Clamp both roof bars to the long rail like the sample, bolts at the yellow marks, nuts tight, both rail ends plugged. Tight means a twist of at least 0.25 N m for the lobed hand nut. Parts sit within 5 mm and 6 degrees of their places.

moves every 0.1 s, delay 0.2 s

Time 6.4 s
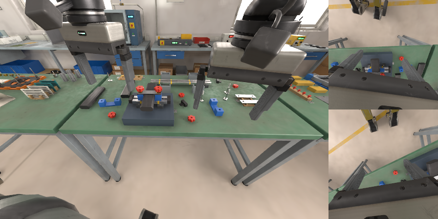C541 R532542297500600500404500529110e597500266 L464536315500600500404500529110e401482279 E517541

hold
B504500496
B515500485
B530499471
L502501503 B544498459
R502501502 B553498449
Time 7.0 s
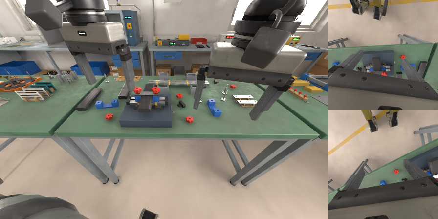C541 R533542297500600500404500529110e596500267 L464536315500600500404500529110e401482277 E517541

B559497443
B560497442
B557497445
B550498452
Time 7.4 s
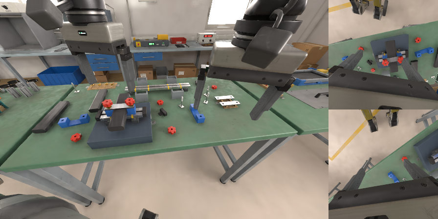C541 R533542297500600500404500529110e597500266 L464536315500600500404500529110e402482279 E517541

B539498462
B526499474
B511500489
B503500504
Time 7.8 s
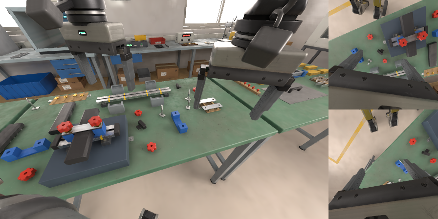C541 R532542296500600500404500529110e596500266 L464536315500600500404500529110e401482278 E517541

B503500519
R499500500 L499500500 B509500532
L499501501 B514501544
R499501502 B517501555
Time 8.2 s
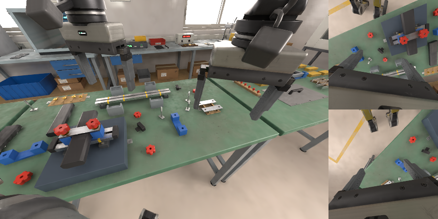C541 R533542297500600500404500529110e597500265 L464536315500600500404500529110e402482280 E517541

B519501564
R499500500 B521501571
B522501575
B522502575
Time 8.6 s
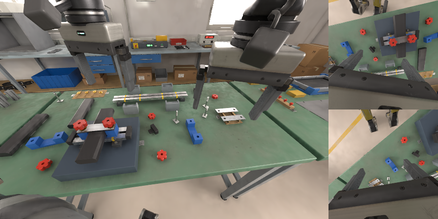C541 R532542297500600500404500529110e597500263 L464536315500600500404500529110e402482280 E517541

L499500500 B521502573
B520501569
B518501563
B516501554
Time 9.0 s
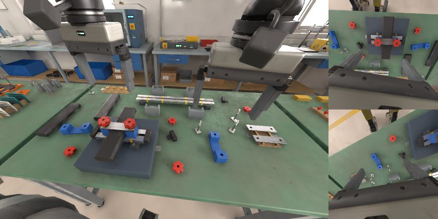C541 R532542297500600500404500529110e596500266 L464536315500600500404500529110e401483279 E517541

B512501542
L501500500 B508500529
R501500499 B504500516
hold
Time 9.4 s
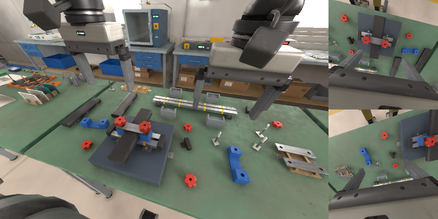C541 R532542297500600500404500529110e597500265 L464536315500600500404500529110e402482279 E517541

hold
hold
hold
hold
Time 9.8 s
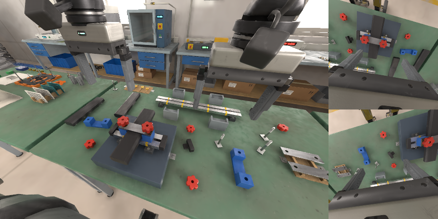C541 R532542297500600500404500529110e596500267 L464536315500600500404500529110e401482279 E517541

B505500500
B517500501
B530500502
B536500502
B531500501
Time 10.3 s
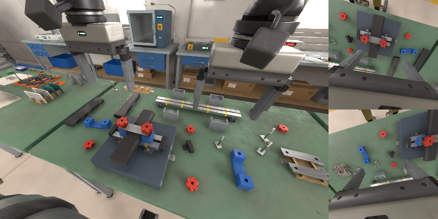C541 R532542297500600500404500529110e597500269 L464536315500600500404500529110e402482281 E517541

B516500500
hold
hold
hold
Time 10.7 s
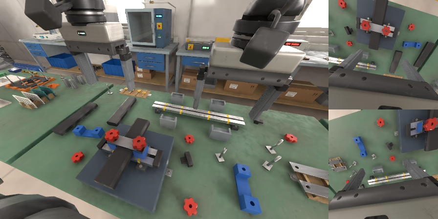C541 R532543297500600499404500529110e596500266 L464536315500600500404500529110e401482278 E517541

hold
hold
hold
hold
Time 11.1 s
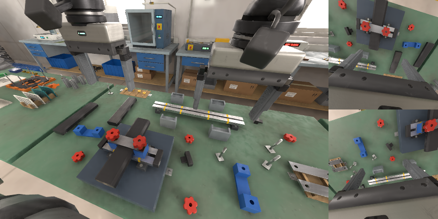C541 R532542297500600500404500529110e596500266 L464536315500600500404500529110e401482279 E517541

hold
E493505
E473521
E448541
E434553
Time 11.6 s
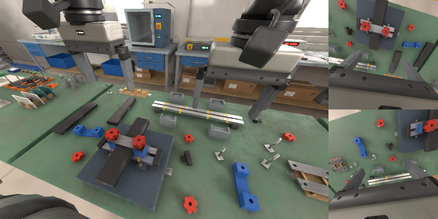C541 R531542297500600500404500527110e596500268 L463536314500600500404500528110e401482278 E516541

E441548
hold
hold
hold
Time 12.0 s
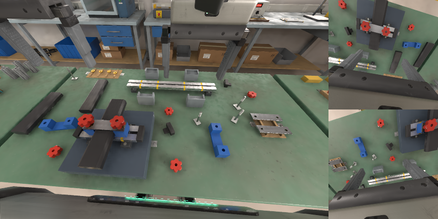C553 R514538305500600500400500503110e584496293 L443532305500600500400500503110e392478255 E502553

hold
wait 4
L498499502501498500500
L494498505502493499500
L488497508504488499500
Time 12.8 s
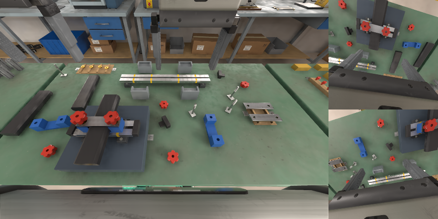C554 R511538306500600500400500500110e581495296 L440531304500600500400500500110e391478251 E500554

L483496511506483498500
L478495513507478497500
L473495515508474496500
L468495517510470495500
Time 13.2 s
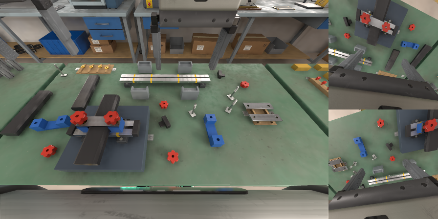C554 R511538306500600500400500500110e581495296 L435530308502600507402503479110e388480247 E500554

L463495518510466493500
L459496518510462491500
L456498517510460490500
L453500516510458488500
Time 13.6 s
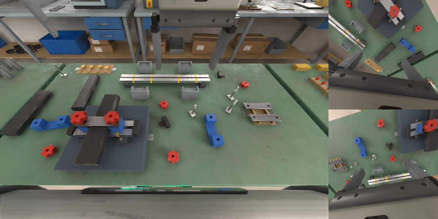C554 R511538306500600500400500500110e581495296 L422528314504598520419515444110e383485242 E500554

L452504516510457486500
L452508516510457484500
L454512515509457483500
L457516515508457482500
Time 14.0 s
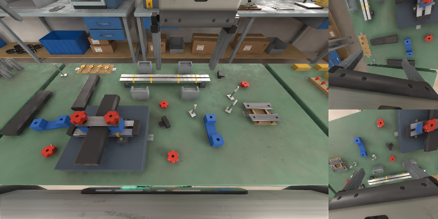C554 R511538306500600500400500500110e581495296 L402528321504593537470536412110e377495235 E500554

L461520516508459481500e490533499
L466523517507461480500e490538503
L471525519506463480500e493534507
L478526521506465481500e495531510
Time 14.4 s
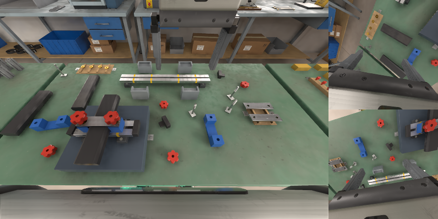C554 R511538306500600500400500500110e581495296 L384535328501587550537546419110e371509232 E500554

L484525521505468482500e497528512
L490523523505471483500e499524514
L494523523504474484500e499523516
Re500499499 L498520523504477486500e501520516
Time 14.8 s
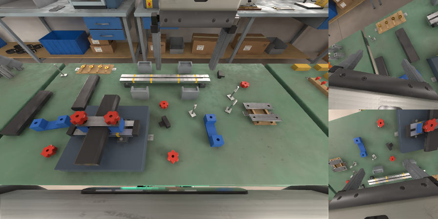C554 R511538306500600500400500500110e581495296 L373547337497582557586531460110e369525238 E500554

L501517522504480487500e502516516
L504512521505483489500e502512515
L505511519504485491500e503510514
L505508517503488492500e503508513
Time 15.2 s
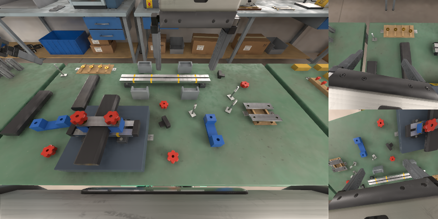C554 R511538306500600500400500500110e581495296 L372554346495579561598515489110e370531244 E500554

L505507513502491493500
L504505510502493496500
L503503507502495498500
L502501504501498498500
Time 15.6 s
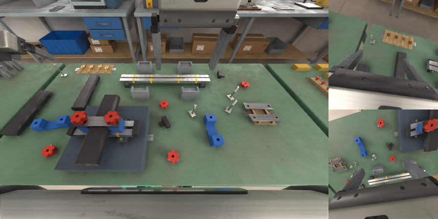C554 R511538306500600500400500500110e581495296 L374558353493577563600503507110e371535249 E500554

hold
L500499500500500500500
hold
hold
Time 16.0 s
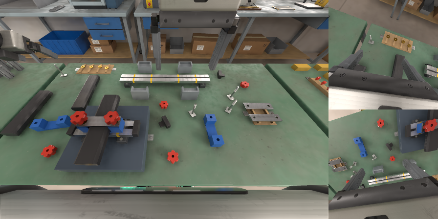C554 R511538306500600500400500500110e581495296 L375559355493576564599500512110e372537251 E500554

R503505501499500500500 L497502504
R506512502497501500460 L493504509500500500460
R511522505493502500460 L487507518500500500460
R516531508491503500460 L481510526500500500460
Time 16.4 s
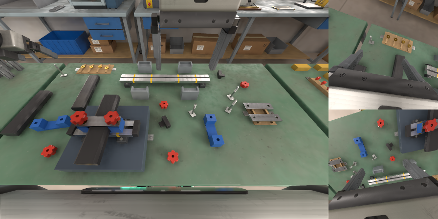C554 R512539306500600499400500500110e582496296 L375559356492576564599500512110e372537252 E500554

R521539509489504501470 L476514533500500500470
R523544509488504501500 L474517536
R522545510487503501500 L473519537500500501500
R521544510488503501500 L474521535
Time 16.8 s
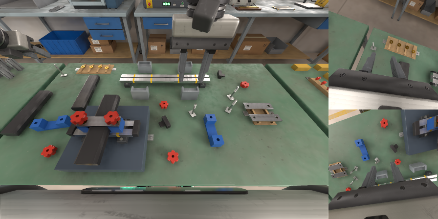C554 R519553310499599484400500505040e590509297 L366564368493577564599499512040e378543266 E500554

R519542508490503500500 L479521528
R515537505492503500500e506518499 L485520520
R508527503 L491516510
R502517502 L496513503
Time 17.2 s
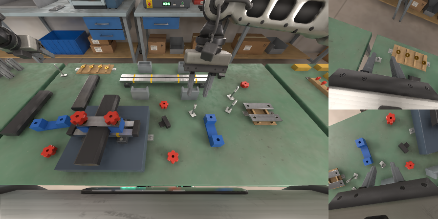C554 R527570313497595469400500509040e593518297 L357572380493577564599500512040e386543279 E500554

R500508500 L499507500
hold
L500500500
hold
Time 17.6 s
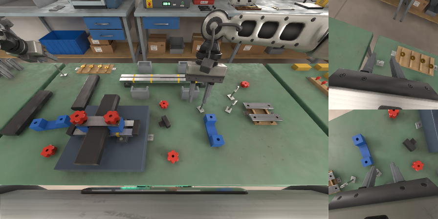C554 R529578314497594466401500510040e594522297 L355578383492577564599500512040e389543283 E500554

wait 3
R504496502 L500505501
R509493505 L500511502500501500500
R515493509 L500520502
R521495512 L500527501
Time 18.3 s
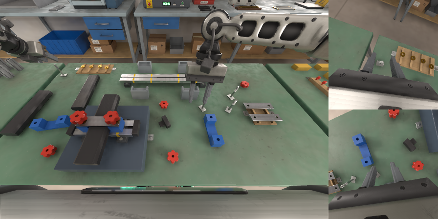C554 R530577314497594466401500510040e595521297 L354579383492577564599500512040e390543284 E500554

R523497514 L500529500
R522500512 L500525500
R514506508 L500518500
R506511503 L500511500
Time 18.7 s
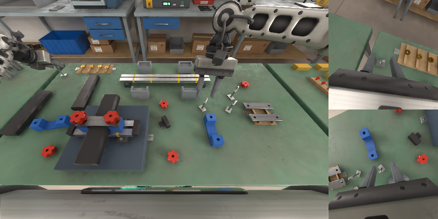C554 R538575319496594466401500510040e598521295 L354589384493577564599500511040e392546284 E500554

R501508501 L500505500
hold
hold
L500500500500500500460
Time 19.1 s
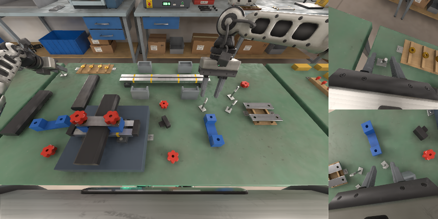C554 R541578321497594466401500510040e599522294 L355594384493577564599500511040e393547285 E500554

hold
hold
hold
hold
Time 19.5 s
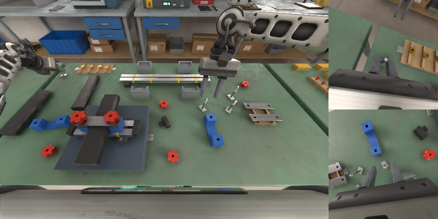C554 R541578321497594466401500510040e599522294 L355594384493576564599500511006e393547285 E500554

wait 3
R500505499
R500511499
R500521500499501500500
R500528500
R500530500
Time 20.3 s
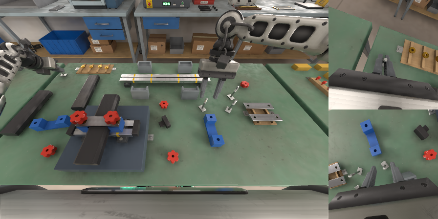C554 R541581321497594466401500510040e599525294 L355594384493576564599500511006e393547285 E500554

R501526500e500508500
R500518500
R500511500
hold
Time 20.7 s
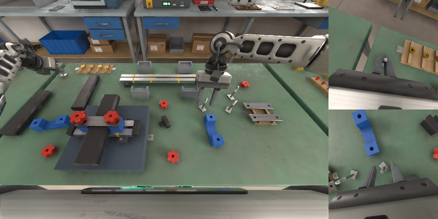C554 R541593321496594465401500511040e598529295 L354594384493577564599500511006e393547285 E500554

R500501500
R500500500500500500460
hold
hold
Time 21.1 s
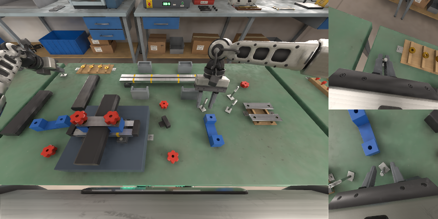C554 R541595321496594465401500511040e598530295 L355594384493576564599500511006e393547285 E500554

hold
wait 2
R499494500
R500487501
R501481504500504500500
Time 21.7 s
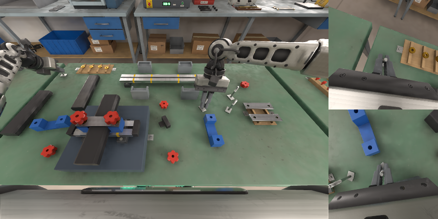C554 R541595321496594465401500511006e598529295 L355594384493576564599500511006e393547285 E500554

R503479508500511500500
R506481514500519500500
R509484520500525500500
R510487523500530500500
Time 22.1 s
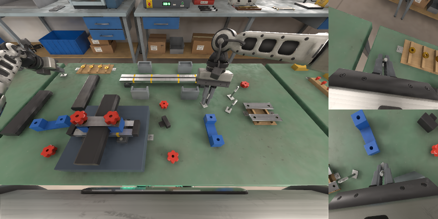C554 R542587323493594466402500522006e600526294 L355594384493576564599500511006e393547285 E500554

R510490525500532500500
R510491526500532500500e506494494
R510492526501532500500
R511492526501532500500
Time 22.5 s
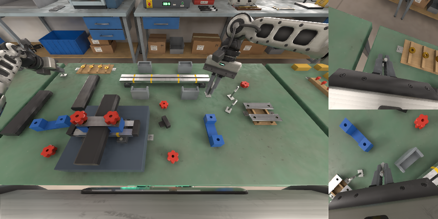C554 R546582333479594472421500562006e602524292 L355594384493577564599500511006e393548285 E500554

R512493527500532500500
R511494527500532500500
R511495526500533500500
R512495526500533500500
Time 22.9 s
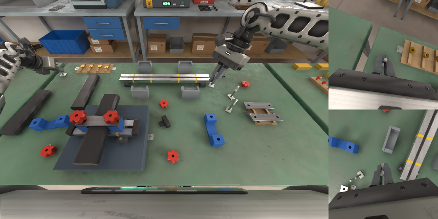C554 R551578345469594485459501591006e604523290 L354593384493577564599500511006e393547285 E500554

R513497527500532500500
R513500527501532500500
R512504525501531500500e500495500
R512507523500528500500e498498502
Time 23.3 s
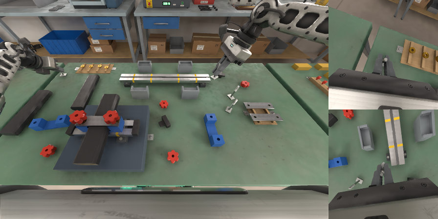C554 R555577355465594499500501600006e605522289 L354593384493576564599500511006e393547285 E500554

R510509521500525500500e497502503
R507516514500518500500e497505504
R504521508500510500500
R502521503500504500500
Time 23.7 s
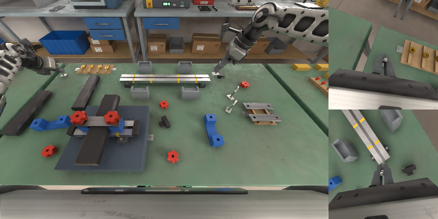C554 R561581366469594515545500589006e604523290 L355594384493576564599500511006e393547285 E500554

R501516501
R500508500
hold
hold
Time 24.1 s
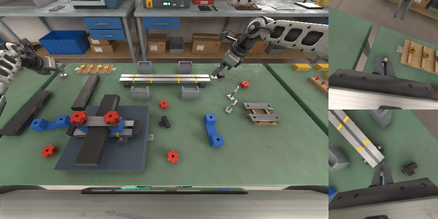C554 R562588367470594517550501587006e603526291 L355594384493577564599500511006e393547285 E500554

hold
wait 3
R499500499500498500500
R497501499500497500500
R495501499501497500500
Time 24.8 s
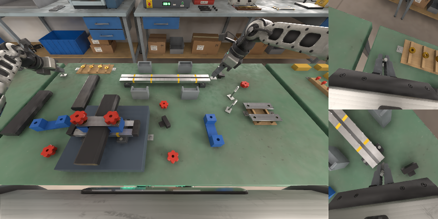C554 R561589367470594517549501587006e603526291 L354594384493577564599500511006e393547285 E500554

R494500499501497500500
R494500500
R494500500
R496500500
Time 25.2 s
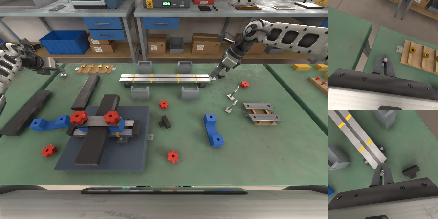C554 R559589367469594516545500589007e603526291 L355594384493577564599500511006e393547285 E500554

hold
hold
R493500500
R485500500
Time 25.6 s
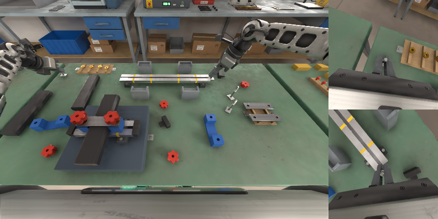C554 R558589367469594516545500589006e602526292 L355594384493577564599500511006e393547285 E500554

R474500500
R465499500
R459499500
R457500500
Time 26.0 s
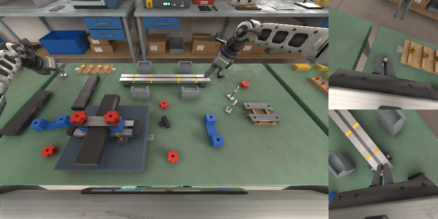C554 R548589367469594516545500589006e598526295 L354594384493577564599500511006e393547285 E500554

R457500500
R457500500
R457499500e474496513
R458499500e473495512
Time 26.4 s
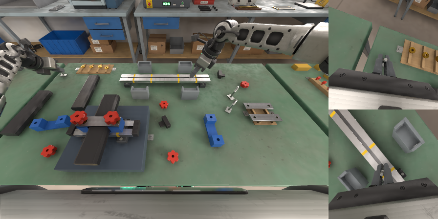C554 R532589366469594516545500589006e591526299 L355594384493577564599500511006e393547285 E500554

R458499500
R457500500
R457500500
R458500500
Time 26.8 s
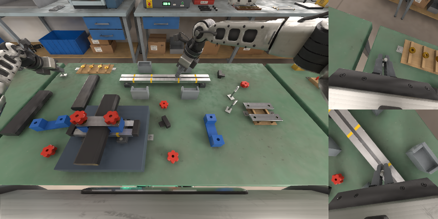C554 R513589366469594516545500589006e580524305 L354594384493577564599500511006e393547285 E500554

R458499500
R458499500
R460500500
R465500500
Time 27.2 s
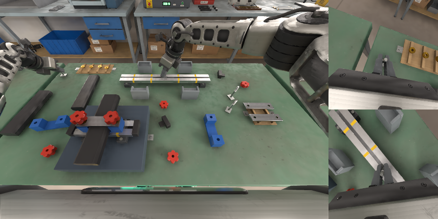C554 R493589366469594516545500589007e561526309 L355594384493577564599500511006e393547285 E500554

R475500500
R485500500
R493500500
hold
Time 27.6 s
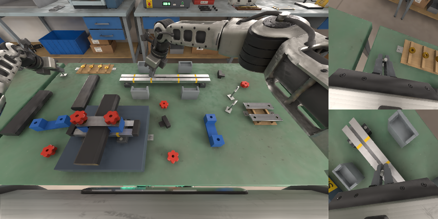C554 R482589366469594516545500589006e551527309 L355594384493576564599500511006e393547285 E500554

hold
hold
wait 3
L500493500
R501500500 L501486500
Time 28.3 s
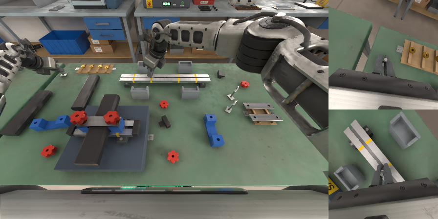C554 R480589366469594516545500589006e550527309 L354594384493576564599500511006e393547285 E500554

L507481499
R500500500500500500521 L516480497
L528480494500501500500
L540482492500502500500
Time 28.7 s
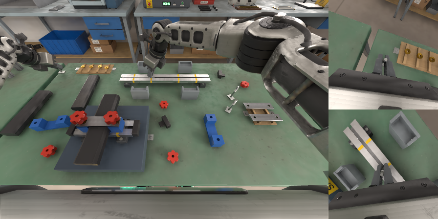C554 R481589366469594516545500589018e550527309 L358587383493576564599500511006e389547281 E500554

L549486490500503499500
L553489490
L554491490500502500500
R501499500 L555492490500503500500
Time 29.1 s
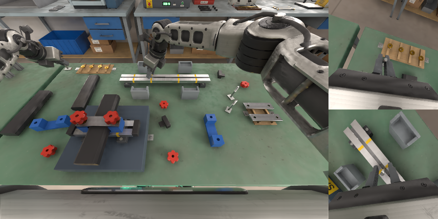C554 R481589366469594516545500589027e550527309 L377580379494576564600500509006e384549273 E500554

R501493500 L554494490499503499500
R500485500 L554495490499503499500
R499472500 L555496490
R500462500 L555497490500502500500
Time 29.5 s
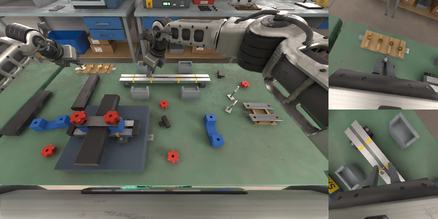C554 R481586366469594516545500589027e550525309 L400578375497577564600500505006e383551272 E500554

R504462499500501500500 L554499490500503500500
R510470497499502499500 L551501491
R520480495498504498500 L546505492500502500500
R531488492498507498512 L539509493
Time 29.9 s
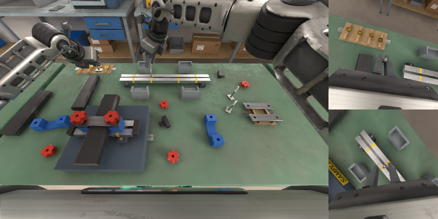C554 R482573366470594516546500589027e551519308 L421577371499577564600500502006e386553275 E500554

R542495489498510497500 L527515495
R549498487497511496500e541485492 L516521497500501500500
R553501485496511495500 L507521499
R554503485496512495500 L501517499
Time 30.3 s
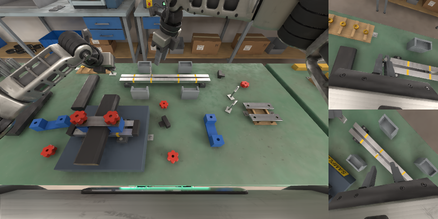C554 R499568362476596517558500582039e567512306 L436583369500577564600500500006e392558279 E500554

R555505485496512496500 L499508500
R556504485496512496500 L499503500
R555504484495512496500
R555504484495512496500
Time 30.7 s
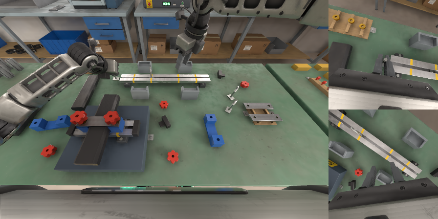C554 R523570355485598515571500570039e585509300 L436588369500577564600500500006e392560278 E500554

R555504484495512496500
R555504484495512496500e530498478 L500499500
R554504484495512496500e528500477
R554504484494512497500e526502477
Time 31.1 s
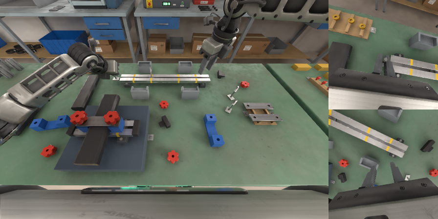C554 R547571348493599510583500556039e600509291 L436588369500577564600500500006e392560278 E500554

R554505485494512497500
R552506485495511497500
R544509487496510498500
R533510490496508499500
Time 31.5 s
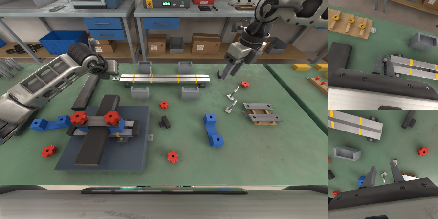C554 R570574342498600503591500540039e611511280 L436588369500577564600500500006e392560278 E500554

R518513495498504499500
R507514498
R501509499
hold
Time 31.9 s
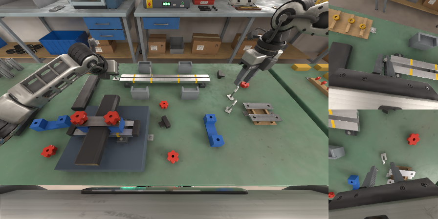C554 R579578339500600500594500534039e614513277 L436588369500577564600500500006e392560278 E500554

hold
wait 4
R500505501500502500500 L502500501500501500500
R500511501500503500500 L504500502500503499500
R500521500 L506500502
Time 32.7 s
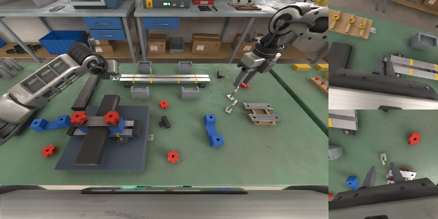C554 R579579339500600500594500534039e615514277 L436588369500577564600500500006e392560278 E500554

R500528500500501500500 L506499502501501500500
R500529500e498506504 L507500501
R500525500 L506500500
R500517500
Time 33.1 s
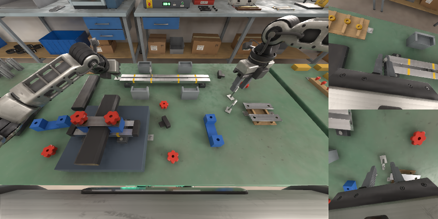C554 R579589339500600500595500531039e614517278 L438588370502576565600500497006e393561279 E500554

R500510500
R500504500
L500500500
hold
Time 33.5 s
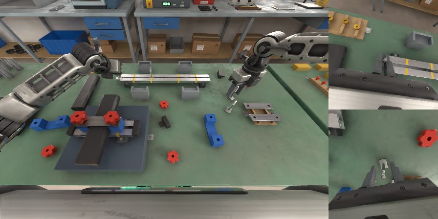C554 R579595339500600500595500531039e613519279 L440588369502576565600500497006e394561279 E500554

R500500500500500500460
hold
hold
hold
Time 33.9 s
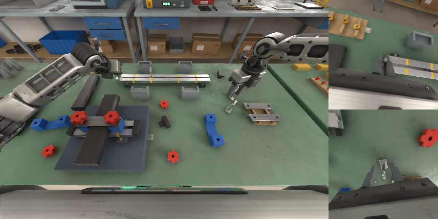C554 R579596339500600500595500531010e614519279 L440588369502576565600500497006e394561279 E500554

hold
hold
R500493500 L506500500
R500486501500499500500 L513500500
R499482503500496500500 L524499500
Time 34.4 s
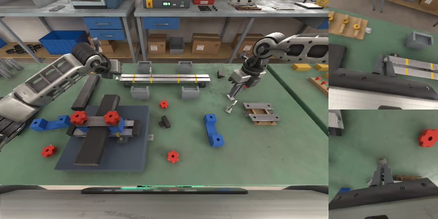C554 R579595339500600500595500531007e614519279 L441588370502576565600500497006e394561279 E500554

R497481506500492500500 L532500500
R494484510500487500500 L535500500
R492488513500483500500 L531500500
R492490514500481500500 L523500500
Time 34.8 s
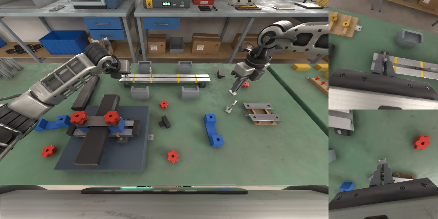C554 R578587341500600500591500542007e612516280 L453588370502576565600500497006e402563285 E500554

R491490514500481500500 L514500500
R491491514500481500500 L506500500
R492492515500481499500
R492493515500481499500 L500500500
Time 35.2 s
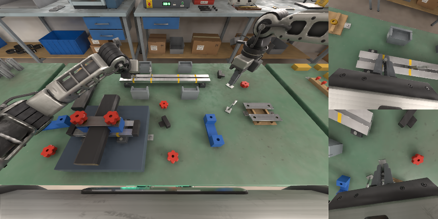C554 R574584347500600500578500563007e609516284 L460588370502576565600500497006e406564287 E500554

R491494514501481500500
R491495514501481500500
R492495514500481500500e486496511
R492496514500480500500
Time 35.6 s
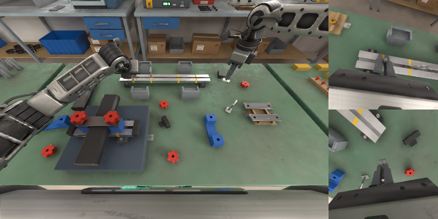C554 R570580354500600500554500584007e603515290 L460588370502576565600500497006e406564288 E500554

R492497515500480500500 L500500500
R491501514500481500500
R491503514500481500500
R492504514501482500500
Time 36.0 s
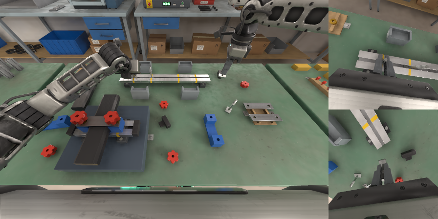C554 R567579359500600500531500595007e598515294 L460588370502576565600500497006e406564288 E500554

R493505513501483500500
R495512510500487500500
R496519506500492500500
R498520503
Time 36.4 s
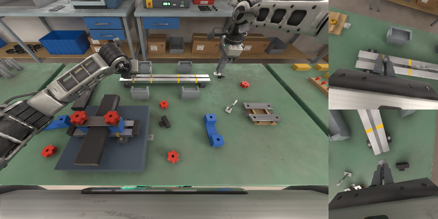C554 R564582365500600500505500600007e592517298 L460588370502576565600500497006e406564288 E500554

R500516501500499500500
R501509500
hold
hold
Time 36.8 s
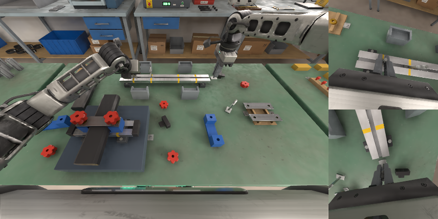C554 R563590366500600500500500600007e589522300 L460588370502576565600500497006e406564287 E500554

hold
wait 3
R497500500500499500500
R495500500500498500500 L499500500
R493500500
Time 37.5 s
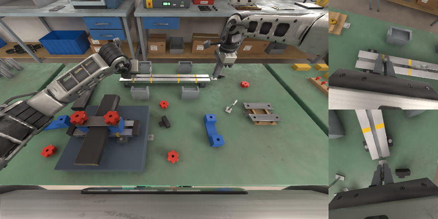C554 R563590366500600500500500600007e590522300 L460588370502576565600500497006e406564288 E500554

R494499500 L500500500500500500521
R494499500 L500500500
R495500500
hold
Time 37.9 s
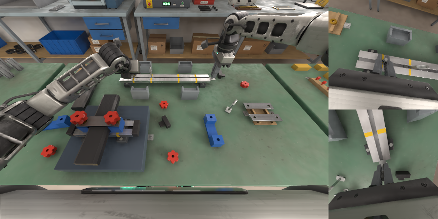C554 R560590366500600500499500600007e588522301 L460588370502576565600500497027e406564287 E500554

hold
hold
L500499500
L500493500
L500485500
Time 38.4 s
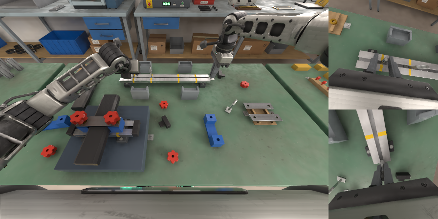C554 R560590366500600500498500600007e588522301 L460588370502576565600500497027e406564287 E500554

L500472500
L500462500500501500500
L498463497499502500500
L493471493497504500500
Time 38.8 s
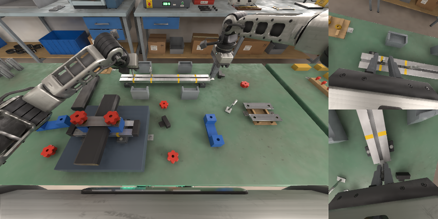C554 R560590366500600500499500600007e588522301 L459579370502576565600500497027e406562289 E500554

L486482487496508500500
L481490481494511501528
L476497475493514501500
L473501472492516502500
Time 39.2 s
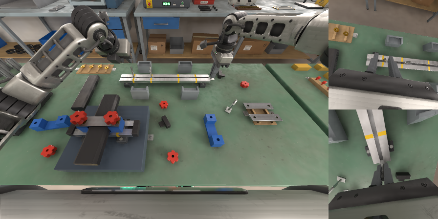C554 R560590366500600500499500600007e588522301 L454568364509580560599500486029e400555288 E500554

L471505470491517503500
L471507470491517503500
L470508470492517503500
L469508470492517504500
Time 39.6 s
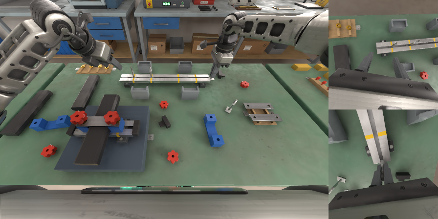C554 R560590366500600500499500600007e588522301 L442570351519587546593500462055e388552277 E500554

L469509470492517505500
L469509470492517505500
L469508469492517505500
L468508469493517506500
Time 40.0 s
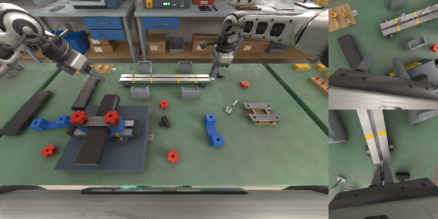C554 R560590366500600500499500600007e588522301 L429573338523592531580500440055e379547265 E500554

L468508470494518507500
L468508470494518507500
L468508470494517507500
L467508471495517507500
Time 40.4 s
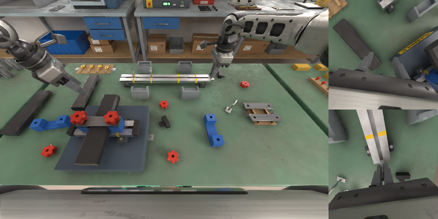C554 R560590366500600500499500600007e588522301 L415577325520597516562500421055e373541254 E500554

L467508471495517508500
L467508471496517509500
L467509471496517509500
L468510472497517508500
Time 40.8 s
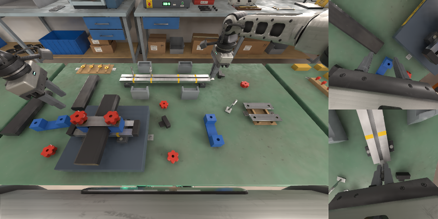C554 R560590366500600500499500600007e588522301 L401580313511599505540500408055e370531242 E500554

L472511476498515507500
L478512481498511506500
L487514489499506503500
L495514496
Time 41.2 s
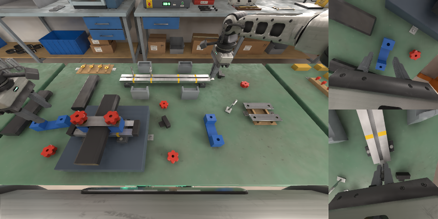C554 R560590366500600500499500600007e588522301 L389585302501600500520500402055e369521233 E500554

L499509500
L500503501500500501500
hold
hold
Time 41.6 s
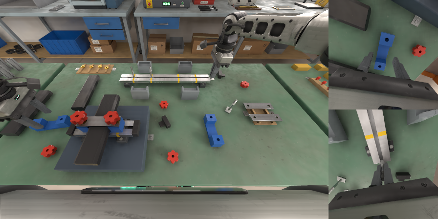C554 R560590366500600500499500600007e588522301 L388589301500600500518500402055e369520233 E500554

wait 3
R495499500 L500505500
R488499500 L501512500
R478500500 L501521501
R470500500 L500525501
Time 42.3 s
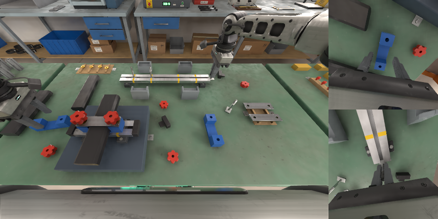C554 R559590366500600500499500600007e588522301 L388589301500600500518500402055e369520233 E500554

R464500500 L500521500
R462500500 L500513499
R462500500 L500506500
R462500500 L500502500500500500460
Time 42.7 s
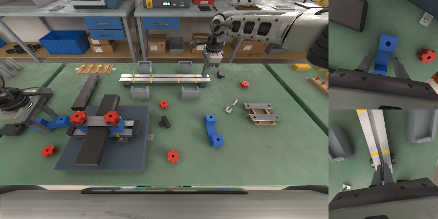C554 R547590366500600500498500600007e581522304 L388598301500600500518500402055e369523235 E500554

R462500500 L500500500500500499460
R463500500 L500499500500500499465
R467500500 L500500500500500500500
R471500500
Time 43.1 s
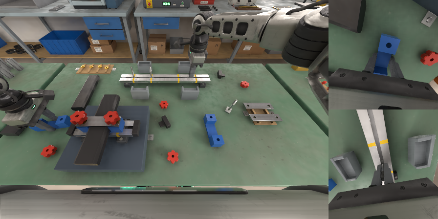C554 R531590366500600500499500600007e571522307 L388600301500600500518500402035e369523235 E500554

R480500500
R488500500
R495500500
R498500500
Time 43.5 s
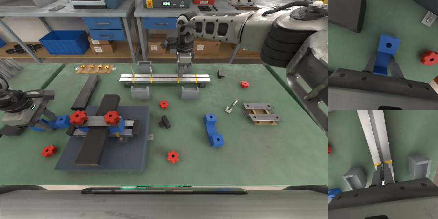C554 R518590366500600500499500600007e561524309 L388600301500600500518500402035e369523235 E500554

hold
hold
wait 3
L500493500
R501500500 L501485501
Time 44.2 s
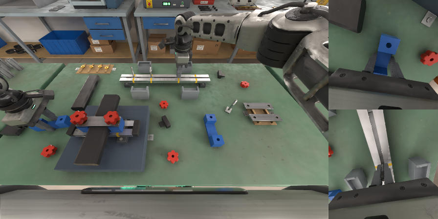C554 R517590366500600500499500600007e560524309 L388600301500600500518500402035e369523235 E500554

L507475505
R501500500500500500521 L515469510500501500500
L523467516500502500500
L529469521500502500500
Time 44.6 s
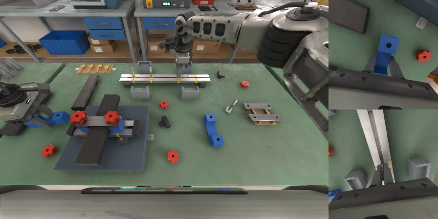C554 R517590366500600500499500600011e560524309 L390592303500600500518500402035e369523235 E500554

L535474526499502500500e507538542
L540479529499502500500e514538552
L544483531500503500500e519530554
R500499500 L545488531500503500500e522515553
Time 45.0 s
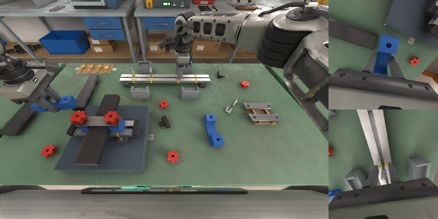C554 R517590366500600500499500600028e560524309 L404580313500600499515499401035e370535246 E500554

R500493500 L546490531500503500500e523500550
R500485500 L546491531501503500500e524491546
R500473500e499483499 L546491532501503500500e526485543
R500463499 L545492532500503500500e529481541
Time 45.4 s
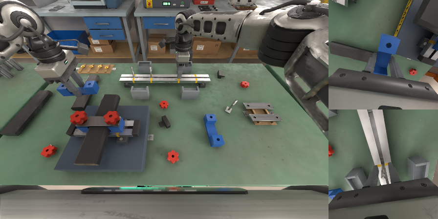C554 R517588366500600500499500600028e560523309 L423575326500600499510499401035e380542270 E500554

R503463497500498500500 L545492532500503499500e531476538
R507470494500496500500 L545491531501503499500e534480534
R515480487500493500500 L545491532e540488533
R522487480500489500512 L546493532501502500500e545492531
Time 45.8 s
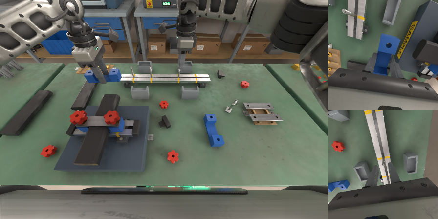C554 R519573365500600500496500600028e563514307 L445571341500600499505499400035e396532291 E500554

R530495474499486500500 L545495531501503500500e546493527
R534496471500483500500 L543497529501503500500
R537502467500482500500 L535503524500502499500
R538503467499481500500 L526508518500502499500
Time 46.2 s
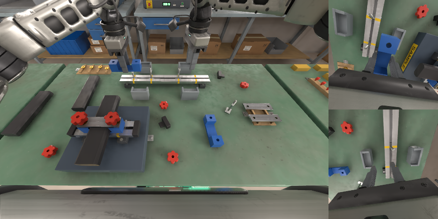C554 R531569354500600500476500597040e580509302 L464569355499600499502499400035e416529303 E500554

R538505466499481499500 L513513510
R538505466500481499500 L504514504
R538505466499481500500 L499509500
R539506466499481500500
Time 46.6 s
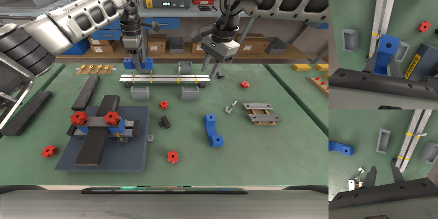C554 R547571340500600501450499587040e600510291 L471573360500600499500499400035e424530306 E500554

R539507467500481500500 L500500500
R537508468500482500500
R531510473499485499500
R524511479499488499500
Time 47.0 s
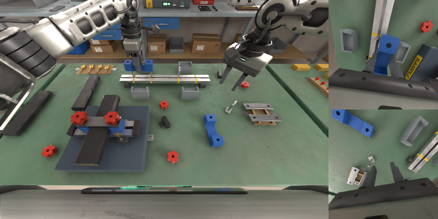C554 R561573327500600501430499571040e612514280 L471574360500600499500499400035e424531306 E500554

R513513488
R504513496500498500500
R500509500
R500503500
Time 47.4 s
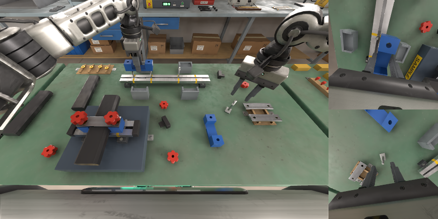C554 R570579320500600500420500561040e620519268 L471574360500600499500499400035e424531306 E500554

hold
hold
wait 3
R500505501 L500500505
R501511501 L499501510
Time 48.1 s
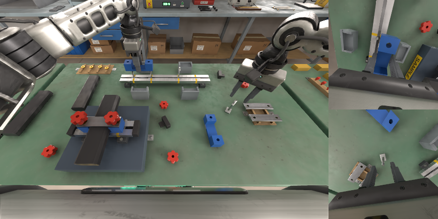C554 R570580320500600500421500561040e620519268 L471574360500600499500499400035e424531306 E500554

R501521500499499500500e499501502 L500502515501501501500
R501528500e499504503 L500503516
R500528501 L500504511
R500525500 L499505504
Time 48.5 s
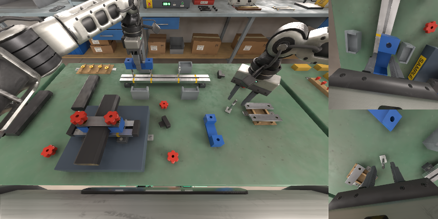C554 R570586320500600500420500560040e620519269 L471574364500600500499500400035e427530307 E500554

R500518500 L500507500
R500510500 L500509500
R500504500 L500516500
R500502500500500500460 L500523500
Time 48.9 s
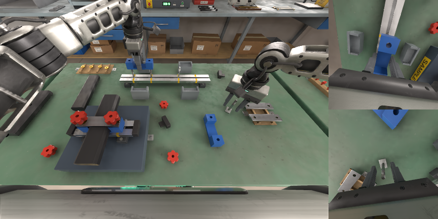C554 R570595320500600499420500560040e619522271 L471578366500600500499500400035e430531307 E500554

L500526500
L500525500
L500519500
L500512500
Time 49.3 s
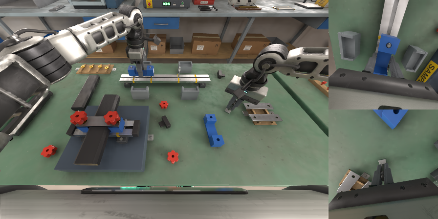C554 R570596320500600499420500560007e619523271 L471588366499600500499500400035e430536307 E500554

L500505500
hold
hold
R500493500 L500501500500500500513
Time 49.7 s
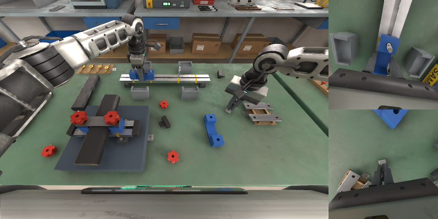C554 R570596320500600499420500560007e619523271 L471591366500600500499500400035e430537307 E500554

R500486501500501500500
R499480508501505500500
R497477517500510500500
R495478529500516500500
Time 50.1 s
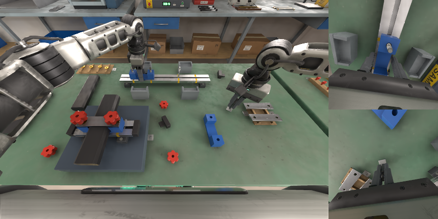C554 R570592321500600500421500561007e620522271 L471592366500600500499500400048e430538307 E500554

R494481539500522500500 L500499500
R493484547500527500500e476489530 L500493500
R492486552500530500500e470491534 L500486500
R492489553501531500500e468494532 L499474500
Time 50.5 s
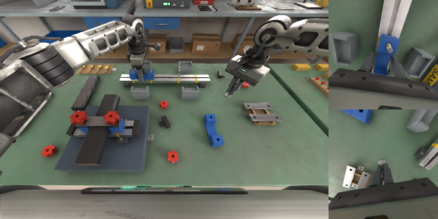C554 R568583334500600499440501580007e615519278 L471591366499600500499500400048e430538307 E500554

R492494550501530500500e465499532 L498465500500499500500
R494500544501525500500e467503527 L492465498500494500500
R495506536501520499500e470506522 L484470497500488499528
R497515524501514499500e478509516 L475477497500483498500
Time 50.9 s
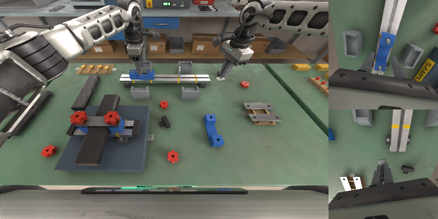C554 R564580358500600499484501599007e597516295 L469578366500600501503501400048e428531307 E500554

R498522515501509500500 L470483496500479497500
R500523507500504500500 L464492495500474496500
R500518502500501500500 L458501495501470496500
R500509500 L454509495502468496500
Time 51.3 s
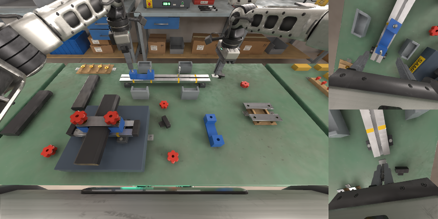C554 R563587366500600499500501600007e590521300 L456570364503600501533500406076e417529304 E500554

L453513494502467497500
L453514494502467497500
R500500500 L453514495503467497500
L452514495504467498500
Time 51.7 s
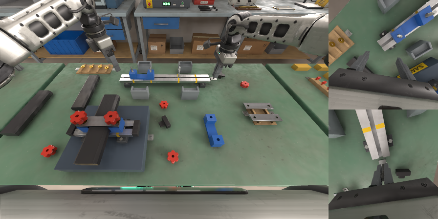C554 R563590366500600500500500600007e590522300 L437575362507600507574500432076e400533295 E500554

L452514495503468498500
L453515495503468498500
L455516495504469499500
L462517496504474500500
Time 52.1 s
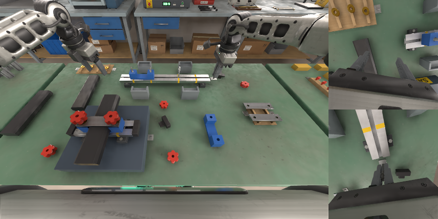C554 R563590366500600500500500600007e590522300 L416581360504599515597500475076e389536284 E500554

L471517497503480500500
L484516498501489500500
L494514499
L500509500
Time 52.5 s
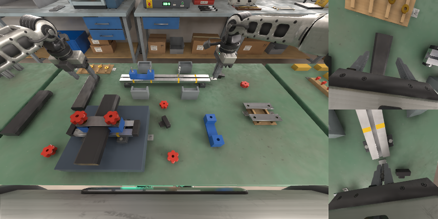C554 R563590366500600500500500600007e590522300 L404587358500598520600500504076e384538279 E500554

hold
hold
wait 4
R498499500500499500500 L500504497
R495499500500498499500 L500509494
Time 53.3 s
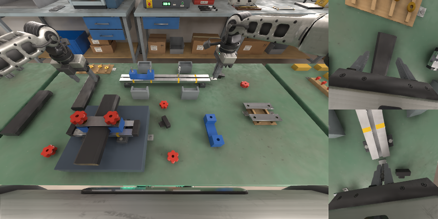C554 R563590366500600500500500600007e590522300 L403590358499598520600500505076e384539278 E500554

R494499500 L500516494
R494500500500499500500 L499520496
R494500500 L500516498
R494500500 L500510499
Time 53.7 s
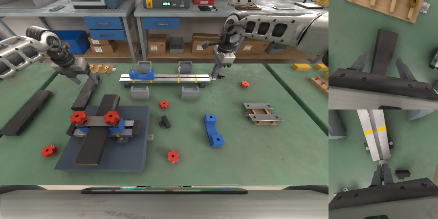C554 R561590366501600500498500600007e589522300 L403595356499598520600500504076e383541276 E500554

L500505500
hold
hold
L500500500500500500460
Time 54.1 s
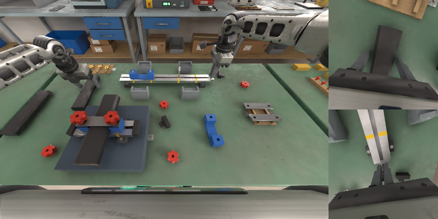C554 R560590366500600500497500600007e588522301 L403599356499598520600500504076e383542276 E500554

L500500500500500500460
L500500500500500500460
L500500500500500500490
L500500500500500500490
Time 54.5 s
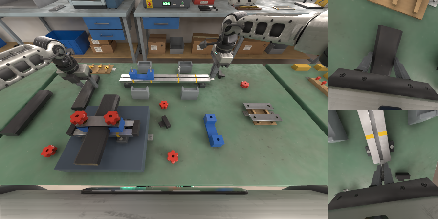C554 R560590366500600500497500600007e588522301 L403599356499598520600500504055e383542276 E500554

L500500500500500500490
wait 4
R494500500 L500493500
R487500500 L502485500
R476500500 L509477503
R468500500 L518471505
R465500500 L530468509
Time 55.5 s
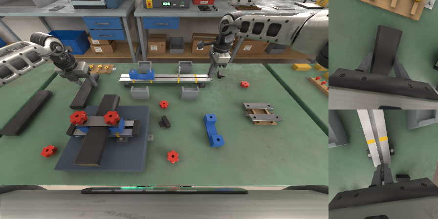C554 R554590366500600500497500600007e585522302 L405594356499598520600500505055e384541276 E500554

R469500500 L539468511500501500500
R478500500 L545470513
R486501499 L547472513
R494500500 L548474513500501500500
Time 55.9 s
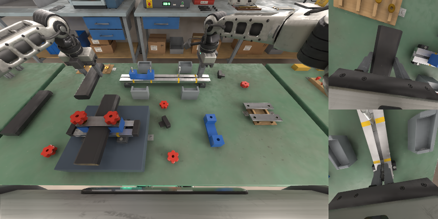C554 R542590366501600500497500600007e579522305 L418582360499598520600500504055e388538282 E500554

R498500500 L548475514
L549478514500501500500
L551482514500501500500
L552488514500501500500
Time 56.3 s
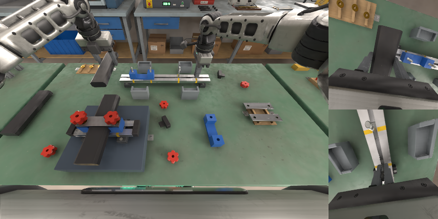C554 R540590366500600500497500600007e577522305 L438572366500598520600500503055e400534294 E500554

L551493514500501500500
L546501513500501500500
L539507511500501500500
L527516508
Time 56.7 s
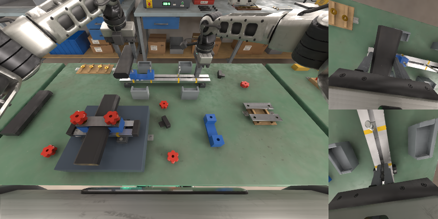C554 R540590366500600500497500600007e577522305 L460567372500598520600500501055e417530304 E500554

L516521505
L507521502
L502516500
L500509499
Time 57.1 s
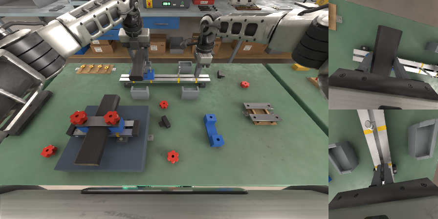C554 R540590366500600500497500600007e577522305 L471575375500598520600500500055e428532307 E500554

hold
hold
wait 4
R500500500500500500521 L500504500500501500500
L500509500
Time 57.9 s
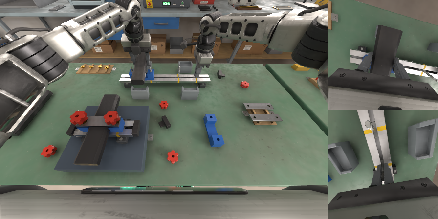C554 R540590366500600500497500600007e577522305 L471578375500598520600500500055e428534307 E500554

L499514499
L500516499
L500514500
R500499500 L500511500
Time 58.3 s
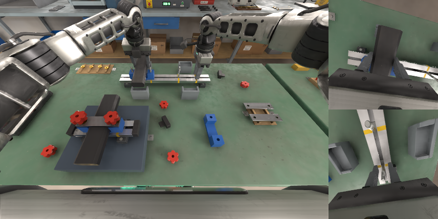C554 R540590366500600500497500600028e577522305 L471583375500598520600500500055e428536307 E500554

R500493500 L500508500
R500484500 L500507499
R500471500
R500461499
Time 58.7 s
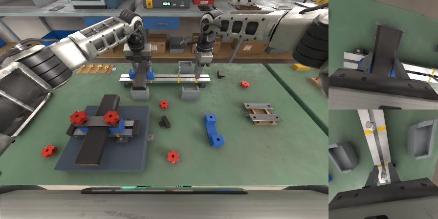C554 R540587366500600500497500600028e577521305 L471588375500598520600500500055e428539306 E500554

R500463496500498500500 L500500500
R500472492500495500500
R501481484499490501500
R502488477499485502528e521489489
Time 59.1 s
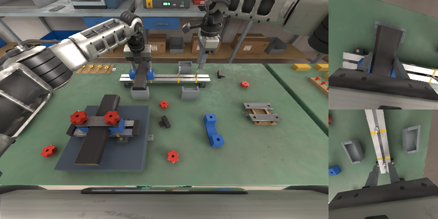C554 R540573365500600500495500600028e578515304 L471588375500598520600500500055e428539306 E500554

R502494473499482503500
R501497471499482502500
R501500470499481502500
R502503470499481502500
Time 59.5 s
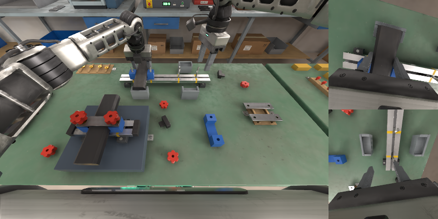C554 R540569355497600499473500596056e586511300 L471588375500598520600500500055e428539306 E500554

R502506470498481503500
R502507470498481503500
R502508469498481502500
R502509469498481502500
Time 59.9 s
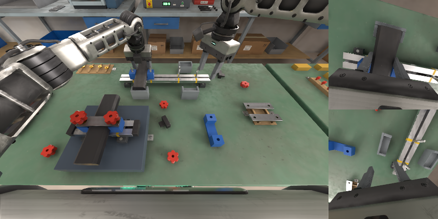C554 R541570340494600496444500583056e597512293 L471588375500598520600500500055e428539306 E500554

R502509470498481502500
R502508470498481501500e512501490
R502508469498481501500
R502508469497481501500
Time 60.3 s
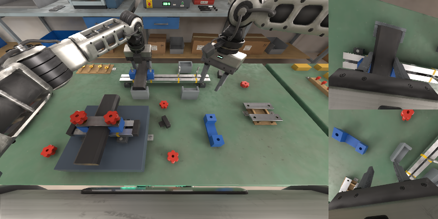C554 R542574327493599492423500564056e604514289 L471588375500598520600500500055e428539306 E500554

R503509469497481501500
R503509470497481501500
R503509470497481501500
R503509469497481501500
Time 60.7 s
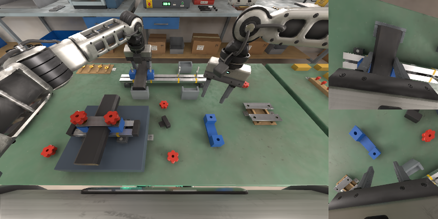C554 R543578314495599487408500539056e608516285 L471588375500598520600500500055e428539306 E500554

R503509469497481501500
R503510470497481501500e505501494
R502511473498483500500e504501496
R502511478498486500500
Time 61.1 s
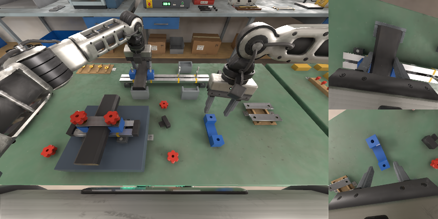C554 R545582301498598482401500511056e611518282 L471588375500598520600500500055e428539306 E500554

R502513487498492500500
R501514495499497500500
R500509499
hold
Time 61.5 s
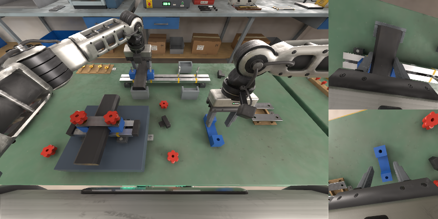C554 R545587294501598480400500498056e612521281 L471588375500598520600500500055e428539306 E500554

hold
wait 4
R500506501 L500501500500500500512
R500513502
R500521501
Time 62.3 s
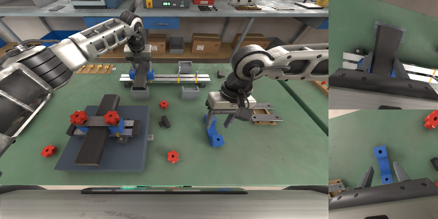C554 R545589294500598480400500498056e612521282 L471588375500598520600500500067e428539306 E500554

R500525501
R500521500
R500513500 L500498500
R500506500 L500493500
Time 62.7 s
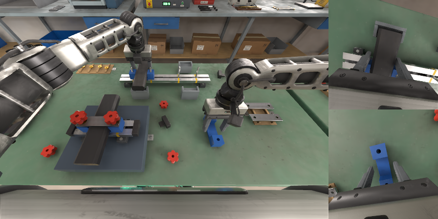C554 R545598295501598480400500498056e611526283 L471588375500598520600500500067e428539306 E500554

R500502500501500500460 L500486500
R500500500501500500460 L499475499
R500500500500500500462 L496466497
L488467492
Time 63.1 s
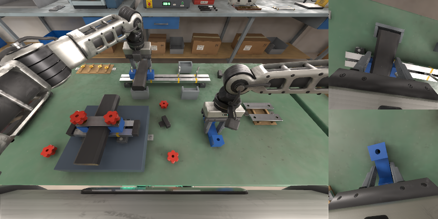C554 R545600295501598480400500498035e611526283 L471584375500598520600500500067e428538306 E500554

L479473487
L471479482501500500500
L465483478501500500508
L459491474501500500500
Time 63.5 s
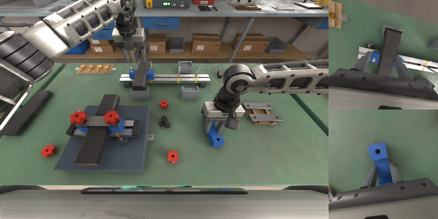C554 R545600295501598480400500498035e611526283 L464571371500598521600500499067e422532305 E500554

L456498472501500500500
L454504471501500500500
L454506471501500500500
L455508471501500500500
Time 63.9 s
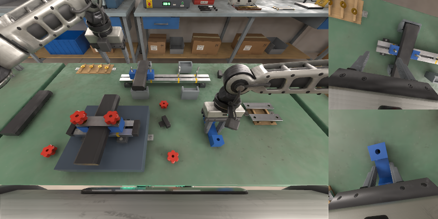C554 R545600295501598480400500498035e611526283 L444568358500597524600500500075e398533293 E500554

L455508471501500500500
L455508471501500500500
L455508471501500500500
L455508472501500500500
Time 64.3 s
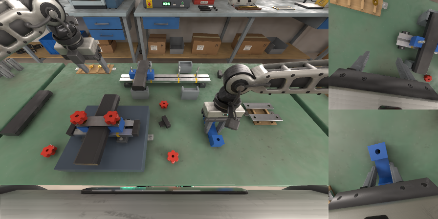C554 R545600295501598480400500498035e611526283 L424571346500597526600500500075e382535276 E500554

L455508472502500500500
L454508471
L454508471501500500500
L455508471501500500500
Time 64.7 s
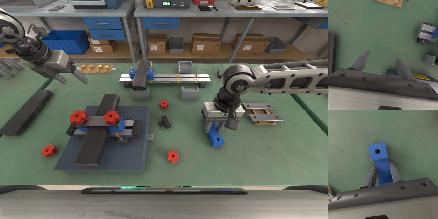C554 R545600295501598480400500498035e611526283 L405575333500596528600500499075e372532254 E500554

L455508471502500500500
L455508471
L455508472501500500500
L455508472502500500500e503487463
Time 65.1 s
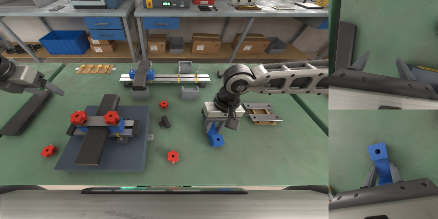C554 R545600295501598480400500498035e611526283 L385578321500595530600500499075e369525234 E500554

L455509471
L455509472502499500500
L457511472
L464512477501500500500
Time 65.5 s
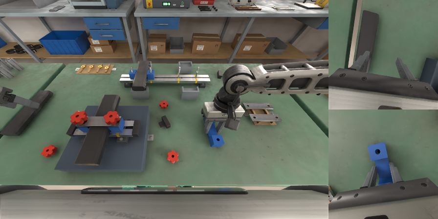C554 R545600295501598480400500498035e611527283 L368582310500595533600500499075e370521222 E500554

L473513483
L485513491
L495513497500500501500
L500509500
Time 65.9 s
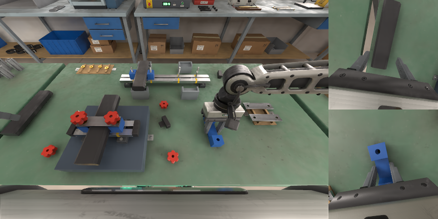C554 R545600295501598480400500498035e611527283 L354588301501594534600500500075e372519214 E500554

hold
hold
hold
hold
hold
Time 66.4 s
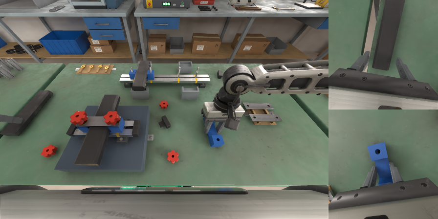C554 R545600295501598480400500498035e611527283 L354590301500594534600500500075e372519215 E500554

hold
R500493500 L500501504
R500486501 L500503510
R498480506500504500500 L501506518
R497477511500509500500 L501509522
R495478519500513500500 L501514517
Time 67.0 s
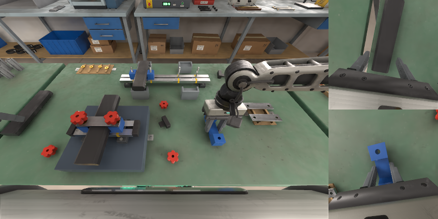C554 R545596295500598480400500498035e611525283 L354591304500594534600500500075e372519217 E500554

R493481524500517500500e495489505 L500518509
R492483526500519500500 L499516503
R492484527500519500500 L500510500
R493485527500519500500 L500504499
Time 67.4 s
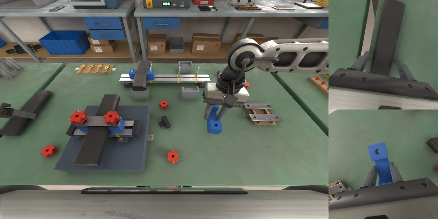C554 R542586305496598481403500523035e609520285 L354597310500594534600500500075e370522224 E500554

R493487527500519500500 L500501500500500500460
R492488527500519500500 L500500500500500500460
R492488527500520500500 L500500500500500500460
R493488527501519500500 L500500500500500500490
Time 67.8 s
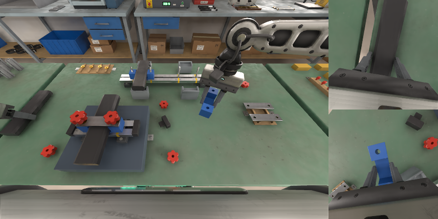C554 R539581315491598482412500547035e606519287 L354599310500594534600500500055e370523225 E500554

R493489527501519500500 L500500500500500500490
R493489527500519500500e489493508 L500500500500500500490
R493490527500519500500e488492508
R493490527501519500500e488494508
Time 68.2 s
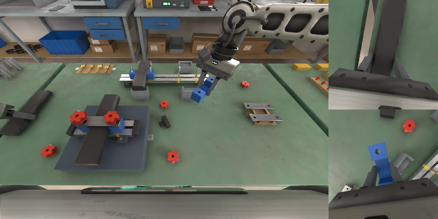C554 R536576327486598486429500570035e602517291 L354599310500594534600500500055e370523225 E500554

R493491527501519500500e487494508
R493490528500519501500
R493491528500520501500
R493493528501520500500
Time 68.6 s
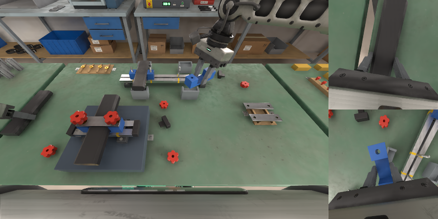C554 R533572339483598490451500587035e596514295 L354599310500594534600500500055e370522225 E500554

R493494527501519500500
R494495527500518500500
R494497526500518500500
R495501522500516500500
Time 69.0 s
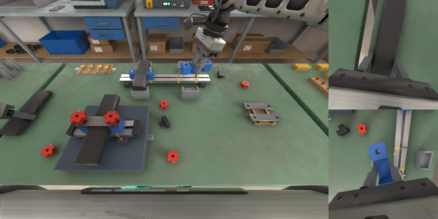C554 R530569350480598496479500598035e590513298 L354599310500594534600500500055e370523225 E500554

R496506517501512500500
R498511509501506500500
R499514503
R500509500
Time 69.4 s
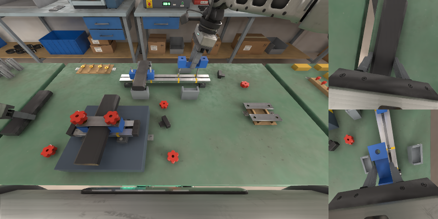C554 R528571359480598500500500600035e583514302 L354599310500594534600500500055e370523225 E500554

R500503500500500500500
hold
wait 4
R500500506
R500501512500500499500
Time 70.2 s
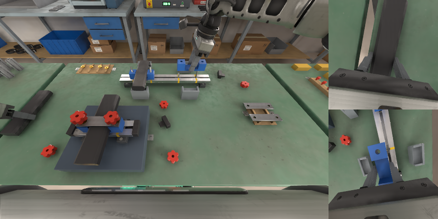C554 R528574359480598500500500600035e583515302 L354599310500594534600500500055e370523225 E500554

R500503515
R500504514
R500506509
R500508503500500499500
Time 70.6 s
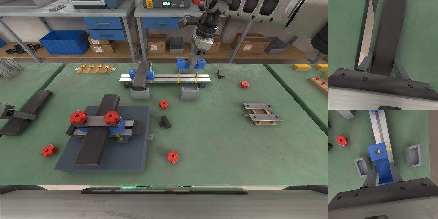C554 R528575364481598500500500600035e578517304 L354599310500594534600500500055e370523225 E500554

R501513500
R501518500500500500500
R501526500
R500530500
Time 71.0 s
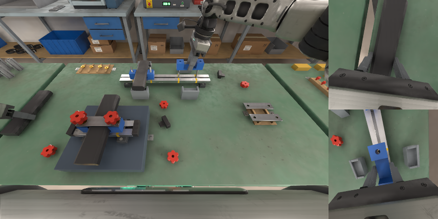C554 R528579366482598500500500600035e577520305 L354599310500594534600500500055e370523225 E500554

R500525500
R500515500
R500507500
hold
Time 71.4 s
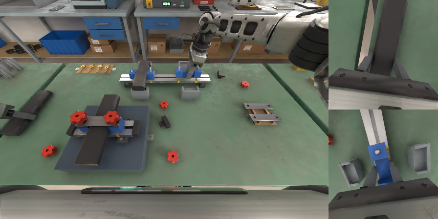C554 R528589366481598500500500600035e577524306 L354599310500594534600500500055e370523225 E500554

hold
R500500500500500500513 L500493500
L501486500
L509478503
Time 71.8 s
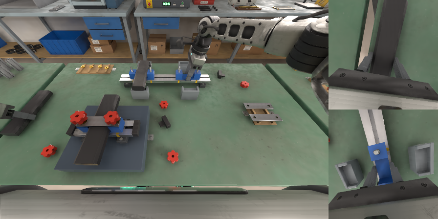C554 R528591366481598500500500600035e577525306 L354599310500594534600500500055e370523225 E500554

L519475505
L531474509
R500499500 L540475511
R500494500 L547477513e498507507
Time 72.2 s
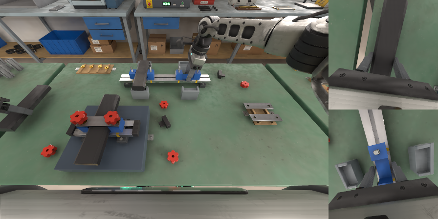C554 R528591366481598500500500600048e577525306 L360590311500594534600501500055e370521223 E500554

R501487500 L550479514
R502475499 L552481515
R505466497500500501500 L552482515
R510464494500500502500 L552481515501500499500
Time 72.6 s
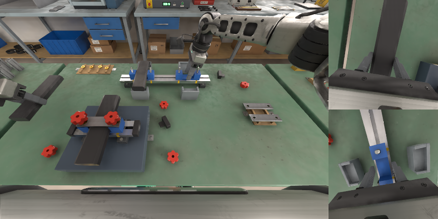C554 R528588366481598500500500600048e577524305 L380581317499594534600501500055e370524226 E500554

R516469490500500503497 L552480514
R526474484500500505500e533486483 L552481514
R534479479499500507500 L552481515
R540490476499500509500 L552481514
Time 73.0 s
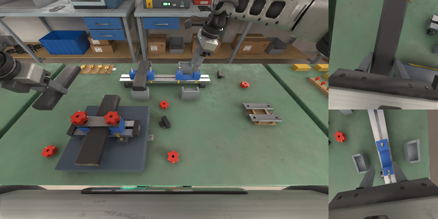C554 R534573362478598500500500600045e583517302 L402573323500594534600500500055e369527238 E500554

R542500475499500509500 L552481514
R543508475500500509500 L552483515
R542511475500500509500 L552485515
R543513475500500509500 L553488515
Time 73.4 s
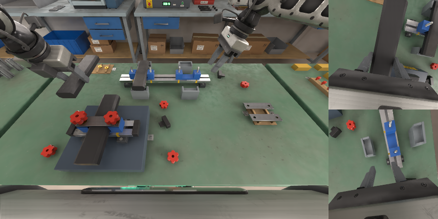C554 R551570352466594500500500600045e602516291 L425564329500594534600500500055e373531259 E500554

R543514475499499508500 L554492515e534496548
R542514475499499508500 L555495515
R542514475500500508500 L554498515
R543513475500500509500 L554501515
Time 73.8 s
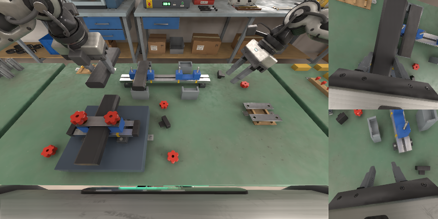C554 R571576340453588500499500600045e619524272 L451560337500594534600500500055e390531286 E500554

R542513475500500509500 L555501515
R541514476500500508500 L555502514
R540516476499500508500 L554503515
R533516480499500507500 L554504515
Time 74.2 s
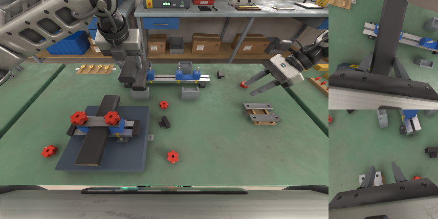C554 R589582330442581500500499600045e625528258 L474561343500594534600500500055e409531300 E500554

R525516486500500504500 L554504515
R513515493500500502500 L554504515
R504514497 L554504515
R500509500 L554505515
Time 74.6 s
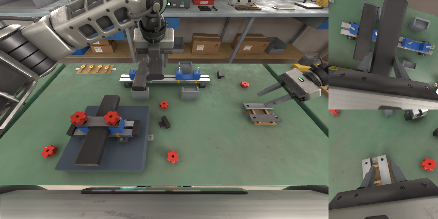C554 R600589323436576500500500600045e627530253 L497563350500594534600500500055e432530308 E500554

L553506515
L547509514
L540513512
L528519509
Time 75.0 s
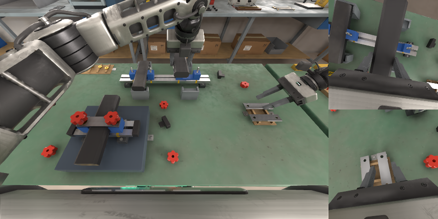C554 R600591323436576500500500600045e626531254 L520567356500594534600500500055e455528308 E500554

L517523506
L507521503
L502516501
L500509500
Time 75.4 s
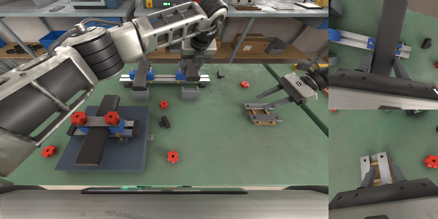C554 R600591323436576500500500600045e626531254 L528574358500594534600500500055e465530306 E500554

hold
hold
L499499500
hold
hold
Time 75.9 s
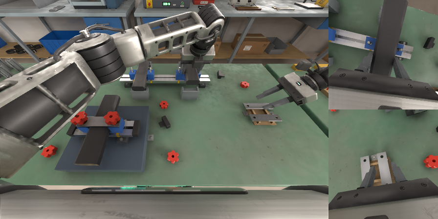C554 R600591323436576500500500600045e627531254 L528578358500594534600500500055e465532305 E500554

hold
R499506499 L500504500
R499511499 L500510500
R499512499 L499515500
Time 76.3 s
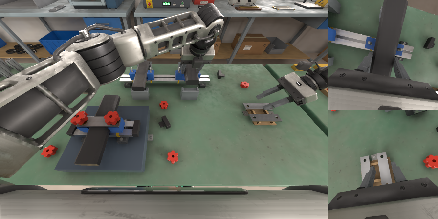C554 R600591323436576500500500600045e627531254 L528578358500594534600500500055e465532305 E500554

R500509500 L499516500
R500506500 L500514500
R500502500500500500460 L501511500
R499500500500500500460 L500508500
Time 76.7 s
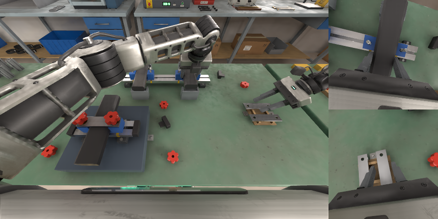C554 R600596323435576500500500600045e626532255 L528584358500594534600500500055e464535305 E500554

R499500500500500500469 L500506500
L500504500
hold
hold
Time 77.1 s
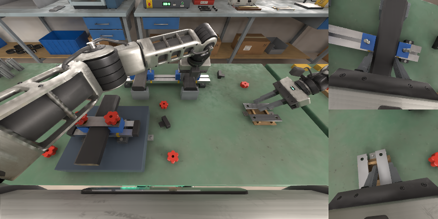C554 R600596323435576500500500600031e626532255 L528588358500594534600500500055e465537305 E500554

L500500500499500500512
hold
hold
hold
R500496500
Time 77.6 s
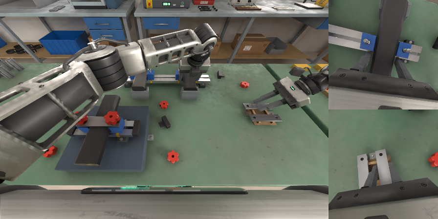C554 R600596323435576500500500600031e626532255 L528588358500594534600500500067e465538305 E500554

R500490500
R497482501
R491476503
R481474506 L500497500
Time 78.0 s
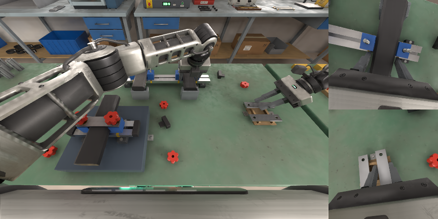C554 R599592323436576500500500600031e626531254 L528588358500594534600500500067e465538305 E500554

R469477509 L500491500
R459480511e498493509 L500480500e501496501
R452483513 L500469500e499486501
R449484514 L496465501501500500500e496480503
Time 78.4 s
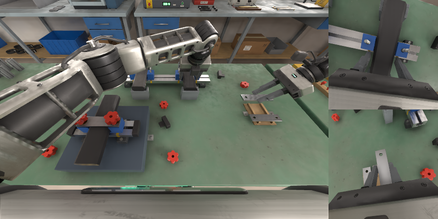C554 R587582327436577500500500600031e626529256 L528584358500594534600500500067e465536305 E500554

R448485514 L489469503
R448486515 L480477505501499500500
R448487515 L471483508502498500500
R448489515 L462487510503497500500
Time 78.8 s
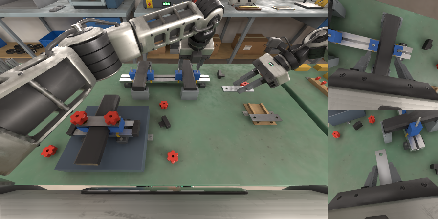C554 R565576333436577500500500600031e623526265 L524571360500594535600500500067e460529307 E500554

R447490515 L454492513503497500500
R447491515 L449495514504497500468
R447492515 L447498514504496500500
R447493515e473494532 L448499514504496501500
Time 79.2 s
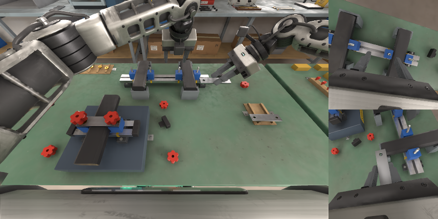C554 R545573338436577500500501600031e617525274 L508567364498592539600500504067e448528309 E500554

R448494515e470491531 L448500515504496501500
R448494515 L447501514504497501500
R447494515 L447502514504497500500
R447494514 L448504514504496500500
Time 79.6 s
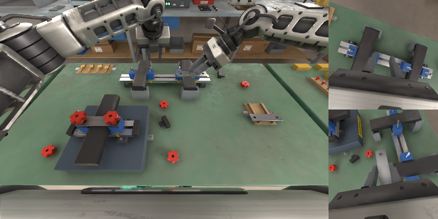C554 R522570345436577500500500600031e606522288 L485566370495589545600500510035e430529307 E500554

R447495515 L447506514504496501500
R447494515 L448508514503497501500
R447495515 L448509514504497501500
R448496515 L448510514504496501500
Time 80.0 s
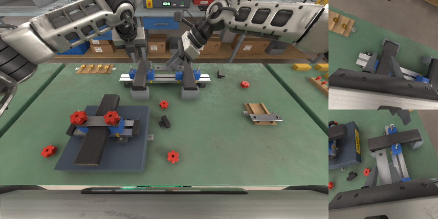C554 R499567351436577499500501600031e589521300 L462568376493587549599500515035e414531303 E500554

R449499514e448499513 L448511514504496501500
R456503513 L448510514504496501500
R466508510 L448510514504497501500
R479511507 L449510514504497501500
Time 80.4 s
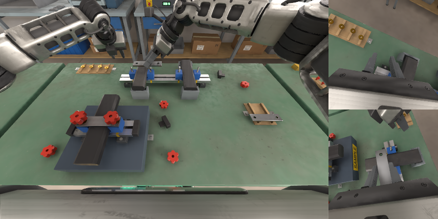C554 R477567357436577499500501600031e567521307 L440573382489584554598500520035e403534296 E500554

R491514504 L449510514504496501500
R499511501 L448511513504496501500
R502506500 L448510513504497501500
L448510513504497501500
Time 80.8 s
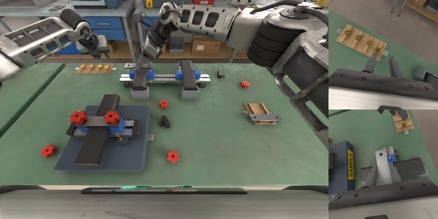C554 R469572360436577500500500600031e555524309 L417577388485580558597500525035e396536291 E500554

L448510514504496501500
L449511514504496501500
L450513513504497501500
L455513512504497501500
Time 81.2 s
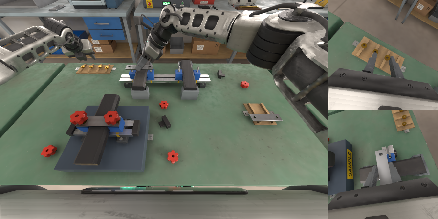C554 R469573360436577500500500600031e556525309 L395582394481577561595500530035e394539289 E500554

L464513510503498501500
L478514506502499501500
L491515503501499501500
L498511501
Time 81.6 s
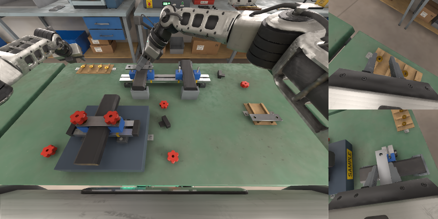C554 R469573360436577500500500600031e556525309 L376588398477574564594500534035e399541292 E500554

L501505501
hold
hold
hold
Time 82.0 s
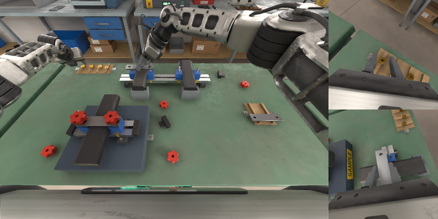C554 R469572360436577500500500600031e556525309 L376591399477573564594500534035e400543293 E500554

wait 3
R500493500 L500493499
R502487500 L502487499
R511485499 L511484494498501499500
R523488499 L523484489495503498540
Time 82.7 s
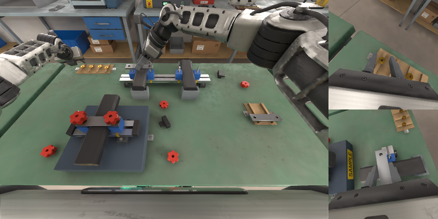C554 R469570360436577500500500600031e556523309 L376589399477573564594500534035e399542292 E500554

R537490500 L535483484492504497500
R547493501 L544484480489505497500
R553497500 L549485477488505497500e495487498
R555499500 L550486476488505497500
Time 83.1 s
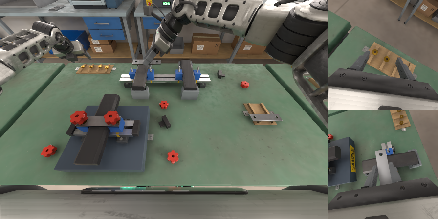C554 R484566360436577500500500600031e569521307 L390582392483580557596500529075e394538289 E500554

R555500500 L550486476488505497500
R555501500 L550487476488506497500
R554502500e532501485 L551487476488506497500
R550504500e527500486 L551486476487505497500
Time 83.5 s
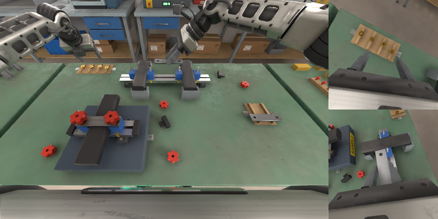C554 R505566360436576500500500600031e582522303 L408577383489589545597501523075e394534289 E500554

R541507500 L550486476487505497500
R530511500500500499500 L550487476488506498500
R516513501 L550490476488506498500
R505513501 L550492476487505499500
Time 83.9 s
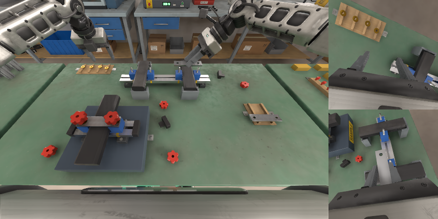C554 R525569360436577500500500600031e595524297 L432571372496596527599500514075e400530295 E500554

R500509500 L550496475487505499500
L550500475487506499500
L548504476488506499500
L544509478489505499500
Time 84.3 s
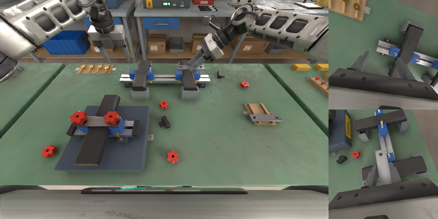C554 R527573360436577500500500600031e596526296 L451568362498599511600501507075e408529299 E500554

L535515482491504500500
L525517487493503500500
L513517493
L504515498
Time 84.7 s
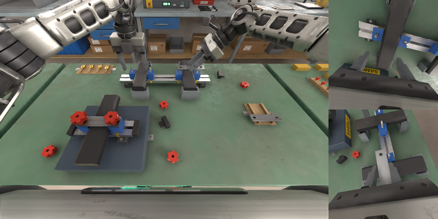C554 R527573360436577500500500600031e596526296 L469574353499600495600501499075e420531305 E500554

L501509500
L500503500
hold
hold
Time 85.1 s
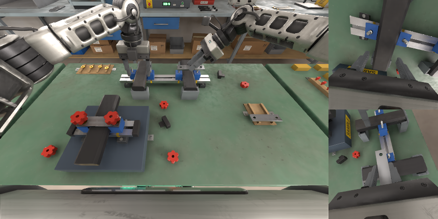C554 R527573360436577500500500600031e596526296 L471578353499600495600501499075e421533305 E500554

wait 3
R500500506 L500504504
R500501512 L500509507
R499503514 L500516507499500500500
R499504511 L500520506
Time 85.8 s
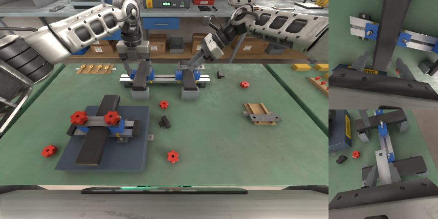C554 R527573362436577500500500600031e594526298 L471579354499600495600501499075e422534305 E500554

R500505507 L500518503
R500507503 L500512501
R500511501 L500505500
R500514500 L500501500500500500460
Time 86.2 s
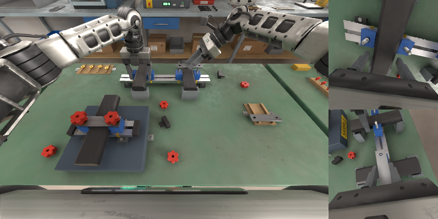C554 R526575366436577500500500600031e591527300 L471586356499600494600501499075e423537305 E500554

R500514500 L500500500500500500460
R500511499 L500500500500500500460
R500506499 L500500500500500500490
L500500500500500500490
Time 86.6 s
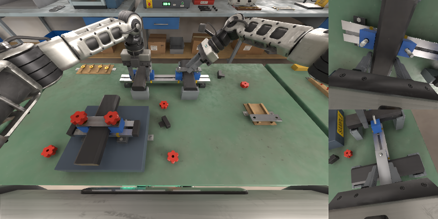C554 R526581366436577500500500600031e590531300 L471587356499600494600501499055e423537305 E500554

L500500500500500500490
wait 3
R500500500500500500513 L500499502
L500499504501500500500
L500501504502500500500
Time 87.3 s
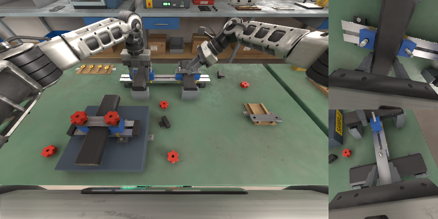C554 R526582366436577500500500600039e590531300 L471587356499600494600501499055e424537305 E500554

L500503503503499500500
L500504501503499500500
R500499500 L500505500503499499500
R500494500
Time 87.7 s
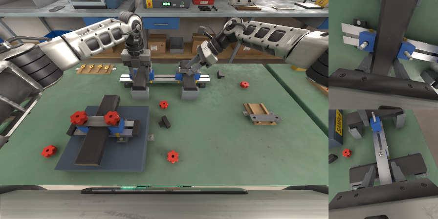C554 R526582366436577500500500600044e590531300 L471588357499600498600501500055e423538305 E500554

R501487501 L500501500500500500500
R503480502500503500500
R506477502500507499500
R512480504500511497500
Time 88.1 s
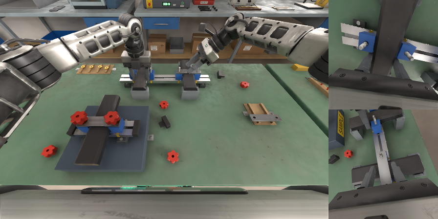C554 R527577366436577501502500600044e591529300 L471589358500600499600500500055e422538305 E500554

R516486506500515496512
R518488507499518496500
R518489508499518496500e511482490
R519492508499518496500e509485492
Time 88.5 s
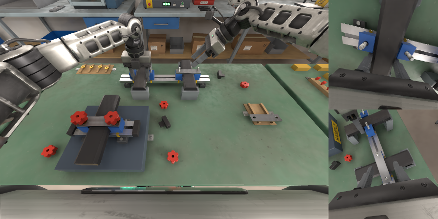C554 R533570368442580514523500597056e597523296 L471589358500600499600500500055e422538305 E500554

R519495507498518496500e507487493
R519498506498518496500
R519499506498518496500
R519501506497518496500
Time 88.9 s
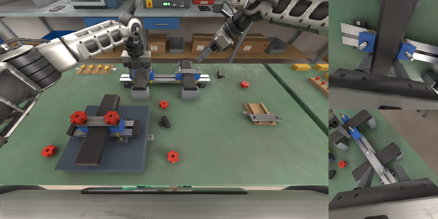C554 R540567371451583525545500589056e599518293 L471589358499600499600501500055e422538305 E500554

R519504506497518496500
R519505506497518497500
R520506506497518497500
R520507506496518497500
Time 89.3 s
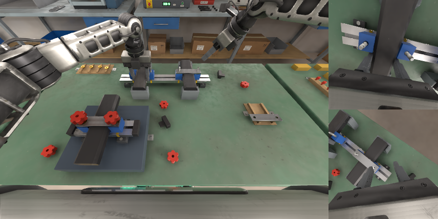C554 R548568374464587533567500574056e601514291 L471589358500600499600500500055e422538305 E500554

R519508505496518497500
R519509505496518497500
R519510505496518498500
R519512504496518498500
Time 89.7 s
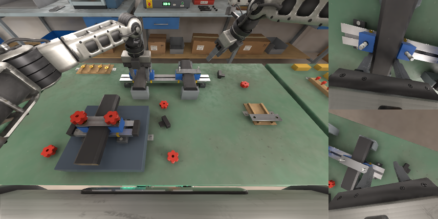C554 R557571376477590536584500554056e600512291 L471589358500600499600500500055e422538305 E500554

R519512504496518498500
R519512504496518499500
R518513504495518499500
R518514504495518499500
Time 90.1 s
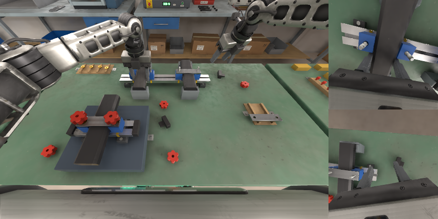C554 R565576378489593535596500529056e598511292 L471589358500600499600500500055e422538305 E500554

R518514504496518499500
R519514504496518500500
R518514503495517500500
R516514503496515500500
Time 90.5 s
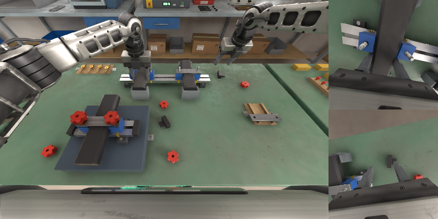C554 R574582380500595530600500499056e595514296 L471589358500600499600500500055e422538305 E500554

R513515502497513500500
R507515501498508500500
R502515501e494504504
R500509501e496501503
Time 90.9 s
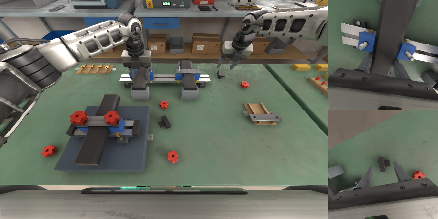C554 R579588380505597525598500481056e592517298 L471589358500600499600500500055e422538305 E500554

hold
hold
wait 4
R500505500 L500501500500500500512
R500510500
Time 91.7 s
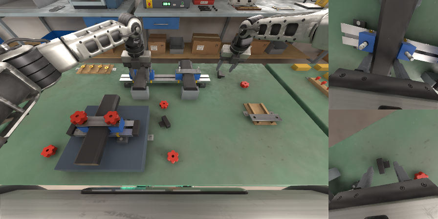C554 R579591381505597524598500480056e590518299 L471589358500600499600500500055e422538305 E500554

R500516499500501500500
R500519500
R500516500
R500510500 L500499500
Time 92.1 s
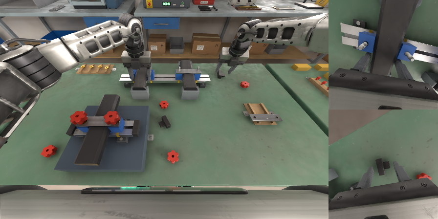C554 R579595380505597524598500480056e590520299 L471589358499600499600501500067e422538305 E500554

R500505500 L500493500
R500502500500500500460 L500485500
R500500500500500500460 L499474500
R500499500500500500461 L497465501
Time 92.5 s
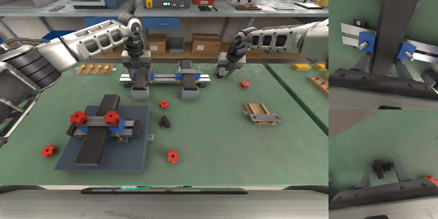C554 R580600380505597524598500479054e589523300 L471587358500600499600500500067e422537305 E500554

L490466505502500500500
R500500500 L482474510505499500468
L471479515508499500500
L464482518510499500500
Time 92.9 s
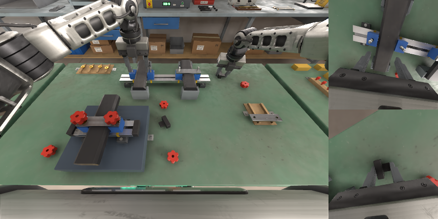C554 R580600381505597524598500479037e589523300 L468574359500600501600500500067e419530305 E500554

L457489522511499500500
L452498525513499500500
L450506526513498500500
L450510525513498500500
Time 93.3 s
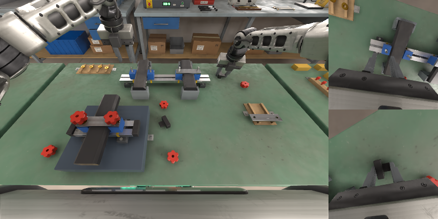C554 R580600381505597524598500479037e589523300 L454568366500599514600500502035e412528302 E500554

L451512525513498501500
L452514524513499501500
L452516524513499501500
L452516524514498501500
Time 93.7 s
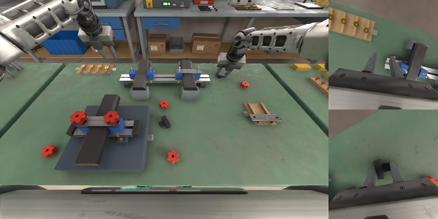C554 R580600380505597524598500479037e589523300 L433571377499594533600500504035e401531295 E500554

L452516524514498500500
L452516524513499500500
L453517523513499501500
L455518522512498501500
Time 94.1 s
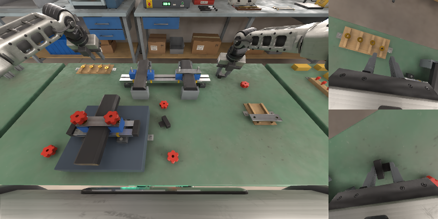C554 R580600380505597524598500479037e589523300 L412578387497586551600500506035e395536290 E500554

L462518519511498501500
L472518515508499501500
L485517509505500500500
L495514503502500500500
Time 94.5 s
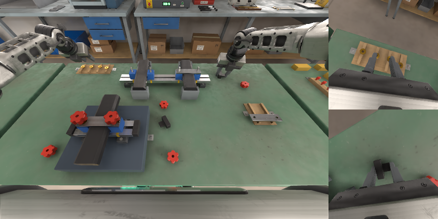C554 R580600380505597524598500479037e590523300 L391587397494575566600500509035e395542289 E500554

L500509500
hold
hold
hold
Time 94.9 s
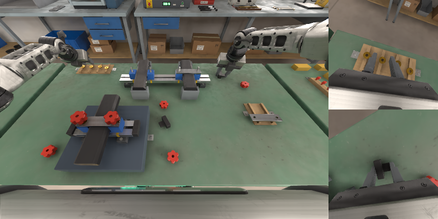C554 R580600380505597524598500479037e589523300 L388592398494573568600500509035e396544289 E500554

hold
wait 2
R500493500 L501505502
R499486499 L502509504
R495479494500499500500e510490493 L501511503
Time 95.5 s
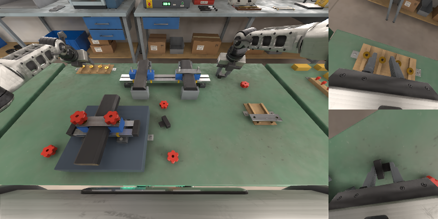C554 R580600380505597524598500479037e589523300 L389592398494573568600500509035e396544289 E500554

R491475488e514486490 L500509501
R483472479500498501500 L500506499
R476473471500497501500 L500502499500499500464
R472477465500497500500
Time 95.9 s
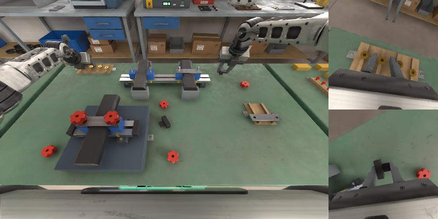C554 R575589375505597525598500481037e595516296 L389596399494573568600500508035e399546291 E500554

R469480462499497500500
R467483460499496500500
R467486459499496500500
R467488459499496500500
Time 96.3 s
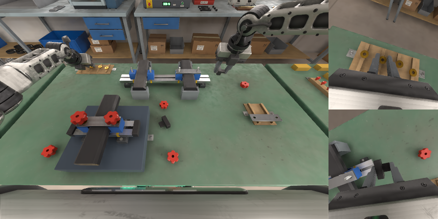C554 R562580360503597525599500486037e601507289 L389596399494573568600500509020e399546291 E500554

R466489459499497500500e501485492
R466492458499497500500e497485495
R465497458499496500500e495488498
R466505459499496501500e492492503
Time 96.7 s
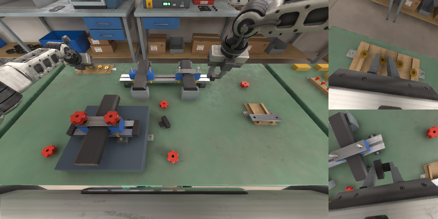C554 R548575342503597525600500491037e601500286 L389596399494573568600500509020e399546291 E500554

R467513460499496501500
R470521463500496500500
R473527467500497500500
R477530473499498500500
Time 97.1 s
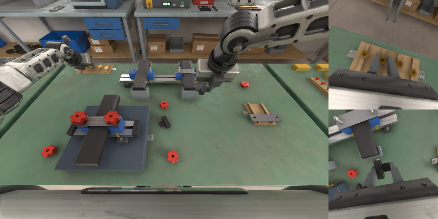C554 R536578327501597525600500496037e598498287 L389596399494573568600500509020e399546291 E500554

R481531477499498500500
R488525486e485509513
R495517494e492506507
R499508498
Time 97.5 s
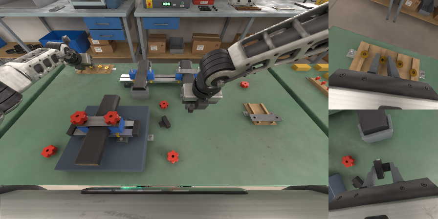C554 R527591315500597525600500500037e590502295 L389596399494573568600500509020e399546291 E500554

hold
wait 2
R500500501
hold
hold
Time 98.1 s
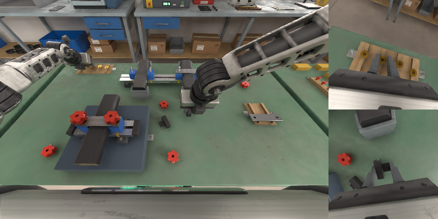C554 R526594315500597525600500500037e588503297 L389596399494573568600500509020e399546291 E500554

hold
R500504500
R500509500
R500512500
R500511500501499500500
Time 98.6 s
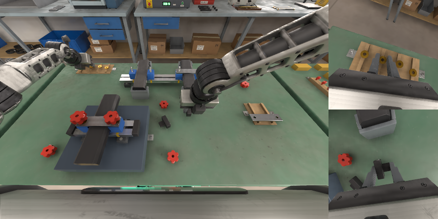C554 R526594315500597525600500500037e588504297 L389596399494573568600500509020e399546291 E500554

R500509500
R500506499500500500500
R500503500
hold
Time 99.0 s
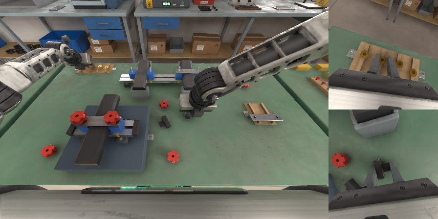C554 R526599315500597526600500501037e587507298 L389596399494573568600500509020e399546291 E500554

hold
R500501500500500500511 L500494501
L501487500
L505480498
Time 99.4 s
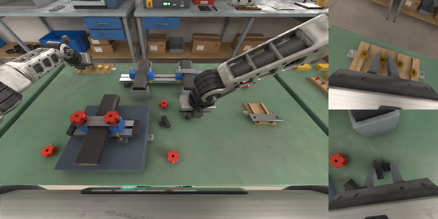C554 R526600315500597525600500500037e587507299 L389596399494573568600500509020e399546291 E500554

L513477496500501500500
L525477493
R501500499 L536480490500501500500
R501494499 L544484487
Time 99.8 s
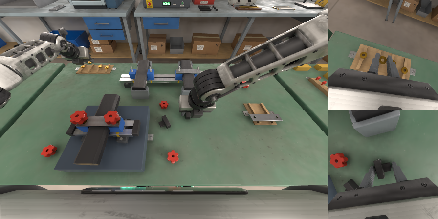C554 R526600315500597525600500500047e587507299 L395586398494573568600500509020e394542288 E500554

R500487500 L549486485500501500500e495493497
R500478501500499500500 L551487485
R503472501501497500500e510481488 L552488485499501500500
R513476501502492501500e521485481 L553490485499502500500
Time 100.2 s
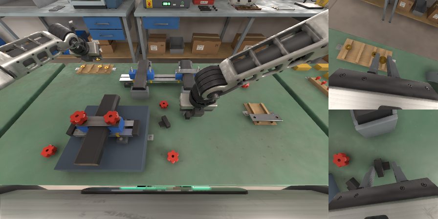C554 R526595315500597525600500501048e588504297 L415580392494573568600500508020e392540287 E500554

R524484501504486501497e536498474 L552489485
R533489502506481501500e551514465 L552489485
R538491502507477501500e559529454 L552488485500501499500
R543495501507475502500e559538441 L550489485
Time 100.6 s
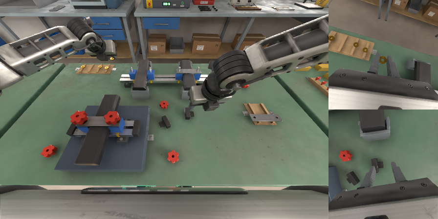C554 R533587315495596529599501516045e597501290 L435576386496573568600500506020e395539289 E500554

R545499500507473503500 L547490486500501500500
R544500499507474503500 L545490487
R541500498507475503500 L543491488500501500500
R540500497506475503500 L541492488
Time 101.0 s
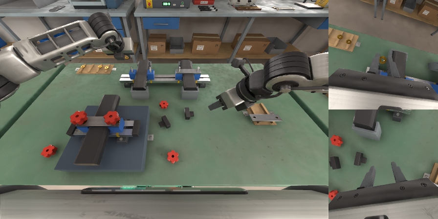C554 R551586315479592534586501551045e621515266 L456571380497573568600500505020e402538295 E500554

R541500496505475504500 L541493488500501500500
R541500495505475505500 L542494487500502500500
R543501494505474505500 L544495487
R544501493504472506500 L546496487
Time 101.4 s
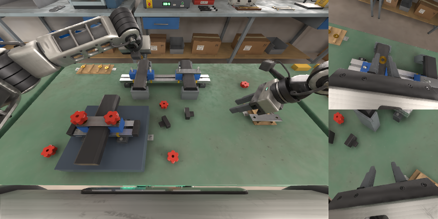C554 R569585314462587530563501578045e629529239 L474567374498573568600500503020e412538301 E500554

R545501493503471507500 L548497486500501500500e537494512
R546502492503471507500 L550499485
R541504492503473506500 L551501485500501500500
R534506494502478505500 L551504485
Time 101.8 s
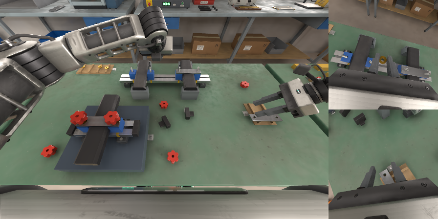C554 R591586310441580513522501598045e629533232 L497566368499573568600500502020e430536307 E500554

R521510496501486503500 L543507487500501500500
R509513499500494501500 L532510490
R502511500 L519513494
R500505500 L508514498
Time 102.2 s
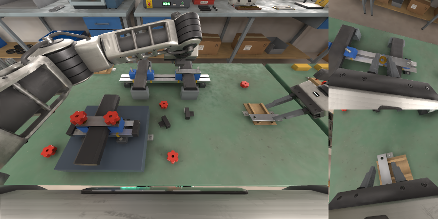C554 R600589308435576501500499600045e629530238 L514568363499573568600500501020e443536308 E500554

R499501500500500500500 L501511500
hold
R500500500
L500500500
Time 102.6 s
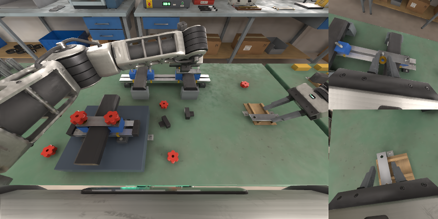C554 R600591308435576500500500600045e629529239 L517573362500573568600500500020e448539308 E500554

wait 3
R499505500 L500500504
R499511499 L500501509499500500500
R499512499 L500501514
R500510500 L500501515
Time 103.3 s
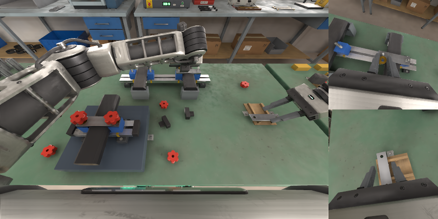C554 R600593308435576500500500600045e629529240 L517573364499573568600500501020e448539308 E500554

L500503510
R500502500500500500460 L500506504
R500500500500500500460 L500507500
R500500500500500500460 L499505500
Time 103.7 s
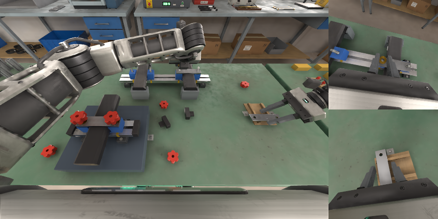C554 R600596308435576500500500600045e629529241 L517574368500574568600500500020e449539308 E500554

L500503500
hold
hold
hold
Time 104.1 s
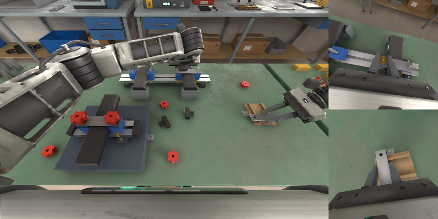C554 R600596308435576500500500600031e629529241 L517576368500574568600500500020e449540308 E500554

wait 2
L500503500
L499507500
L499509500
L500508500
L500505500
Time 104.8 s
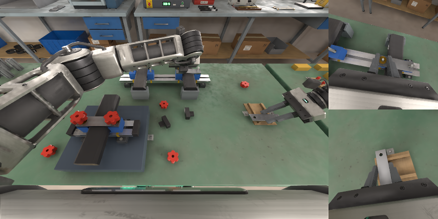C554 R600596308435576500500500600031e629529241 L517578368500574568600500500020e449541307 E500554

L500502500499500500511
L500500500
L500500500500500500500
hold
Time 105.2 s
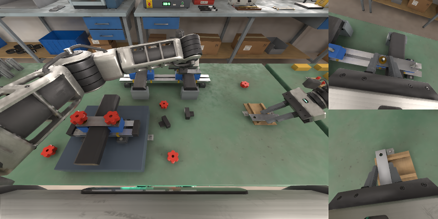C554 R600596308435576500500500600031e629529241 L517580368500574567600500500031e449542307 E500554

L500500500
hold
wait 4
R500493500 L500493500
R498487501 L499486500
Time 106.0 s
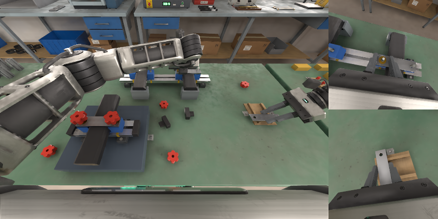C554 R600596308435576500500500600031e629529241 L517580368500574567600500500031e449541307 E500554

R488483505 L497478500
R476482509 L494475501
R463481514 L483478504500499500500
R455481518 L471486507500498500500
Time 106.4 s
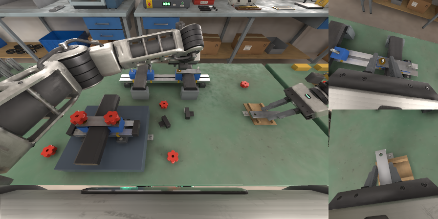C554 R595589310436576500500500600031e629528241 L516571368500574567600500500031e448537308 E500554

R451482519 L460492510500497500500
R450483520 L454495511500497500504
R450484519e494492528 L449499511500496500500
R451484520 L447504512500496500500
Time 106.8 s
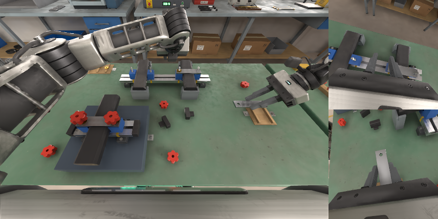C554 R575582318436577500500500600031e627524250 L500567372497574567600500504035e435536308 E500554

R451484520 L446507513500496500500
R450484520 L446507513500496500500
R450486519 L446507512500496500500
R450488520e479485536 L446508512500496500500
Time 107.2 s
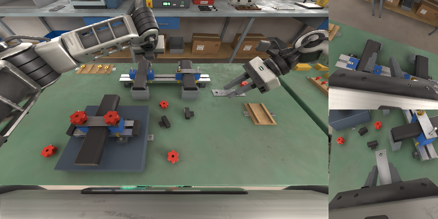C554 R556576326436577500500500600031e624521260 L480569376494574567600500509035e423537305 E500554

R450490521e474485538 L446508512500496500500
R450491520e471487537 L446509512500496500500
R450492520 L447509512500496500500
R449493521 L447509512500496500500
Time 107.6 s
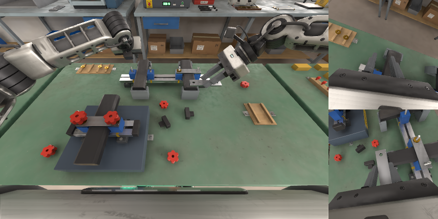C554 R531571335436577500500500600031e612514281 L454572382489574567599500516035e406539298 E500554

R449494521 L446509513500496500500
R449494521 L446509513501496500500
R449494520 L446509512501496500500
R449494520e454497525 L446509511500496500500
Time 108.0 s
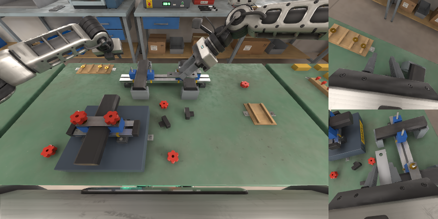C554 R512569343436577500500500600031e600512292 L433576387486574566598500521035e399540293 E500554

R450494521e452496521 L447509512500497500500
R450495521 L447509512500497500500
R451498520 L446509512500496501500
R453501519 L447509512500496501500
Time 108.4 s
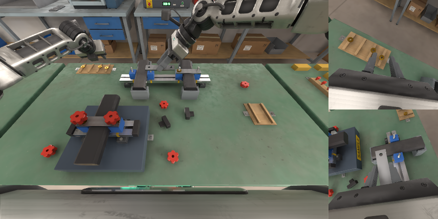C554 R490567352436577499500500600031e580511303 L410580392483574565597500526035e394540289 E500554

R462505516 L448510512501496500500
R473509512 L450511511501496500500
R487513507 L458512509500497500500
R496514503 L469512508500498500500
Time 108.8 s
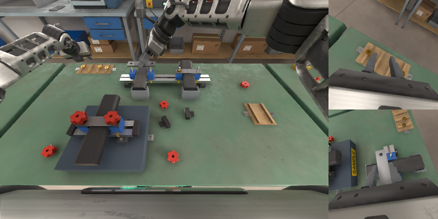C554 R470569359436576500500500600031e556517308 L385585397478573564595500532035e396541290 E500554

R501509501 L483513505
L494513502
L499509500
hold
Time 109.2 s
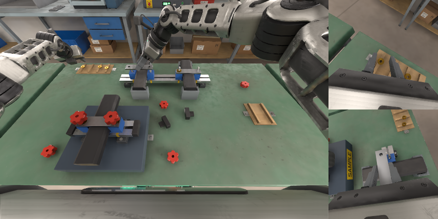C554 R469573360435576500500500600031e554520308 L376590400477574564594500534035e401542294 E500554

hold
L500500499
hold
hold
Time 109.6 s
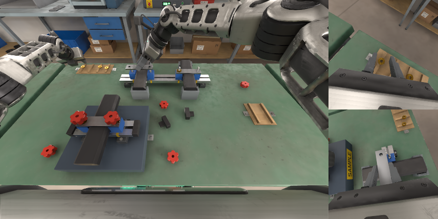C554 R469573360435576500500500600031e554520308 L376592400477573564594500534035e402543294 E500554

hold
R500500506 L500505500
R500501512500501500500 L500510499500499500500
R499504514 L500511500
R499504513500501500500 L499509500
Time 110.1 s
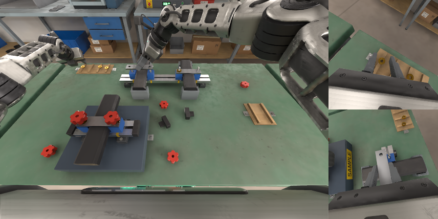C554 R469573361435576500500500600031e553520309 L376592400477573564594500534035e402544294 E500554

R500506507
R500507502 L500502499500500500464
R500511500
R500514500
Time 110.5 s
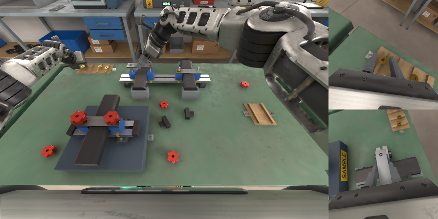C554 R469575366436576501501500600031e548524308 L376596399477573564594500535035e403545294 E500554

R500514500
R500511500
R500506500
hold
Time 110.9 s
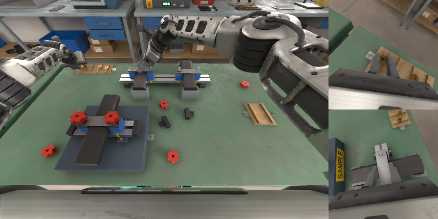C554 R469581366436576501501500600031e547528309 L376596399477573564594500535019e403545294 E500554

hold
hold
R500500500500500500513
hold
hold
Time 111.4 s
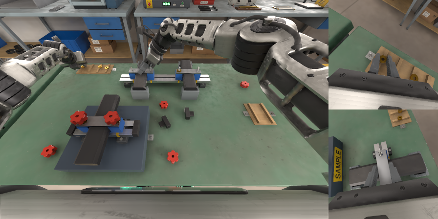C554 R469582366436576501501500600031e547528309 L376596399477573564594500535019e403545294 E500554

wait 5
R500496500
R500490500
R501484497500499499500
R503480491500496499500
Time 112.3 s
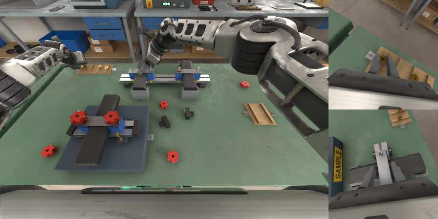C554 R469581366436576501501500600044e547528309 L376596399477573564594500535019e403545294 E500554

R506482482500492498500
R510487473500488497500
R512492465500485497511e522482498 L500497500
R514496460501482496500e523484497 L500490500
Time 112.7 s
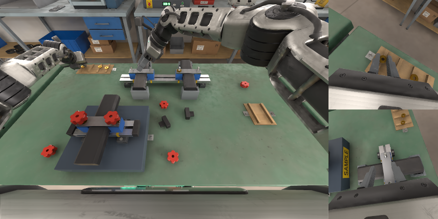C554 R470574362437578497495500600044e551522309 L376596399477573564594500535019e403545294 E500554

R516500457501481496500e523489497 L506484499
R516502457501481496500 L516482495
R516503457501481496500 L529482490500501500500
R515504457501481496500 L539482486
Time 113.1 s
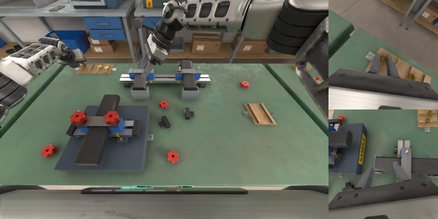C554 R477572343445581482468499595055e563515307 L378592399477573564594500535019e399543292 E500554

R516504458502481496500 L547483483500502500500e484492488
R517505458502481496500 L550483483
R517507458502481496500 L550484482
R516507458502481496500e508492496 L551485483500501500500
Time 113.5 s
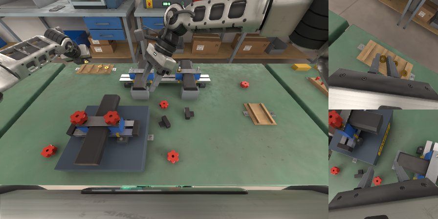C554 R483573327455585471445499584055e569513306 L392585394477573564594500533019e393541287 E500554

R516507459503481496500e507491496 L551485483500502500500
R516508459503481497500e506494497 L551485483
R516509459503481498500e506495497 L550485483499501500500
R516509459503481498500 L551486483499501500500
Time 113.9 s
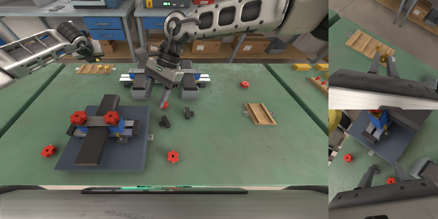C554 R490576309469588464424500565055e573509304 L414578386478573565595500532019e392539287 E500554

R517509460503481497500 L550485483500501500500
R516509460504481498500 L550485483500502500500
R516510460504481498500 L550487483
R516512460504481498500e494494500 L551489482e523494517
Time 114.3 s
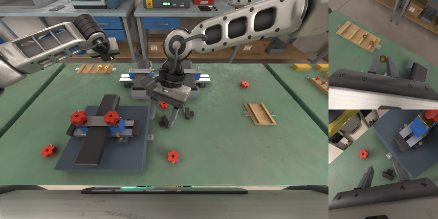C554 R498580289484591462407500538055e575507303 L438571378479573565595500530019e399538293 E500554

R515513464503483499500e493496501 L552492482500501500500
R512513470503486500500e493499502 L552494482500502500500
R508514480502490500500e492502503 L551498482
R504515491e493505503 L549502483
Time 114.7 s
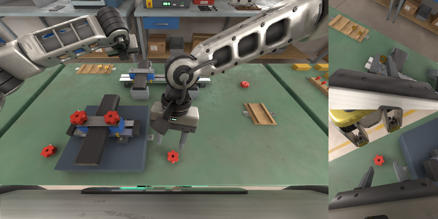C554 R505586273495594465401500512055e572506303 L460567370480573566596500528019e410536300 E500554

R501512498e495505502 L543507486500501500500
R500506500 L533511489
L520513492499501499500
R500500500 L509514497
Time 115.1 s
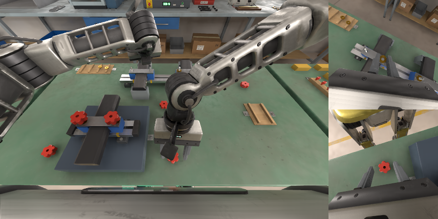C554 R506591270498594466400500506055e570507304 L478567364481573566596500527019e421537305 E500554

L502512500
L499506500
hold
L500500500
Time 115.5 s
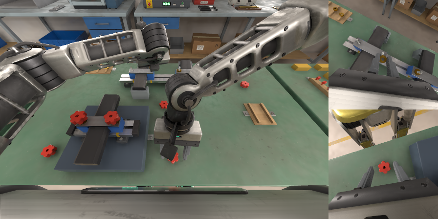C554 R506591270498594466400500506055e570507304 L484573362482573565597500526019e425540305 E500554

hold
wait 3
R500504501 L499500504
R500509502 L497501509
R499514501500499500500 L496501513
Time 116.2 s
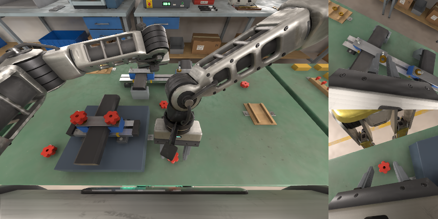C554 R506591270498594466400500506055e570507304 L483573362482574565597500526019e424540305 E500554

R499516501 L496502513499500500500
R500513500 L498503509
R500509501 L499505504
L500506500
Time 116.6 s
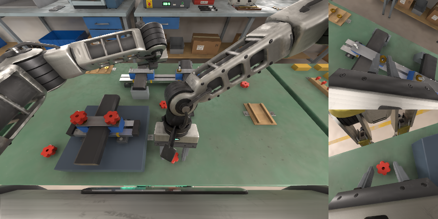C554 R506597270498594466400500505055e568511306 L482574367482574565597500526019e425540305 E500554

R500501500 L500506500
hold
L500501500
R500500500500500500460
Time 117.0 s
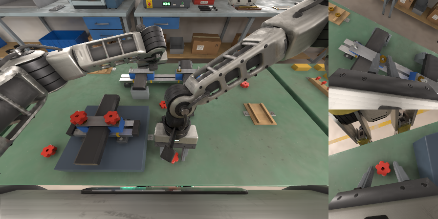C554 R506599270498594466400500505055e568512306 L482576368482574565597500526019e425541305 E500554

R500500500500500500460
R500500500500500500460
R500500500500500500490
R500500500500500500490
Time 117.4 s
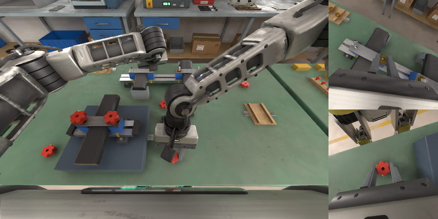C554 R506599270498594466400500505035e568512306 L482576367482574565597500526019e425541305 E500554

R500500500500500500490
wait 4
L500503500
L500507500
L500509500
L500508500
L500505500
L500502500500500500513
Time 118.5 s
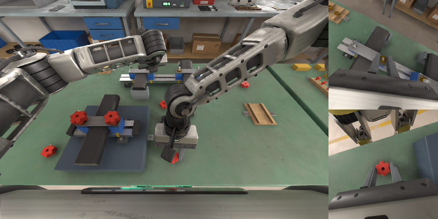C554 R506599270498594466400500505035e568512306 L482578367482574565597500526019e425542305 E500554

hold
hold
hold
hold
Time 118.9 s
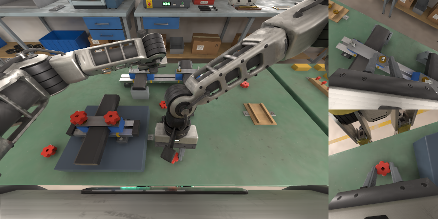C554 R506599270498594466400500505035e568512306 L482580368482574565597500526032e425543305 E500554

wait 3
L500499500
L500494500
L500487500
L499479500
L496475502
L486479506499499500500
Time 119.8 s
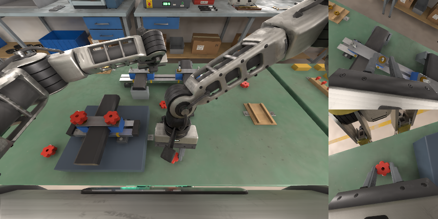C554 R506599270498594466400500505035e568512306 L482577367482574565597500526032e425541305 E500554

L475486510498499500504
L467491513497499499500
L463495515497499499500
L459501518497498499500
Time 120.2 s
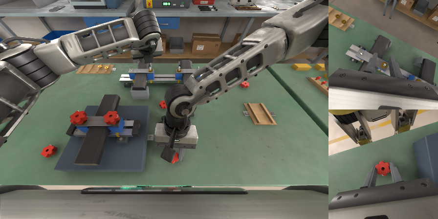C554 R506599270498594466400500505035e568512306 L474568370482575563596500527036e419537304 E500554

L455508519497498499500
L453513519497498499500
L453516519497498499500
L454517519497499499500
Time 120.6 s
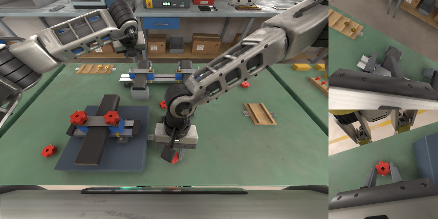C554 R506599270498594466400500505035e568512306 L459569377482578560596500529036e412536301 E500554

L454517519497499499500
L454517518497498499500
L455518518497498499500
L456519519497499499500
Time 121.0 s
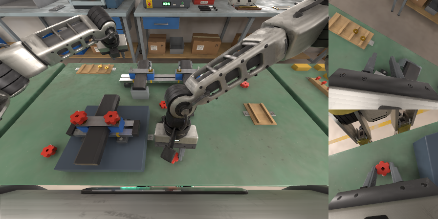C554 R506599270498594466400500505035e568512306 L436577386482582555595500531036e405539297 E500554

L458519518497499499500
L465519514498498499500
L474518510
L486517506499500500500
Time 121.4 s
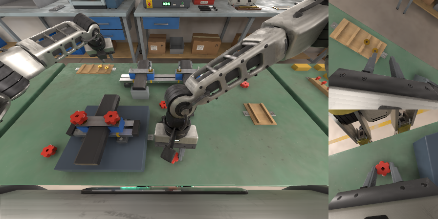C554 R506599270498594466400500505035e568512306 L417585394482585550594500534036e406540297 E500554

L495514502
L501508500
hold
hold
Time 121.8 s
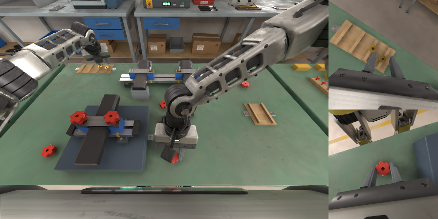C554 R506599270498594466400500505035e568512306 L412592396482585549594500534036e408542298 E500554

hold
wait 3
L500505502
L500510503
L500512502
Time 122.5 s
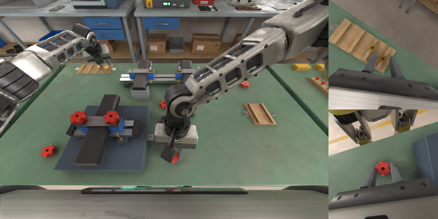C554 R506599270498594466400500505035e568512306 L412592396482585549594500534036e408543298 E500554

L500509501
L500505501
hold
hold
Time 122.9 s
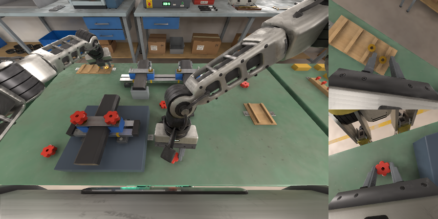C554 R506599270498594466400500505035e568512306 L412596397482585549594500534036e410544299 E500554

L500500500500500500464
hold
hold
hold
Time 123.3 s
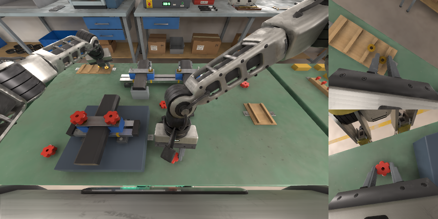C554 R506599270498594466400500505035e568512306 L412596397482585549594500534019e410544299 E500554

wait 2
L500494500
L501487499
L506480496
L513475491
L522473484500501500500
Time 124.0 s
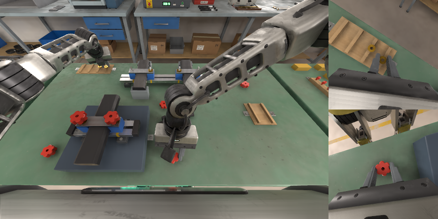C554 R506599270498594466400500505035e568512306 L412594397482585549594500534019e410543299 E500554

L531473478500502500500
L537474475
L539476473499502500500
L540478472499502500500
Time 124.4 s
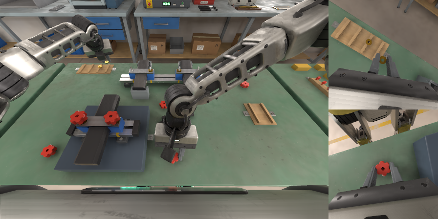C554 R506599270498594466400500505035e568512306 L421583390483585550594500533019e404540296 E500554

L540478472500502500500e499489501
L541481472500502500500e503492503
L541485471499502500500e507495505
L539490473499502499500e509497506
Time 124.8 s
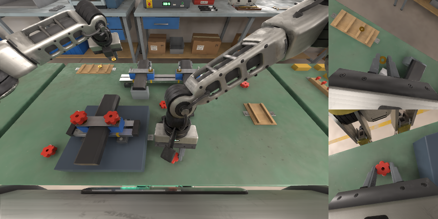C554 R506598270498594466400500505035e568512306 L438573379484585551595500530019e402536296 E500554

L536494476499502500500
L529503480500502500500
L521510486
L510514493
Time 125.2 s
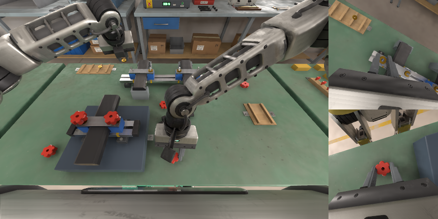C554 R506599270498594466400500505035e568512306 L456568366485585551596500527019e406535298 E500554

L504514498
L501509499
L500503500
hold
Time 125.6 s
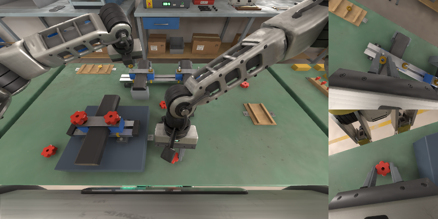C554 R506599270498594466400500505035e568512306 L461573363486585551596500526019e407538299 E500554

hold
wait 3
L499500504
L497500508
L496501511
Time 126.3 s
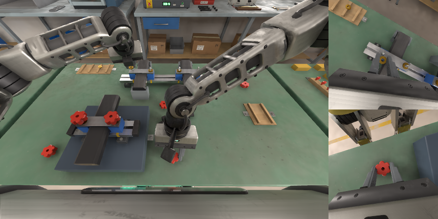C554 R506599270498594466400500505035e568512306 L461574363486585551596500526019e407538298 E500554

L496502512
L497504508
L499505503
L500506500
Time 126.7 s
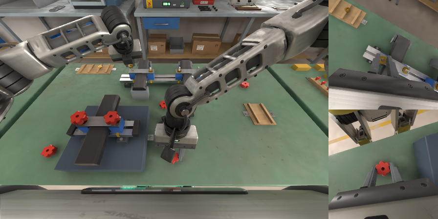C554 R506599270498594466400500505035e568512306 L459574367486585551596500526019e408538299 E500554

L500505500
L500503500
hold
hold
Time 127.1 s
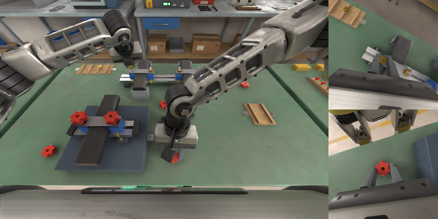C554 R506599270498594466400500505035e568512306 L459577368486585551596500526019e408539299 E500554

L500503500
R500499500 L500507500
R500494500 L500509500
R500488501500501500500 L500508500
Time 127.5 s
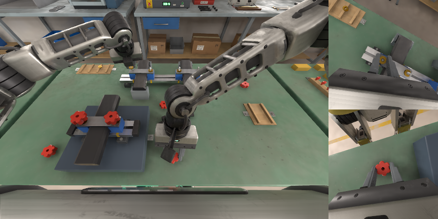C554 R506599270498594466400500505035e568512306 L459578368486585551596500526019e408539299 E500554

R499482505500503500500
R497479512500506500500 L500502500500500500513
R495480521500512500500
R494483528500516500500
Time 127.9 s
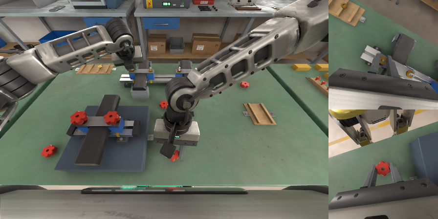C554 R506593272497594466400500508035e570510305 L459580368486585551596500526019e408541299 E500554

R493486532500518500500e510494495
R493487534500518500500e507492495
R493489534500518500500
R492490534500519500500 L500498500
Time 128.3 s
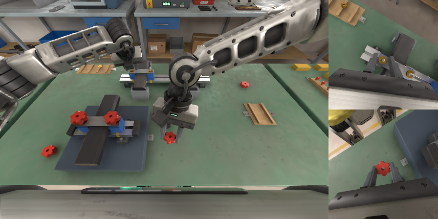C554 R503586284489594468405500531035e575506303 L459580368486585551596500526032e408541298 E500554

R492491534500519500500 L500493500
R493491534500518500500 L500487500
R493491534500518500500 L499480501
R493491534500518500500 L496475502
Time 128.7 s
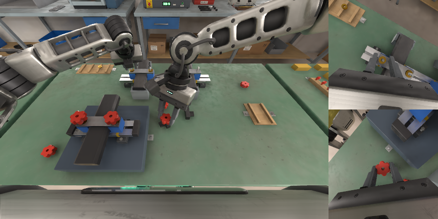C554 R500581300480594472419500559035e577505302 L459577368486585551596500526032e408539299 E500554

R493491533501518500500e494495500 L487481507501501500500
R493491534501519500500e494494500 L477490512502502501504
R493491534500519500500e494495500 L470497516503503501500
R494492534500518500500 L466501519503503501500
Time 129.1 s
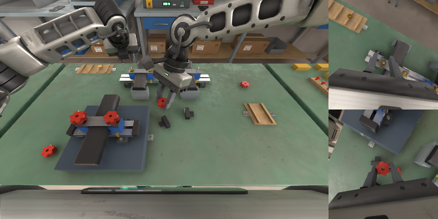C554 R497577313474594478436500576035e576504302 L455570370486584552597500525035e407536299 E500554

R493491534501518500500 L461508521503503501500
R493491535501519500500 L457513523504504501500
R493491535500519500500 L456516524505504500500
R494491535500518500500 L456517524505504500500
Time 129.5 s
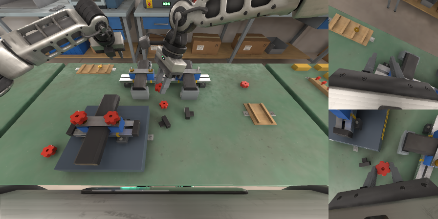C554 R493573330469594487463500593035e571502302 L437572380488581557598501520036e399537293 E500554

R494491534500518500500 L456516524505504501500
R494492534501518500500 L455517524505504501500
R494493534501519500500 L457518524505504501500
R495494535501519501500 L458519522504504501500
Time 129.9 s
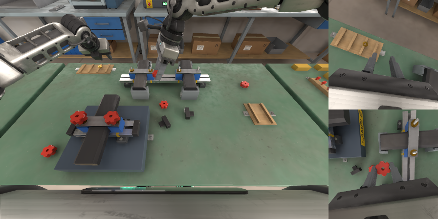C554 R491569345466594496489500599035e565503304 L418580390491577563599500514036e395540289 E500554

R495495534500518501500e480501502 L465518519504503500500
R495496532500517500500 L474518514503502500500
R495501527501514500500 L487517508
R497508519501510500500 L496514503
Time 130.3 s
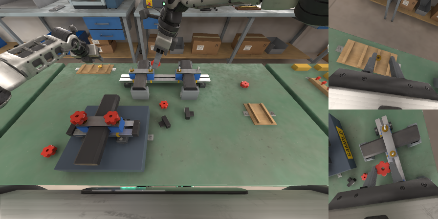C554 R489567357466594504513501599035e559503305 L404587398493574567600500510036e396543289 E500554

R499512510500505500500 L501508500
R500512503500502500500
R500508500
L500500500
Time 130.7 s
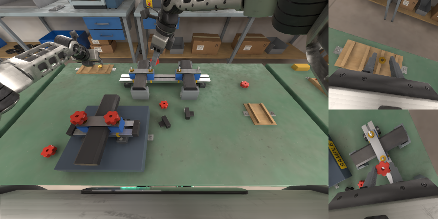C554 R488571364467594508526500597035e553507306 L402592399494573568600500509036e398545290 E500554

R500500500
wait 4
R496501501 L501505502
R491501503 L501510503
R486502504 L500512502
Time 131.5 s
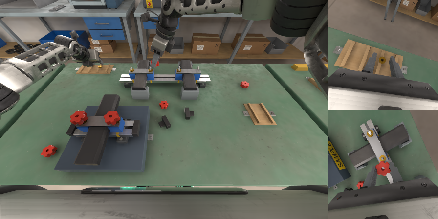C554 R488572364467594509526500597035e553508306 L402592399494573568600500509036e398545290 E500554

R485503504 L499510501501500500500
R489505503
R495506502 L500502500500500500464
R499506500
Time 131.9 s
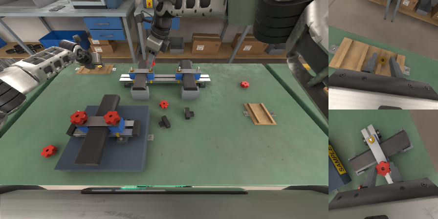C554 R482573366467594508526500597035e547510307 L402596400494573568600500509036e400547291 E500554

R500505500
R501503500 L500499500
hold
R500500500
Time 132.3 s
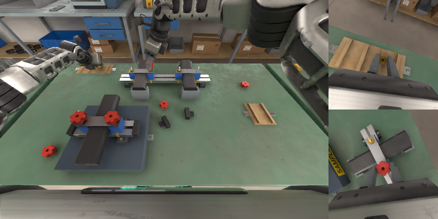C554 R481576366467594509526500597035e546512307 L402596400494573568600500509020e400547291 E500554

hold
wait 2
R500502500
R500504500
R500505500
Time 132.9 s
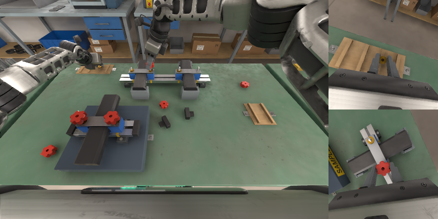C554 R481576366467594509526500597035e546512307 L402596400494573568600500509020e400547291 E500554

R500505500
hold
R500502500500500500512 L500499500
L500493500
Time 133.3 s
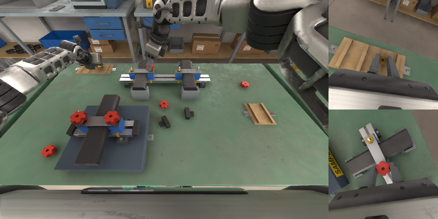C554 R481578366467594509526500597035e546514307 L402596400494573568600500509020e400547291 E500554

R500500500 L502487500
L512482497500501500500
L524480493500502500500
L536479489500503500500e492491496
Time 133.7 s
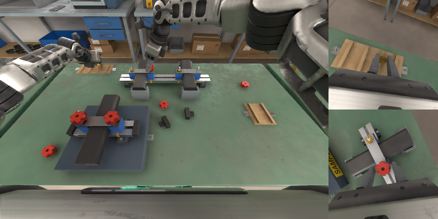C554 R481578366467594509526500597047e546514307 L404591400494573568600500509020e398545291 E500554

R500499500 L546478487500504500500e495490499
R500494500 L550479486499504500500
R501486500 L551480486499504500500
R503478500 L552481485500504500500
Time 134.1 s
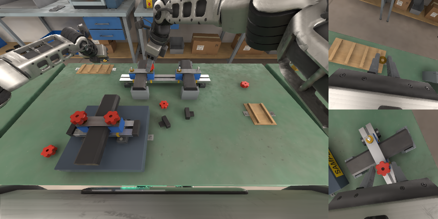C554 R481577366467594509526500597047e546513307 L422582394497573568600500504020e396542290 E500554

R507474499500499499500 L552482485500504500500
R518479498500498498500 L552483486500504500500
R530486498499498498508 L552483486500504500500
R542492498499497497500 L553483486500504500500
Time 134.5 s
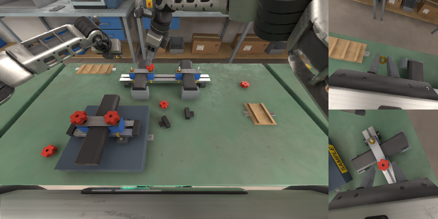C554 R485568366468594508524500597047e549508306 L444574388501573568600500498020e400540293 E500554

R549495497499496496500 L553484485500504499500
R553499496499496495500e535489494 L552486485500504500500e522492515
R555502496499496495500e534491492 L553487485500504500500
R556503496499496495500e534494491 L554490485499504500500
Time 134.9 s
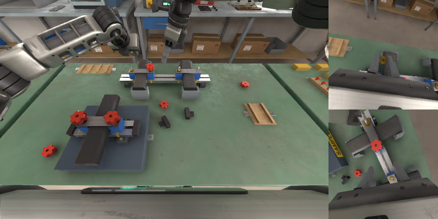C554 R502565365472596506520500598055e560504305 L464568383505573568600500493020e406539298 E500554

R557503496499496495500 L554493485499504500500
R556503497499496495500 L554497485500504500500
R556506497499496495500 L554499485501504500500
R556508496499496495500 L554501485500504500500
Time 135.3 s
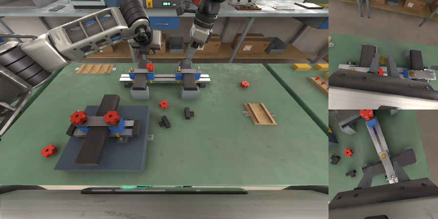C554 R529566363479598503513499599055e578502300 L490564375509573567599500486020e422536305 E500554

R556510496499496495500 L555502485500504499500
R555512497499496496500 L555503484500504500500
R554515497499496495500 L554503484500504500500
R554516497500496495500 L553504485500504500500
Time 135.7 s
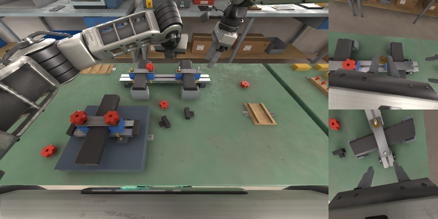C554 R550570362485599501508500600055e587503297 L511564370513573567598500481020e435536308 E500554

R554516497500496495500 L549507486500504499500
R554517497500496495500e521518491 L540510488500504499500
R554518497500496495500 L529513491
R553518497500496496500 L516514496500501500500
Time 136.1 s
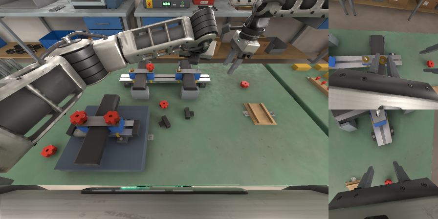C554 R576578360493600500501500600055e599510292 L534568363517573566597500475020e456536307 E500554

R551518497500496496500 L505514499
R544519498500497496500 L500509500
R533518498500498496500
R518516499 L500500500
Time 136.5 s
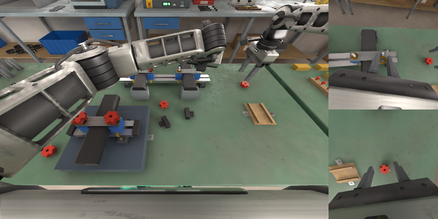C554 R596585359497600500496500600055e604515289 L538573362517573566597500474020e460538306 E500554

R506514500
R501509501
hold
hold
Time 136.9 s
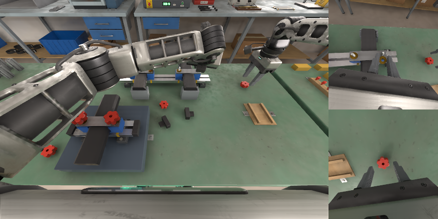C554 R603592359500600500495500600055e605519289 L538573362518573566597500474020e460539306 E500554

R499499500
hold
hold
hold
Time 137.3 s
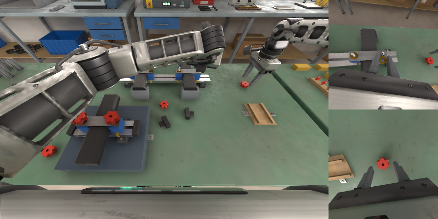C554 R603592359500600500495500600055e605519289 L538573362518573566597500474020e459539306 E500554

R500504500500499500500 L501500504
R499509500500498500500 L502500509
R499514500500498500500 L504501513
R500516500 L503502515500500501500
R500514500 L502503510
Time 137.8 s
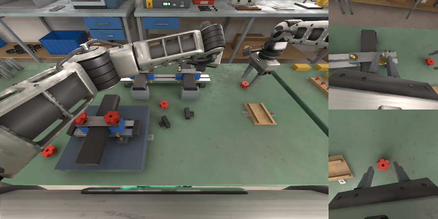C554 R603594359500600500493500600055e605521289 L539573364518573566597500474020e462538306 E500554

R499509500 L501505504
R500504500 L500506501
R500501500 L500506500
hold
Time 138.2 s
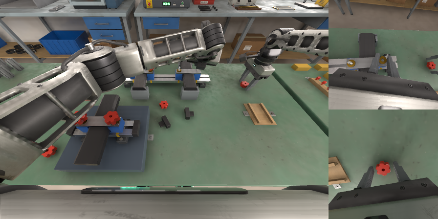C554 R602599359500600500492500600055e604522290 L540575368517574566597501474020e463538305 E500554

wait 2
R500500500500500500460
R500500500500500500460
R500500500500500500460
hold
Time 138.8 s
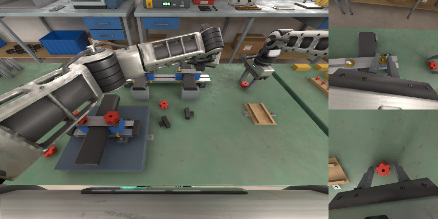C554 R602599359500600500492500600055e604523290 L540576368517573566597501474020e464539305 E500554

hold
hold
R500500500500500500464
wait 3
L500504500
L500507500
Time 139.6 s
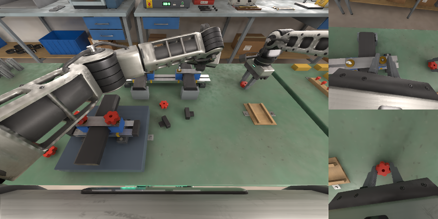C554 R603599359500600500492500600035e604523290 L540576368517573566597501474020e463539305 E500554

L500509500
L500508500
L500505500
L500501500500500500511
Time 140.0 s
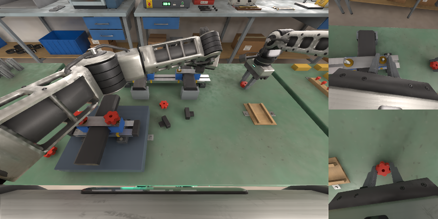C554 R603599359500600500492500600035e604523290 L540579368517573566597501474020e464541305 E500554

hold
hold
hold
hold
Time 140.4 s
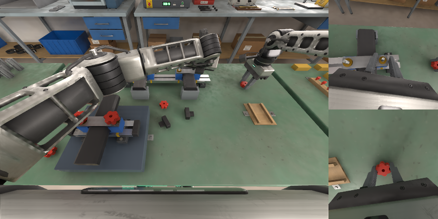C554 R602599359500600500492500600035e604523290 L540580368517574566597501474031e464541305 E500554

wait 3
L500499500
L500494500
L500488500
L498479500499499500500
R500499500 L495474500498497500500
R500494500 L486478500495490501500
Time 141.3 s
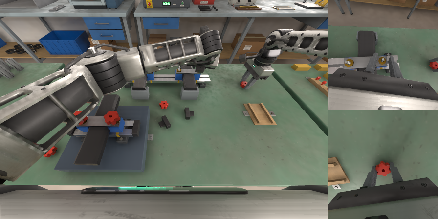C554 R602599359500600500492500600035e604523290 L540576368517574566597501474031e463538305 E500554

R499487500 L477486500492484501520
R493480501500499500500 L471490500490479501500
R485476502500498500500 L466492499489476500500
R473474504500497500500 L463495498488473499500
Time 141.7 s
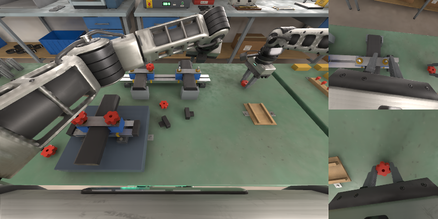C554 R602596359500600500492500600035e605520289 L532568368505579561600500491051e464533306 E500554

R463474505500497500500e489482506 L461498499487471498500
R456475507500496500500 L461499498486471496500
R453476507500496500500 L461499497487471495500
R451478507500496501500 L462499498488471494500
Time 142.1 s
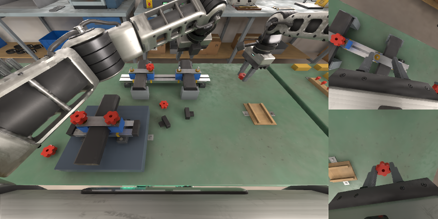C554 R589585361501600501488500599035e600513291 L517566367486589543595499532051e464530306 E500554

R452478507500495501500 L463499498488471492500
R452479507500495500500 L464499498489471491500
R452480507500496500500 L464500498491471490500
R453483507500496500500 L465502499492471489500
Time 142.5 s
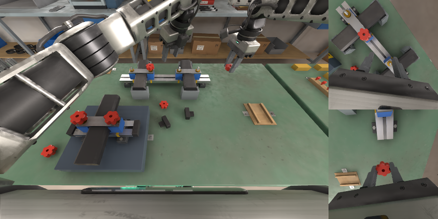C554 R569575364500600500481499598035e591509297 L500565366483597519573500569051e458529307 E500554

R457488507500496500500 L467503499493472489500
R465496506500497500500e474497510 L473506500495476490500
R476505504500498500500 L480508500497482492500
R488510502 L490511500499491496500
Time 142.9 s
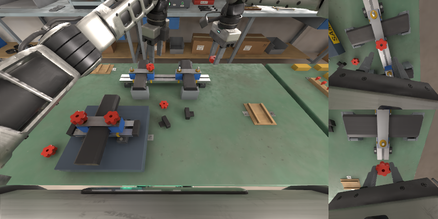C554 R549569366500600500475500597035e579507302 L486566365495600502538500593051e446532309 E500554

R496513500 L498512500500497499500e493505500
R500509500 L501509500e498501501
R501503500
hold
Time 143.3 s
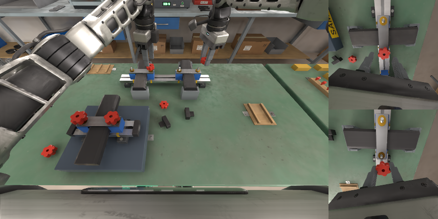C554 R544573367500600500474500597035e577509303 L482571365500600500526500597051e442535308 E500554

hold
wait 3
R496500499 L500504501
R492501498 L500508502499501500500
R488502497 L500514502
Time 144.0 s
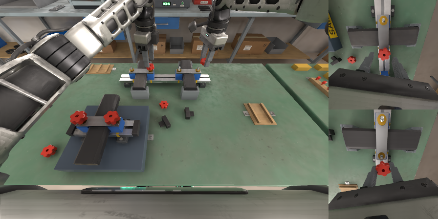C554 R545573367500600500474500597035e577509303 L482571366500600501526500597051e442535308 E500554

R487503497 L500516501
R491505498 L500514500
R496506499 L500509500
R499506500 L500504500
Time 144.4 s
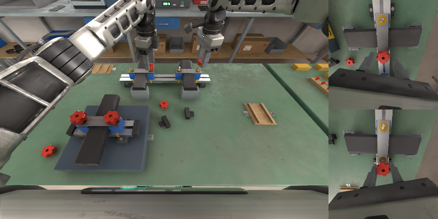C554 R540574366500600500474500597035e575509303 L482576366500600500527500596051e443537308 E500554

R500505500
R500503500
hold
hold
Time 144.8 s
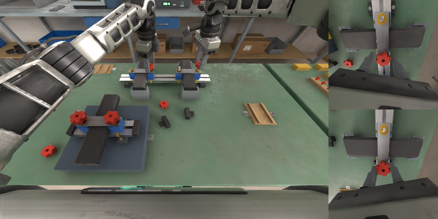C554 R539576366500600500474500597035e575510304 L482578366500600500527500596051e442538308 E500554

L500500500500500500460
L500500500500500500460
L500500500500500500460
L500500500500500500490
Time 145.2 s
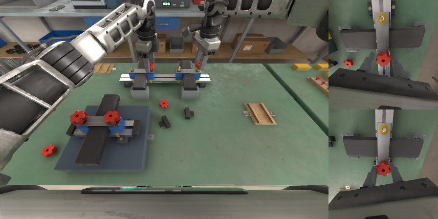C554 R539576366500600500474500597035e575510304 L482578366500600500527500596036e442538308 E500554

L500500500500500500490
L500500500500500500490
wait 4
R500502500 L500500500500523500500
R501505500 L500500500500547500500
R501506500 L500500500500556500500
R500505500500503500500 L500500500500556500500
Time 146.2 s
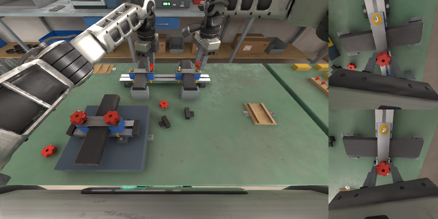C554 R539577366500600500474500597035e575510304 L482578366500600500557500582035e442537308 E500554

R500503500500522500500 L500500500500556500500
R500501500500543501500 L500500500500557500500
R500501501500553501500e496494500 L500500500500557500500
R500501501500554500500 L500500500500557500500
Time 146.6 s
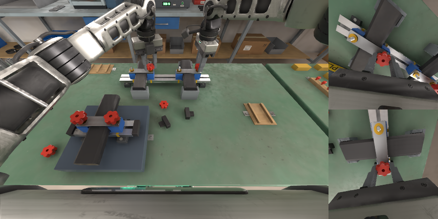C554 R540579366500600500496500600035e575511304 L482578366500600500597500524035e441536308 E500554

R500501500500555500500 L500500500500557500500
R500501500500555501500 L500500500500557500500
R500501500500555501500 L500500500500557500500
R500501500500555500500e500500500 L500500500500557500500
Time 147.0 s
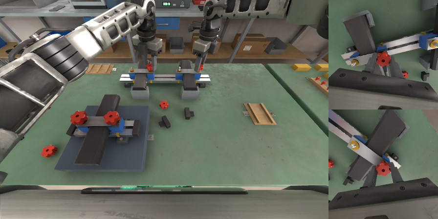C554 R540579366500600500576500565035e573508304 L482579366500600500576500435035e440534308 E500554

R499501500500554500500 L500500500499556500500
R500501500500554501500e502502500 L500500500499556500500
R500501500500555501500 L500500500500557500500
R499501500500555501500 L500500500500557500500
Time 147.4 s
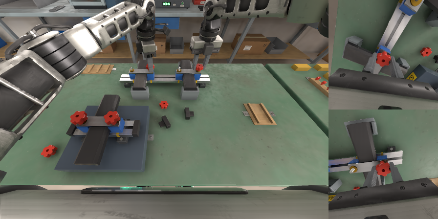C554 R540579366500600500600500500035e573508304 L482579366500600500514500401035e440533308 E500554

R499501500500555500500e501502500 L500500500500557500500
R499501500500555500500 L500500500500557500500
R500501500500555501500 L500500500500557500500
R500501500500555501500e501501500 L500500500500549500512e501502500
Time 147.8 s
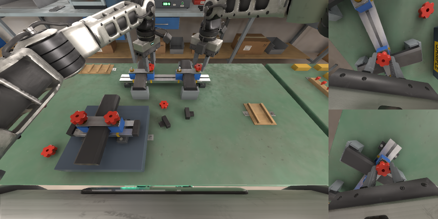C554 R539579366500600500569500428035e573508304 L482579366500600500435500424035e440532309 E500554

R500501501500555500500 L500500500500510500500
R500501501500547500512 L500500500500468500500
R500501501501509500500 L500501500500448500500
R500501500501468500500 L500501501499444500500
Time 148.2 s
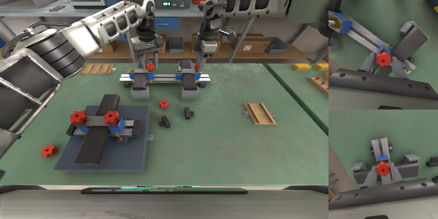C554 R539579366500600499496500400035e573508304 L482578366500600500412500453047e439532309 E500554

R501500500500448500500 L500500500499443500500
R500500500500444500500 L500500500500443500500
R500500500500443499500 L499500500500443500500
R500500500500443499500 L500500500500443500500
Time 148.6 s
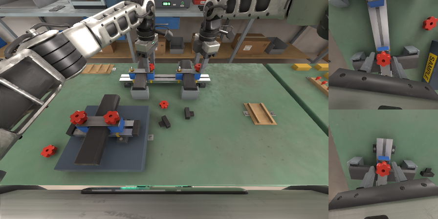C554 R540579366500600500539500408047e574509304 L482579366500600500475500403047e440533309 E500554

R501500500500443500500 L500500500500443500500
R500500501500443500500 L500500500500444500500
R500500500500444500500 L500500500500444500500
R499500500500444500500 L500500500500443500500e504506501
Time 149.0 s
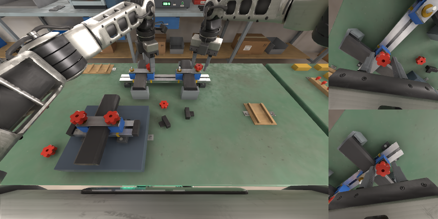C554 R540579366500600500595500468047e575512304 L482579366500600500555500417047e440533308 E500554

R500500500501443500500 L500500500500443500500
R500500500501443499500 L500501500500444500500
R500500500500443499500e500501500 L500500500500444500500
R500500500500444499500 L500500500500443500500
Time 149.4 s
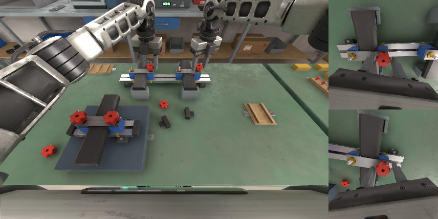C554 R540579366500600500587500549047e576514304 L482579366500600500599500485047e441536308 E500554

R500500500500444500500 L500500500500443500500
R501500500500443500500 L501500500500443500500
R500500500500443500500 L501500500499444500500
R500500500500443499500 L500500500499448500500
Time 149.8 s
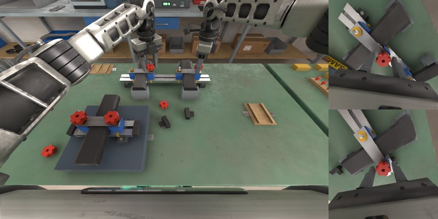C554 R540579366500600500512500599047e577516304 L482579366500600500570500571047e441537308 E500554

R500500500500443499500 L499500500500466500500
R500500500500448500500
R500500500500467500500
L500500500
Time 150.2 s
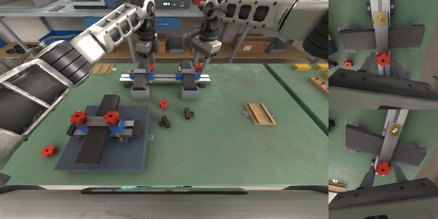C554 R540579366500600500442500582047e578517305 L482579366500600500527500596047e442538308 E500554

R500500500500498500500
hold
hold
R500500500500523500460e497494501 L500500500500523500460
R500500500500546500460 L500500500500546500460
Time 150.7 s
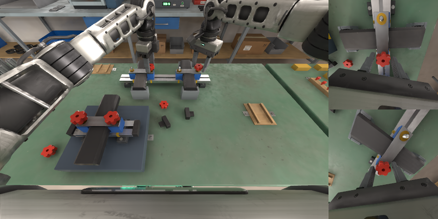C554 R540579366500600500427500569047e578518305 L482579366500600500527500596047e442538308 E500554

R499500500500556500463 L500500500500556500462
R499500500500556501500 L500500500500557500500
R500500500500556501500 L500500500500557500500
R500500500500557501500 L500500500500556500500
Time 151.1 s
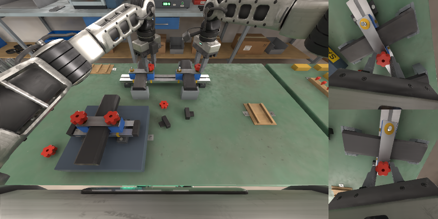C554 R540579366500600500473500596037e577516305 L482579366500600500572500569037e441537308 E500554

R500500501500557500500 L500500500500556500500e500499500
R500500501500556500500 L500500500500557500500
R500500501501556500500 L500500500500557500500
R500500501501556500500 L500500500501557500500
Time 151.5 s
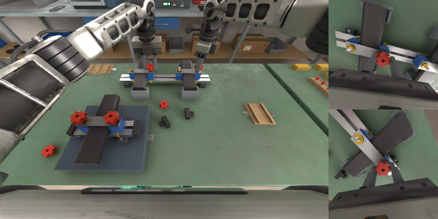C554 R540579366500600500553500585037e576515305 L482579366500600500600500493037e441535308 E500554

R500500501501557500500e498493499 L500500500501557500500
R500500501500557500500 L500500500500557500500
R500500501500556500500 L500500501500557500500
R501500500501556500500 L500500501500557500500
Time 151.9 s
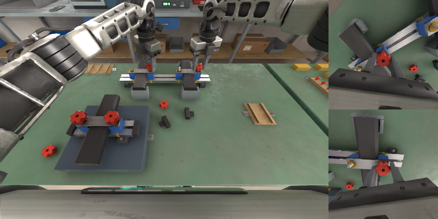C554 R539579366500600500598500518037e576513305 L482579366500600500561500421037e440534308 E500554

R501500500501556500500 L500500500500557500500
R501500501500557501500 L500500500500556500500
R500500501500557500500e495492499 L500500500500556500500
R500500501500556500500 L500500500500557500500
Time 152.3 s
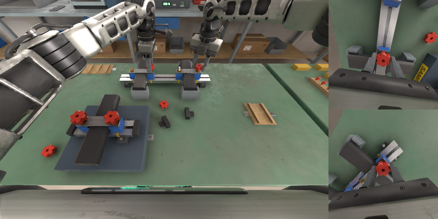C554 R540579366500600500573500432037e575511304 L482579366500600500472500404037e440532309 E500554

R500500501501556500500 L500500500500557500500
R500500501501549500510 L500500500500549500510
R500500501501510500500 L500500500500510500500
R500500500500468500500 L500500500500469500500e501504500
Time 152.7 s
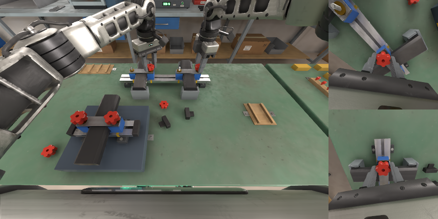C554 R540579366500600499509499400037e574509304 L482579366500600500415500447037e440532309 E500554

R500501499500447499500 L500500500500448500500
R500500500500444499500 L500500500500443500500
R500500500500444500500 L500500500500443500500
R500500500500443500500 L500501500500443500500
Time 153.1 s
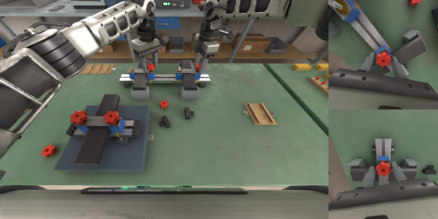C554 R540579366500600500533500405047e574510304 L482579366500600500430500429047e440532309 E500554

R500500500500443500500 L500501500500443500500
R500500500500443499500e501502500 L500500500500444500500
R500500500500443499500 L500500500500444500500
R499500500500443500500 L500500500500443500500e502505500
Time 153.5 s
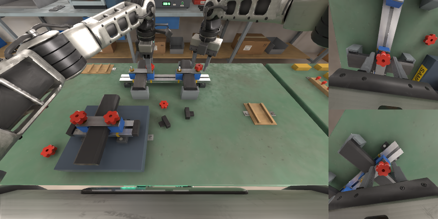C554 R540579366500600500596500471047e575513304 L482579366500600500517500401047e440533308 E500554

R500501500500444500500 L500500500500443500500
R500500500500444500500 L500500500500443500500
R500500500500443500500 L500500500500444500500
R500500500500443500500 L500500500500444500500
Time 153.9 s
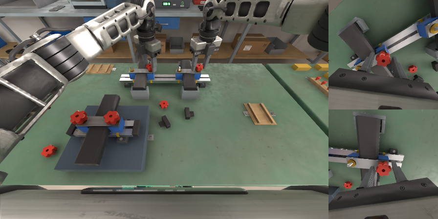C554 R540579366500600500591500542047e576514304 L482579366500600500578500438047e441535308 E500554

R500500500500444500500 L500500500500443500500
R500500500500444500500e500500500 L501500500500443500500
R500500500500443500500 L500500500500443500500
R500500500501443499500 L500500500500444501500e504506499
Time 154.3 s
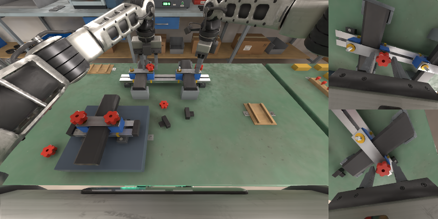C554 R539579366500600500529500596047e577516305 L482579366500600500599500516047e441536308 E500554

R500501500500443499500 L500500500500444500500
R500500500500447500500 L500500500500447500500
R500500500500467500500 L499500500500466500500
R500500500500488500500
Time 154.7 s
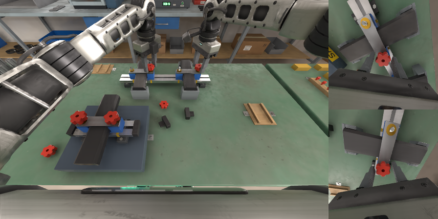C554 R540579366500600500448500586047e577517305 L482579366500600500554500584047e442538308 E500554

L500500500500498500500
hold
L500500500
R500500500500504500460 L500500500500504500460
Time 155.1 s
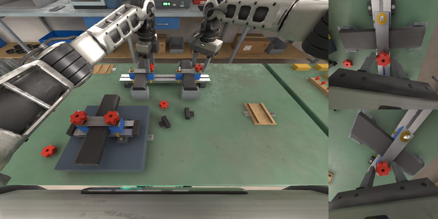C554 R540579366500600500425500567047e577518305 L482579366500600500526500596047e442538308 E500554

R500500500500523500460 L500500500500524500460
R500500500500544500461 L500500500500545500460
R500500500500555500500 L500500500500554500490
R500500500500557500500 L500500500500556500490
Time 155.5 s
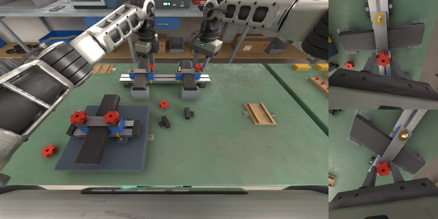C554 R540579366500600500435500576038e577517305 L482579366500600500540500592038e442538308 E500554

R500500500500557501500e499493499 L500500500500557500490
R500500500500557501500 L500500500500557500500
R500500500500557500500 L500500500500557500500
R500500500500556500500 L500500500500557500500
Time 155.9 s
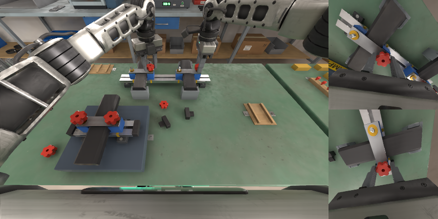C554 R540579366500600500512500599038e577516305 L482579366500600500594500534038e441536308 E500554

R500500500500556501500 L500500500500557500500
R500500500501557501500 L500500500500557500500
R500500501500557500500 L500500500500556500500
R500500501500557500500 L500500500500556500500
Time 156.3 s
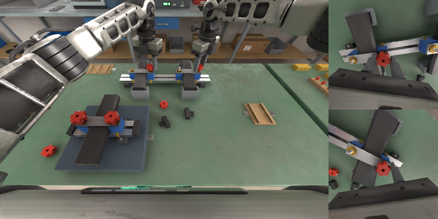C554 R540579366500600500581500558038e576514305 L482579366500600500588500452038e440534308 E500554

R500500501501557500500 L500500500500557500500
R500500501501557500500e497492499 L500500500500557500500
R500500501500557500500 L500500500500557500500
R500500501500557500500 L500500500500557500500
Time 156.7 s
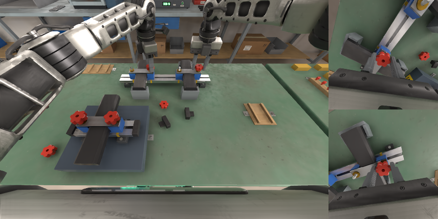C554 R540580366500600500595500468038e575512304 L482579366500600500513500401038e440533309 E500554

R500500500501556500500 L500500500500557500500
R500500501501556500500 L500500500500557500500e500501500
R500500501501557500500 L500500500500557500500
R501500501501550500510 L500500500500549500510
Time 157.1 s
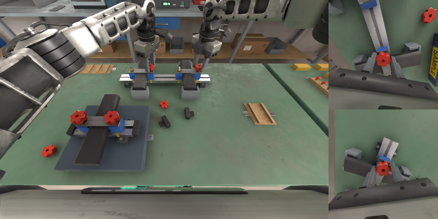C554 R539579366500600499549499413038e574510304 L482579366500600500443500418038e440532309 E500554

R501500501501510500509 L500500500500510500508
R500500500500468500500 L500500500500468500500
R500501499500448500500 L500500500500448500500
R500500500500444500500 L500500500500444500500
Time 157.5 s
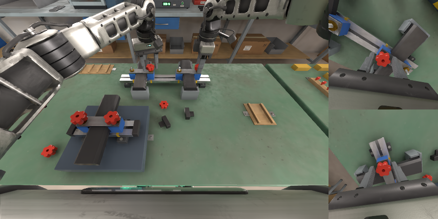C554 R540580366500600500495500400048e574509304 L482579366500600500408500460048e439532309 E500554

R500500500500443499500 L500501500500443500500
R500500500500443499500 L500501500500443500500
R500501500500443500500 L500500500500443500500
R500500500500443500500e502502499 L500500500500443500500
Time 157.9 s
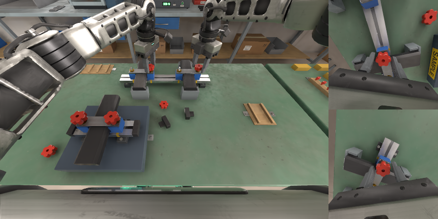C554 R540580366500600500568500427047e575512304 L482579366500600500465500406046e440533308 E500554

R500500500500443500500 L500500500500443500500
R499500500500444500500 L500500500500444500500
R500500500500444500500 L500500500500444500500e501505499
R500500500501443500500 L500500500500443500500
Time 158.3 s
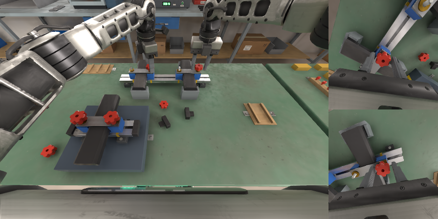C554 R540579366500600500600500502047e576513304 L482579366500600500546500411046e440533308 E500554

R500500500500443499500 L500500500500443500500
R500500500500444499500 L500500500500443500500
R500500500500444500500 L500500500500444500500
R501500500500443500500 L500500500500444500500
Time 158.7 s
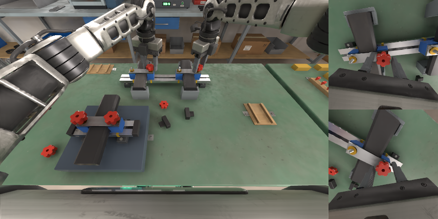C554 R540580366500600500566500576047e577515305 L482579366500600500597500475046e441535308 E500554

R500500500500443500500 L501500500500443500500
R500500500500443499500e500500500 L500500500500443500500e503507500
R500500500500443500500 L500500500500444500500
R499500500500447500500 L500500500500447500500
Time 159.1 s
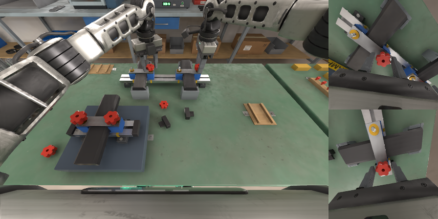C554 R540580366500600500488500599047e577517305 L482579366500600500583500555046e441536308 E500554

R500500500500467500500 L500500500500466501500
R500500500500488500500
L500500500500498500500
hold
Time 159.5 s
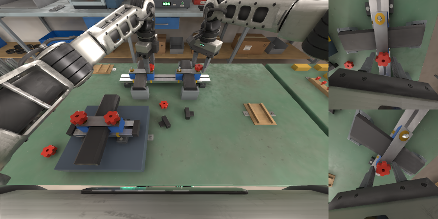C554 R540580366500600500426500567047e578518305 L482579366500600500527500596046e442538308 E500554

hold
R500501500500523500460 L500500500500524500460
R500501500500546500460 L499500500500547500460
R499500500500556500460 L499500500500556500461
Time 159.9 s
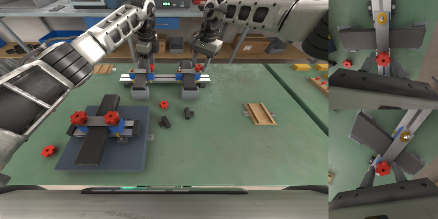C554 R540580366500600500426500567047e578518305 L482579366500600500526500596046e442538308 E500554

R499500500500557500490 L500500500500556500500
R500500500500557501490e498495501 L500500500500557500500
R500500500500557501490 L500500501500557500500
R500500500500557500500 L500500501500557500500
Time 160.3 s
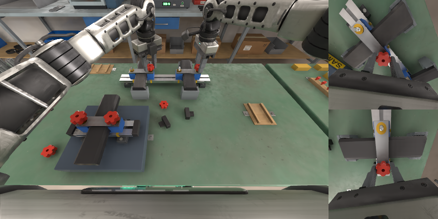C554 R540580366500600500491500600037e577517305 L482579366500600500585500553038e441537308 E500554

R500500500500557500500 L500500500501557500500
R500500501500557501500 L500500500501557500500
R500500501501557501500 L500500501500557500500
R500500501501556500500e498492499 L500500501500556500500
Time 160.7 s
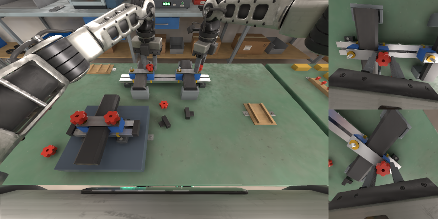C554 R540580366500600500575500566037e576515305 L482579366500600500592500462038e440535308 E500554

R500500501500556500500 L500500500500556500500
R500500501500557500500 L500500500500557500500
R500500500500557500500 L501500500500557500500
R501500500501557500500 L501500500500557499500
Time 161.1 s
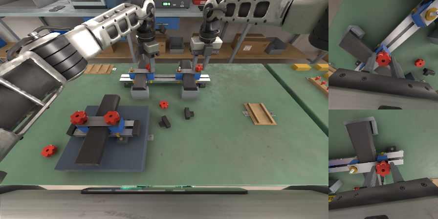C554 R540580366500600499599500488037e575513305 L482580366500600500534500406038e440533309 E500554

R500500500500557500500 L500500500500557499500
R500500501500557500500 L500500500500557500500e500500500
R500500501500557500500 L500500500500557500500
R500500500501557500500e497492499 L500500500500557500500
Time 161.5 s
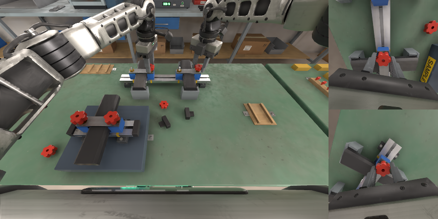C554 R539580366500600500558500418037e574511304 L482580366500600500452500412038e439533309 E500554

R501500500501549500510 L500500500500549500510
R500500501500510500500 L500500500500510500509
R500500501500468500500 L500500500500468500500
R500500500500447500500 L500500500500447500500
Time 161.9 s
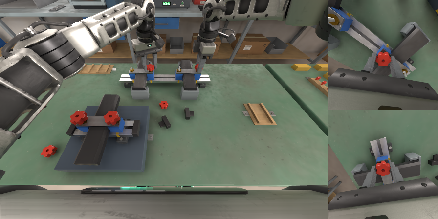C554 R540580366500600500492500400045e574509304 L482580366500600500407500463047e439532309 E500554

R500500499500443500500 L500500500500444500500
R500500500500444500500 L500500500500444500500
R500500500500444499500 L500501500499443500500e503507499
R500501500500443499500 L500501500499443500500
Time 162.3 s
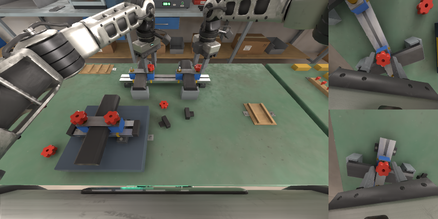C554 R539580366500600500560500420047e575512304 L482579366500600500455500411047e439532309 E500554

R500501500500443500500e501502500 L500501500500443500500
R500500500500443500500 L500499500500443500500
R500499500500443500500 L500499500500443500500
R500500500500444500500 L500500500500444500500
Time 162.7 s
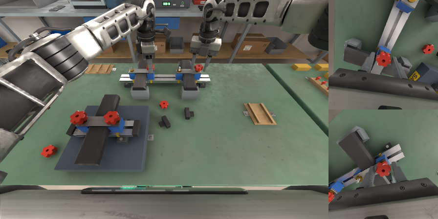C554 R540580366500600500598500481047e575513304 L482580366500600500527500404047e440534308 E500554

R500500500500444500500 L500501500500444500500
R500500499500443500500 L500500500500443500500
R500500500501443500500 L500500500500443500500
R500500500500444500500 L500500500500444500500
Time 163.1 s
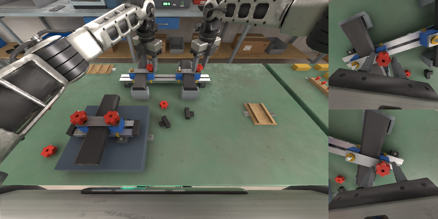C554 R539580366500600500580500560047e576515305 L482580366500600500589500455047e440535308 E500554

R500501500500444499500 L500500500500444500500
R499500500500443499500e500500499 L500500500500443500500
R500500500500443500500 L500500500499443500500
R500499500500443500500 L500500500499443500500
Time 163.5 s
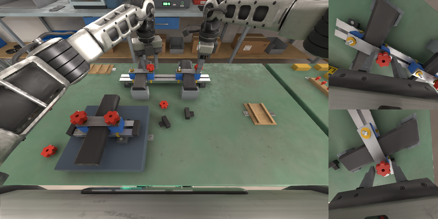C554 R539580366500600500509500600047e577517305 L482580366500600500593500536047e440536308 E500554

R501500500500447500500 L500500500500447500500
R500500500500467500500 L500500500500467500500
R500501500500488500500 L500500500500488500500
hold
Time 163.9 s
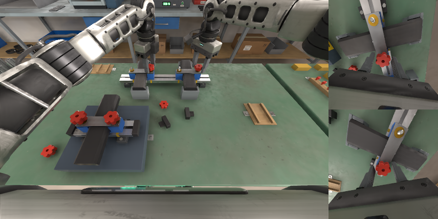C554 R540580366500600500433500574047e578518305 L482580366500600500537500593047e441537308 E500554

hold
R500500500500523500460 L500500500500523500460
R500500500500547500460 L500500500500547500460e500499500
R500499500500556500460 L499500500500556500464
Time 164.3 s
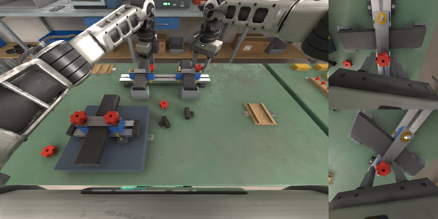C554 R540580366500600500428500569047e578518305 L482580366500600500530500595046e441537308 E500554

R500500500500556500490 L500500500500556500500
R500500500500557500490e498493499 L500500500500557500500
R500499501500557500490 L500500500501557500500
R500499501500557500500 L500500500501557500500
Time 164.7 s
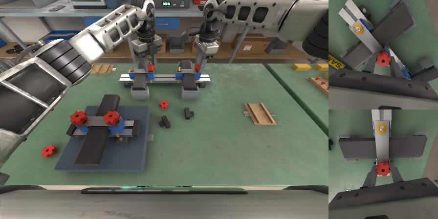C554 R540580366500600500501500600036e577516305 L482580366500600500590500544035e441536308 E500554

R500499500501557501500 L500500500500557500500
R500499500501557501500 L500500500500557500500
R500500501500557500500 L500500500500557500500
R500500501500557500500 L500500500500557500500
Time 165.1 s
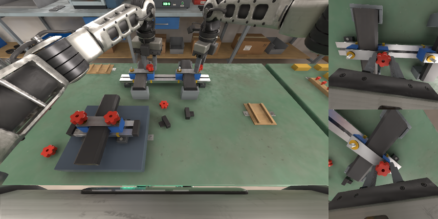C554 R540580366500600500568500573036e577515305 L482580366500600500596500472035e440535308 E500554

R500500500500557500500 L500500500500556500500
R500499500500556500500 L500500500500556500500
R500499500500556500500e497492499 L499500500500557500500
R500499500500557500500 L499500500500557500500
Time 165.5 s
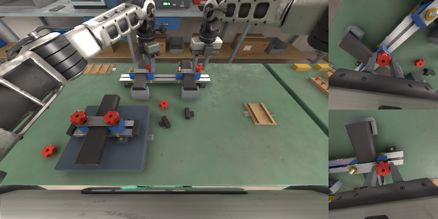C554 R540580366500600500600500498036e576514304 L482580366500600500543500410035e440534308 E500554

R500500500500557500500 L500500500500557500500
R500500500500557500500 L500500500500557500500e501502500
R500500500500557500500 L500500500500557500500
R500500500501557500500 L500500500500557500500
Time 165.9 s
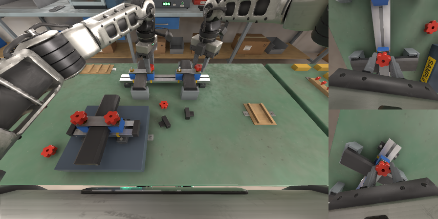C554 R540580366500600500566500425036e575511304 L482580366500600500462500408035e439532309 E500554

R500500501501549500511 L500500500500549500511
R500500501500510500500 L500500500500510500500
R500500500500468500500 L500500500500468500500
R500500499500447500500 L500500500500447500500
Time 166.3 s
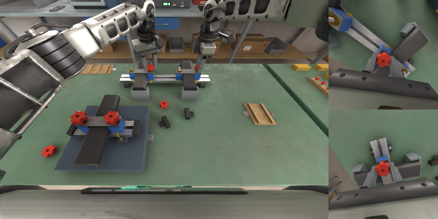C554 R540580366500600500492500400046e574510304 L482580366500600500407500463040e439533309 E500554

R500500500500444500500 L500500500500444500500
R500500500500444499500 L500500500500444500500
R500500500500443499500e501503500 L500500500500443500500
R500500500500443500500 L500500500500443500500
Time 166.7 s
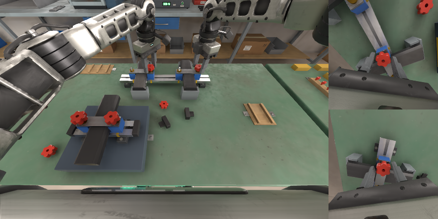C554 R539580366500600500551500414047e575512304 L482580366500600500446500416046e439533308 E500554

R500500500500443500500 L500500500500443500500
R500500500500443500500 L500500500500443500500
R500500500500444499500 L500500500500444500500
R500500500500444499500 L500500500500444500500
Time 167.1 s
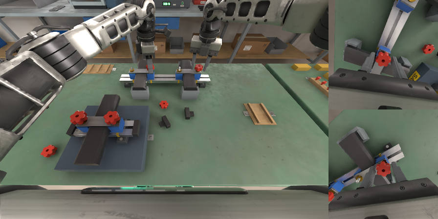C554 R540580366500600500600500492047e576514304 L482580366500600500537500407046e440534308 E500554

R500501500500443500500 L500500500500443500500
R500500500500443500500e501501500 L500500500500443500500e502506499
R500500500500444500500 L500500500500443500500
R500500500500444500500 L500500500500443500500
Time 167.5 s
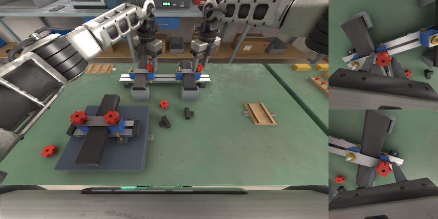C554 R540580366500600500580500560047e577516305 L482580366500600500589500455046e440534308 E500554

R500501500500443500500 L500500500500444500500
R500500500500443500500 L501500500500444500500
R500499500500443499500 L500500500500443500500
R500500500500443499500 L500500500500443500500
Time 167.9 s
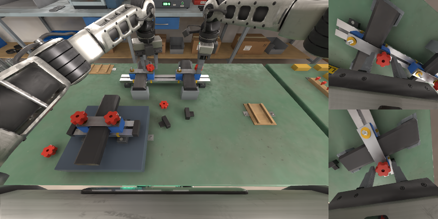C554 R539580366500600500498500600047e577517305 L482580366500600500589500546046e441537308 E500554

R500501500500447500500 L500500500500447500500
R500500500500467500500 L500500500500467500500
R500499500500488500500 L500500500500488500500
hold
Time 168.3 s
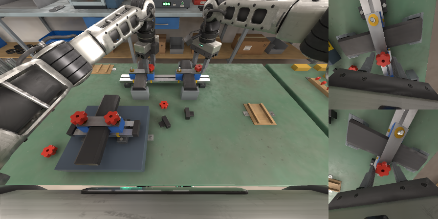C554 R540580366500600500429500570047e578519305 L482580366500600500531500595046e441538308 E500554

hold
R500500500500523500460e499495499 L500500500500523500460
R500500500500547500460 L500500500500547500460
R500500500500556500461 L500499500500556500462
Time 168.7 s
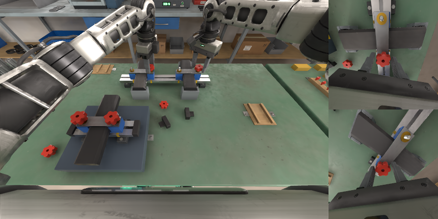C554 R540580366500600500426500567047e578519305 L482580366500600500527500596046e441538308 E500554

R500500500500557501500 L500499500500556500500
R500500500500557501500 L500499500500557500500
R500500500500557500500 L500500500501557500500
R500500500500557500500 L500500500501557500500
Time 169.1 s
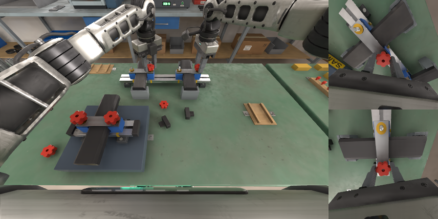C554 R540580366500600500491500600038e577517305 L482580366500600500585500553037e441536308 E500554

R500500500500557500500 L500500501500557500500
R500500500500556501500e498493500 L500499501500557500500
R500500500500556500500 L500499501500557500500e501499500
R500500501501557500500 L500500500501557500500
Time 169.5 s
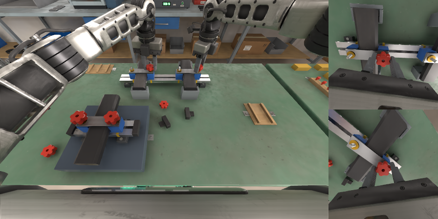C554 R540580366500600500575500566038e576515305 L482580366500600499592500462037e440534308 E500554

R500500501501557500500 L500500500501556500500
R500500501500557500500 L500500500500556500500
R500500501500557500500 L500500501499557500500
R500500500501557500500 L500500501500557500500
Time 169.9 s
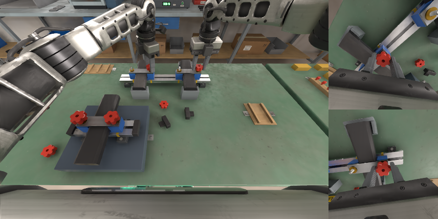C554 R540580366500600500600500499038e576513304 L482580366500600500543501410037e440534308 E500554

R500500500501557500500 L500499500500557500500
R500500501500557501500 L500499500500557500500
R500500501500556501500 L500500500500557500500
R500500501501556500500e496492499 L500500500500557500500
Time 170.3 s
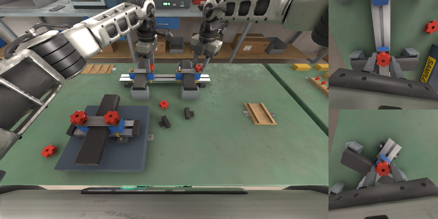C554 R540580366500600500566500425038e575512304 L482580366500600500462500408037e440533309 E500554

R500500501501549500510 L500500500500549500510
R500500501501512500509 L500500500500510500500
R500500501501471500500 L500499500500468500500
R500500500500449500500 L500500500499448500500
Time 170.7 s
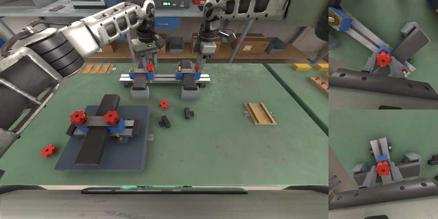C554 R540580366500600500493500400040e574509304 L482579366500600500407500463042e439532309 E500554

R501500499500445499500 L500500500499444500500e503505499
R501501500500446499500 L500501500500443500500
R500500500500446500500 L500500500500443500500
R500500500500445500500 L500500500500443500500
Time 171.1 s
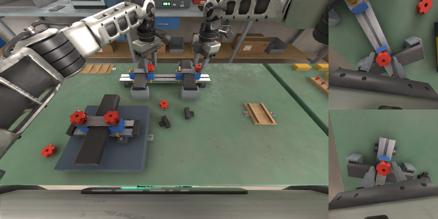C554 R540580366500600500558500418047e575512304 L482580366500600500455500411047e440533308 E500554

R500500500500445500500 L500500500500443500500
R500500500500446499500 L500500500500443500500
R500500500500446500500 L500500500500443500500
R500501500500445500500 L500500500500444500500
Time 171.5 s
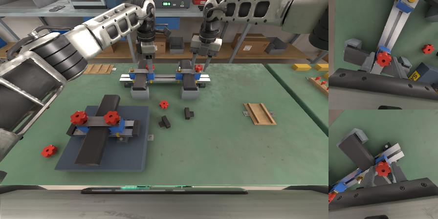C554 R540580366500600500599500485047e576514305 L482580366500600500537500407047e440534308 E500554

R500500500500446500500e501501499 L500500500500444500500
R500500500500446500500 L500500500500443500500
R499500500501445500500 L500500499500443500500
R500500500501445499500 L500500500500444500500
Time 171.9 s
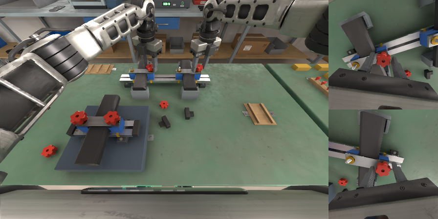C554 R540580366500600500585500552047e576515305 L482579366500600500589500455047e440535308 E500554

R500500500500446499500 L500500500500444500500
R500500500499446500500 L500500500500443500500e504507500
R500500500500446500500 L500500500500443500500
R500500500500446500500 L500501500499443500500
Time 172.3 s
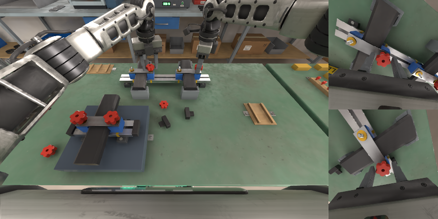C554 R540580366500600500521500598047e577516305 L482579366500600500593500536047e440536308 E500554

R500500500500445499500 L501500500500447500500
R500500500500445499500 L500500500500467500500
R500500500500446500500e500499500 L500500500500488500500
R500500500500446500500
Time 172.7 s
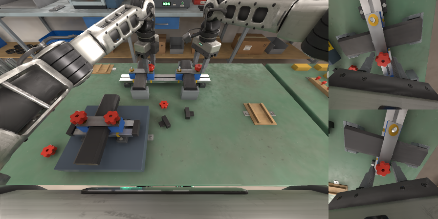C554 R540580366500600500444500583047e577518305 L482579366500600500537500593047e442538308 E500554

R500500500500445500500
R500501500500445499500
R500500500500449499500
R500499500500468500500
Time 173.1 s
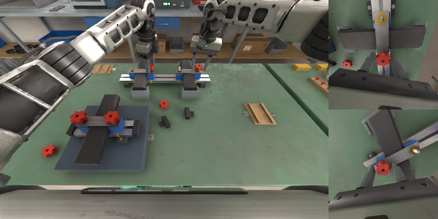C554 R540580366500600500400500507047e578519305 L482580366500600500527500596047e442538308 E500554

R500500500
hold
R499500500500500500500
R500500500500504500460 L500500500500504500460
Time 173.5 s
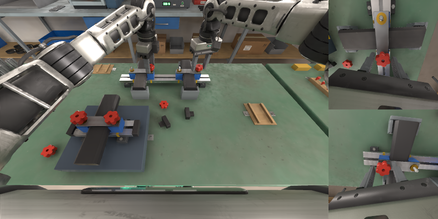C554 R540580366500600500405500469047e578520305 L482580366500600500527500596047e442538308 E500554

R500500500500523500460 L500500500500523500460
R500500500500544500490 L500500500500543500490
R500500500500554500490 L500500500500546500490
R500500500500557501490 L500500500500540500490
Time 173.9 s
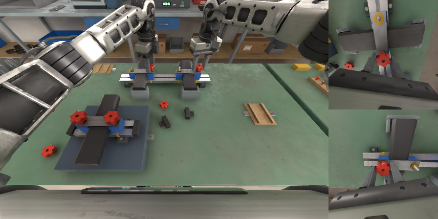C554 R540580366500600500402500482038e578520305 L482580366500600500540500592038e442538308 E500554

R500500500500557501500e499495500 L500500500500537501500
R500500500500555501500 L500500500500536501500
R499500500500548500500 L500500500500536501500
R499500500500541501500 L500500500500536501500
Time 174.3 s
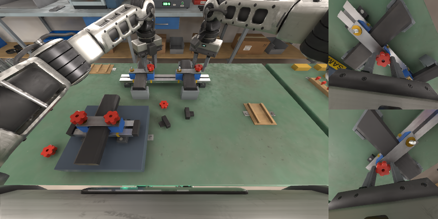C554 R540580366500600500420500560038e578518305 L482579366500600500586500551038e441537308 E500554

R499500500500537501500 L500500500500536500500
R500500500500536501500 L500500500500537500500
R500500500501536501500 L500500500500537500500
R500500500501535501500 L500500500500536500500
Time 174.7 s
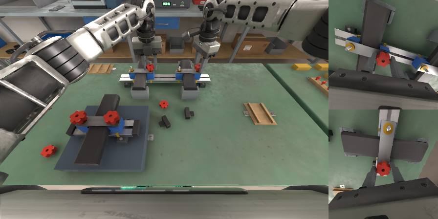C554 R540580366500600500472501596038e577517305 L482579366500600500600500502038e440535308 E500554

R500500500500492500500 L500500500500493500500
hold
hold
hold
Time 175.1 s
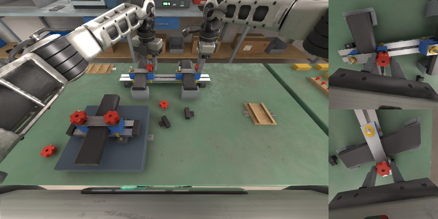C554 R540580366500600499500501600038e577517305 L482579366500600500596500472038e440535308 E500554

hold
R500500500500515500500
R500500500500530500500
R500500500500536500500
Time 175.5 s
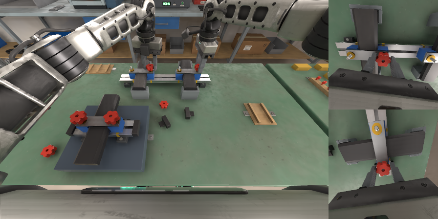C554 R540580366500600499499501600038e577517305 L482579366500600500598500481038e440535308 E500554

R500500500500536500500
R500500500500536500500
R500500500500535500500
R500500500500527500500
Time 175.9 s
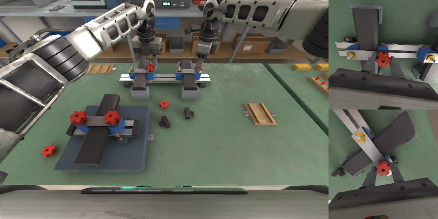C554 R540580366500600499549500587038e577517305 L482579366500600500598500481038e440535308 E500554

R500500500500518500500
R500500500500513500500
R500500500500512500500e498495500
R500500500500513500500
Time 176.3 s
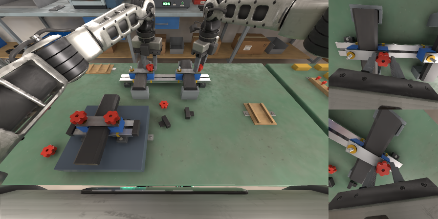C554 R540580366500600500573500568038e577516305 L482579366500600500598500481038e440535308 E500554

R500500500500513500500
R500500500500512500500
R500500500500512500500
R500500500500513500500
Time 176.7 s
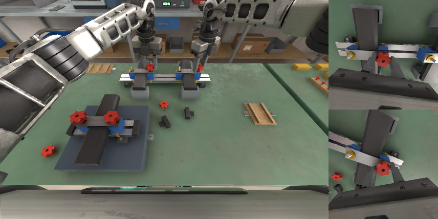C554 R540580366500600500584500554038e576515305 L482579366500600500598500481038e440535308 E500554

R500500500500513500500
R500500500500512500500
R500500500500512500500
R500500501500513500500
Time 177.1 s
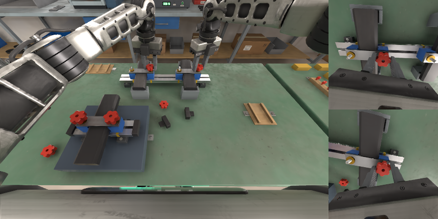C554 R540580366500600499592500538038e576515305 L482579366500600500598500482038e440535308 E500554

R500500501500513500500
R501500501500513500500
R501500500500513500500
R501500500500512500500
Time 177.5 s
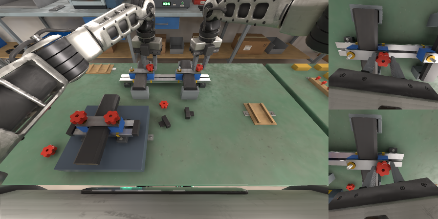C554 R540580366500600499598500521038e576515305 L482579366500600500598500482038e440535308 E500554

R500500501500514500500
R500500501500523500500
R501500501501530500500
R500500500500494500500 L500500500500500500500
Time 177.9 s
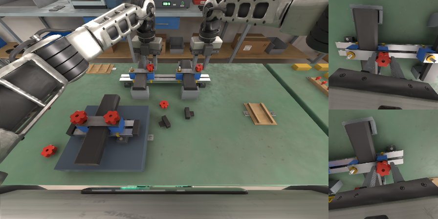C554 R540580366500600499600500503038e576514305 L482579366500600500598500482038e440535308 E500554

hold
hold
hold
hold
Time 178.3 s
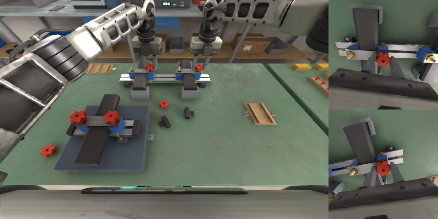C554 R540580366500600499600500502038e576515305 L482579366500600500598500482038e440535308 E500554

R500500500500499500510 L500500500500500500510
R500500500500499500509 L500500500500500500509
hold
hold
hold
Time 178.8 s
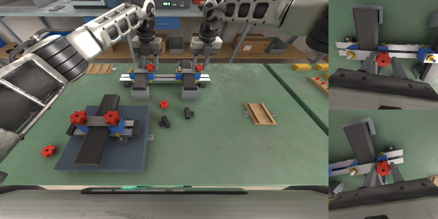C554 R540580366500600499600500502038e576515305 L482579366500600500598500482047e440535308 E500554

hold
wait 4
R500499500 L500499500
R500493500 L500493500
R499485500 L500486500
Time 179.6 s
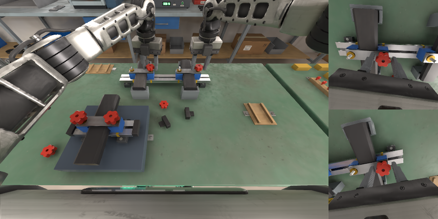C554 R540580366500600499600500503047e576515305 L482579366500600500598500482047e440535308 E500554

R498477498500499500500 L498478498
R495475494500498500500 L495474494
R487479487500495500500 L487477486500498500500
R479487479500492500508 L479483478500497500508e461493495
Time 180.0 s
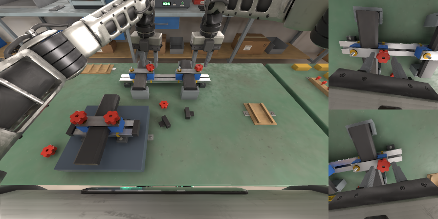C554 R539574365500600499600500504047e576512304 L482574366500600500598500482047e440532309 E500554

R472494472500490500500 L472488471500497500500e450488491
R468499467500489500500e502494498 L468490466500497500500e447483486
R464505464500487500500e497493499 L466493462499496500500e448483480
R462511462500486500500e493495500 L464496460499495500500e449490477
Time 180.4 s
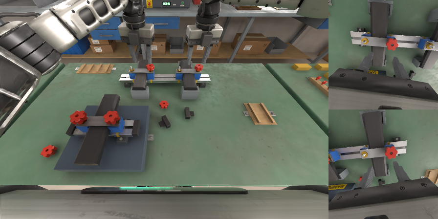C554 R531568357500600500599500514055e577507302 L474566358500600501599500485055e425528306 E500554

R462517462500487500500e490499503 L463496460499496500500
R464522463499487501500e487504505 L463497460499496500500
R465526466499487501500 L463497460499496500500
R468529468500489500500 L462497460499496500500
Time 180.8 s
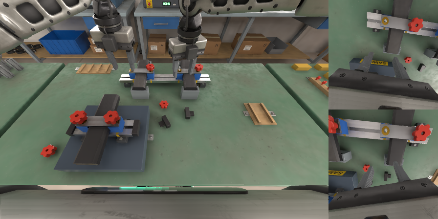C554 R513573339501600500594499535055e573505303 L457563339500600501600500491055e399524294 E500554

R473530473500491500500 L462498460499496500500
R480530479500493501500 L462500461499496500500
R489525489500496501500 L463502461499495500500
R496517496500498500500 L463504461499496500500
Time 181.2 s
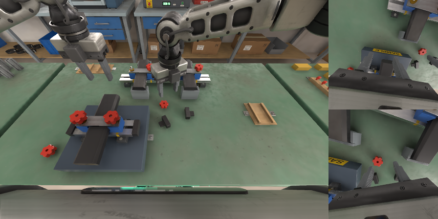C554 R502583328501600500587499548055e567508305 L443562324500600501600500497055e387525282 E500554

R500508500 L463507461499496500500
L463510462499496500500
L463514463500496500500
R500500500 L464518464500496500500
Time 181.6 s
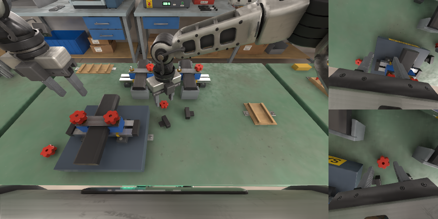C554 R499591324500600500585500552055e564512307 L427563307500600500600500503055e374526261 E500554

L466522465499497500500
L469526466499497500500
L473531466500497500500
L478533467500497500500
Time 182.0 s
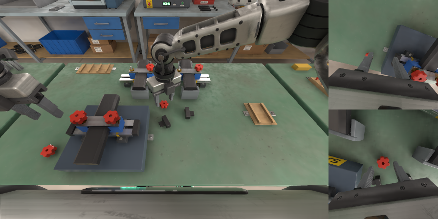C554 R499591325500600500585500552055e565512307 L410572290500600500600500509055e369526227 E500554

L486531471500498501500
L493527477500498501500
L497521487
L499515496
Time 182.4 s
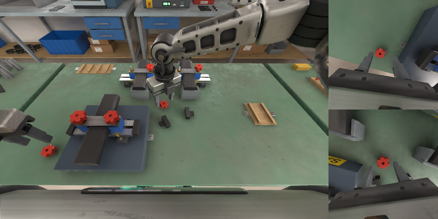C554 R499591325500600500585500552055e565512307 L402585277500600500599500512055e373523212 E500554

L500508500
hold
hold
hold
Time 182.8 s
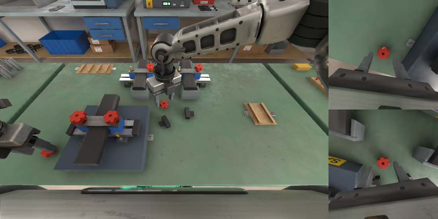C554 R499591325500600500585500552055e565512307 L401591274500600500599500514055e374521209 E500554

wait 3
R500504501 L500504502500501500500
R499509503 L499508503
R499514503 L499513503500501500500
R499516501 L499516502
R500514500 L499514501
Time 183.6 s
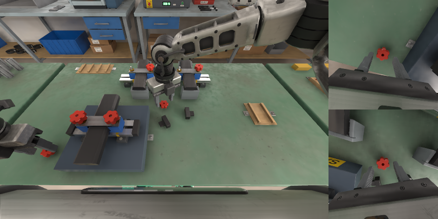C554 R499593325500600500585500552055e564513307 L401593275500600500599500513055e373521210 E500554

R500509500 L500509500
R500504500
R500501500
L500500500
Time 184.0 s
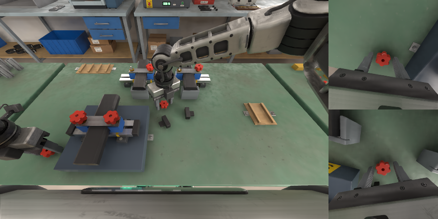C554 R499599325500600500585500552055e563517308 L401599275500600500599500512055e372521213 E500554

R500500500500500500460 L500500500500500500460
R500500500500500500460 L500500500500500500460e500504499
R500500500500500500464 L500500500500500500460
hold
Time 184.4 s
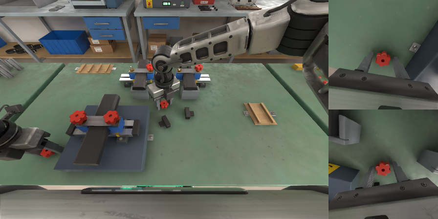C554 R499599325500600500585500552035e563517308 L401599275500600500599500512055e372522213 E500554

hold
L500500500500500500465
hold
hold
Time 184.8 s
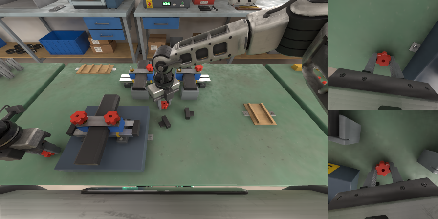C554 R499599325500600500585500552035e563517308 L401599275500600500599500512035e372523213 E500554

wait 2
R500494500 L500494500
R501488501 L500486501
R503479505 L500479506
R506473511 L501473514
R511468520 L507468523
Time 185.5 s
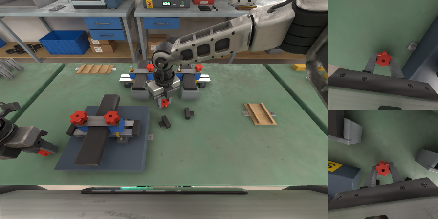C554 R499595326500600500585500552035e564514307 L401594276500600500599500512035e373523212 E500554

R517467528 L514464529499499500500
R520468533500501500500 L519464533500498500500
R521470535 L523467535500498500500
R522473536 L526473537500498500500
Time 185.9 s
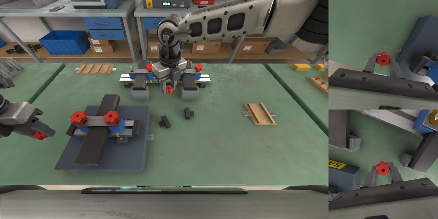C554 R506581337500600500586500551035e568510305 L406579288500600500599500514035e369525226 E500554

R522476537 L529478539500498500500
R522481536 L531484540500498500500
R520486533 L532489541500498500500
R515496526e496502500 L533494543500498500500e519499555
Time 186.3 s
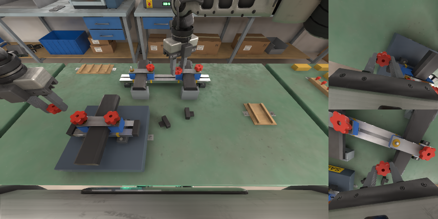C554 R515570353500600500586500551035e569509305 L418569304500600500599500517035e371528252 E500554

R510506518e493505502 L533497543501498500500
R506512510500501500500 L533499543501498500500
R502512503 L532499543501498500500e529500545
R500507500 L532498543501498499500e532496541
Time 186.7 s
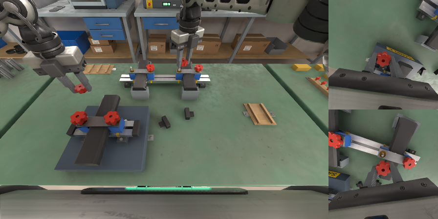C554 R520571361500600499586501551035e566510306 L432567323500600499598500520035e381528275 E500554

L532499543501498499500e534496538
Re500500500 L532499543500498500500e538496535
L532499544501498500500
L531501543501498500500
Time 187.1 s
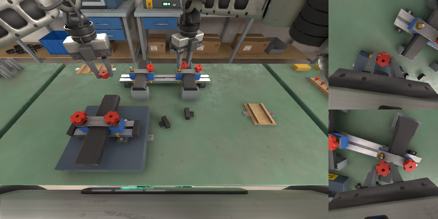C554 R520574361500600499586500551035e566512306 L446567341500600499597500523035e396527292 E500554

L529503541501498500500
L523507533501498500500
L517510524
L508513513
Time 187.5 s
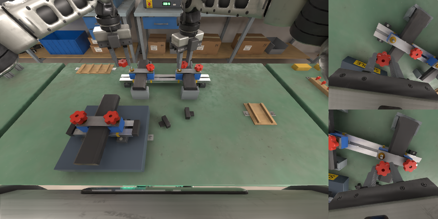C554 R520573361500600500586500551035e566511306 L458567356500600499597500526035e411526301 E500554

L502513505
L499509501
L499503500
hold
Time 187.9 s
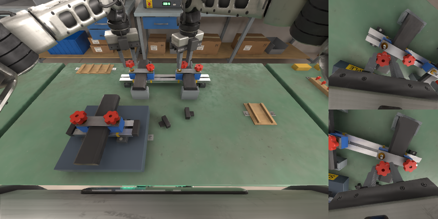C554 R520573361500600499586500551035e566511306 L461572361500600500596500526035e418527304 E500554

hold
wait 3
R498500504 L499500504
R496501508 L498501508
R493502511 L497503511
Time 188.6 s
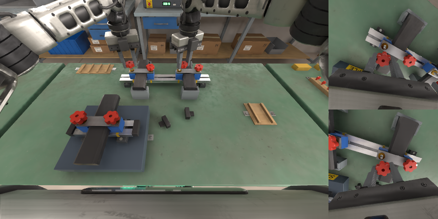C554 R520573361500600499586500550035e566511306 L461572361500600500597500526035e418527304 E500554

R493503511501500499500 L496503512
R496505507 L497504508
R499506503 L499506503
R500506501 L500507501
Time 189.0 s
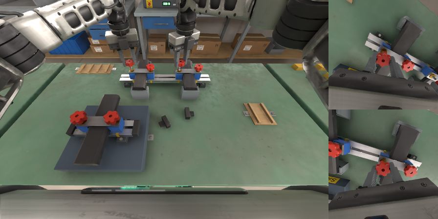C554 R517575366501600500586499551035e560514307 L459574366500600500597500526035e421527305 E500554

R500505500 L500505500
L500503500
hold
hold
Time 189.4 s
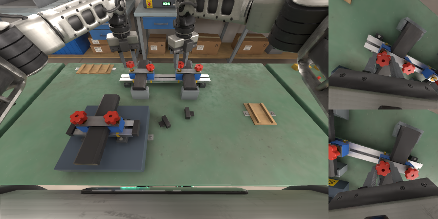C554 R517576366501600500586499551035e559515308 L459576366500600500597500526035e421528305 E500554

hold
R500502500 L500502500
R499504500 L500504500
R499506500 L500506500
R500505500500503500500 L500505500500503500500
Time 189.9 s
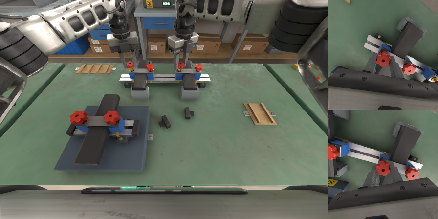C554 R517577366500600500586500551035e559515308 L459577366500600500597500526035e421529305 E500554

R500503500500520501500 L500503500500522500500
R500501500500539501500 L500501500500543500500
R500500500500548500500 L500500500500554500500
R500500501500550500500 L500500500501556500500
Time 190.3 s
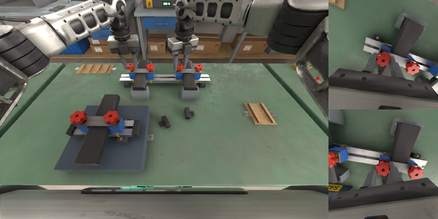C554 R517579366500600500595500532035e559516308 L459578366500600500600500504035e421529305 E500554

R501500501500550500500 L500500500501555500500
R501500501501550500500 L500500500500555500500
R501501500501551500500 L500500500500556500500
R500500501500551500500 L500500500500556500500
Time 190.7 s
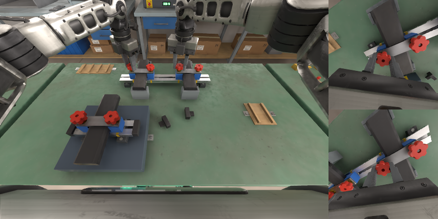C554 R517579366500600500588500452035e559515308 L459578366500600500564500423035e421529305 E500554

R500501501500550500500 L500500500500556500500
R500501500500550500500 L500500500500556501500
R501501500501550500500 L500500500500556501500
R501501500500543500512 L500500500500555500500
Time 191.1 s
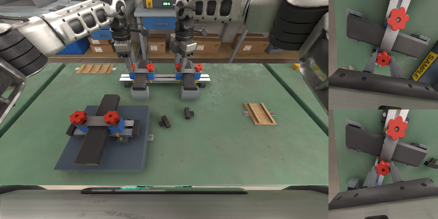C554 R517579366500600500541500409035e558514308 L459579366500600500497500400035e421529305 E500554

R501501501500507500500 L500500500500555500500
R499500500500467500500 L500500500500556500500
R500500500500447500500e500500500 L500500500500556500500
R500500500500444499500 L500500500500548500512
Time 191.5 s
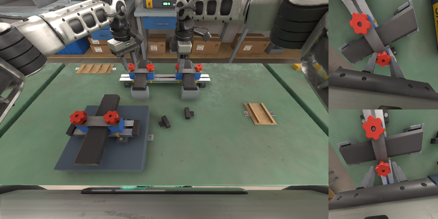C554 R517579366500600500520500402047e558514307 L459579366500600500419500442035e421528305 E500554

R500499500500444499500 L500500500500510500500
R499500500500443500500 L500500500500469500500
R500500500500443500500 L500500500500448500500
R500500500500443500500 L500500500500443500500
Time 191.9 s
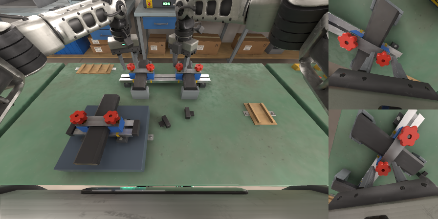C554 R517579366500600500586500449047e559514308 L459578366500600500410500457047e421528305 E500554

R500500500500443500500 L500500500500443500500
R500500500500444500500 L500500500500443500500
R500500500500444499500 L500500500500443500500
R500500500500443499500 L500500500500443500500
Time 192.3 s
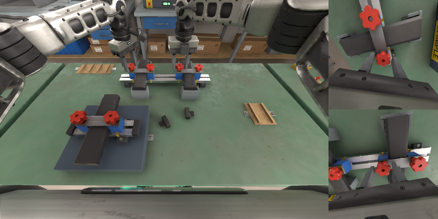C554 R517579366500600500595500530047e559516308 L459578366500600500472500404047e421528305 E500554

R500500500500443500500 L500500500500444500500
R500500500500443500500 L500500500500444500500
R500500500500443500500 L501500500500443500500
R500500500500444500500 L500500500500443500500
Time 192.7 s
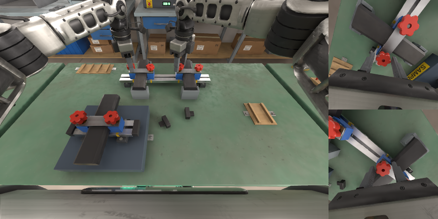C554 R517579366500600500541500591047e560518308 L459578366500600500552500415047e421529305 E500554

R500500500500444500500 L500500500500443500500
R500500500500443500500 L500500500500443500500
R500500500500443499500 L500500500500444499500
R500501500500447499500e499500500 L500500500500444500500
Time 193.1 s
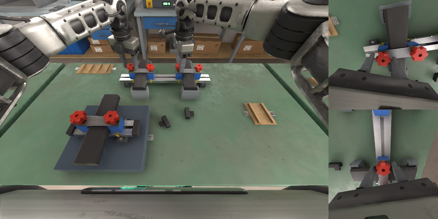C554 R517579366500600500460500591047e560519308 L459578366500600500598500483047e421529305 E500554

R499500500500467500500 L499500500500443500500
R500500500500488500500 L500500500500443500500
L500500500500443500500
R500500500500500500500 L500500500500447500500
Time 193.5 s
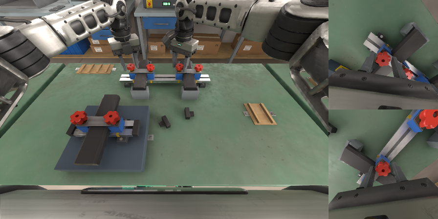C554 R517579366500600500420500560047e560520308 L459579366500600500579500561047e421530305 E500554

L500500500500467500500
L500500500500488500500
hold
hold
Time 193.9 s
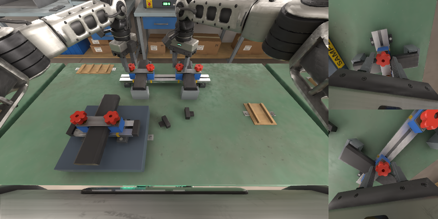C554 R517579366500600500420500560047e560520308 L459579366500600500539500592047e421530305 E500554

R500500500500523500460 L500500500500523500460
R500500500500547500460 L500500500500547500460
R500500500500556501462 L500500500500556500462
R500500500500556501500 L500500500500556500500
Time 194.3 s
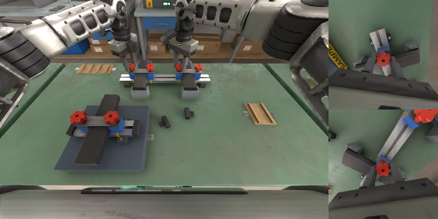C554 R517579366500600500444500583037e560519308 L459579366500600500567500574037e421530305 E500554

R500500500500556500500 L500500500500557500500
R500500500500557500500 L500500500500557500500
R500500500500557500500e498494499 L500500500500557500500
R500500500500557501500 L500500500500557500500
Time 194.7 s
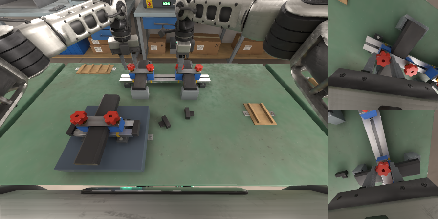C554 R517579366500600500524500597037e560519308 L459579366500600500600500500037e421530305 E500554

R500500500500557500500 L500500500500557500500
R500500500500556500500 L500500500501557500500
R500500500501556500500 L500500500501557500500
R500500500501557500500 L500500501500556500500
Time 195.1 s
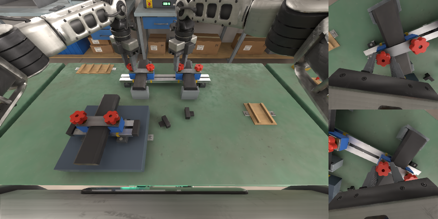C554 R517579366500600500583500556037e559517308 L459579366500600500574500433037e421529305 E500554

R500500500500557501500 L500500501500556500500
R500501501500557501500 L500500501501557500500
R500501501500556500500 L500500500501557500500
R500501500500556500500 L500500500500557500500
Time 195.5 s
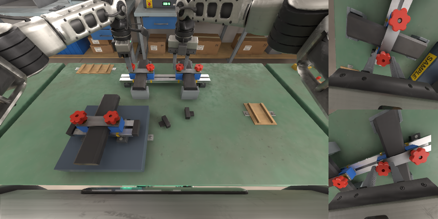C554 R517579366500600500597500476037e559516308 L459579366500600500501500400037e421529305 E500554

R500500500500557500500 L500500500500557500500
R501500500500557500500e497493499 L500500500500557500500
R500500500500557500500 L500500500500557499500
R500500500500549500510 L500500500500549499510
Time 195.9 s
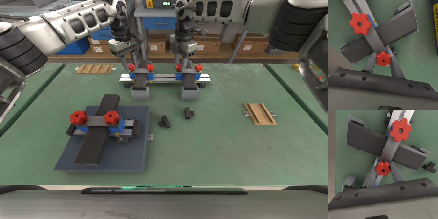C554 R517579366500600500548500412037e559515308 L459579366500600500426500433037e421528305 E500554

R500500500500510500500 L500500500500510500509
R500500500500468500500 L500500500500468500500
R500501500500447500500 L500500500500448500500
R500501500500444499500 L500500500500444500500
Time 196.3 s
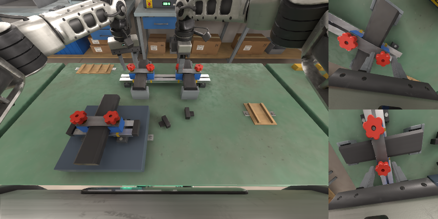C554 R517579366500600500522500402047e558513307 L459579366500600500410500456046e421528305 E500554

R500500500500444499500 L500500500500443500500
R500499500500443500500 L500501500500443500500
R501500500500443500500 L500501500500443500500
R500501500500443500500 L500500500500443500500
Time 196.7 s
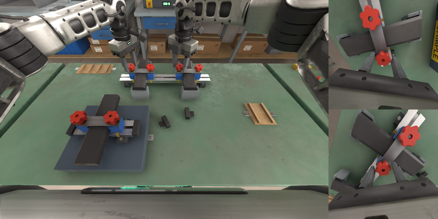C554 R517579366500600500587500450047e559515308 L459579366500600500472500404046e421529305 E500554

R500500500500443500500 L500500500500444500500
R500500500500444500500 L500500500500444500500
R500500500500444500500 L501500500500443500500
R500500500500443500500 L500500500500443500500
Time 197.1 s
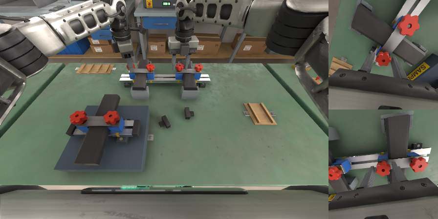C554 R517579366500600500598500521047e560517308 L459579366500600500543500410046e421529305 E500554

R500500501501443500500 L500500500500443500500
R500500500501444499500e500500501 L500500500500443500500
R500500500500444499500 L500500500500444500500
R499500500500443500500 L500500500500444500500
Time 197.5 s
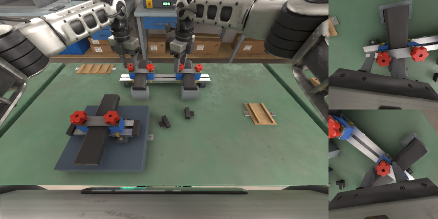C554 R517579366500600500540500591047e560518308 L459579366500600500598500483046e421529305 E500554

R500500500500443500500 L500500500500443500500
R501500500500443499500 L500500500500443500500
R500500500500443499500 L500500500500443500500
R499500500500447500500 L500500500500447500500
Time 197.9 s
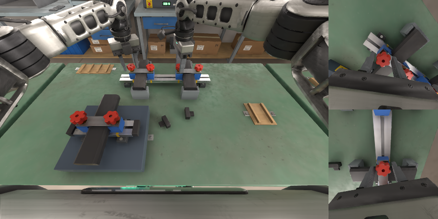C554 R517579366500600500459500591047e561519308 L459579366500600500579500561046e421530305 E500554

R500500500500467500500 L500500500500467500500
R500500500500488500500 L500500500500488500500
R500500500
hold
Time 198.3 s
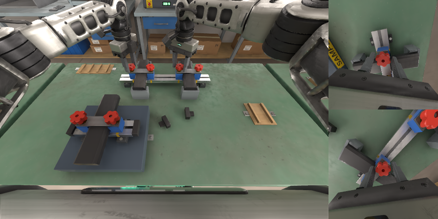C554 R517579366500600500420500560047e561520308 L459579366500600500539500592046e421530305 E500554

R500500500500504500460 L500500500500504500460
R500500500500523500460 L500500500500523500460
R500500500500544500460 L500500500500544500461
R500500500500555500490e497494500 L500500500500555500500
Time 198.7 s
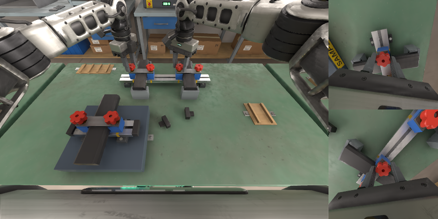C554 R517579366500600500423500564038e561520308 L459579366500600500544500590038e421530305 E500554

R500500500500557501490 L500500500500557500500
R500500500500557501490 L500500500500557500500
R500500500500557501500 L500500500500557500500
R500500500500556500500 L500500500500557500500
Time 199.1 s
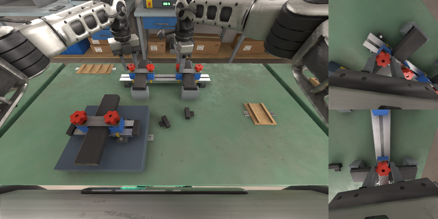C554 R517579366500600500492500600038e560518308 L459579366500600500595500531038e421530305 E500554

R500500500500556500500 L500500500500557500500
R500500500500557501500 L499500500500556500500
R500500500500557501500 L499500500500556500500
R500500500500557500500 L499500500500557500500
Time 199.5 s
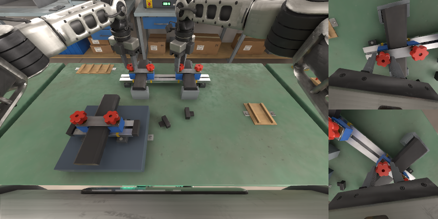C554 R517579366500600500576500565038e560517308 L459579366501600500581499441038e421529305 E500554

R499500500500557500500 L500500500501557501500
R500500500500557500500 L500500500501557501500
R500500500500556501500e499494499 L500500500500557500500
R500500500500556501500 L500500500500557500500
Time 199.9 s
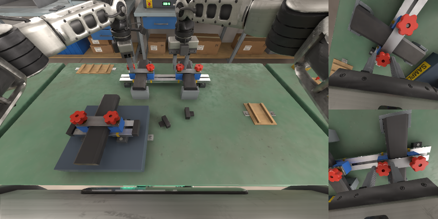C554 R517579366500600500599500487038e559516308 L459579366500600500511500401038e421529305 E500554

R499500500500557500500 L500500500500557500500
R499500500500557500500 L500500501500557500500
R500500500500557500500 L500500501500556500500
R500500501500557500500 L500500500501556500500
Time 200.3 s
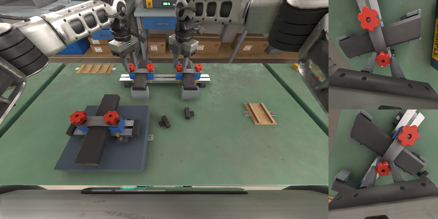C554 R517579366500600500557500418038e558514308 L459579366500600499433499426038e421528305 E500554

R500500501500549500510 L500500500501549499510
R500500500501510500509 L500500501500511499509
R501500500501468500500 L500500501500469500500
R501501500500448500500 L500500500500448500500
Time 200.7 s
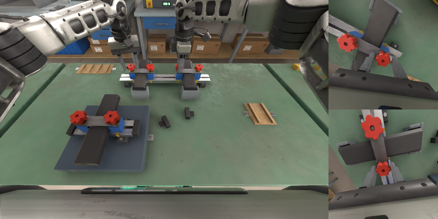C554 R517579366500600500505500400047e558513307 L459579366500600500404500473047e421528305 E500554

R500501500500444500500 L500500499500443500500
R500500500500443499500 L500501500500443500500
R500500500500443499500 L500500500500443500500
R499500500500443500500 L500500500500443500500
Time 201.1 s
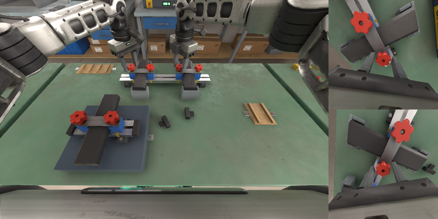C554 R517579366500600500567500426047e559515308 L459579366500600500444500417047e421528305 E500554

R500500500500443500500 L500500500500443500500
R500500500500443499500e499500500 L500500500500444500500
R500500500500444499500 L500500500500444500500
R500499500500444500500 L500500500500443500500
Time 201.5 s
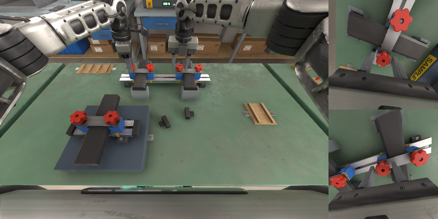C554 R517579366500600500600500501047e560517308 L459579366500600500524500403047e421529305 E500554

R500500500500443500500 L500500500500443500500
R500501500500443500500 L500500500500443500500
R500501500500444500500 L500500500500444500500
R500500500500444500500 L500500500500444500500
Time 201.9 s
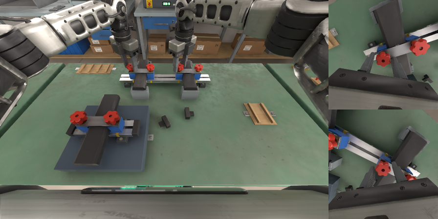C554 R517579366500600500558500582047e560518308 L459579366500600500593500462047e421529305 E500554

R500500500500443499500 L500500500500443500500
R500500500500443499500 L500500500500443500500
R500500500500443500500 L500500500500443500500
R500500500500443500500 L500500500500443500500
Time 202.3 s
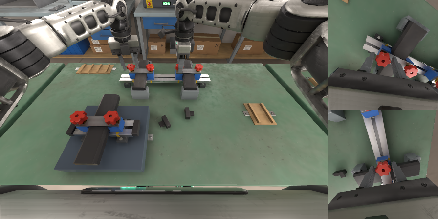C554 R517580366501600500489500599047e560519308 L459579366500600500594500534047e421530305 E500554

R500500500500447500500 L500500500500447500500
R500500500500467500500 L500500500500467500500
R501500500500488500500 L500500500500488500500
R500500500
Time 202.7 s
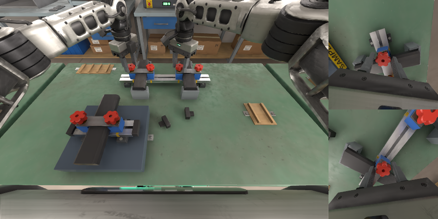C554 R517579366500600500422500563047e561520308 L459579366500600500543500590047e421530305 E500554

hold
R499500500500504500460 L500500500500504500460
R500500500500523500460 L500500500500523500460
R500500500500544500461e498495500 L500500500500544500460
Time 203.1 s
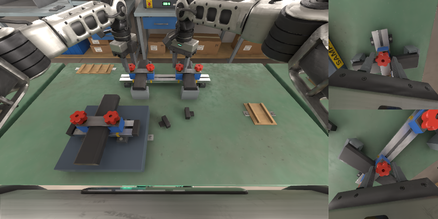C554 R517579366500600500420500560047e561520308 L459579366500600500540500592047e421530305 E500554

R500500500500555500500 L500500500500555500490
R500500500500557500500 L500500500500557500490
R500500500500557501500 L500500500500557500490
R500500500500557501500 L500500500500557500500
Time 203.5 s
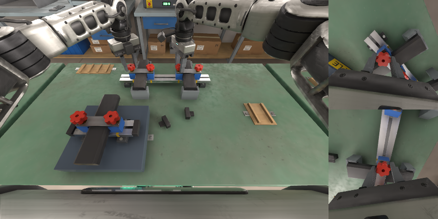C554 R517580366500600500471500596038e560519308 L459579366500600500587500550038e421530305 E500554

R500500500500557500500 L500500500500557500500
R500500500500557500500 L500500500500557500500
R500500500500557501500 L500500500501556500500
R500500500500557501500 L500500500501556500500
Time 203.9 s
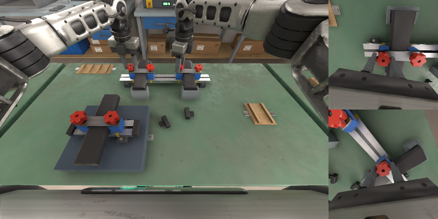C554 R517580366500600500552500585038e560518308 L459579366500600500595500469038e421530305 E500554

R500500500500556500500e498494499 L499500500500557500500
R500500500500556500500 L500500500500557500500
R500500500500557500500 L500500500501557500500
R500500500500557500500 L500500500501557500500
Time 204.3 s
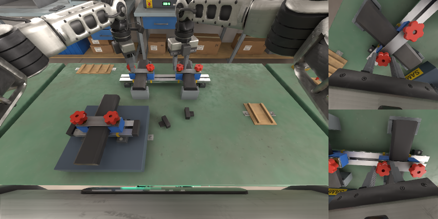C554 R517580366500600500598500519038e559517308 L459579366500600500541500409038e421529305 E500554

R500500500500557500500 L500500501500557500500
R500500500500557500500 L500500501500557500500
R500500500500557500500 L500500500501557500500
R500500500500557500500 L500500500501557500500
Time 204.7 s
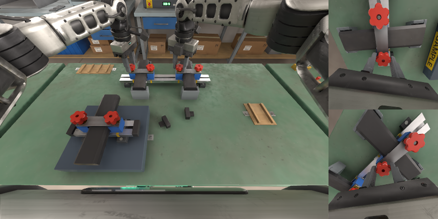C554 R517580366500600500580500439038e559516308 L459579366500600499459499409038e421529305 E500554

R500500500500556500500 L500500501500556500500
R500500500500549500510 L500500501500549500510
R500500500500510500508 L500500500501511500509
R501500500500469500500e500499500 L500501500501468500500
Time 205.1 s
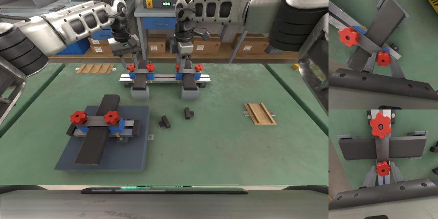C554 R517580366500600500502500400043e558514308 L459579366500600500403500475048e421528305 E500554

R501500500500448500500 L500501500500447500500
R500500501501443500500 L500500500500444499500
R500501500500443499500 L500500500500443500500
R500500500500443499500 L500500500500443500500
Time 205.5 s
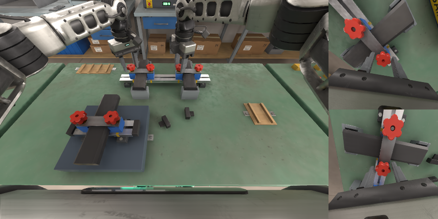C554 R517580366500600500551500414046e558514308 L459579366500600500428500431047e421529305 E500554

R499500500500443500500 L501500500500444500500
R500500500500444500500 L500500500500443500500
R500500500500444499500 L500500500500443500500
R500500500500443500500 L500500500500443500500
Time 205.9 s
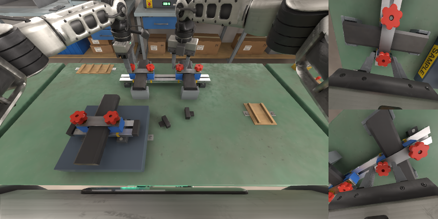C554 R517580366500600500600500490046e559516308 L459579366500600500514500401047e421529305 E500554

R500500500500443500500 L500500500500444500500
R500500500500443500500 L500500500500444500500
R500500500500443500500 L500500500500443500500
R500500500500444500500 L499500500500443500500
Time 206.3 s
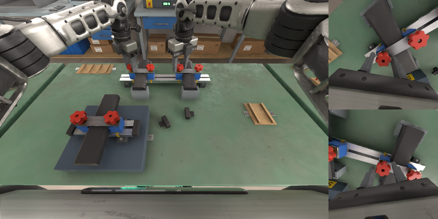C554 R517580366500600500574500568046e560518308 L459579366500600500583500444047e421529305 E500554

R500500500500444499500 L500500500500443500500
R500500500500443499500 L500500500500443500500
R500500500500443500500 L500500500500444500500
R500500500500444500500e502500499 L500500500500444500500
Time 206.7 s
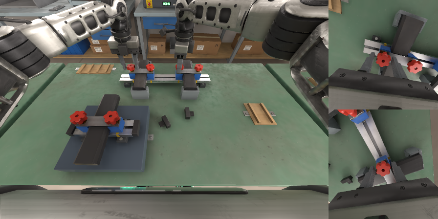C554 R517580366501600500499500600046e560519308 L459579366500600500597500524047e421530305 E500554

R500501500500444500500 L500500500500443500500
R500500500500447500500 L500500500500447500500
R500500500500466500500 L500500500500467500500
L500500500500488500500
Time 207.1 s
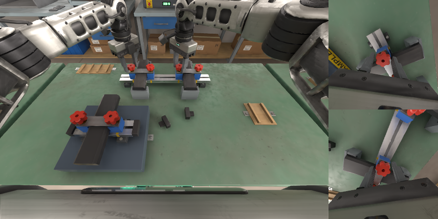C554 R517580366500600500427500568046e560520308 L459579366500600500549500587047e421530305 E500554

R500500500 L500500500500498500500
R500500500500500500500
hold
R500500500500504500460 L500500499500504500460
R500500500500523500460 L500500499500523500460
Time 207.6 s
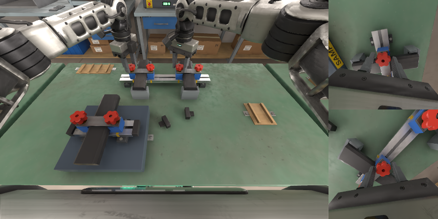C554 R517580366500600500419500559046e561520308 L459579366500600500539500592047e421530305 E500554

R500500500500544500490 L500500500500544500460
R500500500500555500490 L500500500500555500490
R500500500500557500490 L500500500500557500490
R500500500500557500500e498493499 L500500500500557500490
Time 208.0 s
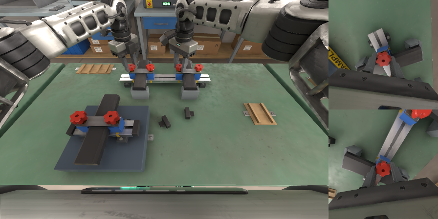C554 R517580366500600500452500588038e560520308 L459579366500600500574500567036e421530305 E500554

R500500500500557500500 L500500500500557500500
R500500500500557500500 L500500500500557500500
R500500500500557500500 L500500500500556500500
R500500500501556500500 L500500500501556500500
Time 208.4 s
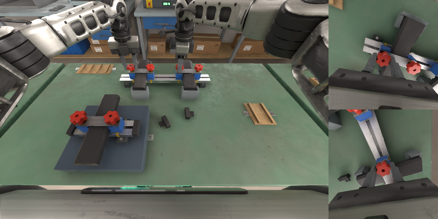C554 R517580366500600500533500594038e560518308 L459579366500600500599500489036e421530305 E500554

R500500500501556500500 L500500500501557500500
R501500500500557501500 L500500500500557500500
R501500501500557501500 L500500500500557500500
R500500500500557500500 L500500500500557500500
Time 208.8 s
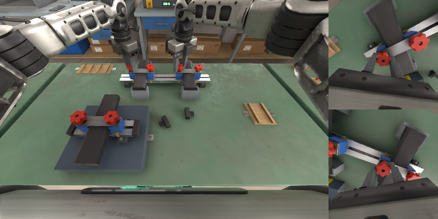C554 R517580366500600500587500548038e560517308 L459579366500600500567500426036e421529305 E500554

R500500500500557500500 L500500500500557500500
R500500500500557500500 L500500500500557500500
R500500500500557500500 L500500500500557500500
R500500500500557500500 L500500500500557500500
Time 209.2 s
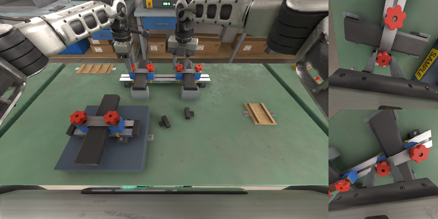C554 R517580366500600500594500467038e559516308 L459579366500600500490500401036e421529305 E500554

R500500500500556500500 L500500500500556500500
R500500500500556500500 L500500500500556500500
R500500500500549500510e497493498 L500500500500549500511
R500500500500511500509 L500500500500511500500
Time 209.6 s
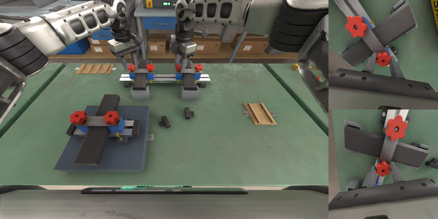C554 R517580366500600500539500408038e559515308 L459579366500600500419500441036e421529305 E500554

R500500500500469500500 L500500500500469500500
R500501500500447500500 L500500500500447500500
R500501500500443500500 L500500500500443500500
R500500500500443499500 L500500500500444500500
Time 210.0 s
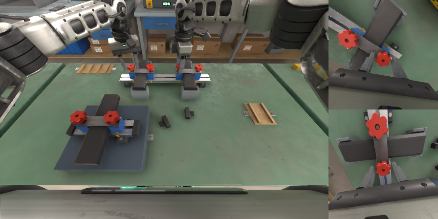C554 R517580366500600500521500402047e558514308 L459579366500600500410500457047e421528305 E500554

R500500500500444499500 L500500500500444500500
R500500500500444500500 L500500500500443500500
R500500500500443500500 L500500500500443500500
R500500500500443500500 L500500500500443500500
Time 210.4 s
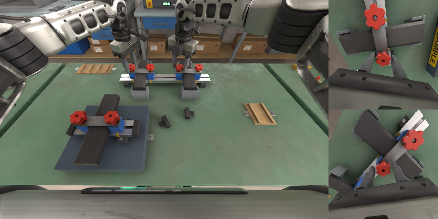C554 R517580366500600500592500460047e559516308 L459579366500600500482500402047e421529305 E500554

R500500500500443499500 L500500500500443500500
R500500500500443499500 L500500500500443500500
R500500500500444500500 L500500500500444500500
R500500500500444500500 L500500500500444500500
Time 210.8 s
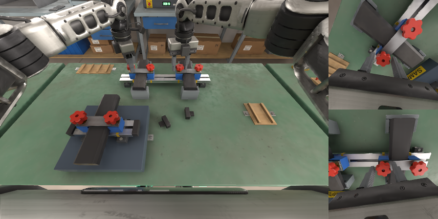C554 R517580366501600500591500542047e560518308 L459579366500600500562500421047e421529305 E500554

R500500500500443500500 L500500500500443500500
R500500500500443500500 L500500500500443500500
R500500500500444500500 L500500500500443500500
R500500500500444499500e500499499 L500500500500444500500
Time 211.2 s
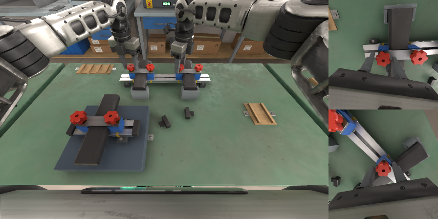C554 R517580366500600500530500595047e560519308 L459579366500600500600500493047e421530305 E500554

R500500500500443499500 L500500500500444500500
R500500500500443500500 L500500500500443500500
R500501500500447500500 L500500500500447500500
R500500500500467500500 L500500500500467500500
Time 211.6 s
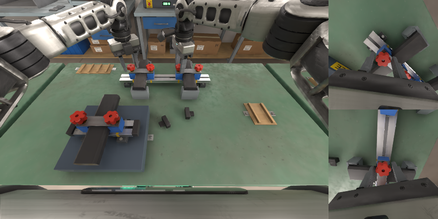C554 R517580366500600500459500591047e560519308 L459579366500600500579500561047e421530305 E500554

R500500500500488500500 L500500500499488500500
R500500500500498500500 L500500500499498500500
hold
R500500500500504500460 L499500500500504500460
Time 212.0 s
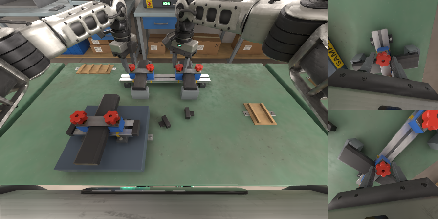C554 R517580366500600500420500560047e561520308 L459579366500600500539500592047e421530305 E500554

R500499500500523500460 L499500500500523500460
R500499501500544500460 L500500500501544500460
R500499500500555500490 L500500500501555500490
R500500500500557500490 L500500500500557500490
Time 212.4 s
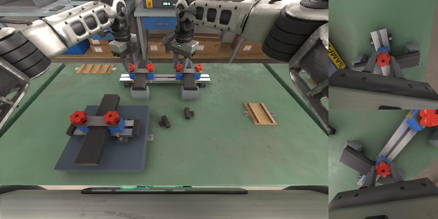C554 R517580366500600500428500570036e561520308 L459579366500600500551500586035e421530305 E500554

R500500500500557501490 L500500500500557500490
R500500500500557501500 L500500500500557500500
R500500500500557500500e498493499 L500500500500557500500
R500500500500556500500 L500500500500556500500
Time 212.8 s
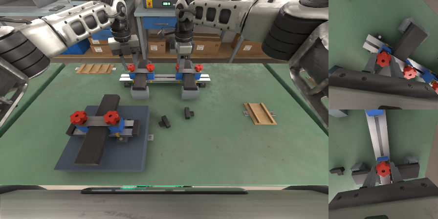C554 R517580366500600500502500600036e560520308 L459579366500600500598500521035e421530305 E500554

R500499500500556500500 L500500500500556500500
R500499500500557500500 L500500500500557500500
R500500500500557500500 L500500500500557500500
R500500500500557500500 L500500500500557500500
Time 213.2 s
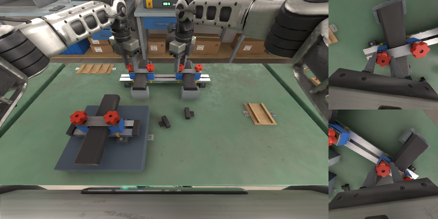C554 R517580366500600500582500557036e559517308 L459579366500600500575500433035e421529305 E500554

R500500500500557500500 L500500500500557500500
R500500500500557500500 L500500500500557500500
R500500500501557500500 L500500500500557500500
R499499500501556500500 L500500500500557500500
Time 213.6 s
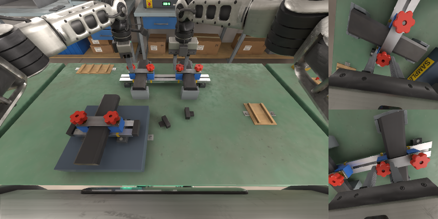C554 R517580366500600500597500477036e559516308 L459579366500600500500500400035e421529305 E500554

R500500500500556501500 L500500500500556500500
R500500500500557501500 L500500500500556500500
R500500500500557501500 L500500500500557500500
R500500500500549500510 L500500500500550500511
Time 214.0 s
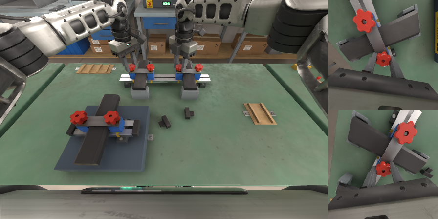C554 R517580366500600500557500418036e559515308 L459579366500600500433500425035e421529305 E500554

R500500500500510500500 L500500500500511500500
R500499500500469500500 L500500500500470500500
R500500500500448499500e500502500 L500500500500450500500
R500500500500443499500 L500500500500446500500
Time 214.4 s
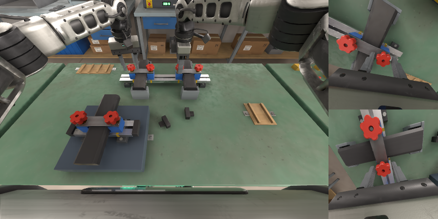C554 R517580366500600500512500401046e559515308 L459579366500600500406500466046e421528305 E500554

R500500500500443500500 L500501500500445500500
R501500500500443500500 L500500500500445500500
R500501500500443499500 L500500500500446500500
R499500500500444499500 L500500500500446500500
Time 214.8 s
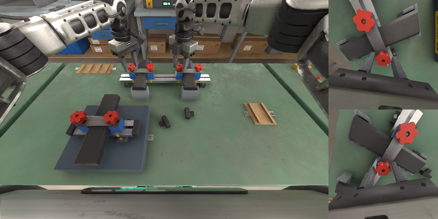C554 R517580366500600500575500434046e559515308 L459579366500600500450500414046e421529305 E500554

R499500500500444500500 L500500500500445500500
R500500500500443500500 L500500500500445500500
R501500500500443500500 L500500500500446500500
R500500500500443500500 L499500500500446500500
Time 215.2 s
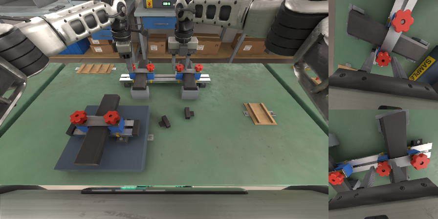C554 R517580366500600500598500522046e560518308 L459579366500600500537500407046e421529305 E500554

R500500500500444500500e500499500 L500500500500445500500
R500500500500444499500 L500500500500445500500
R500500500500443499500 L500500500500446500500
R500500500500443500500 L500500500500446500500
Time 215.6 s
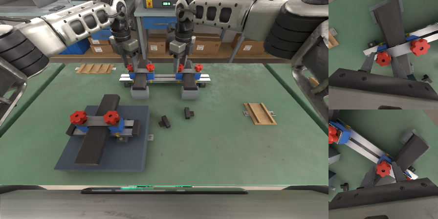C554 R517580366500600500549500587046e560518308 L459579366500600500593500463046e421530305 E500554

R500500501500444500500 L500500500500446500500
R500500500500443500500 L500500500500445500500
R500500500500443500500 L500500500500445500500
R501500500500447499500 L500500500500446500500
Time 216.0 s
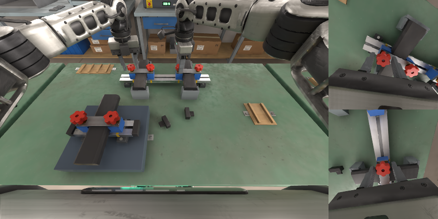C554 R517580366500600500478500598046e560519308 L459579366500600500595500531046e421530305 E500554

R500500500500467499500 L500500500500446500500
R499500500500488500500 L500500500499445500500
L500500500499445500500
L501500500500446500500
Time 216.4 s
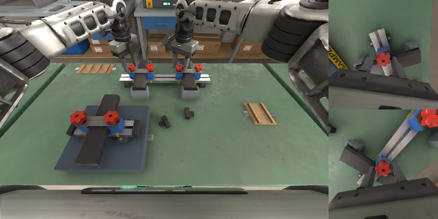C554 R517580366500600500420500559046e560520308 L459579366500600500534499594046e421531305 E500554

R500500500500500500500 L500500500500446500500
L500500500500449500500
L500500500500468500500
L500500500500488500500
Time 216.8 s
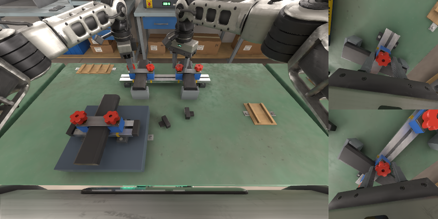C554 R517580366500600500419500559046e560520308 L459579366500600500465500594046e421531305 E500554

hold
hold
L500500500500524500460
L500500500500547500460
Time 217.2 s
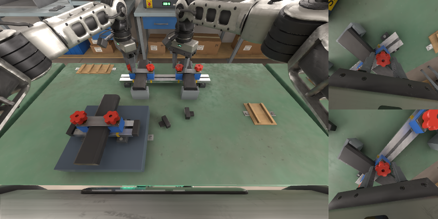C554 R517580366500600500419500559046e560520308 L459579366500600500439500580046e421531305 E500554

L500500500500556500461
L500500500500556500500
L500500500500557500500
L500500500500556500500
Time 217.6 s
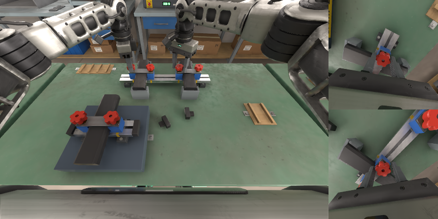C554 R517580366500600500419500559046e560520308 L459579366500600500500500600038e421531305 E500554

L500500500500549500500
L500500500501541500500
L500500500501537500500
L500500500500536500500
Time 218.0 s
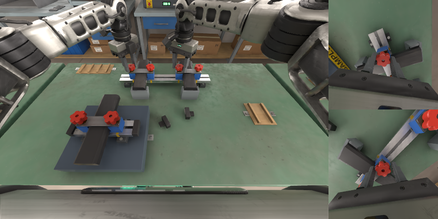C554 R517580366500600500419500559046e560520308 L459579366500600500569500573038e421530305 E500554

L500500500500536500500
L500500500500536500500
L500500500500536500500
L500500500500536500500
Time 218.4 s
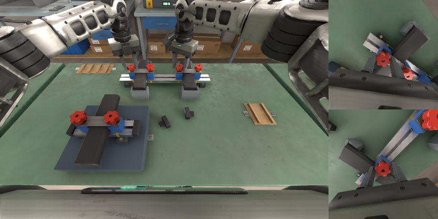C554 R517580366500600500419500559046e560520308 L459579366500600500594500534038e421530305 E500554

L500500500500536500500
L500500500500537500500
L500500500500537500500
L500500500500536500500
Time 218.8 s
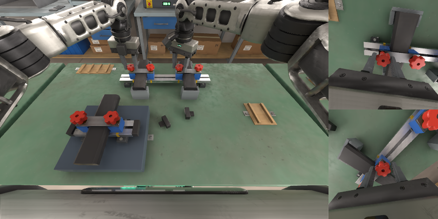C554 R517580366500600500419500559046e560520308 L459579366500600500598500482038e421530305 E500554

L500500500500536500500
L500500500500537499500
L500500500500537499500
L500500500500537500500
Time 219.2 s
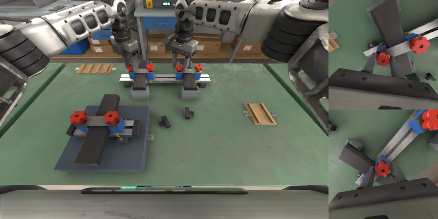C554 R517580366500600500419500559046e560520308 L459579366500600500571500429038e421529305 E500554

L500500500500537500500
L500500500500537500500
L500500500500537500500
L500500500500535500500
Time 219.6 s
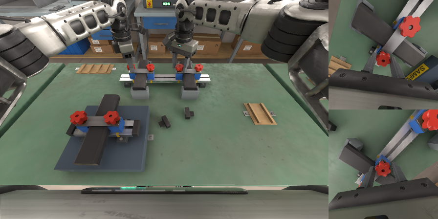C554 R517580366500600500419500559046e560520308 L459579366500600500531500405038e421529305 E500554

L500500500500527500500
L500500500500518500500
L500500500500514500500
L500500500500513500500
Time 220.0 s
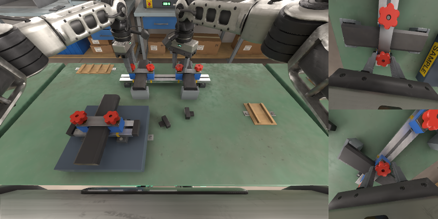C554 R517580366500600500419500559046e560520308 L459579366500600500484500401038e421529305 E500554

L500500500500513500500
L500500500500513500500
L500500500500513500500
L500500500500513500500
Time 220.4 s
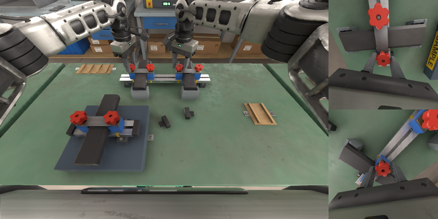C554 R517580366500600500419500559046e560520308 L459579366500600500464500407038e421529305 E500554

L500500500500514500500
L500500500500514500500
L500500500500513500500
L500500500500513500500
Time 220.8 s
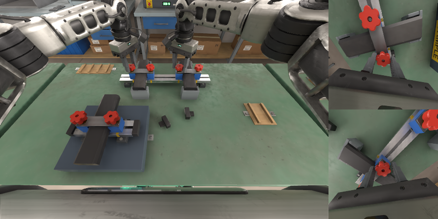C554 R517580366500600500419500559046e560520308 L459579366500600500450500413038e421529305 E500554

L500500500500513500500
L500500500500514500500
L500500500500514500500
L500500500500514500500
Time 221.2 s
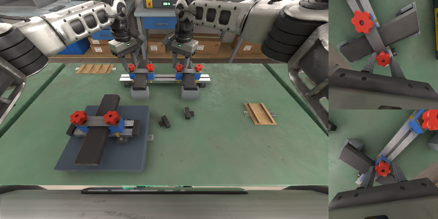C554 R517580366500600500419500559046e560520308 L459579366500600500434500425038e421529305 E500554

L500500500500513500500
L500500500500498500500
hold
hold
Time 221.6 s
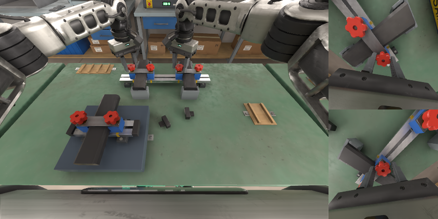C554 R517580366500600500419500559046e560520308 L459579366500600500423500436038e421529305 E500554

hold
hold
R500500500500522500460 L500500500500498500510
R500500500500545500460
R500500500500554500463
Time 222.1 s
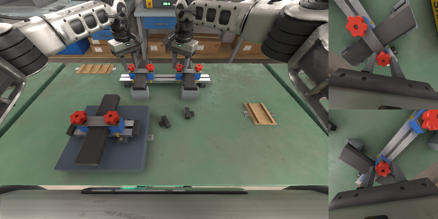C554 R517580366500600500421500562046e560520308 L459579366500600500426500432038e421529305 E500554

R500500500500554501500 L500500500500500500500
R500500500500555501500
R500500500500555501500 L500499500
R500500500500555500500 L500494500
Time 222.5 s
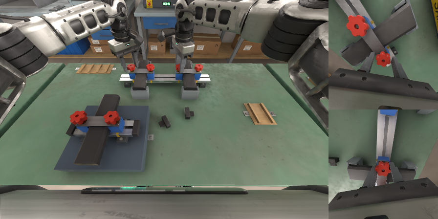C554 R517580366500600500478500598036e560520308 L459579366500600500427500431048e421529305 E500554

R500500500500555500500 L500487500
R500500500500555500500 L500478500
R500500500501554500500 L500471500
R500500500501554500500e500494499 L500475500
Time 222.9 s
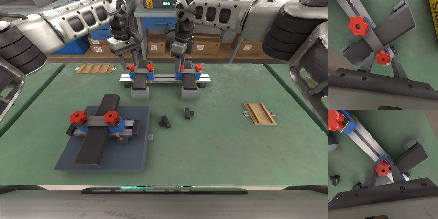C554 R517580366500600500564500577036e560519308 L459576366500600500427500432048e421526305 E500554

R500500500500551501500 L500483500
R500500500500533500500 L500492500
hold
hold
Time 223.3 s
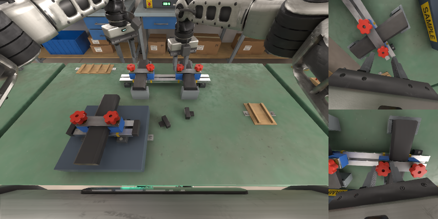C554 R517580366500600500598500520036e560518308 L459567366500600500427500431048e422522305 E500554

hold
R500500500500479500510
R500500500500457500500
R500500500500447500500
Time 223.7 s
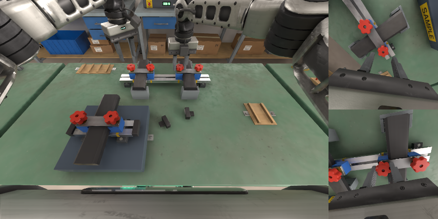C554 R517580366501600500599499512036e559518308 L459566366500600500427500432048e422522305 E500554

R500500500500447500500
R500500500500447500500
R500500500500447500500
R500500500500447500500
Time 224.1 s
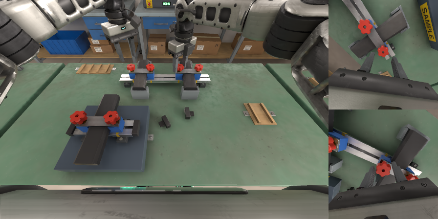C554 R517580366500600500563500577046e560519308 L459566366500600500427500432048e422522305 E500554

R500500500500447499500
R500500500500447499500
R500500500500447500500
R500500500500447500500
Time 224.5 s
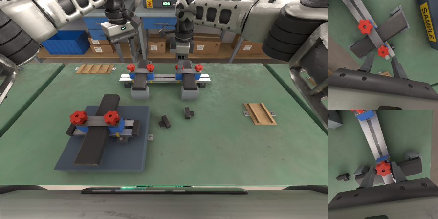C554 R517580366500600500500500600046e560520308 L459566366500600500427500432048e422522305 E500554

R500500500500447500500
R500500500500447499500
R500500500500447499500
R500500500500446499500
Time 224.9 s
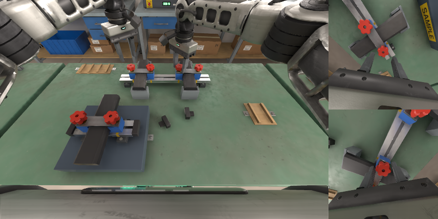C554 R517580366500600500423500563046e561521308 L459566366500600500427500432048e422522305 E500554

R500500500500450500500
R500500500500469500500e500498500
R500500500500489500500
hold
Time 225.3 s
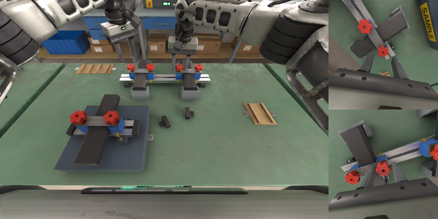C554 R517580366500600500400500501046e561522308 L459566366500600500427500432048e422522305 E500554

hold
R500500500500523500460
R500500500500545500460
R500500500500548500462
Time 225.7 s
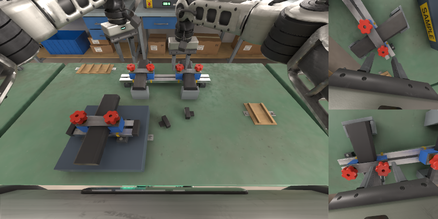C554 R517580366500600500400500491046e561521308 L459566366500600500427500432048e422522305 E500554

R500500500500541501500
R500500500500537501500
R500500500500535501500
R500500500500527500500
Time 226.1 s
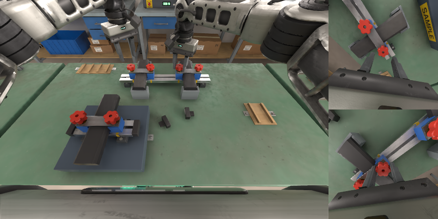C554 R517580366500600500414500551037e560521308 L459566366500600500427500432048e422522305 E500554

R500500500500519500500
R500500500500494500500
hold
hold
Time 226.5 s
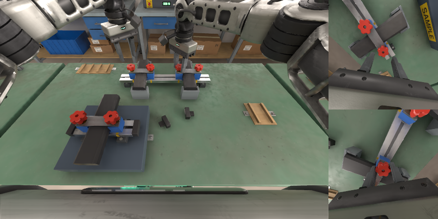C554 R517580366500600500439500579038e560521308 L459566366500600500427500432048e422522305 E500554

hold
hold
R500500500500498500510
hold
hold
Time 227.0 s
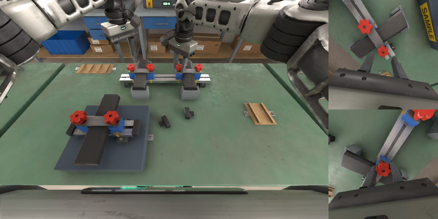C554 R517580366500600500432500573037e560521308 L459566366500600500427500432048e422522305 E500554

R500500500500500500500
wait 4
R500497500
R500492500
R500484500
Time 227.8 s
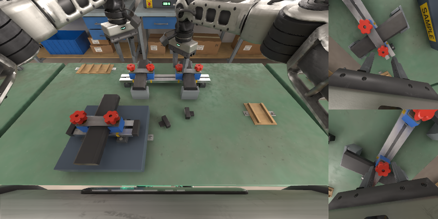C554 R517580366500600500431500572047e560521308 L459566366500600500427500432048e422522305 E500554

R502476500
R508475500 L502500498500499500500
R520481500 L506500495500498500500
R528488500 L514500489500495500500
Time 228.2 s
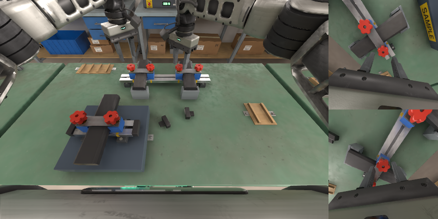C554 R517573366500600500431500572047e560518308 L459566366500600500427500432048e422522305 E500554

R530490500 L524500481500491500500
R530492500 L532500474500488500520
R535496500 L537501470500486500500
R534499500 L540503468500485500500
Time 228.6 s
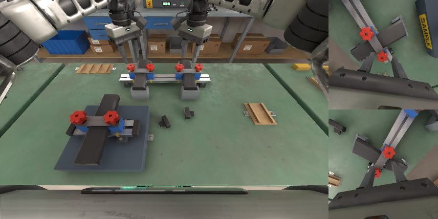C554 R527567366500600500431500572047e568514306 L465566361500600500433500426048e422522305 E500554

R526500501 L541505467500485500500
R514500500 L540508467500485499500
R505500500 L539510468499485499500
L540512468499485500500
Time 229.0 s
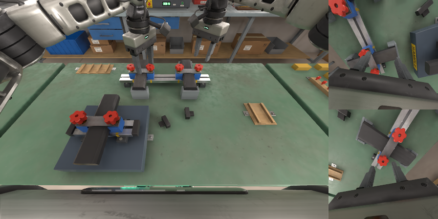C554 R541566366500600500431500572047e578514304 L484567346499600501452500412068e426524306 E500554

L540513468500485500500
L539515468500485500500
R500500500 L538516469500485500500
L538519470500486500500
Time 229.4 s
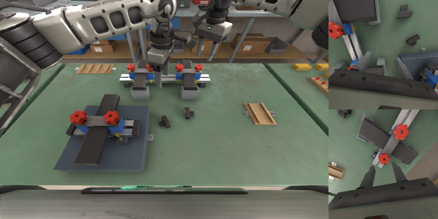C554 R542566366500600500431500572047e578514304 L501573333500600500473500404068e435527308 E500554

L536521471500487499500
L532524474500488499500
L525526479500490499500
L517525486500493500500
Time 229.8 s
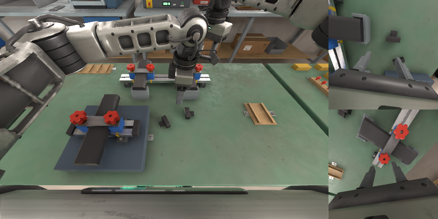C554 R542566366500600500431500572047e578514304 L517581320500600500492500400068e447531309 E500554

L508520494
L502513499
hold
L499501500
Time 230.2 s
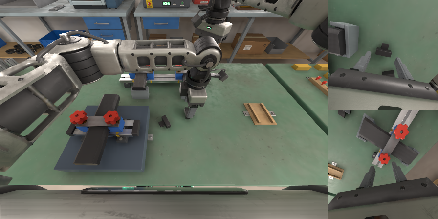C554 R542566366500600500431500572047e578514304 L523590315500600500501500400068e451535308 E500554

hold
L500500500
hold
hold
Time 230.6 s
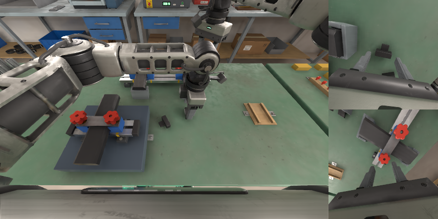C554 R542566366500600500431500572047e578514304 L523592315500600500501500400068e451536308 E500554

hold
L499504500
L499509500
L499515500
L499518500
L499515500
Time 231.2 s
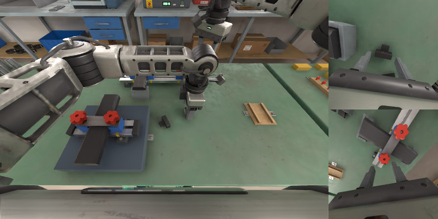C554 R542566366500600500431500572047e578514304 L523595315500600500501500400068e451538308 E500554

L500510500
hold
L500501500
L500500500
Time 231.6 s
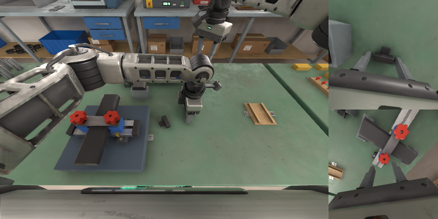C554 R542566366500600500431500572047e578514304 L523600315500600500501500400068e451540307 E500554

L500500500500500500460
L500500500499500500460
L500500500499500500460
L500500500500500500490
L500500500500500500490
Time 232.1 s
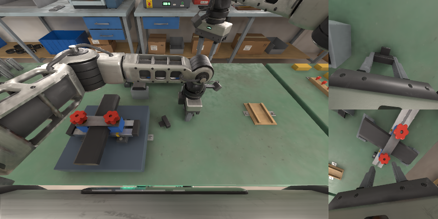C554 R542566366500600500431500572047e578514304 L522600315500600500501500400049e451540307 E500554

L500500500500500500490
hold
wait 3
L500493500
L499486501
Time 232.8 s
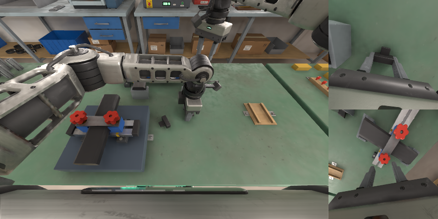C554 R542566366500600500431500572047e578514304 L522600315500600500501500400049e451540307 E500554

L493479504
L484476509
L473474515
L463475520
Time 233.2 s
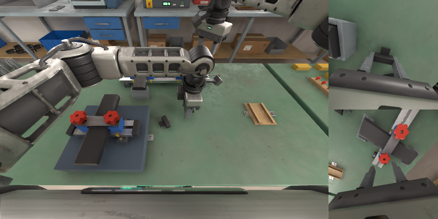C554 R542566366500600500431500572047e578514304 L519592317500600500501500400049e448536308 E500554

L458477524
L455479526
L455480526
R500500499 L455481526
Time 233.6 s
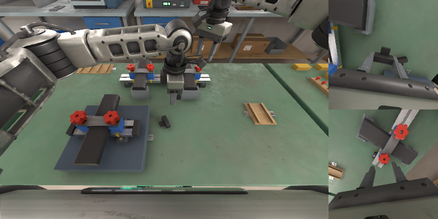C554 R542566366500600500431500572047e578514304 L502582326500600500501500400049e432531308 E500554

R497500495500501500500 L454481526
R492500489500502500521 L454482526
R485500477500503500500 L454482526
R479502467500504500500 L454483526
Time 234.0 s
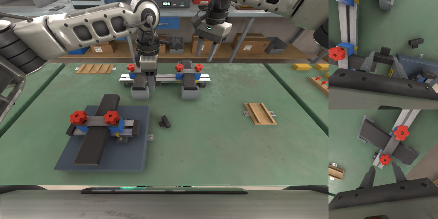C554 R540566364500600500432500573052e580514303 L482574337500600500501500400049e419527304 E500554

R475506460500506500500 L453486526
R472510457499506501500e509496495 L453489527
R471513456499506501500 L452495527
R472515456499506500500 L452501527
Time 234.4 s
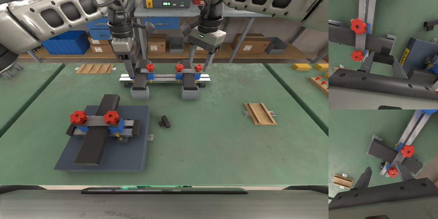C554 R532567350501600501437500578068e584513301 L465568347500600499501499400049e412524301 E500554

R472517456499506500500 L454512527
R472518457500507500500 L458522525
R472518457500507501500 L463533521
R472518457499506501500 L470540517
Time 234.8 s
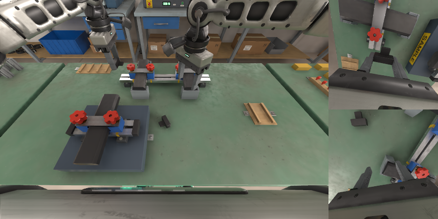C554 R518575329501600501445500584068e584512301 L442572360500600499501499400049e406526299 E500554

R473519458499506500500 L479544512
R474521459499506500500e479501508 L487542508
R478520466500505500500e479504508 L494532504
R484518474500504500500e483506506 L498520501
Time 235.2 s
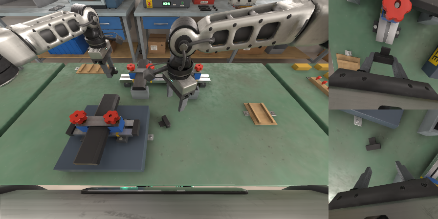C554 R506583311500600500453500588068e577514304 L432589365500600499501499400049e406533299 E500554

R491517486 L501509500
R497515495
R500508500
R500503500
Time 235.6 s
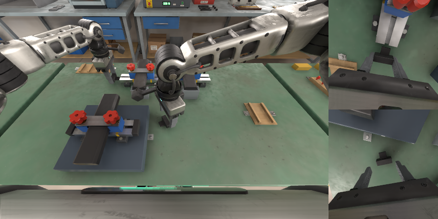C554 R502590304500600500456500590068e572516306 L432595366500600500501500400049e407535299 E500554

hold
hold
L500500500
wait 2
R500504502 L503500501
R500509503 L506500502501500499500
R499515502 L507500502
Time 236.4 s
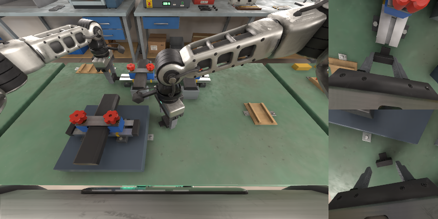C554 R502591304500600500456500590068e571517306 L432594366500600500501500400049e407535299 E500554

R499518501 L506500500
R500515500
R500510500 L502500500
hold
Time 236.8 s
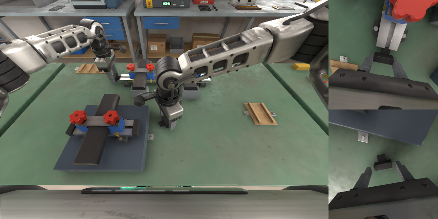C554 R502597304500600500456500590068e571521307 L434594366501600501501501400049e408536299 E500554

hold
hold
R500500500500500500460
R500500500500500500460
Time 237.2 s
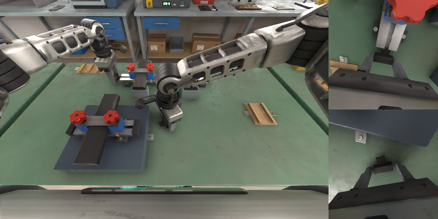C554 R502599305500600500456500590068e570522307 L435595366500600500501500400049e408536299 E500554

R500500500500500500460
R501500500500500501490
R501500500500500501490
R500500500500500500490
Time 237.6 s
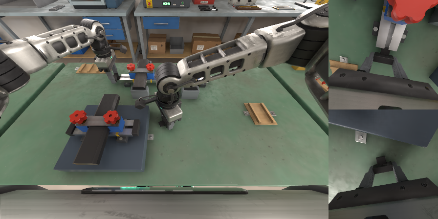C554 R502599305500600500456500590049e571522307 L435595366500600500501500400049e408536299 E500554

hold
hold
hold
hold
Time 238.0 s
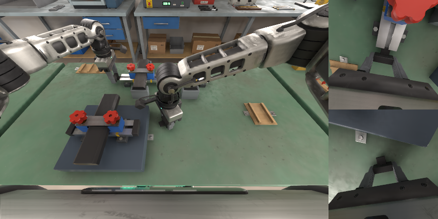C554 R502599305500600500456500590049e570522307 L434595366500600500501500400049e408536299 E500554

hold
L503500500
L505500500
L507500500
L508500500
L509499500
L511499500
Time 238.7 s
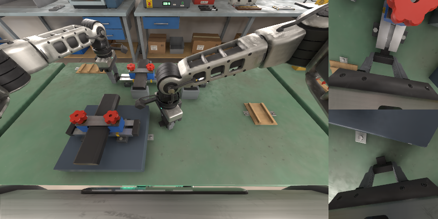C554 R502599305500600500456500590049e571522307 L435595366500600500501500400049e408536299 E500554

L512500500
L513500500
L515500500
L516500500
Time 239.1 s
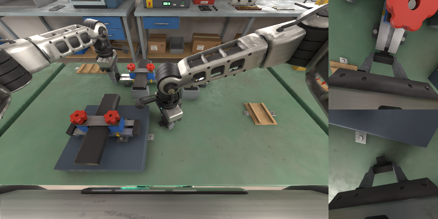C554 R502599305500600500456500590049e571522307 L437595366499600500502500400049e409536300 E500554

L516500500
L516500500
L517500500
L517500500
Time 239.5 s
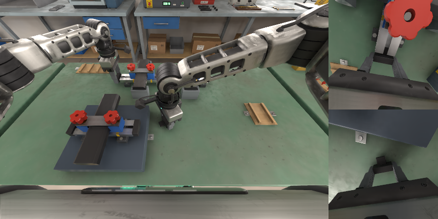C554 R502599305500600500456500590049e571522307 L439595366499600500502500400049e410536300 E500554

L517500500
L519500500
L501500500500500500500
L502500500500501498500
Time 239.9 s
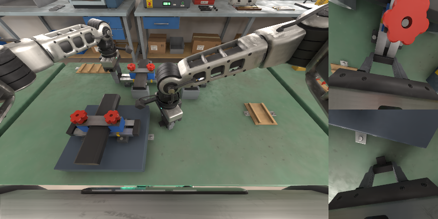C554 R502599305500600500456500590049e571522307 L440595366498600500501500400049e411536301 E500554

hold
hold
R499500500 L502500500500500499500
hold
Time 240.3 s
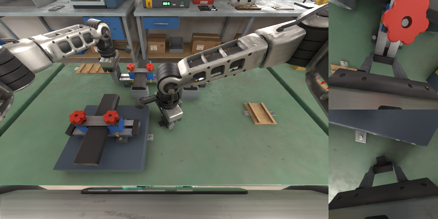C554 R502599305500600500456500590049e571522307 L439595366499600500501500400049e410536300 E500554

L500500500500500500500
hold
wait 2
R500494500 L500500500500500500511
R501487501
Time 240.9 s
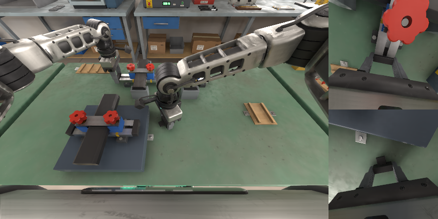C554 R501599305500600500456500590049e570522307 L439595366499600500501500400049e410536300 E500554

R506479505500501500500
R511473510500502500500
R520471518500504500500
R527470526500505500500 L500499500
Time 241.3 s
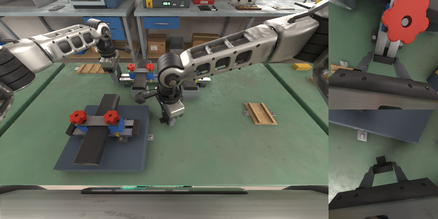C554 R503593306500600500457500590049e572519306 L439595366499600500501500400060e410536300 E500554

R532472531500506500500 L501495500500500499500
R534475533500507500500 L501488500
R535479533500507500500 L500478500500500499500
R536482534500507499500 L500469500
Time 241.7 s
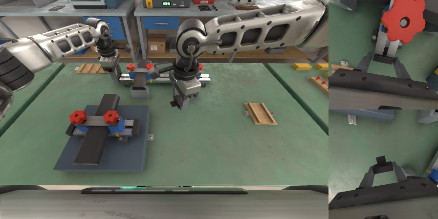C554 R517579319499600500466500594049e586513300 L439592366500600500501500400060e410535300 E500554

R538487536500507499500 L500460500
R539491537500508500500 L499455500
R539496537501508500500e511500493 L499452500
R539500537501508499500 L500453500
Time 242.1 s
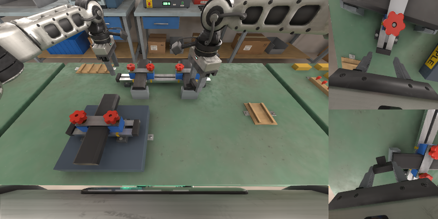C554 R531574332500600499475500597049e592512297 L439579366501600501501500400060e409530300 E500554

R538504537501508499500 L499458500
R539508537500507500500 L499465500
R538512536500507500500 L500475500
R536516534501507500500 L500484500
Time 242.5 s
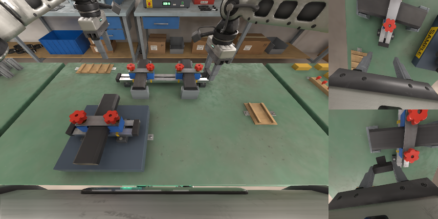C554 R549575350500600499487500599049e596515295 L439558366501600500501500400060e411519301 E500554

R532522531501506499500
R527526527501506499500
R518529519 L500500500
R510529511501502500500 L500500500
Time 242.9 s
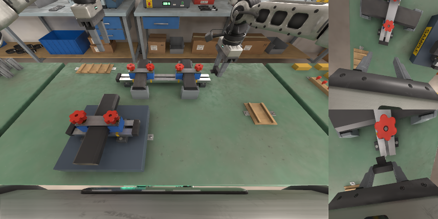C554 R562582362500600500496500600049e594519297 L439554366501600500501500400060e412517301 E500554

R504524504500501500500
R501517501
R499509500
R499503500
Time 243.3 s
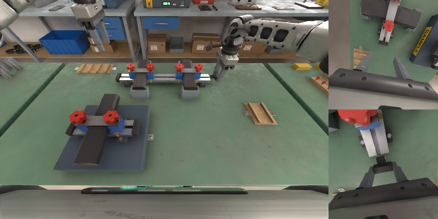C554 R566593366500600500499500600049e591525299 L439554366501600500501500400060e413517301 E500554

hold
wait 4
R498500499
R496500498
R496500499
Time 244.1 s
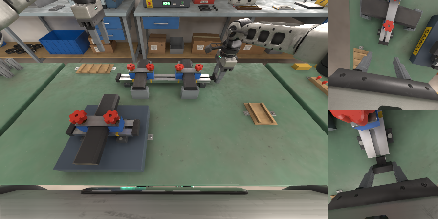C554 R566594366500600500499500600049e591527300 L439554366501600500501500400060e413517301 E500554

R496500500
R497500500
hold
hold
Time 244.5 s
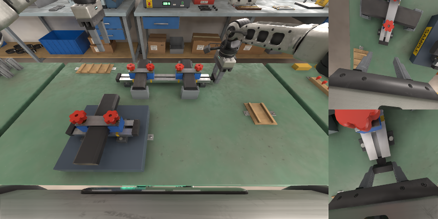C554 R565594366500600500499500600049e590527300 L439554366501600500501500400060e413517301 E500554

R497500500
R495500500
R493500500
R492500500
R490500500
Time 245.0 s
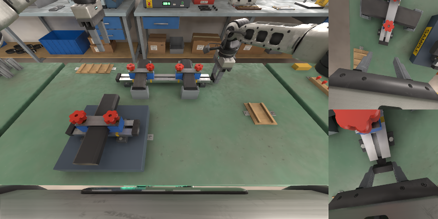C554 R564594366501600500500500600049e590526300 L439554366501600500501500400060e412517301 E500554

R489500500
R488500500
R486500500
R485500500
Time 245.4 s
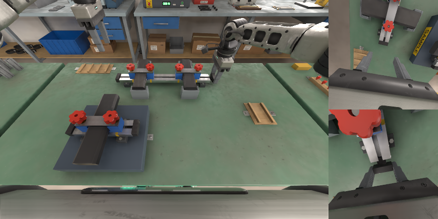C554 R563594366501600500500500600049e589526300 L439554366501600500501500400060e412517301 E500554

R484500500
R484500500
R484500500
R484500500
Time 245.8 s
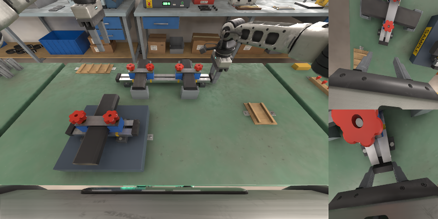C554 R561594366502600500500500600049e588526301 L439554366500600500501500400060e412517301 E500554

R484500500
R483500500
R481500500
R480500500
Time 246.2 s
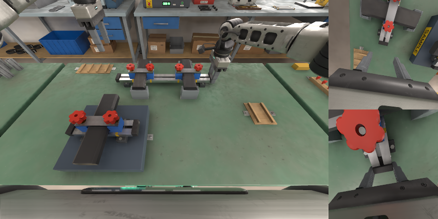C554 R560594366502600500500500600049e587526301 L439554366500600500501500400060e412517301 E500554

R499500500500500500500
hold
hold
L501500500
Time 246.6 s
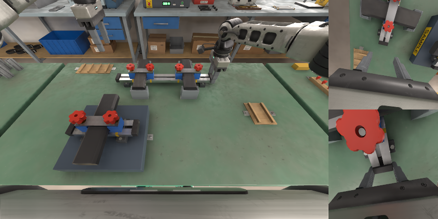C554 R560594366503600500500500600049e588526301 L439554366501600500501500400060e413517301 E500554

R498500500 L502500501
hold
R499500500500500500511 L500500500
hold
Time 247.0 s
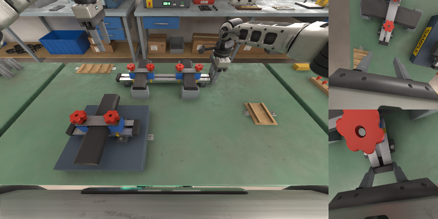C554 R560594366503600500500500600049e588526301 L439554366501600500501500400060e413517301 E500554

R499500500
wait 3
L499500500
R499500501
L499500500
R499496500
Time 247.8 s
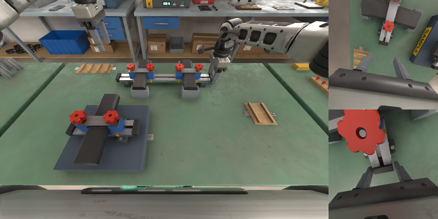C554 R560594366503600500500500600060e588526301 L439554366501600500501500400060e413517301 E500554

R500490499
R501480500
R501471500
R500462500
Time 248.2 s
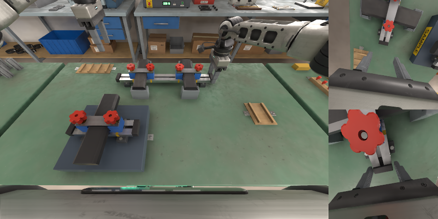C554 R560592366503600500500500600060e588525301 L439554366501600500501500400060e413517301 E500554

R500455500
R500452500
R500453500
R499457500
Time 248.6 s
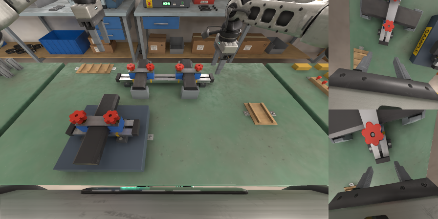C554 R560577366503600500500500600060e588518300 L439554366501600500501500400060e413517301 E500554

R500463500
R500473500
R500483500
R500492500
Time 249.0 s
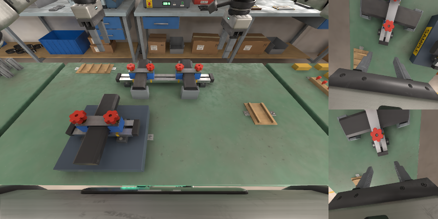C554 R560557366503600500500500600060e586510300 L439554366501600500501500400060e413517301 E500554

hold
R500500500
R500500500
hold
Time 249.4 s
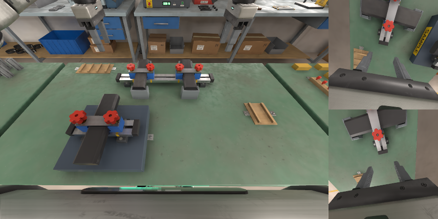C554 R560554366503600500500500600060e585509300 L439554366501600500501500400060e413517301 E500554

hold
hold
hold
hold
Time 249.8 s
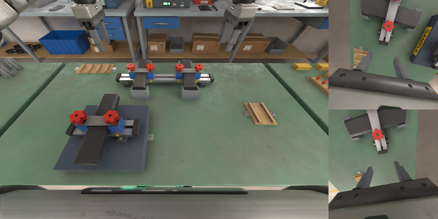C554 R560554366503600500500500600060e585509300 L439554366501600500501500400060e413517301 E500554

hold
hold
hold
hold
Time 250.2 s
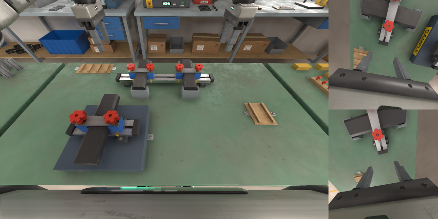C554 R560554366503600500500500600060e585509300 L439554366501600500501500400060e413517301 E500554

done
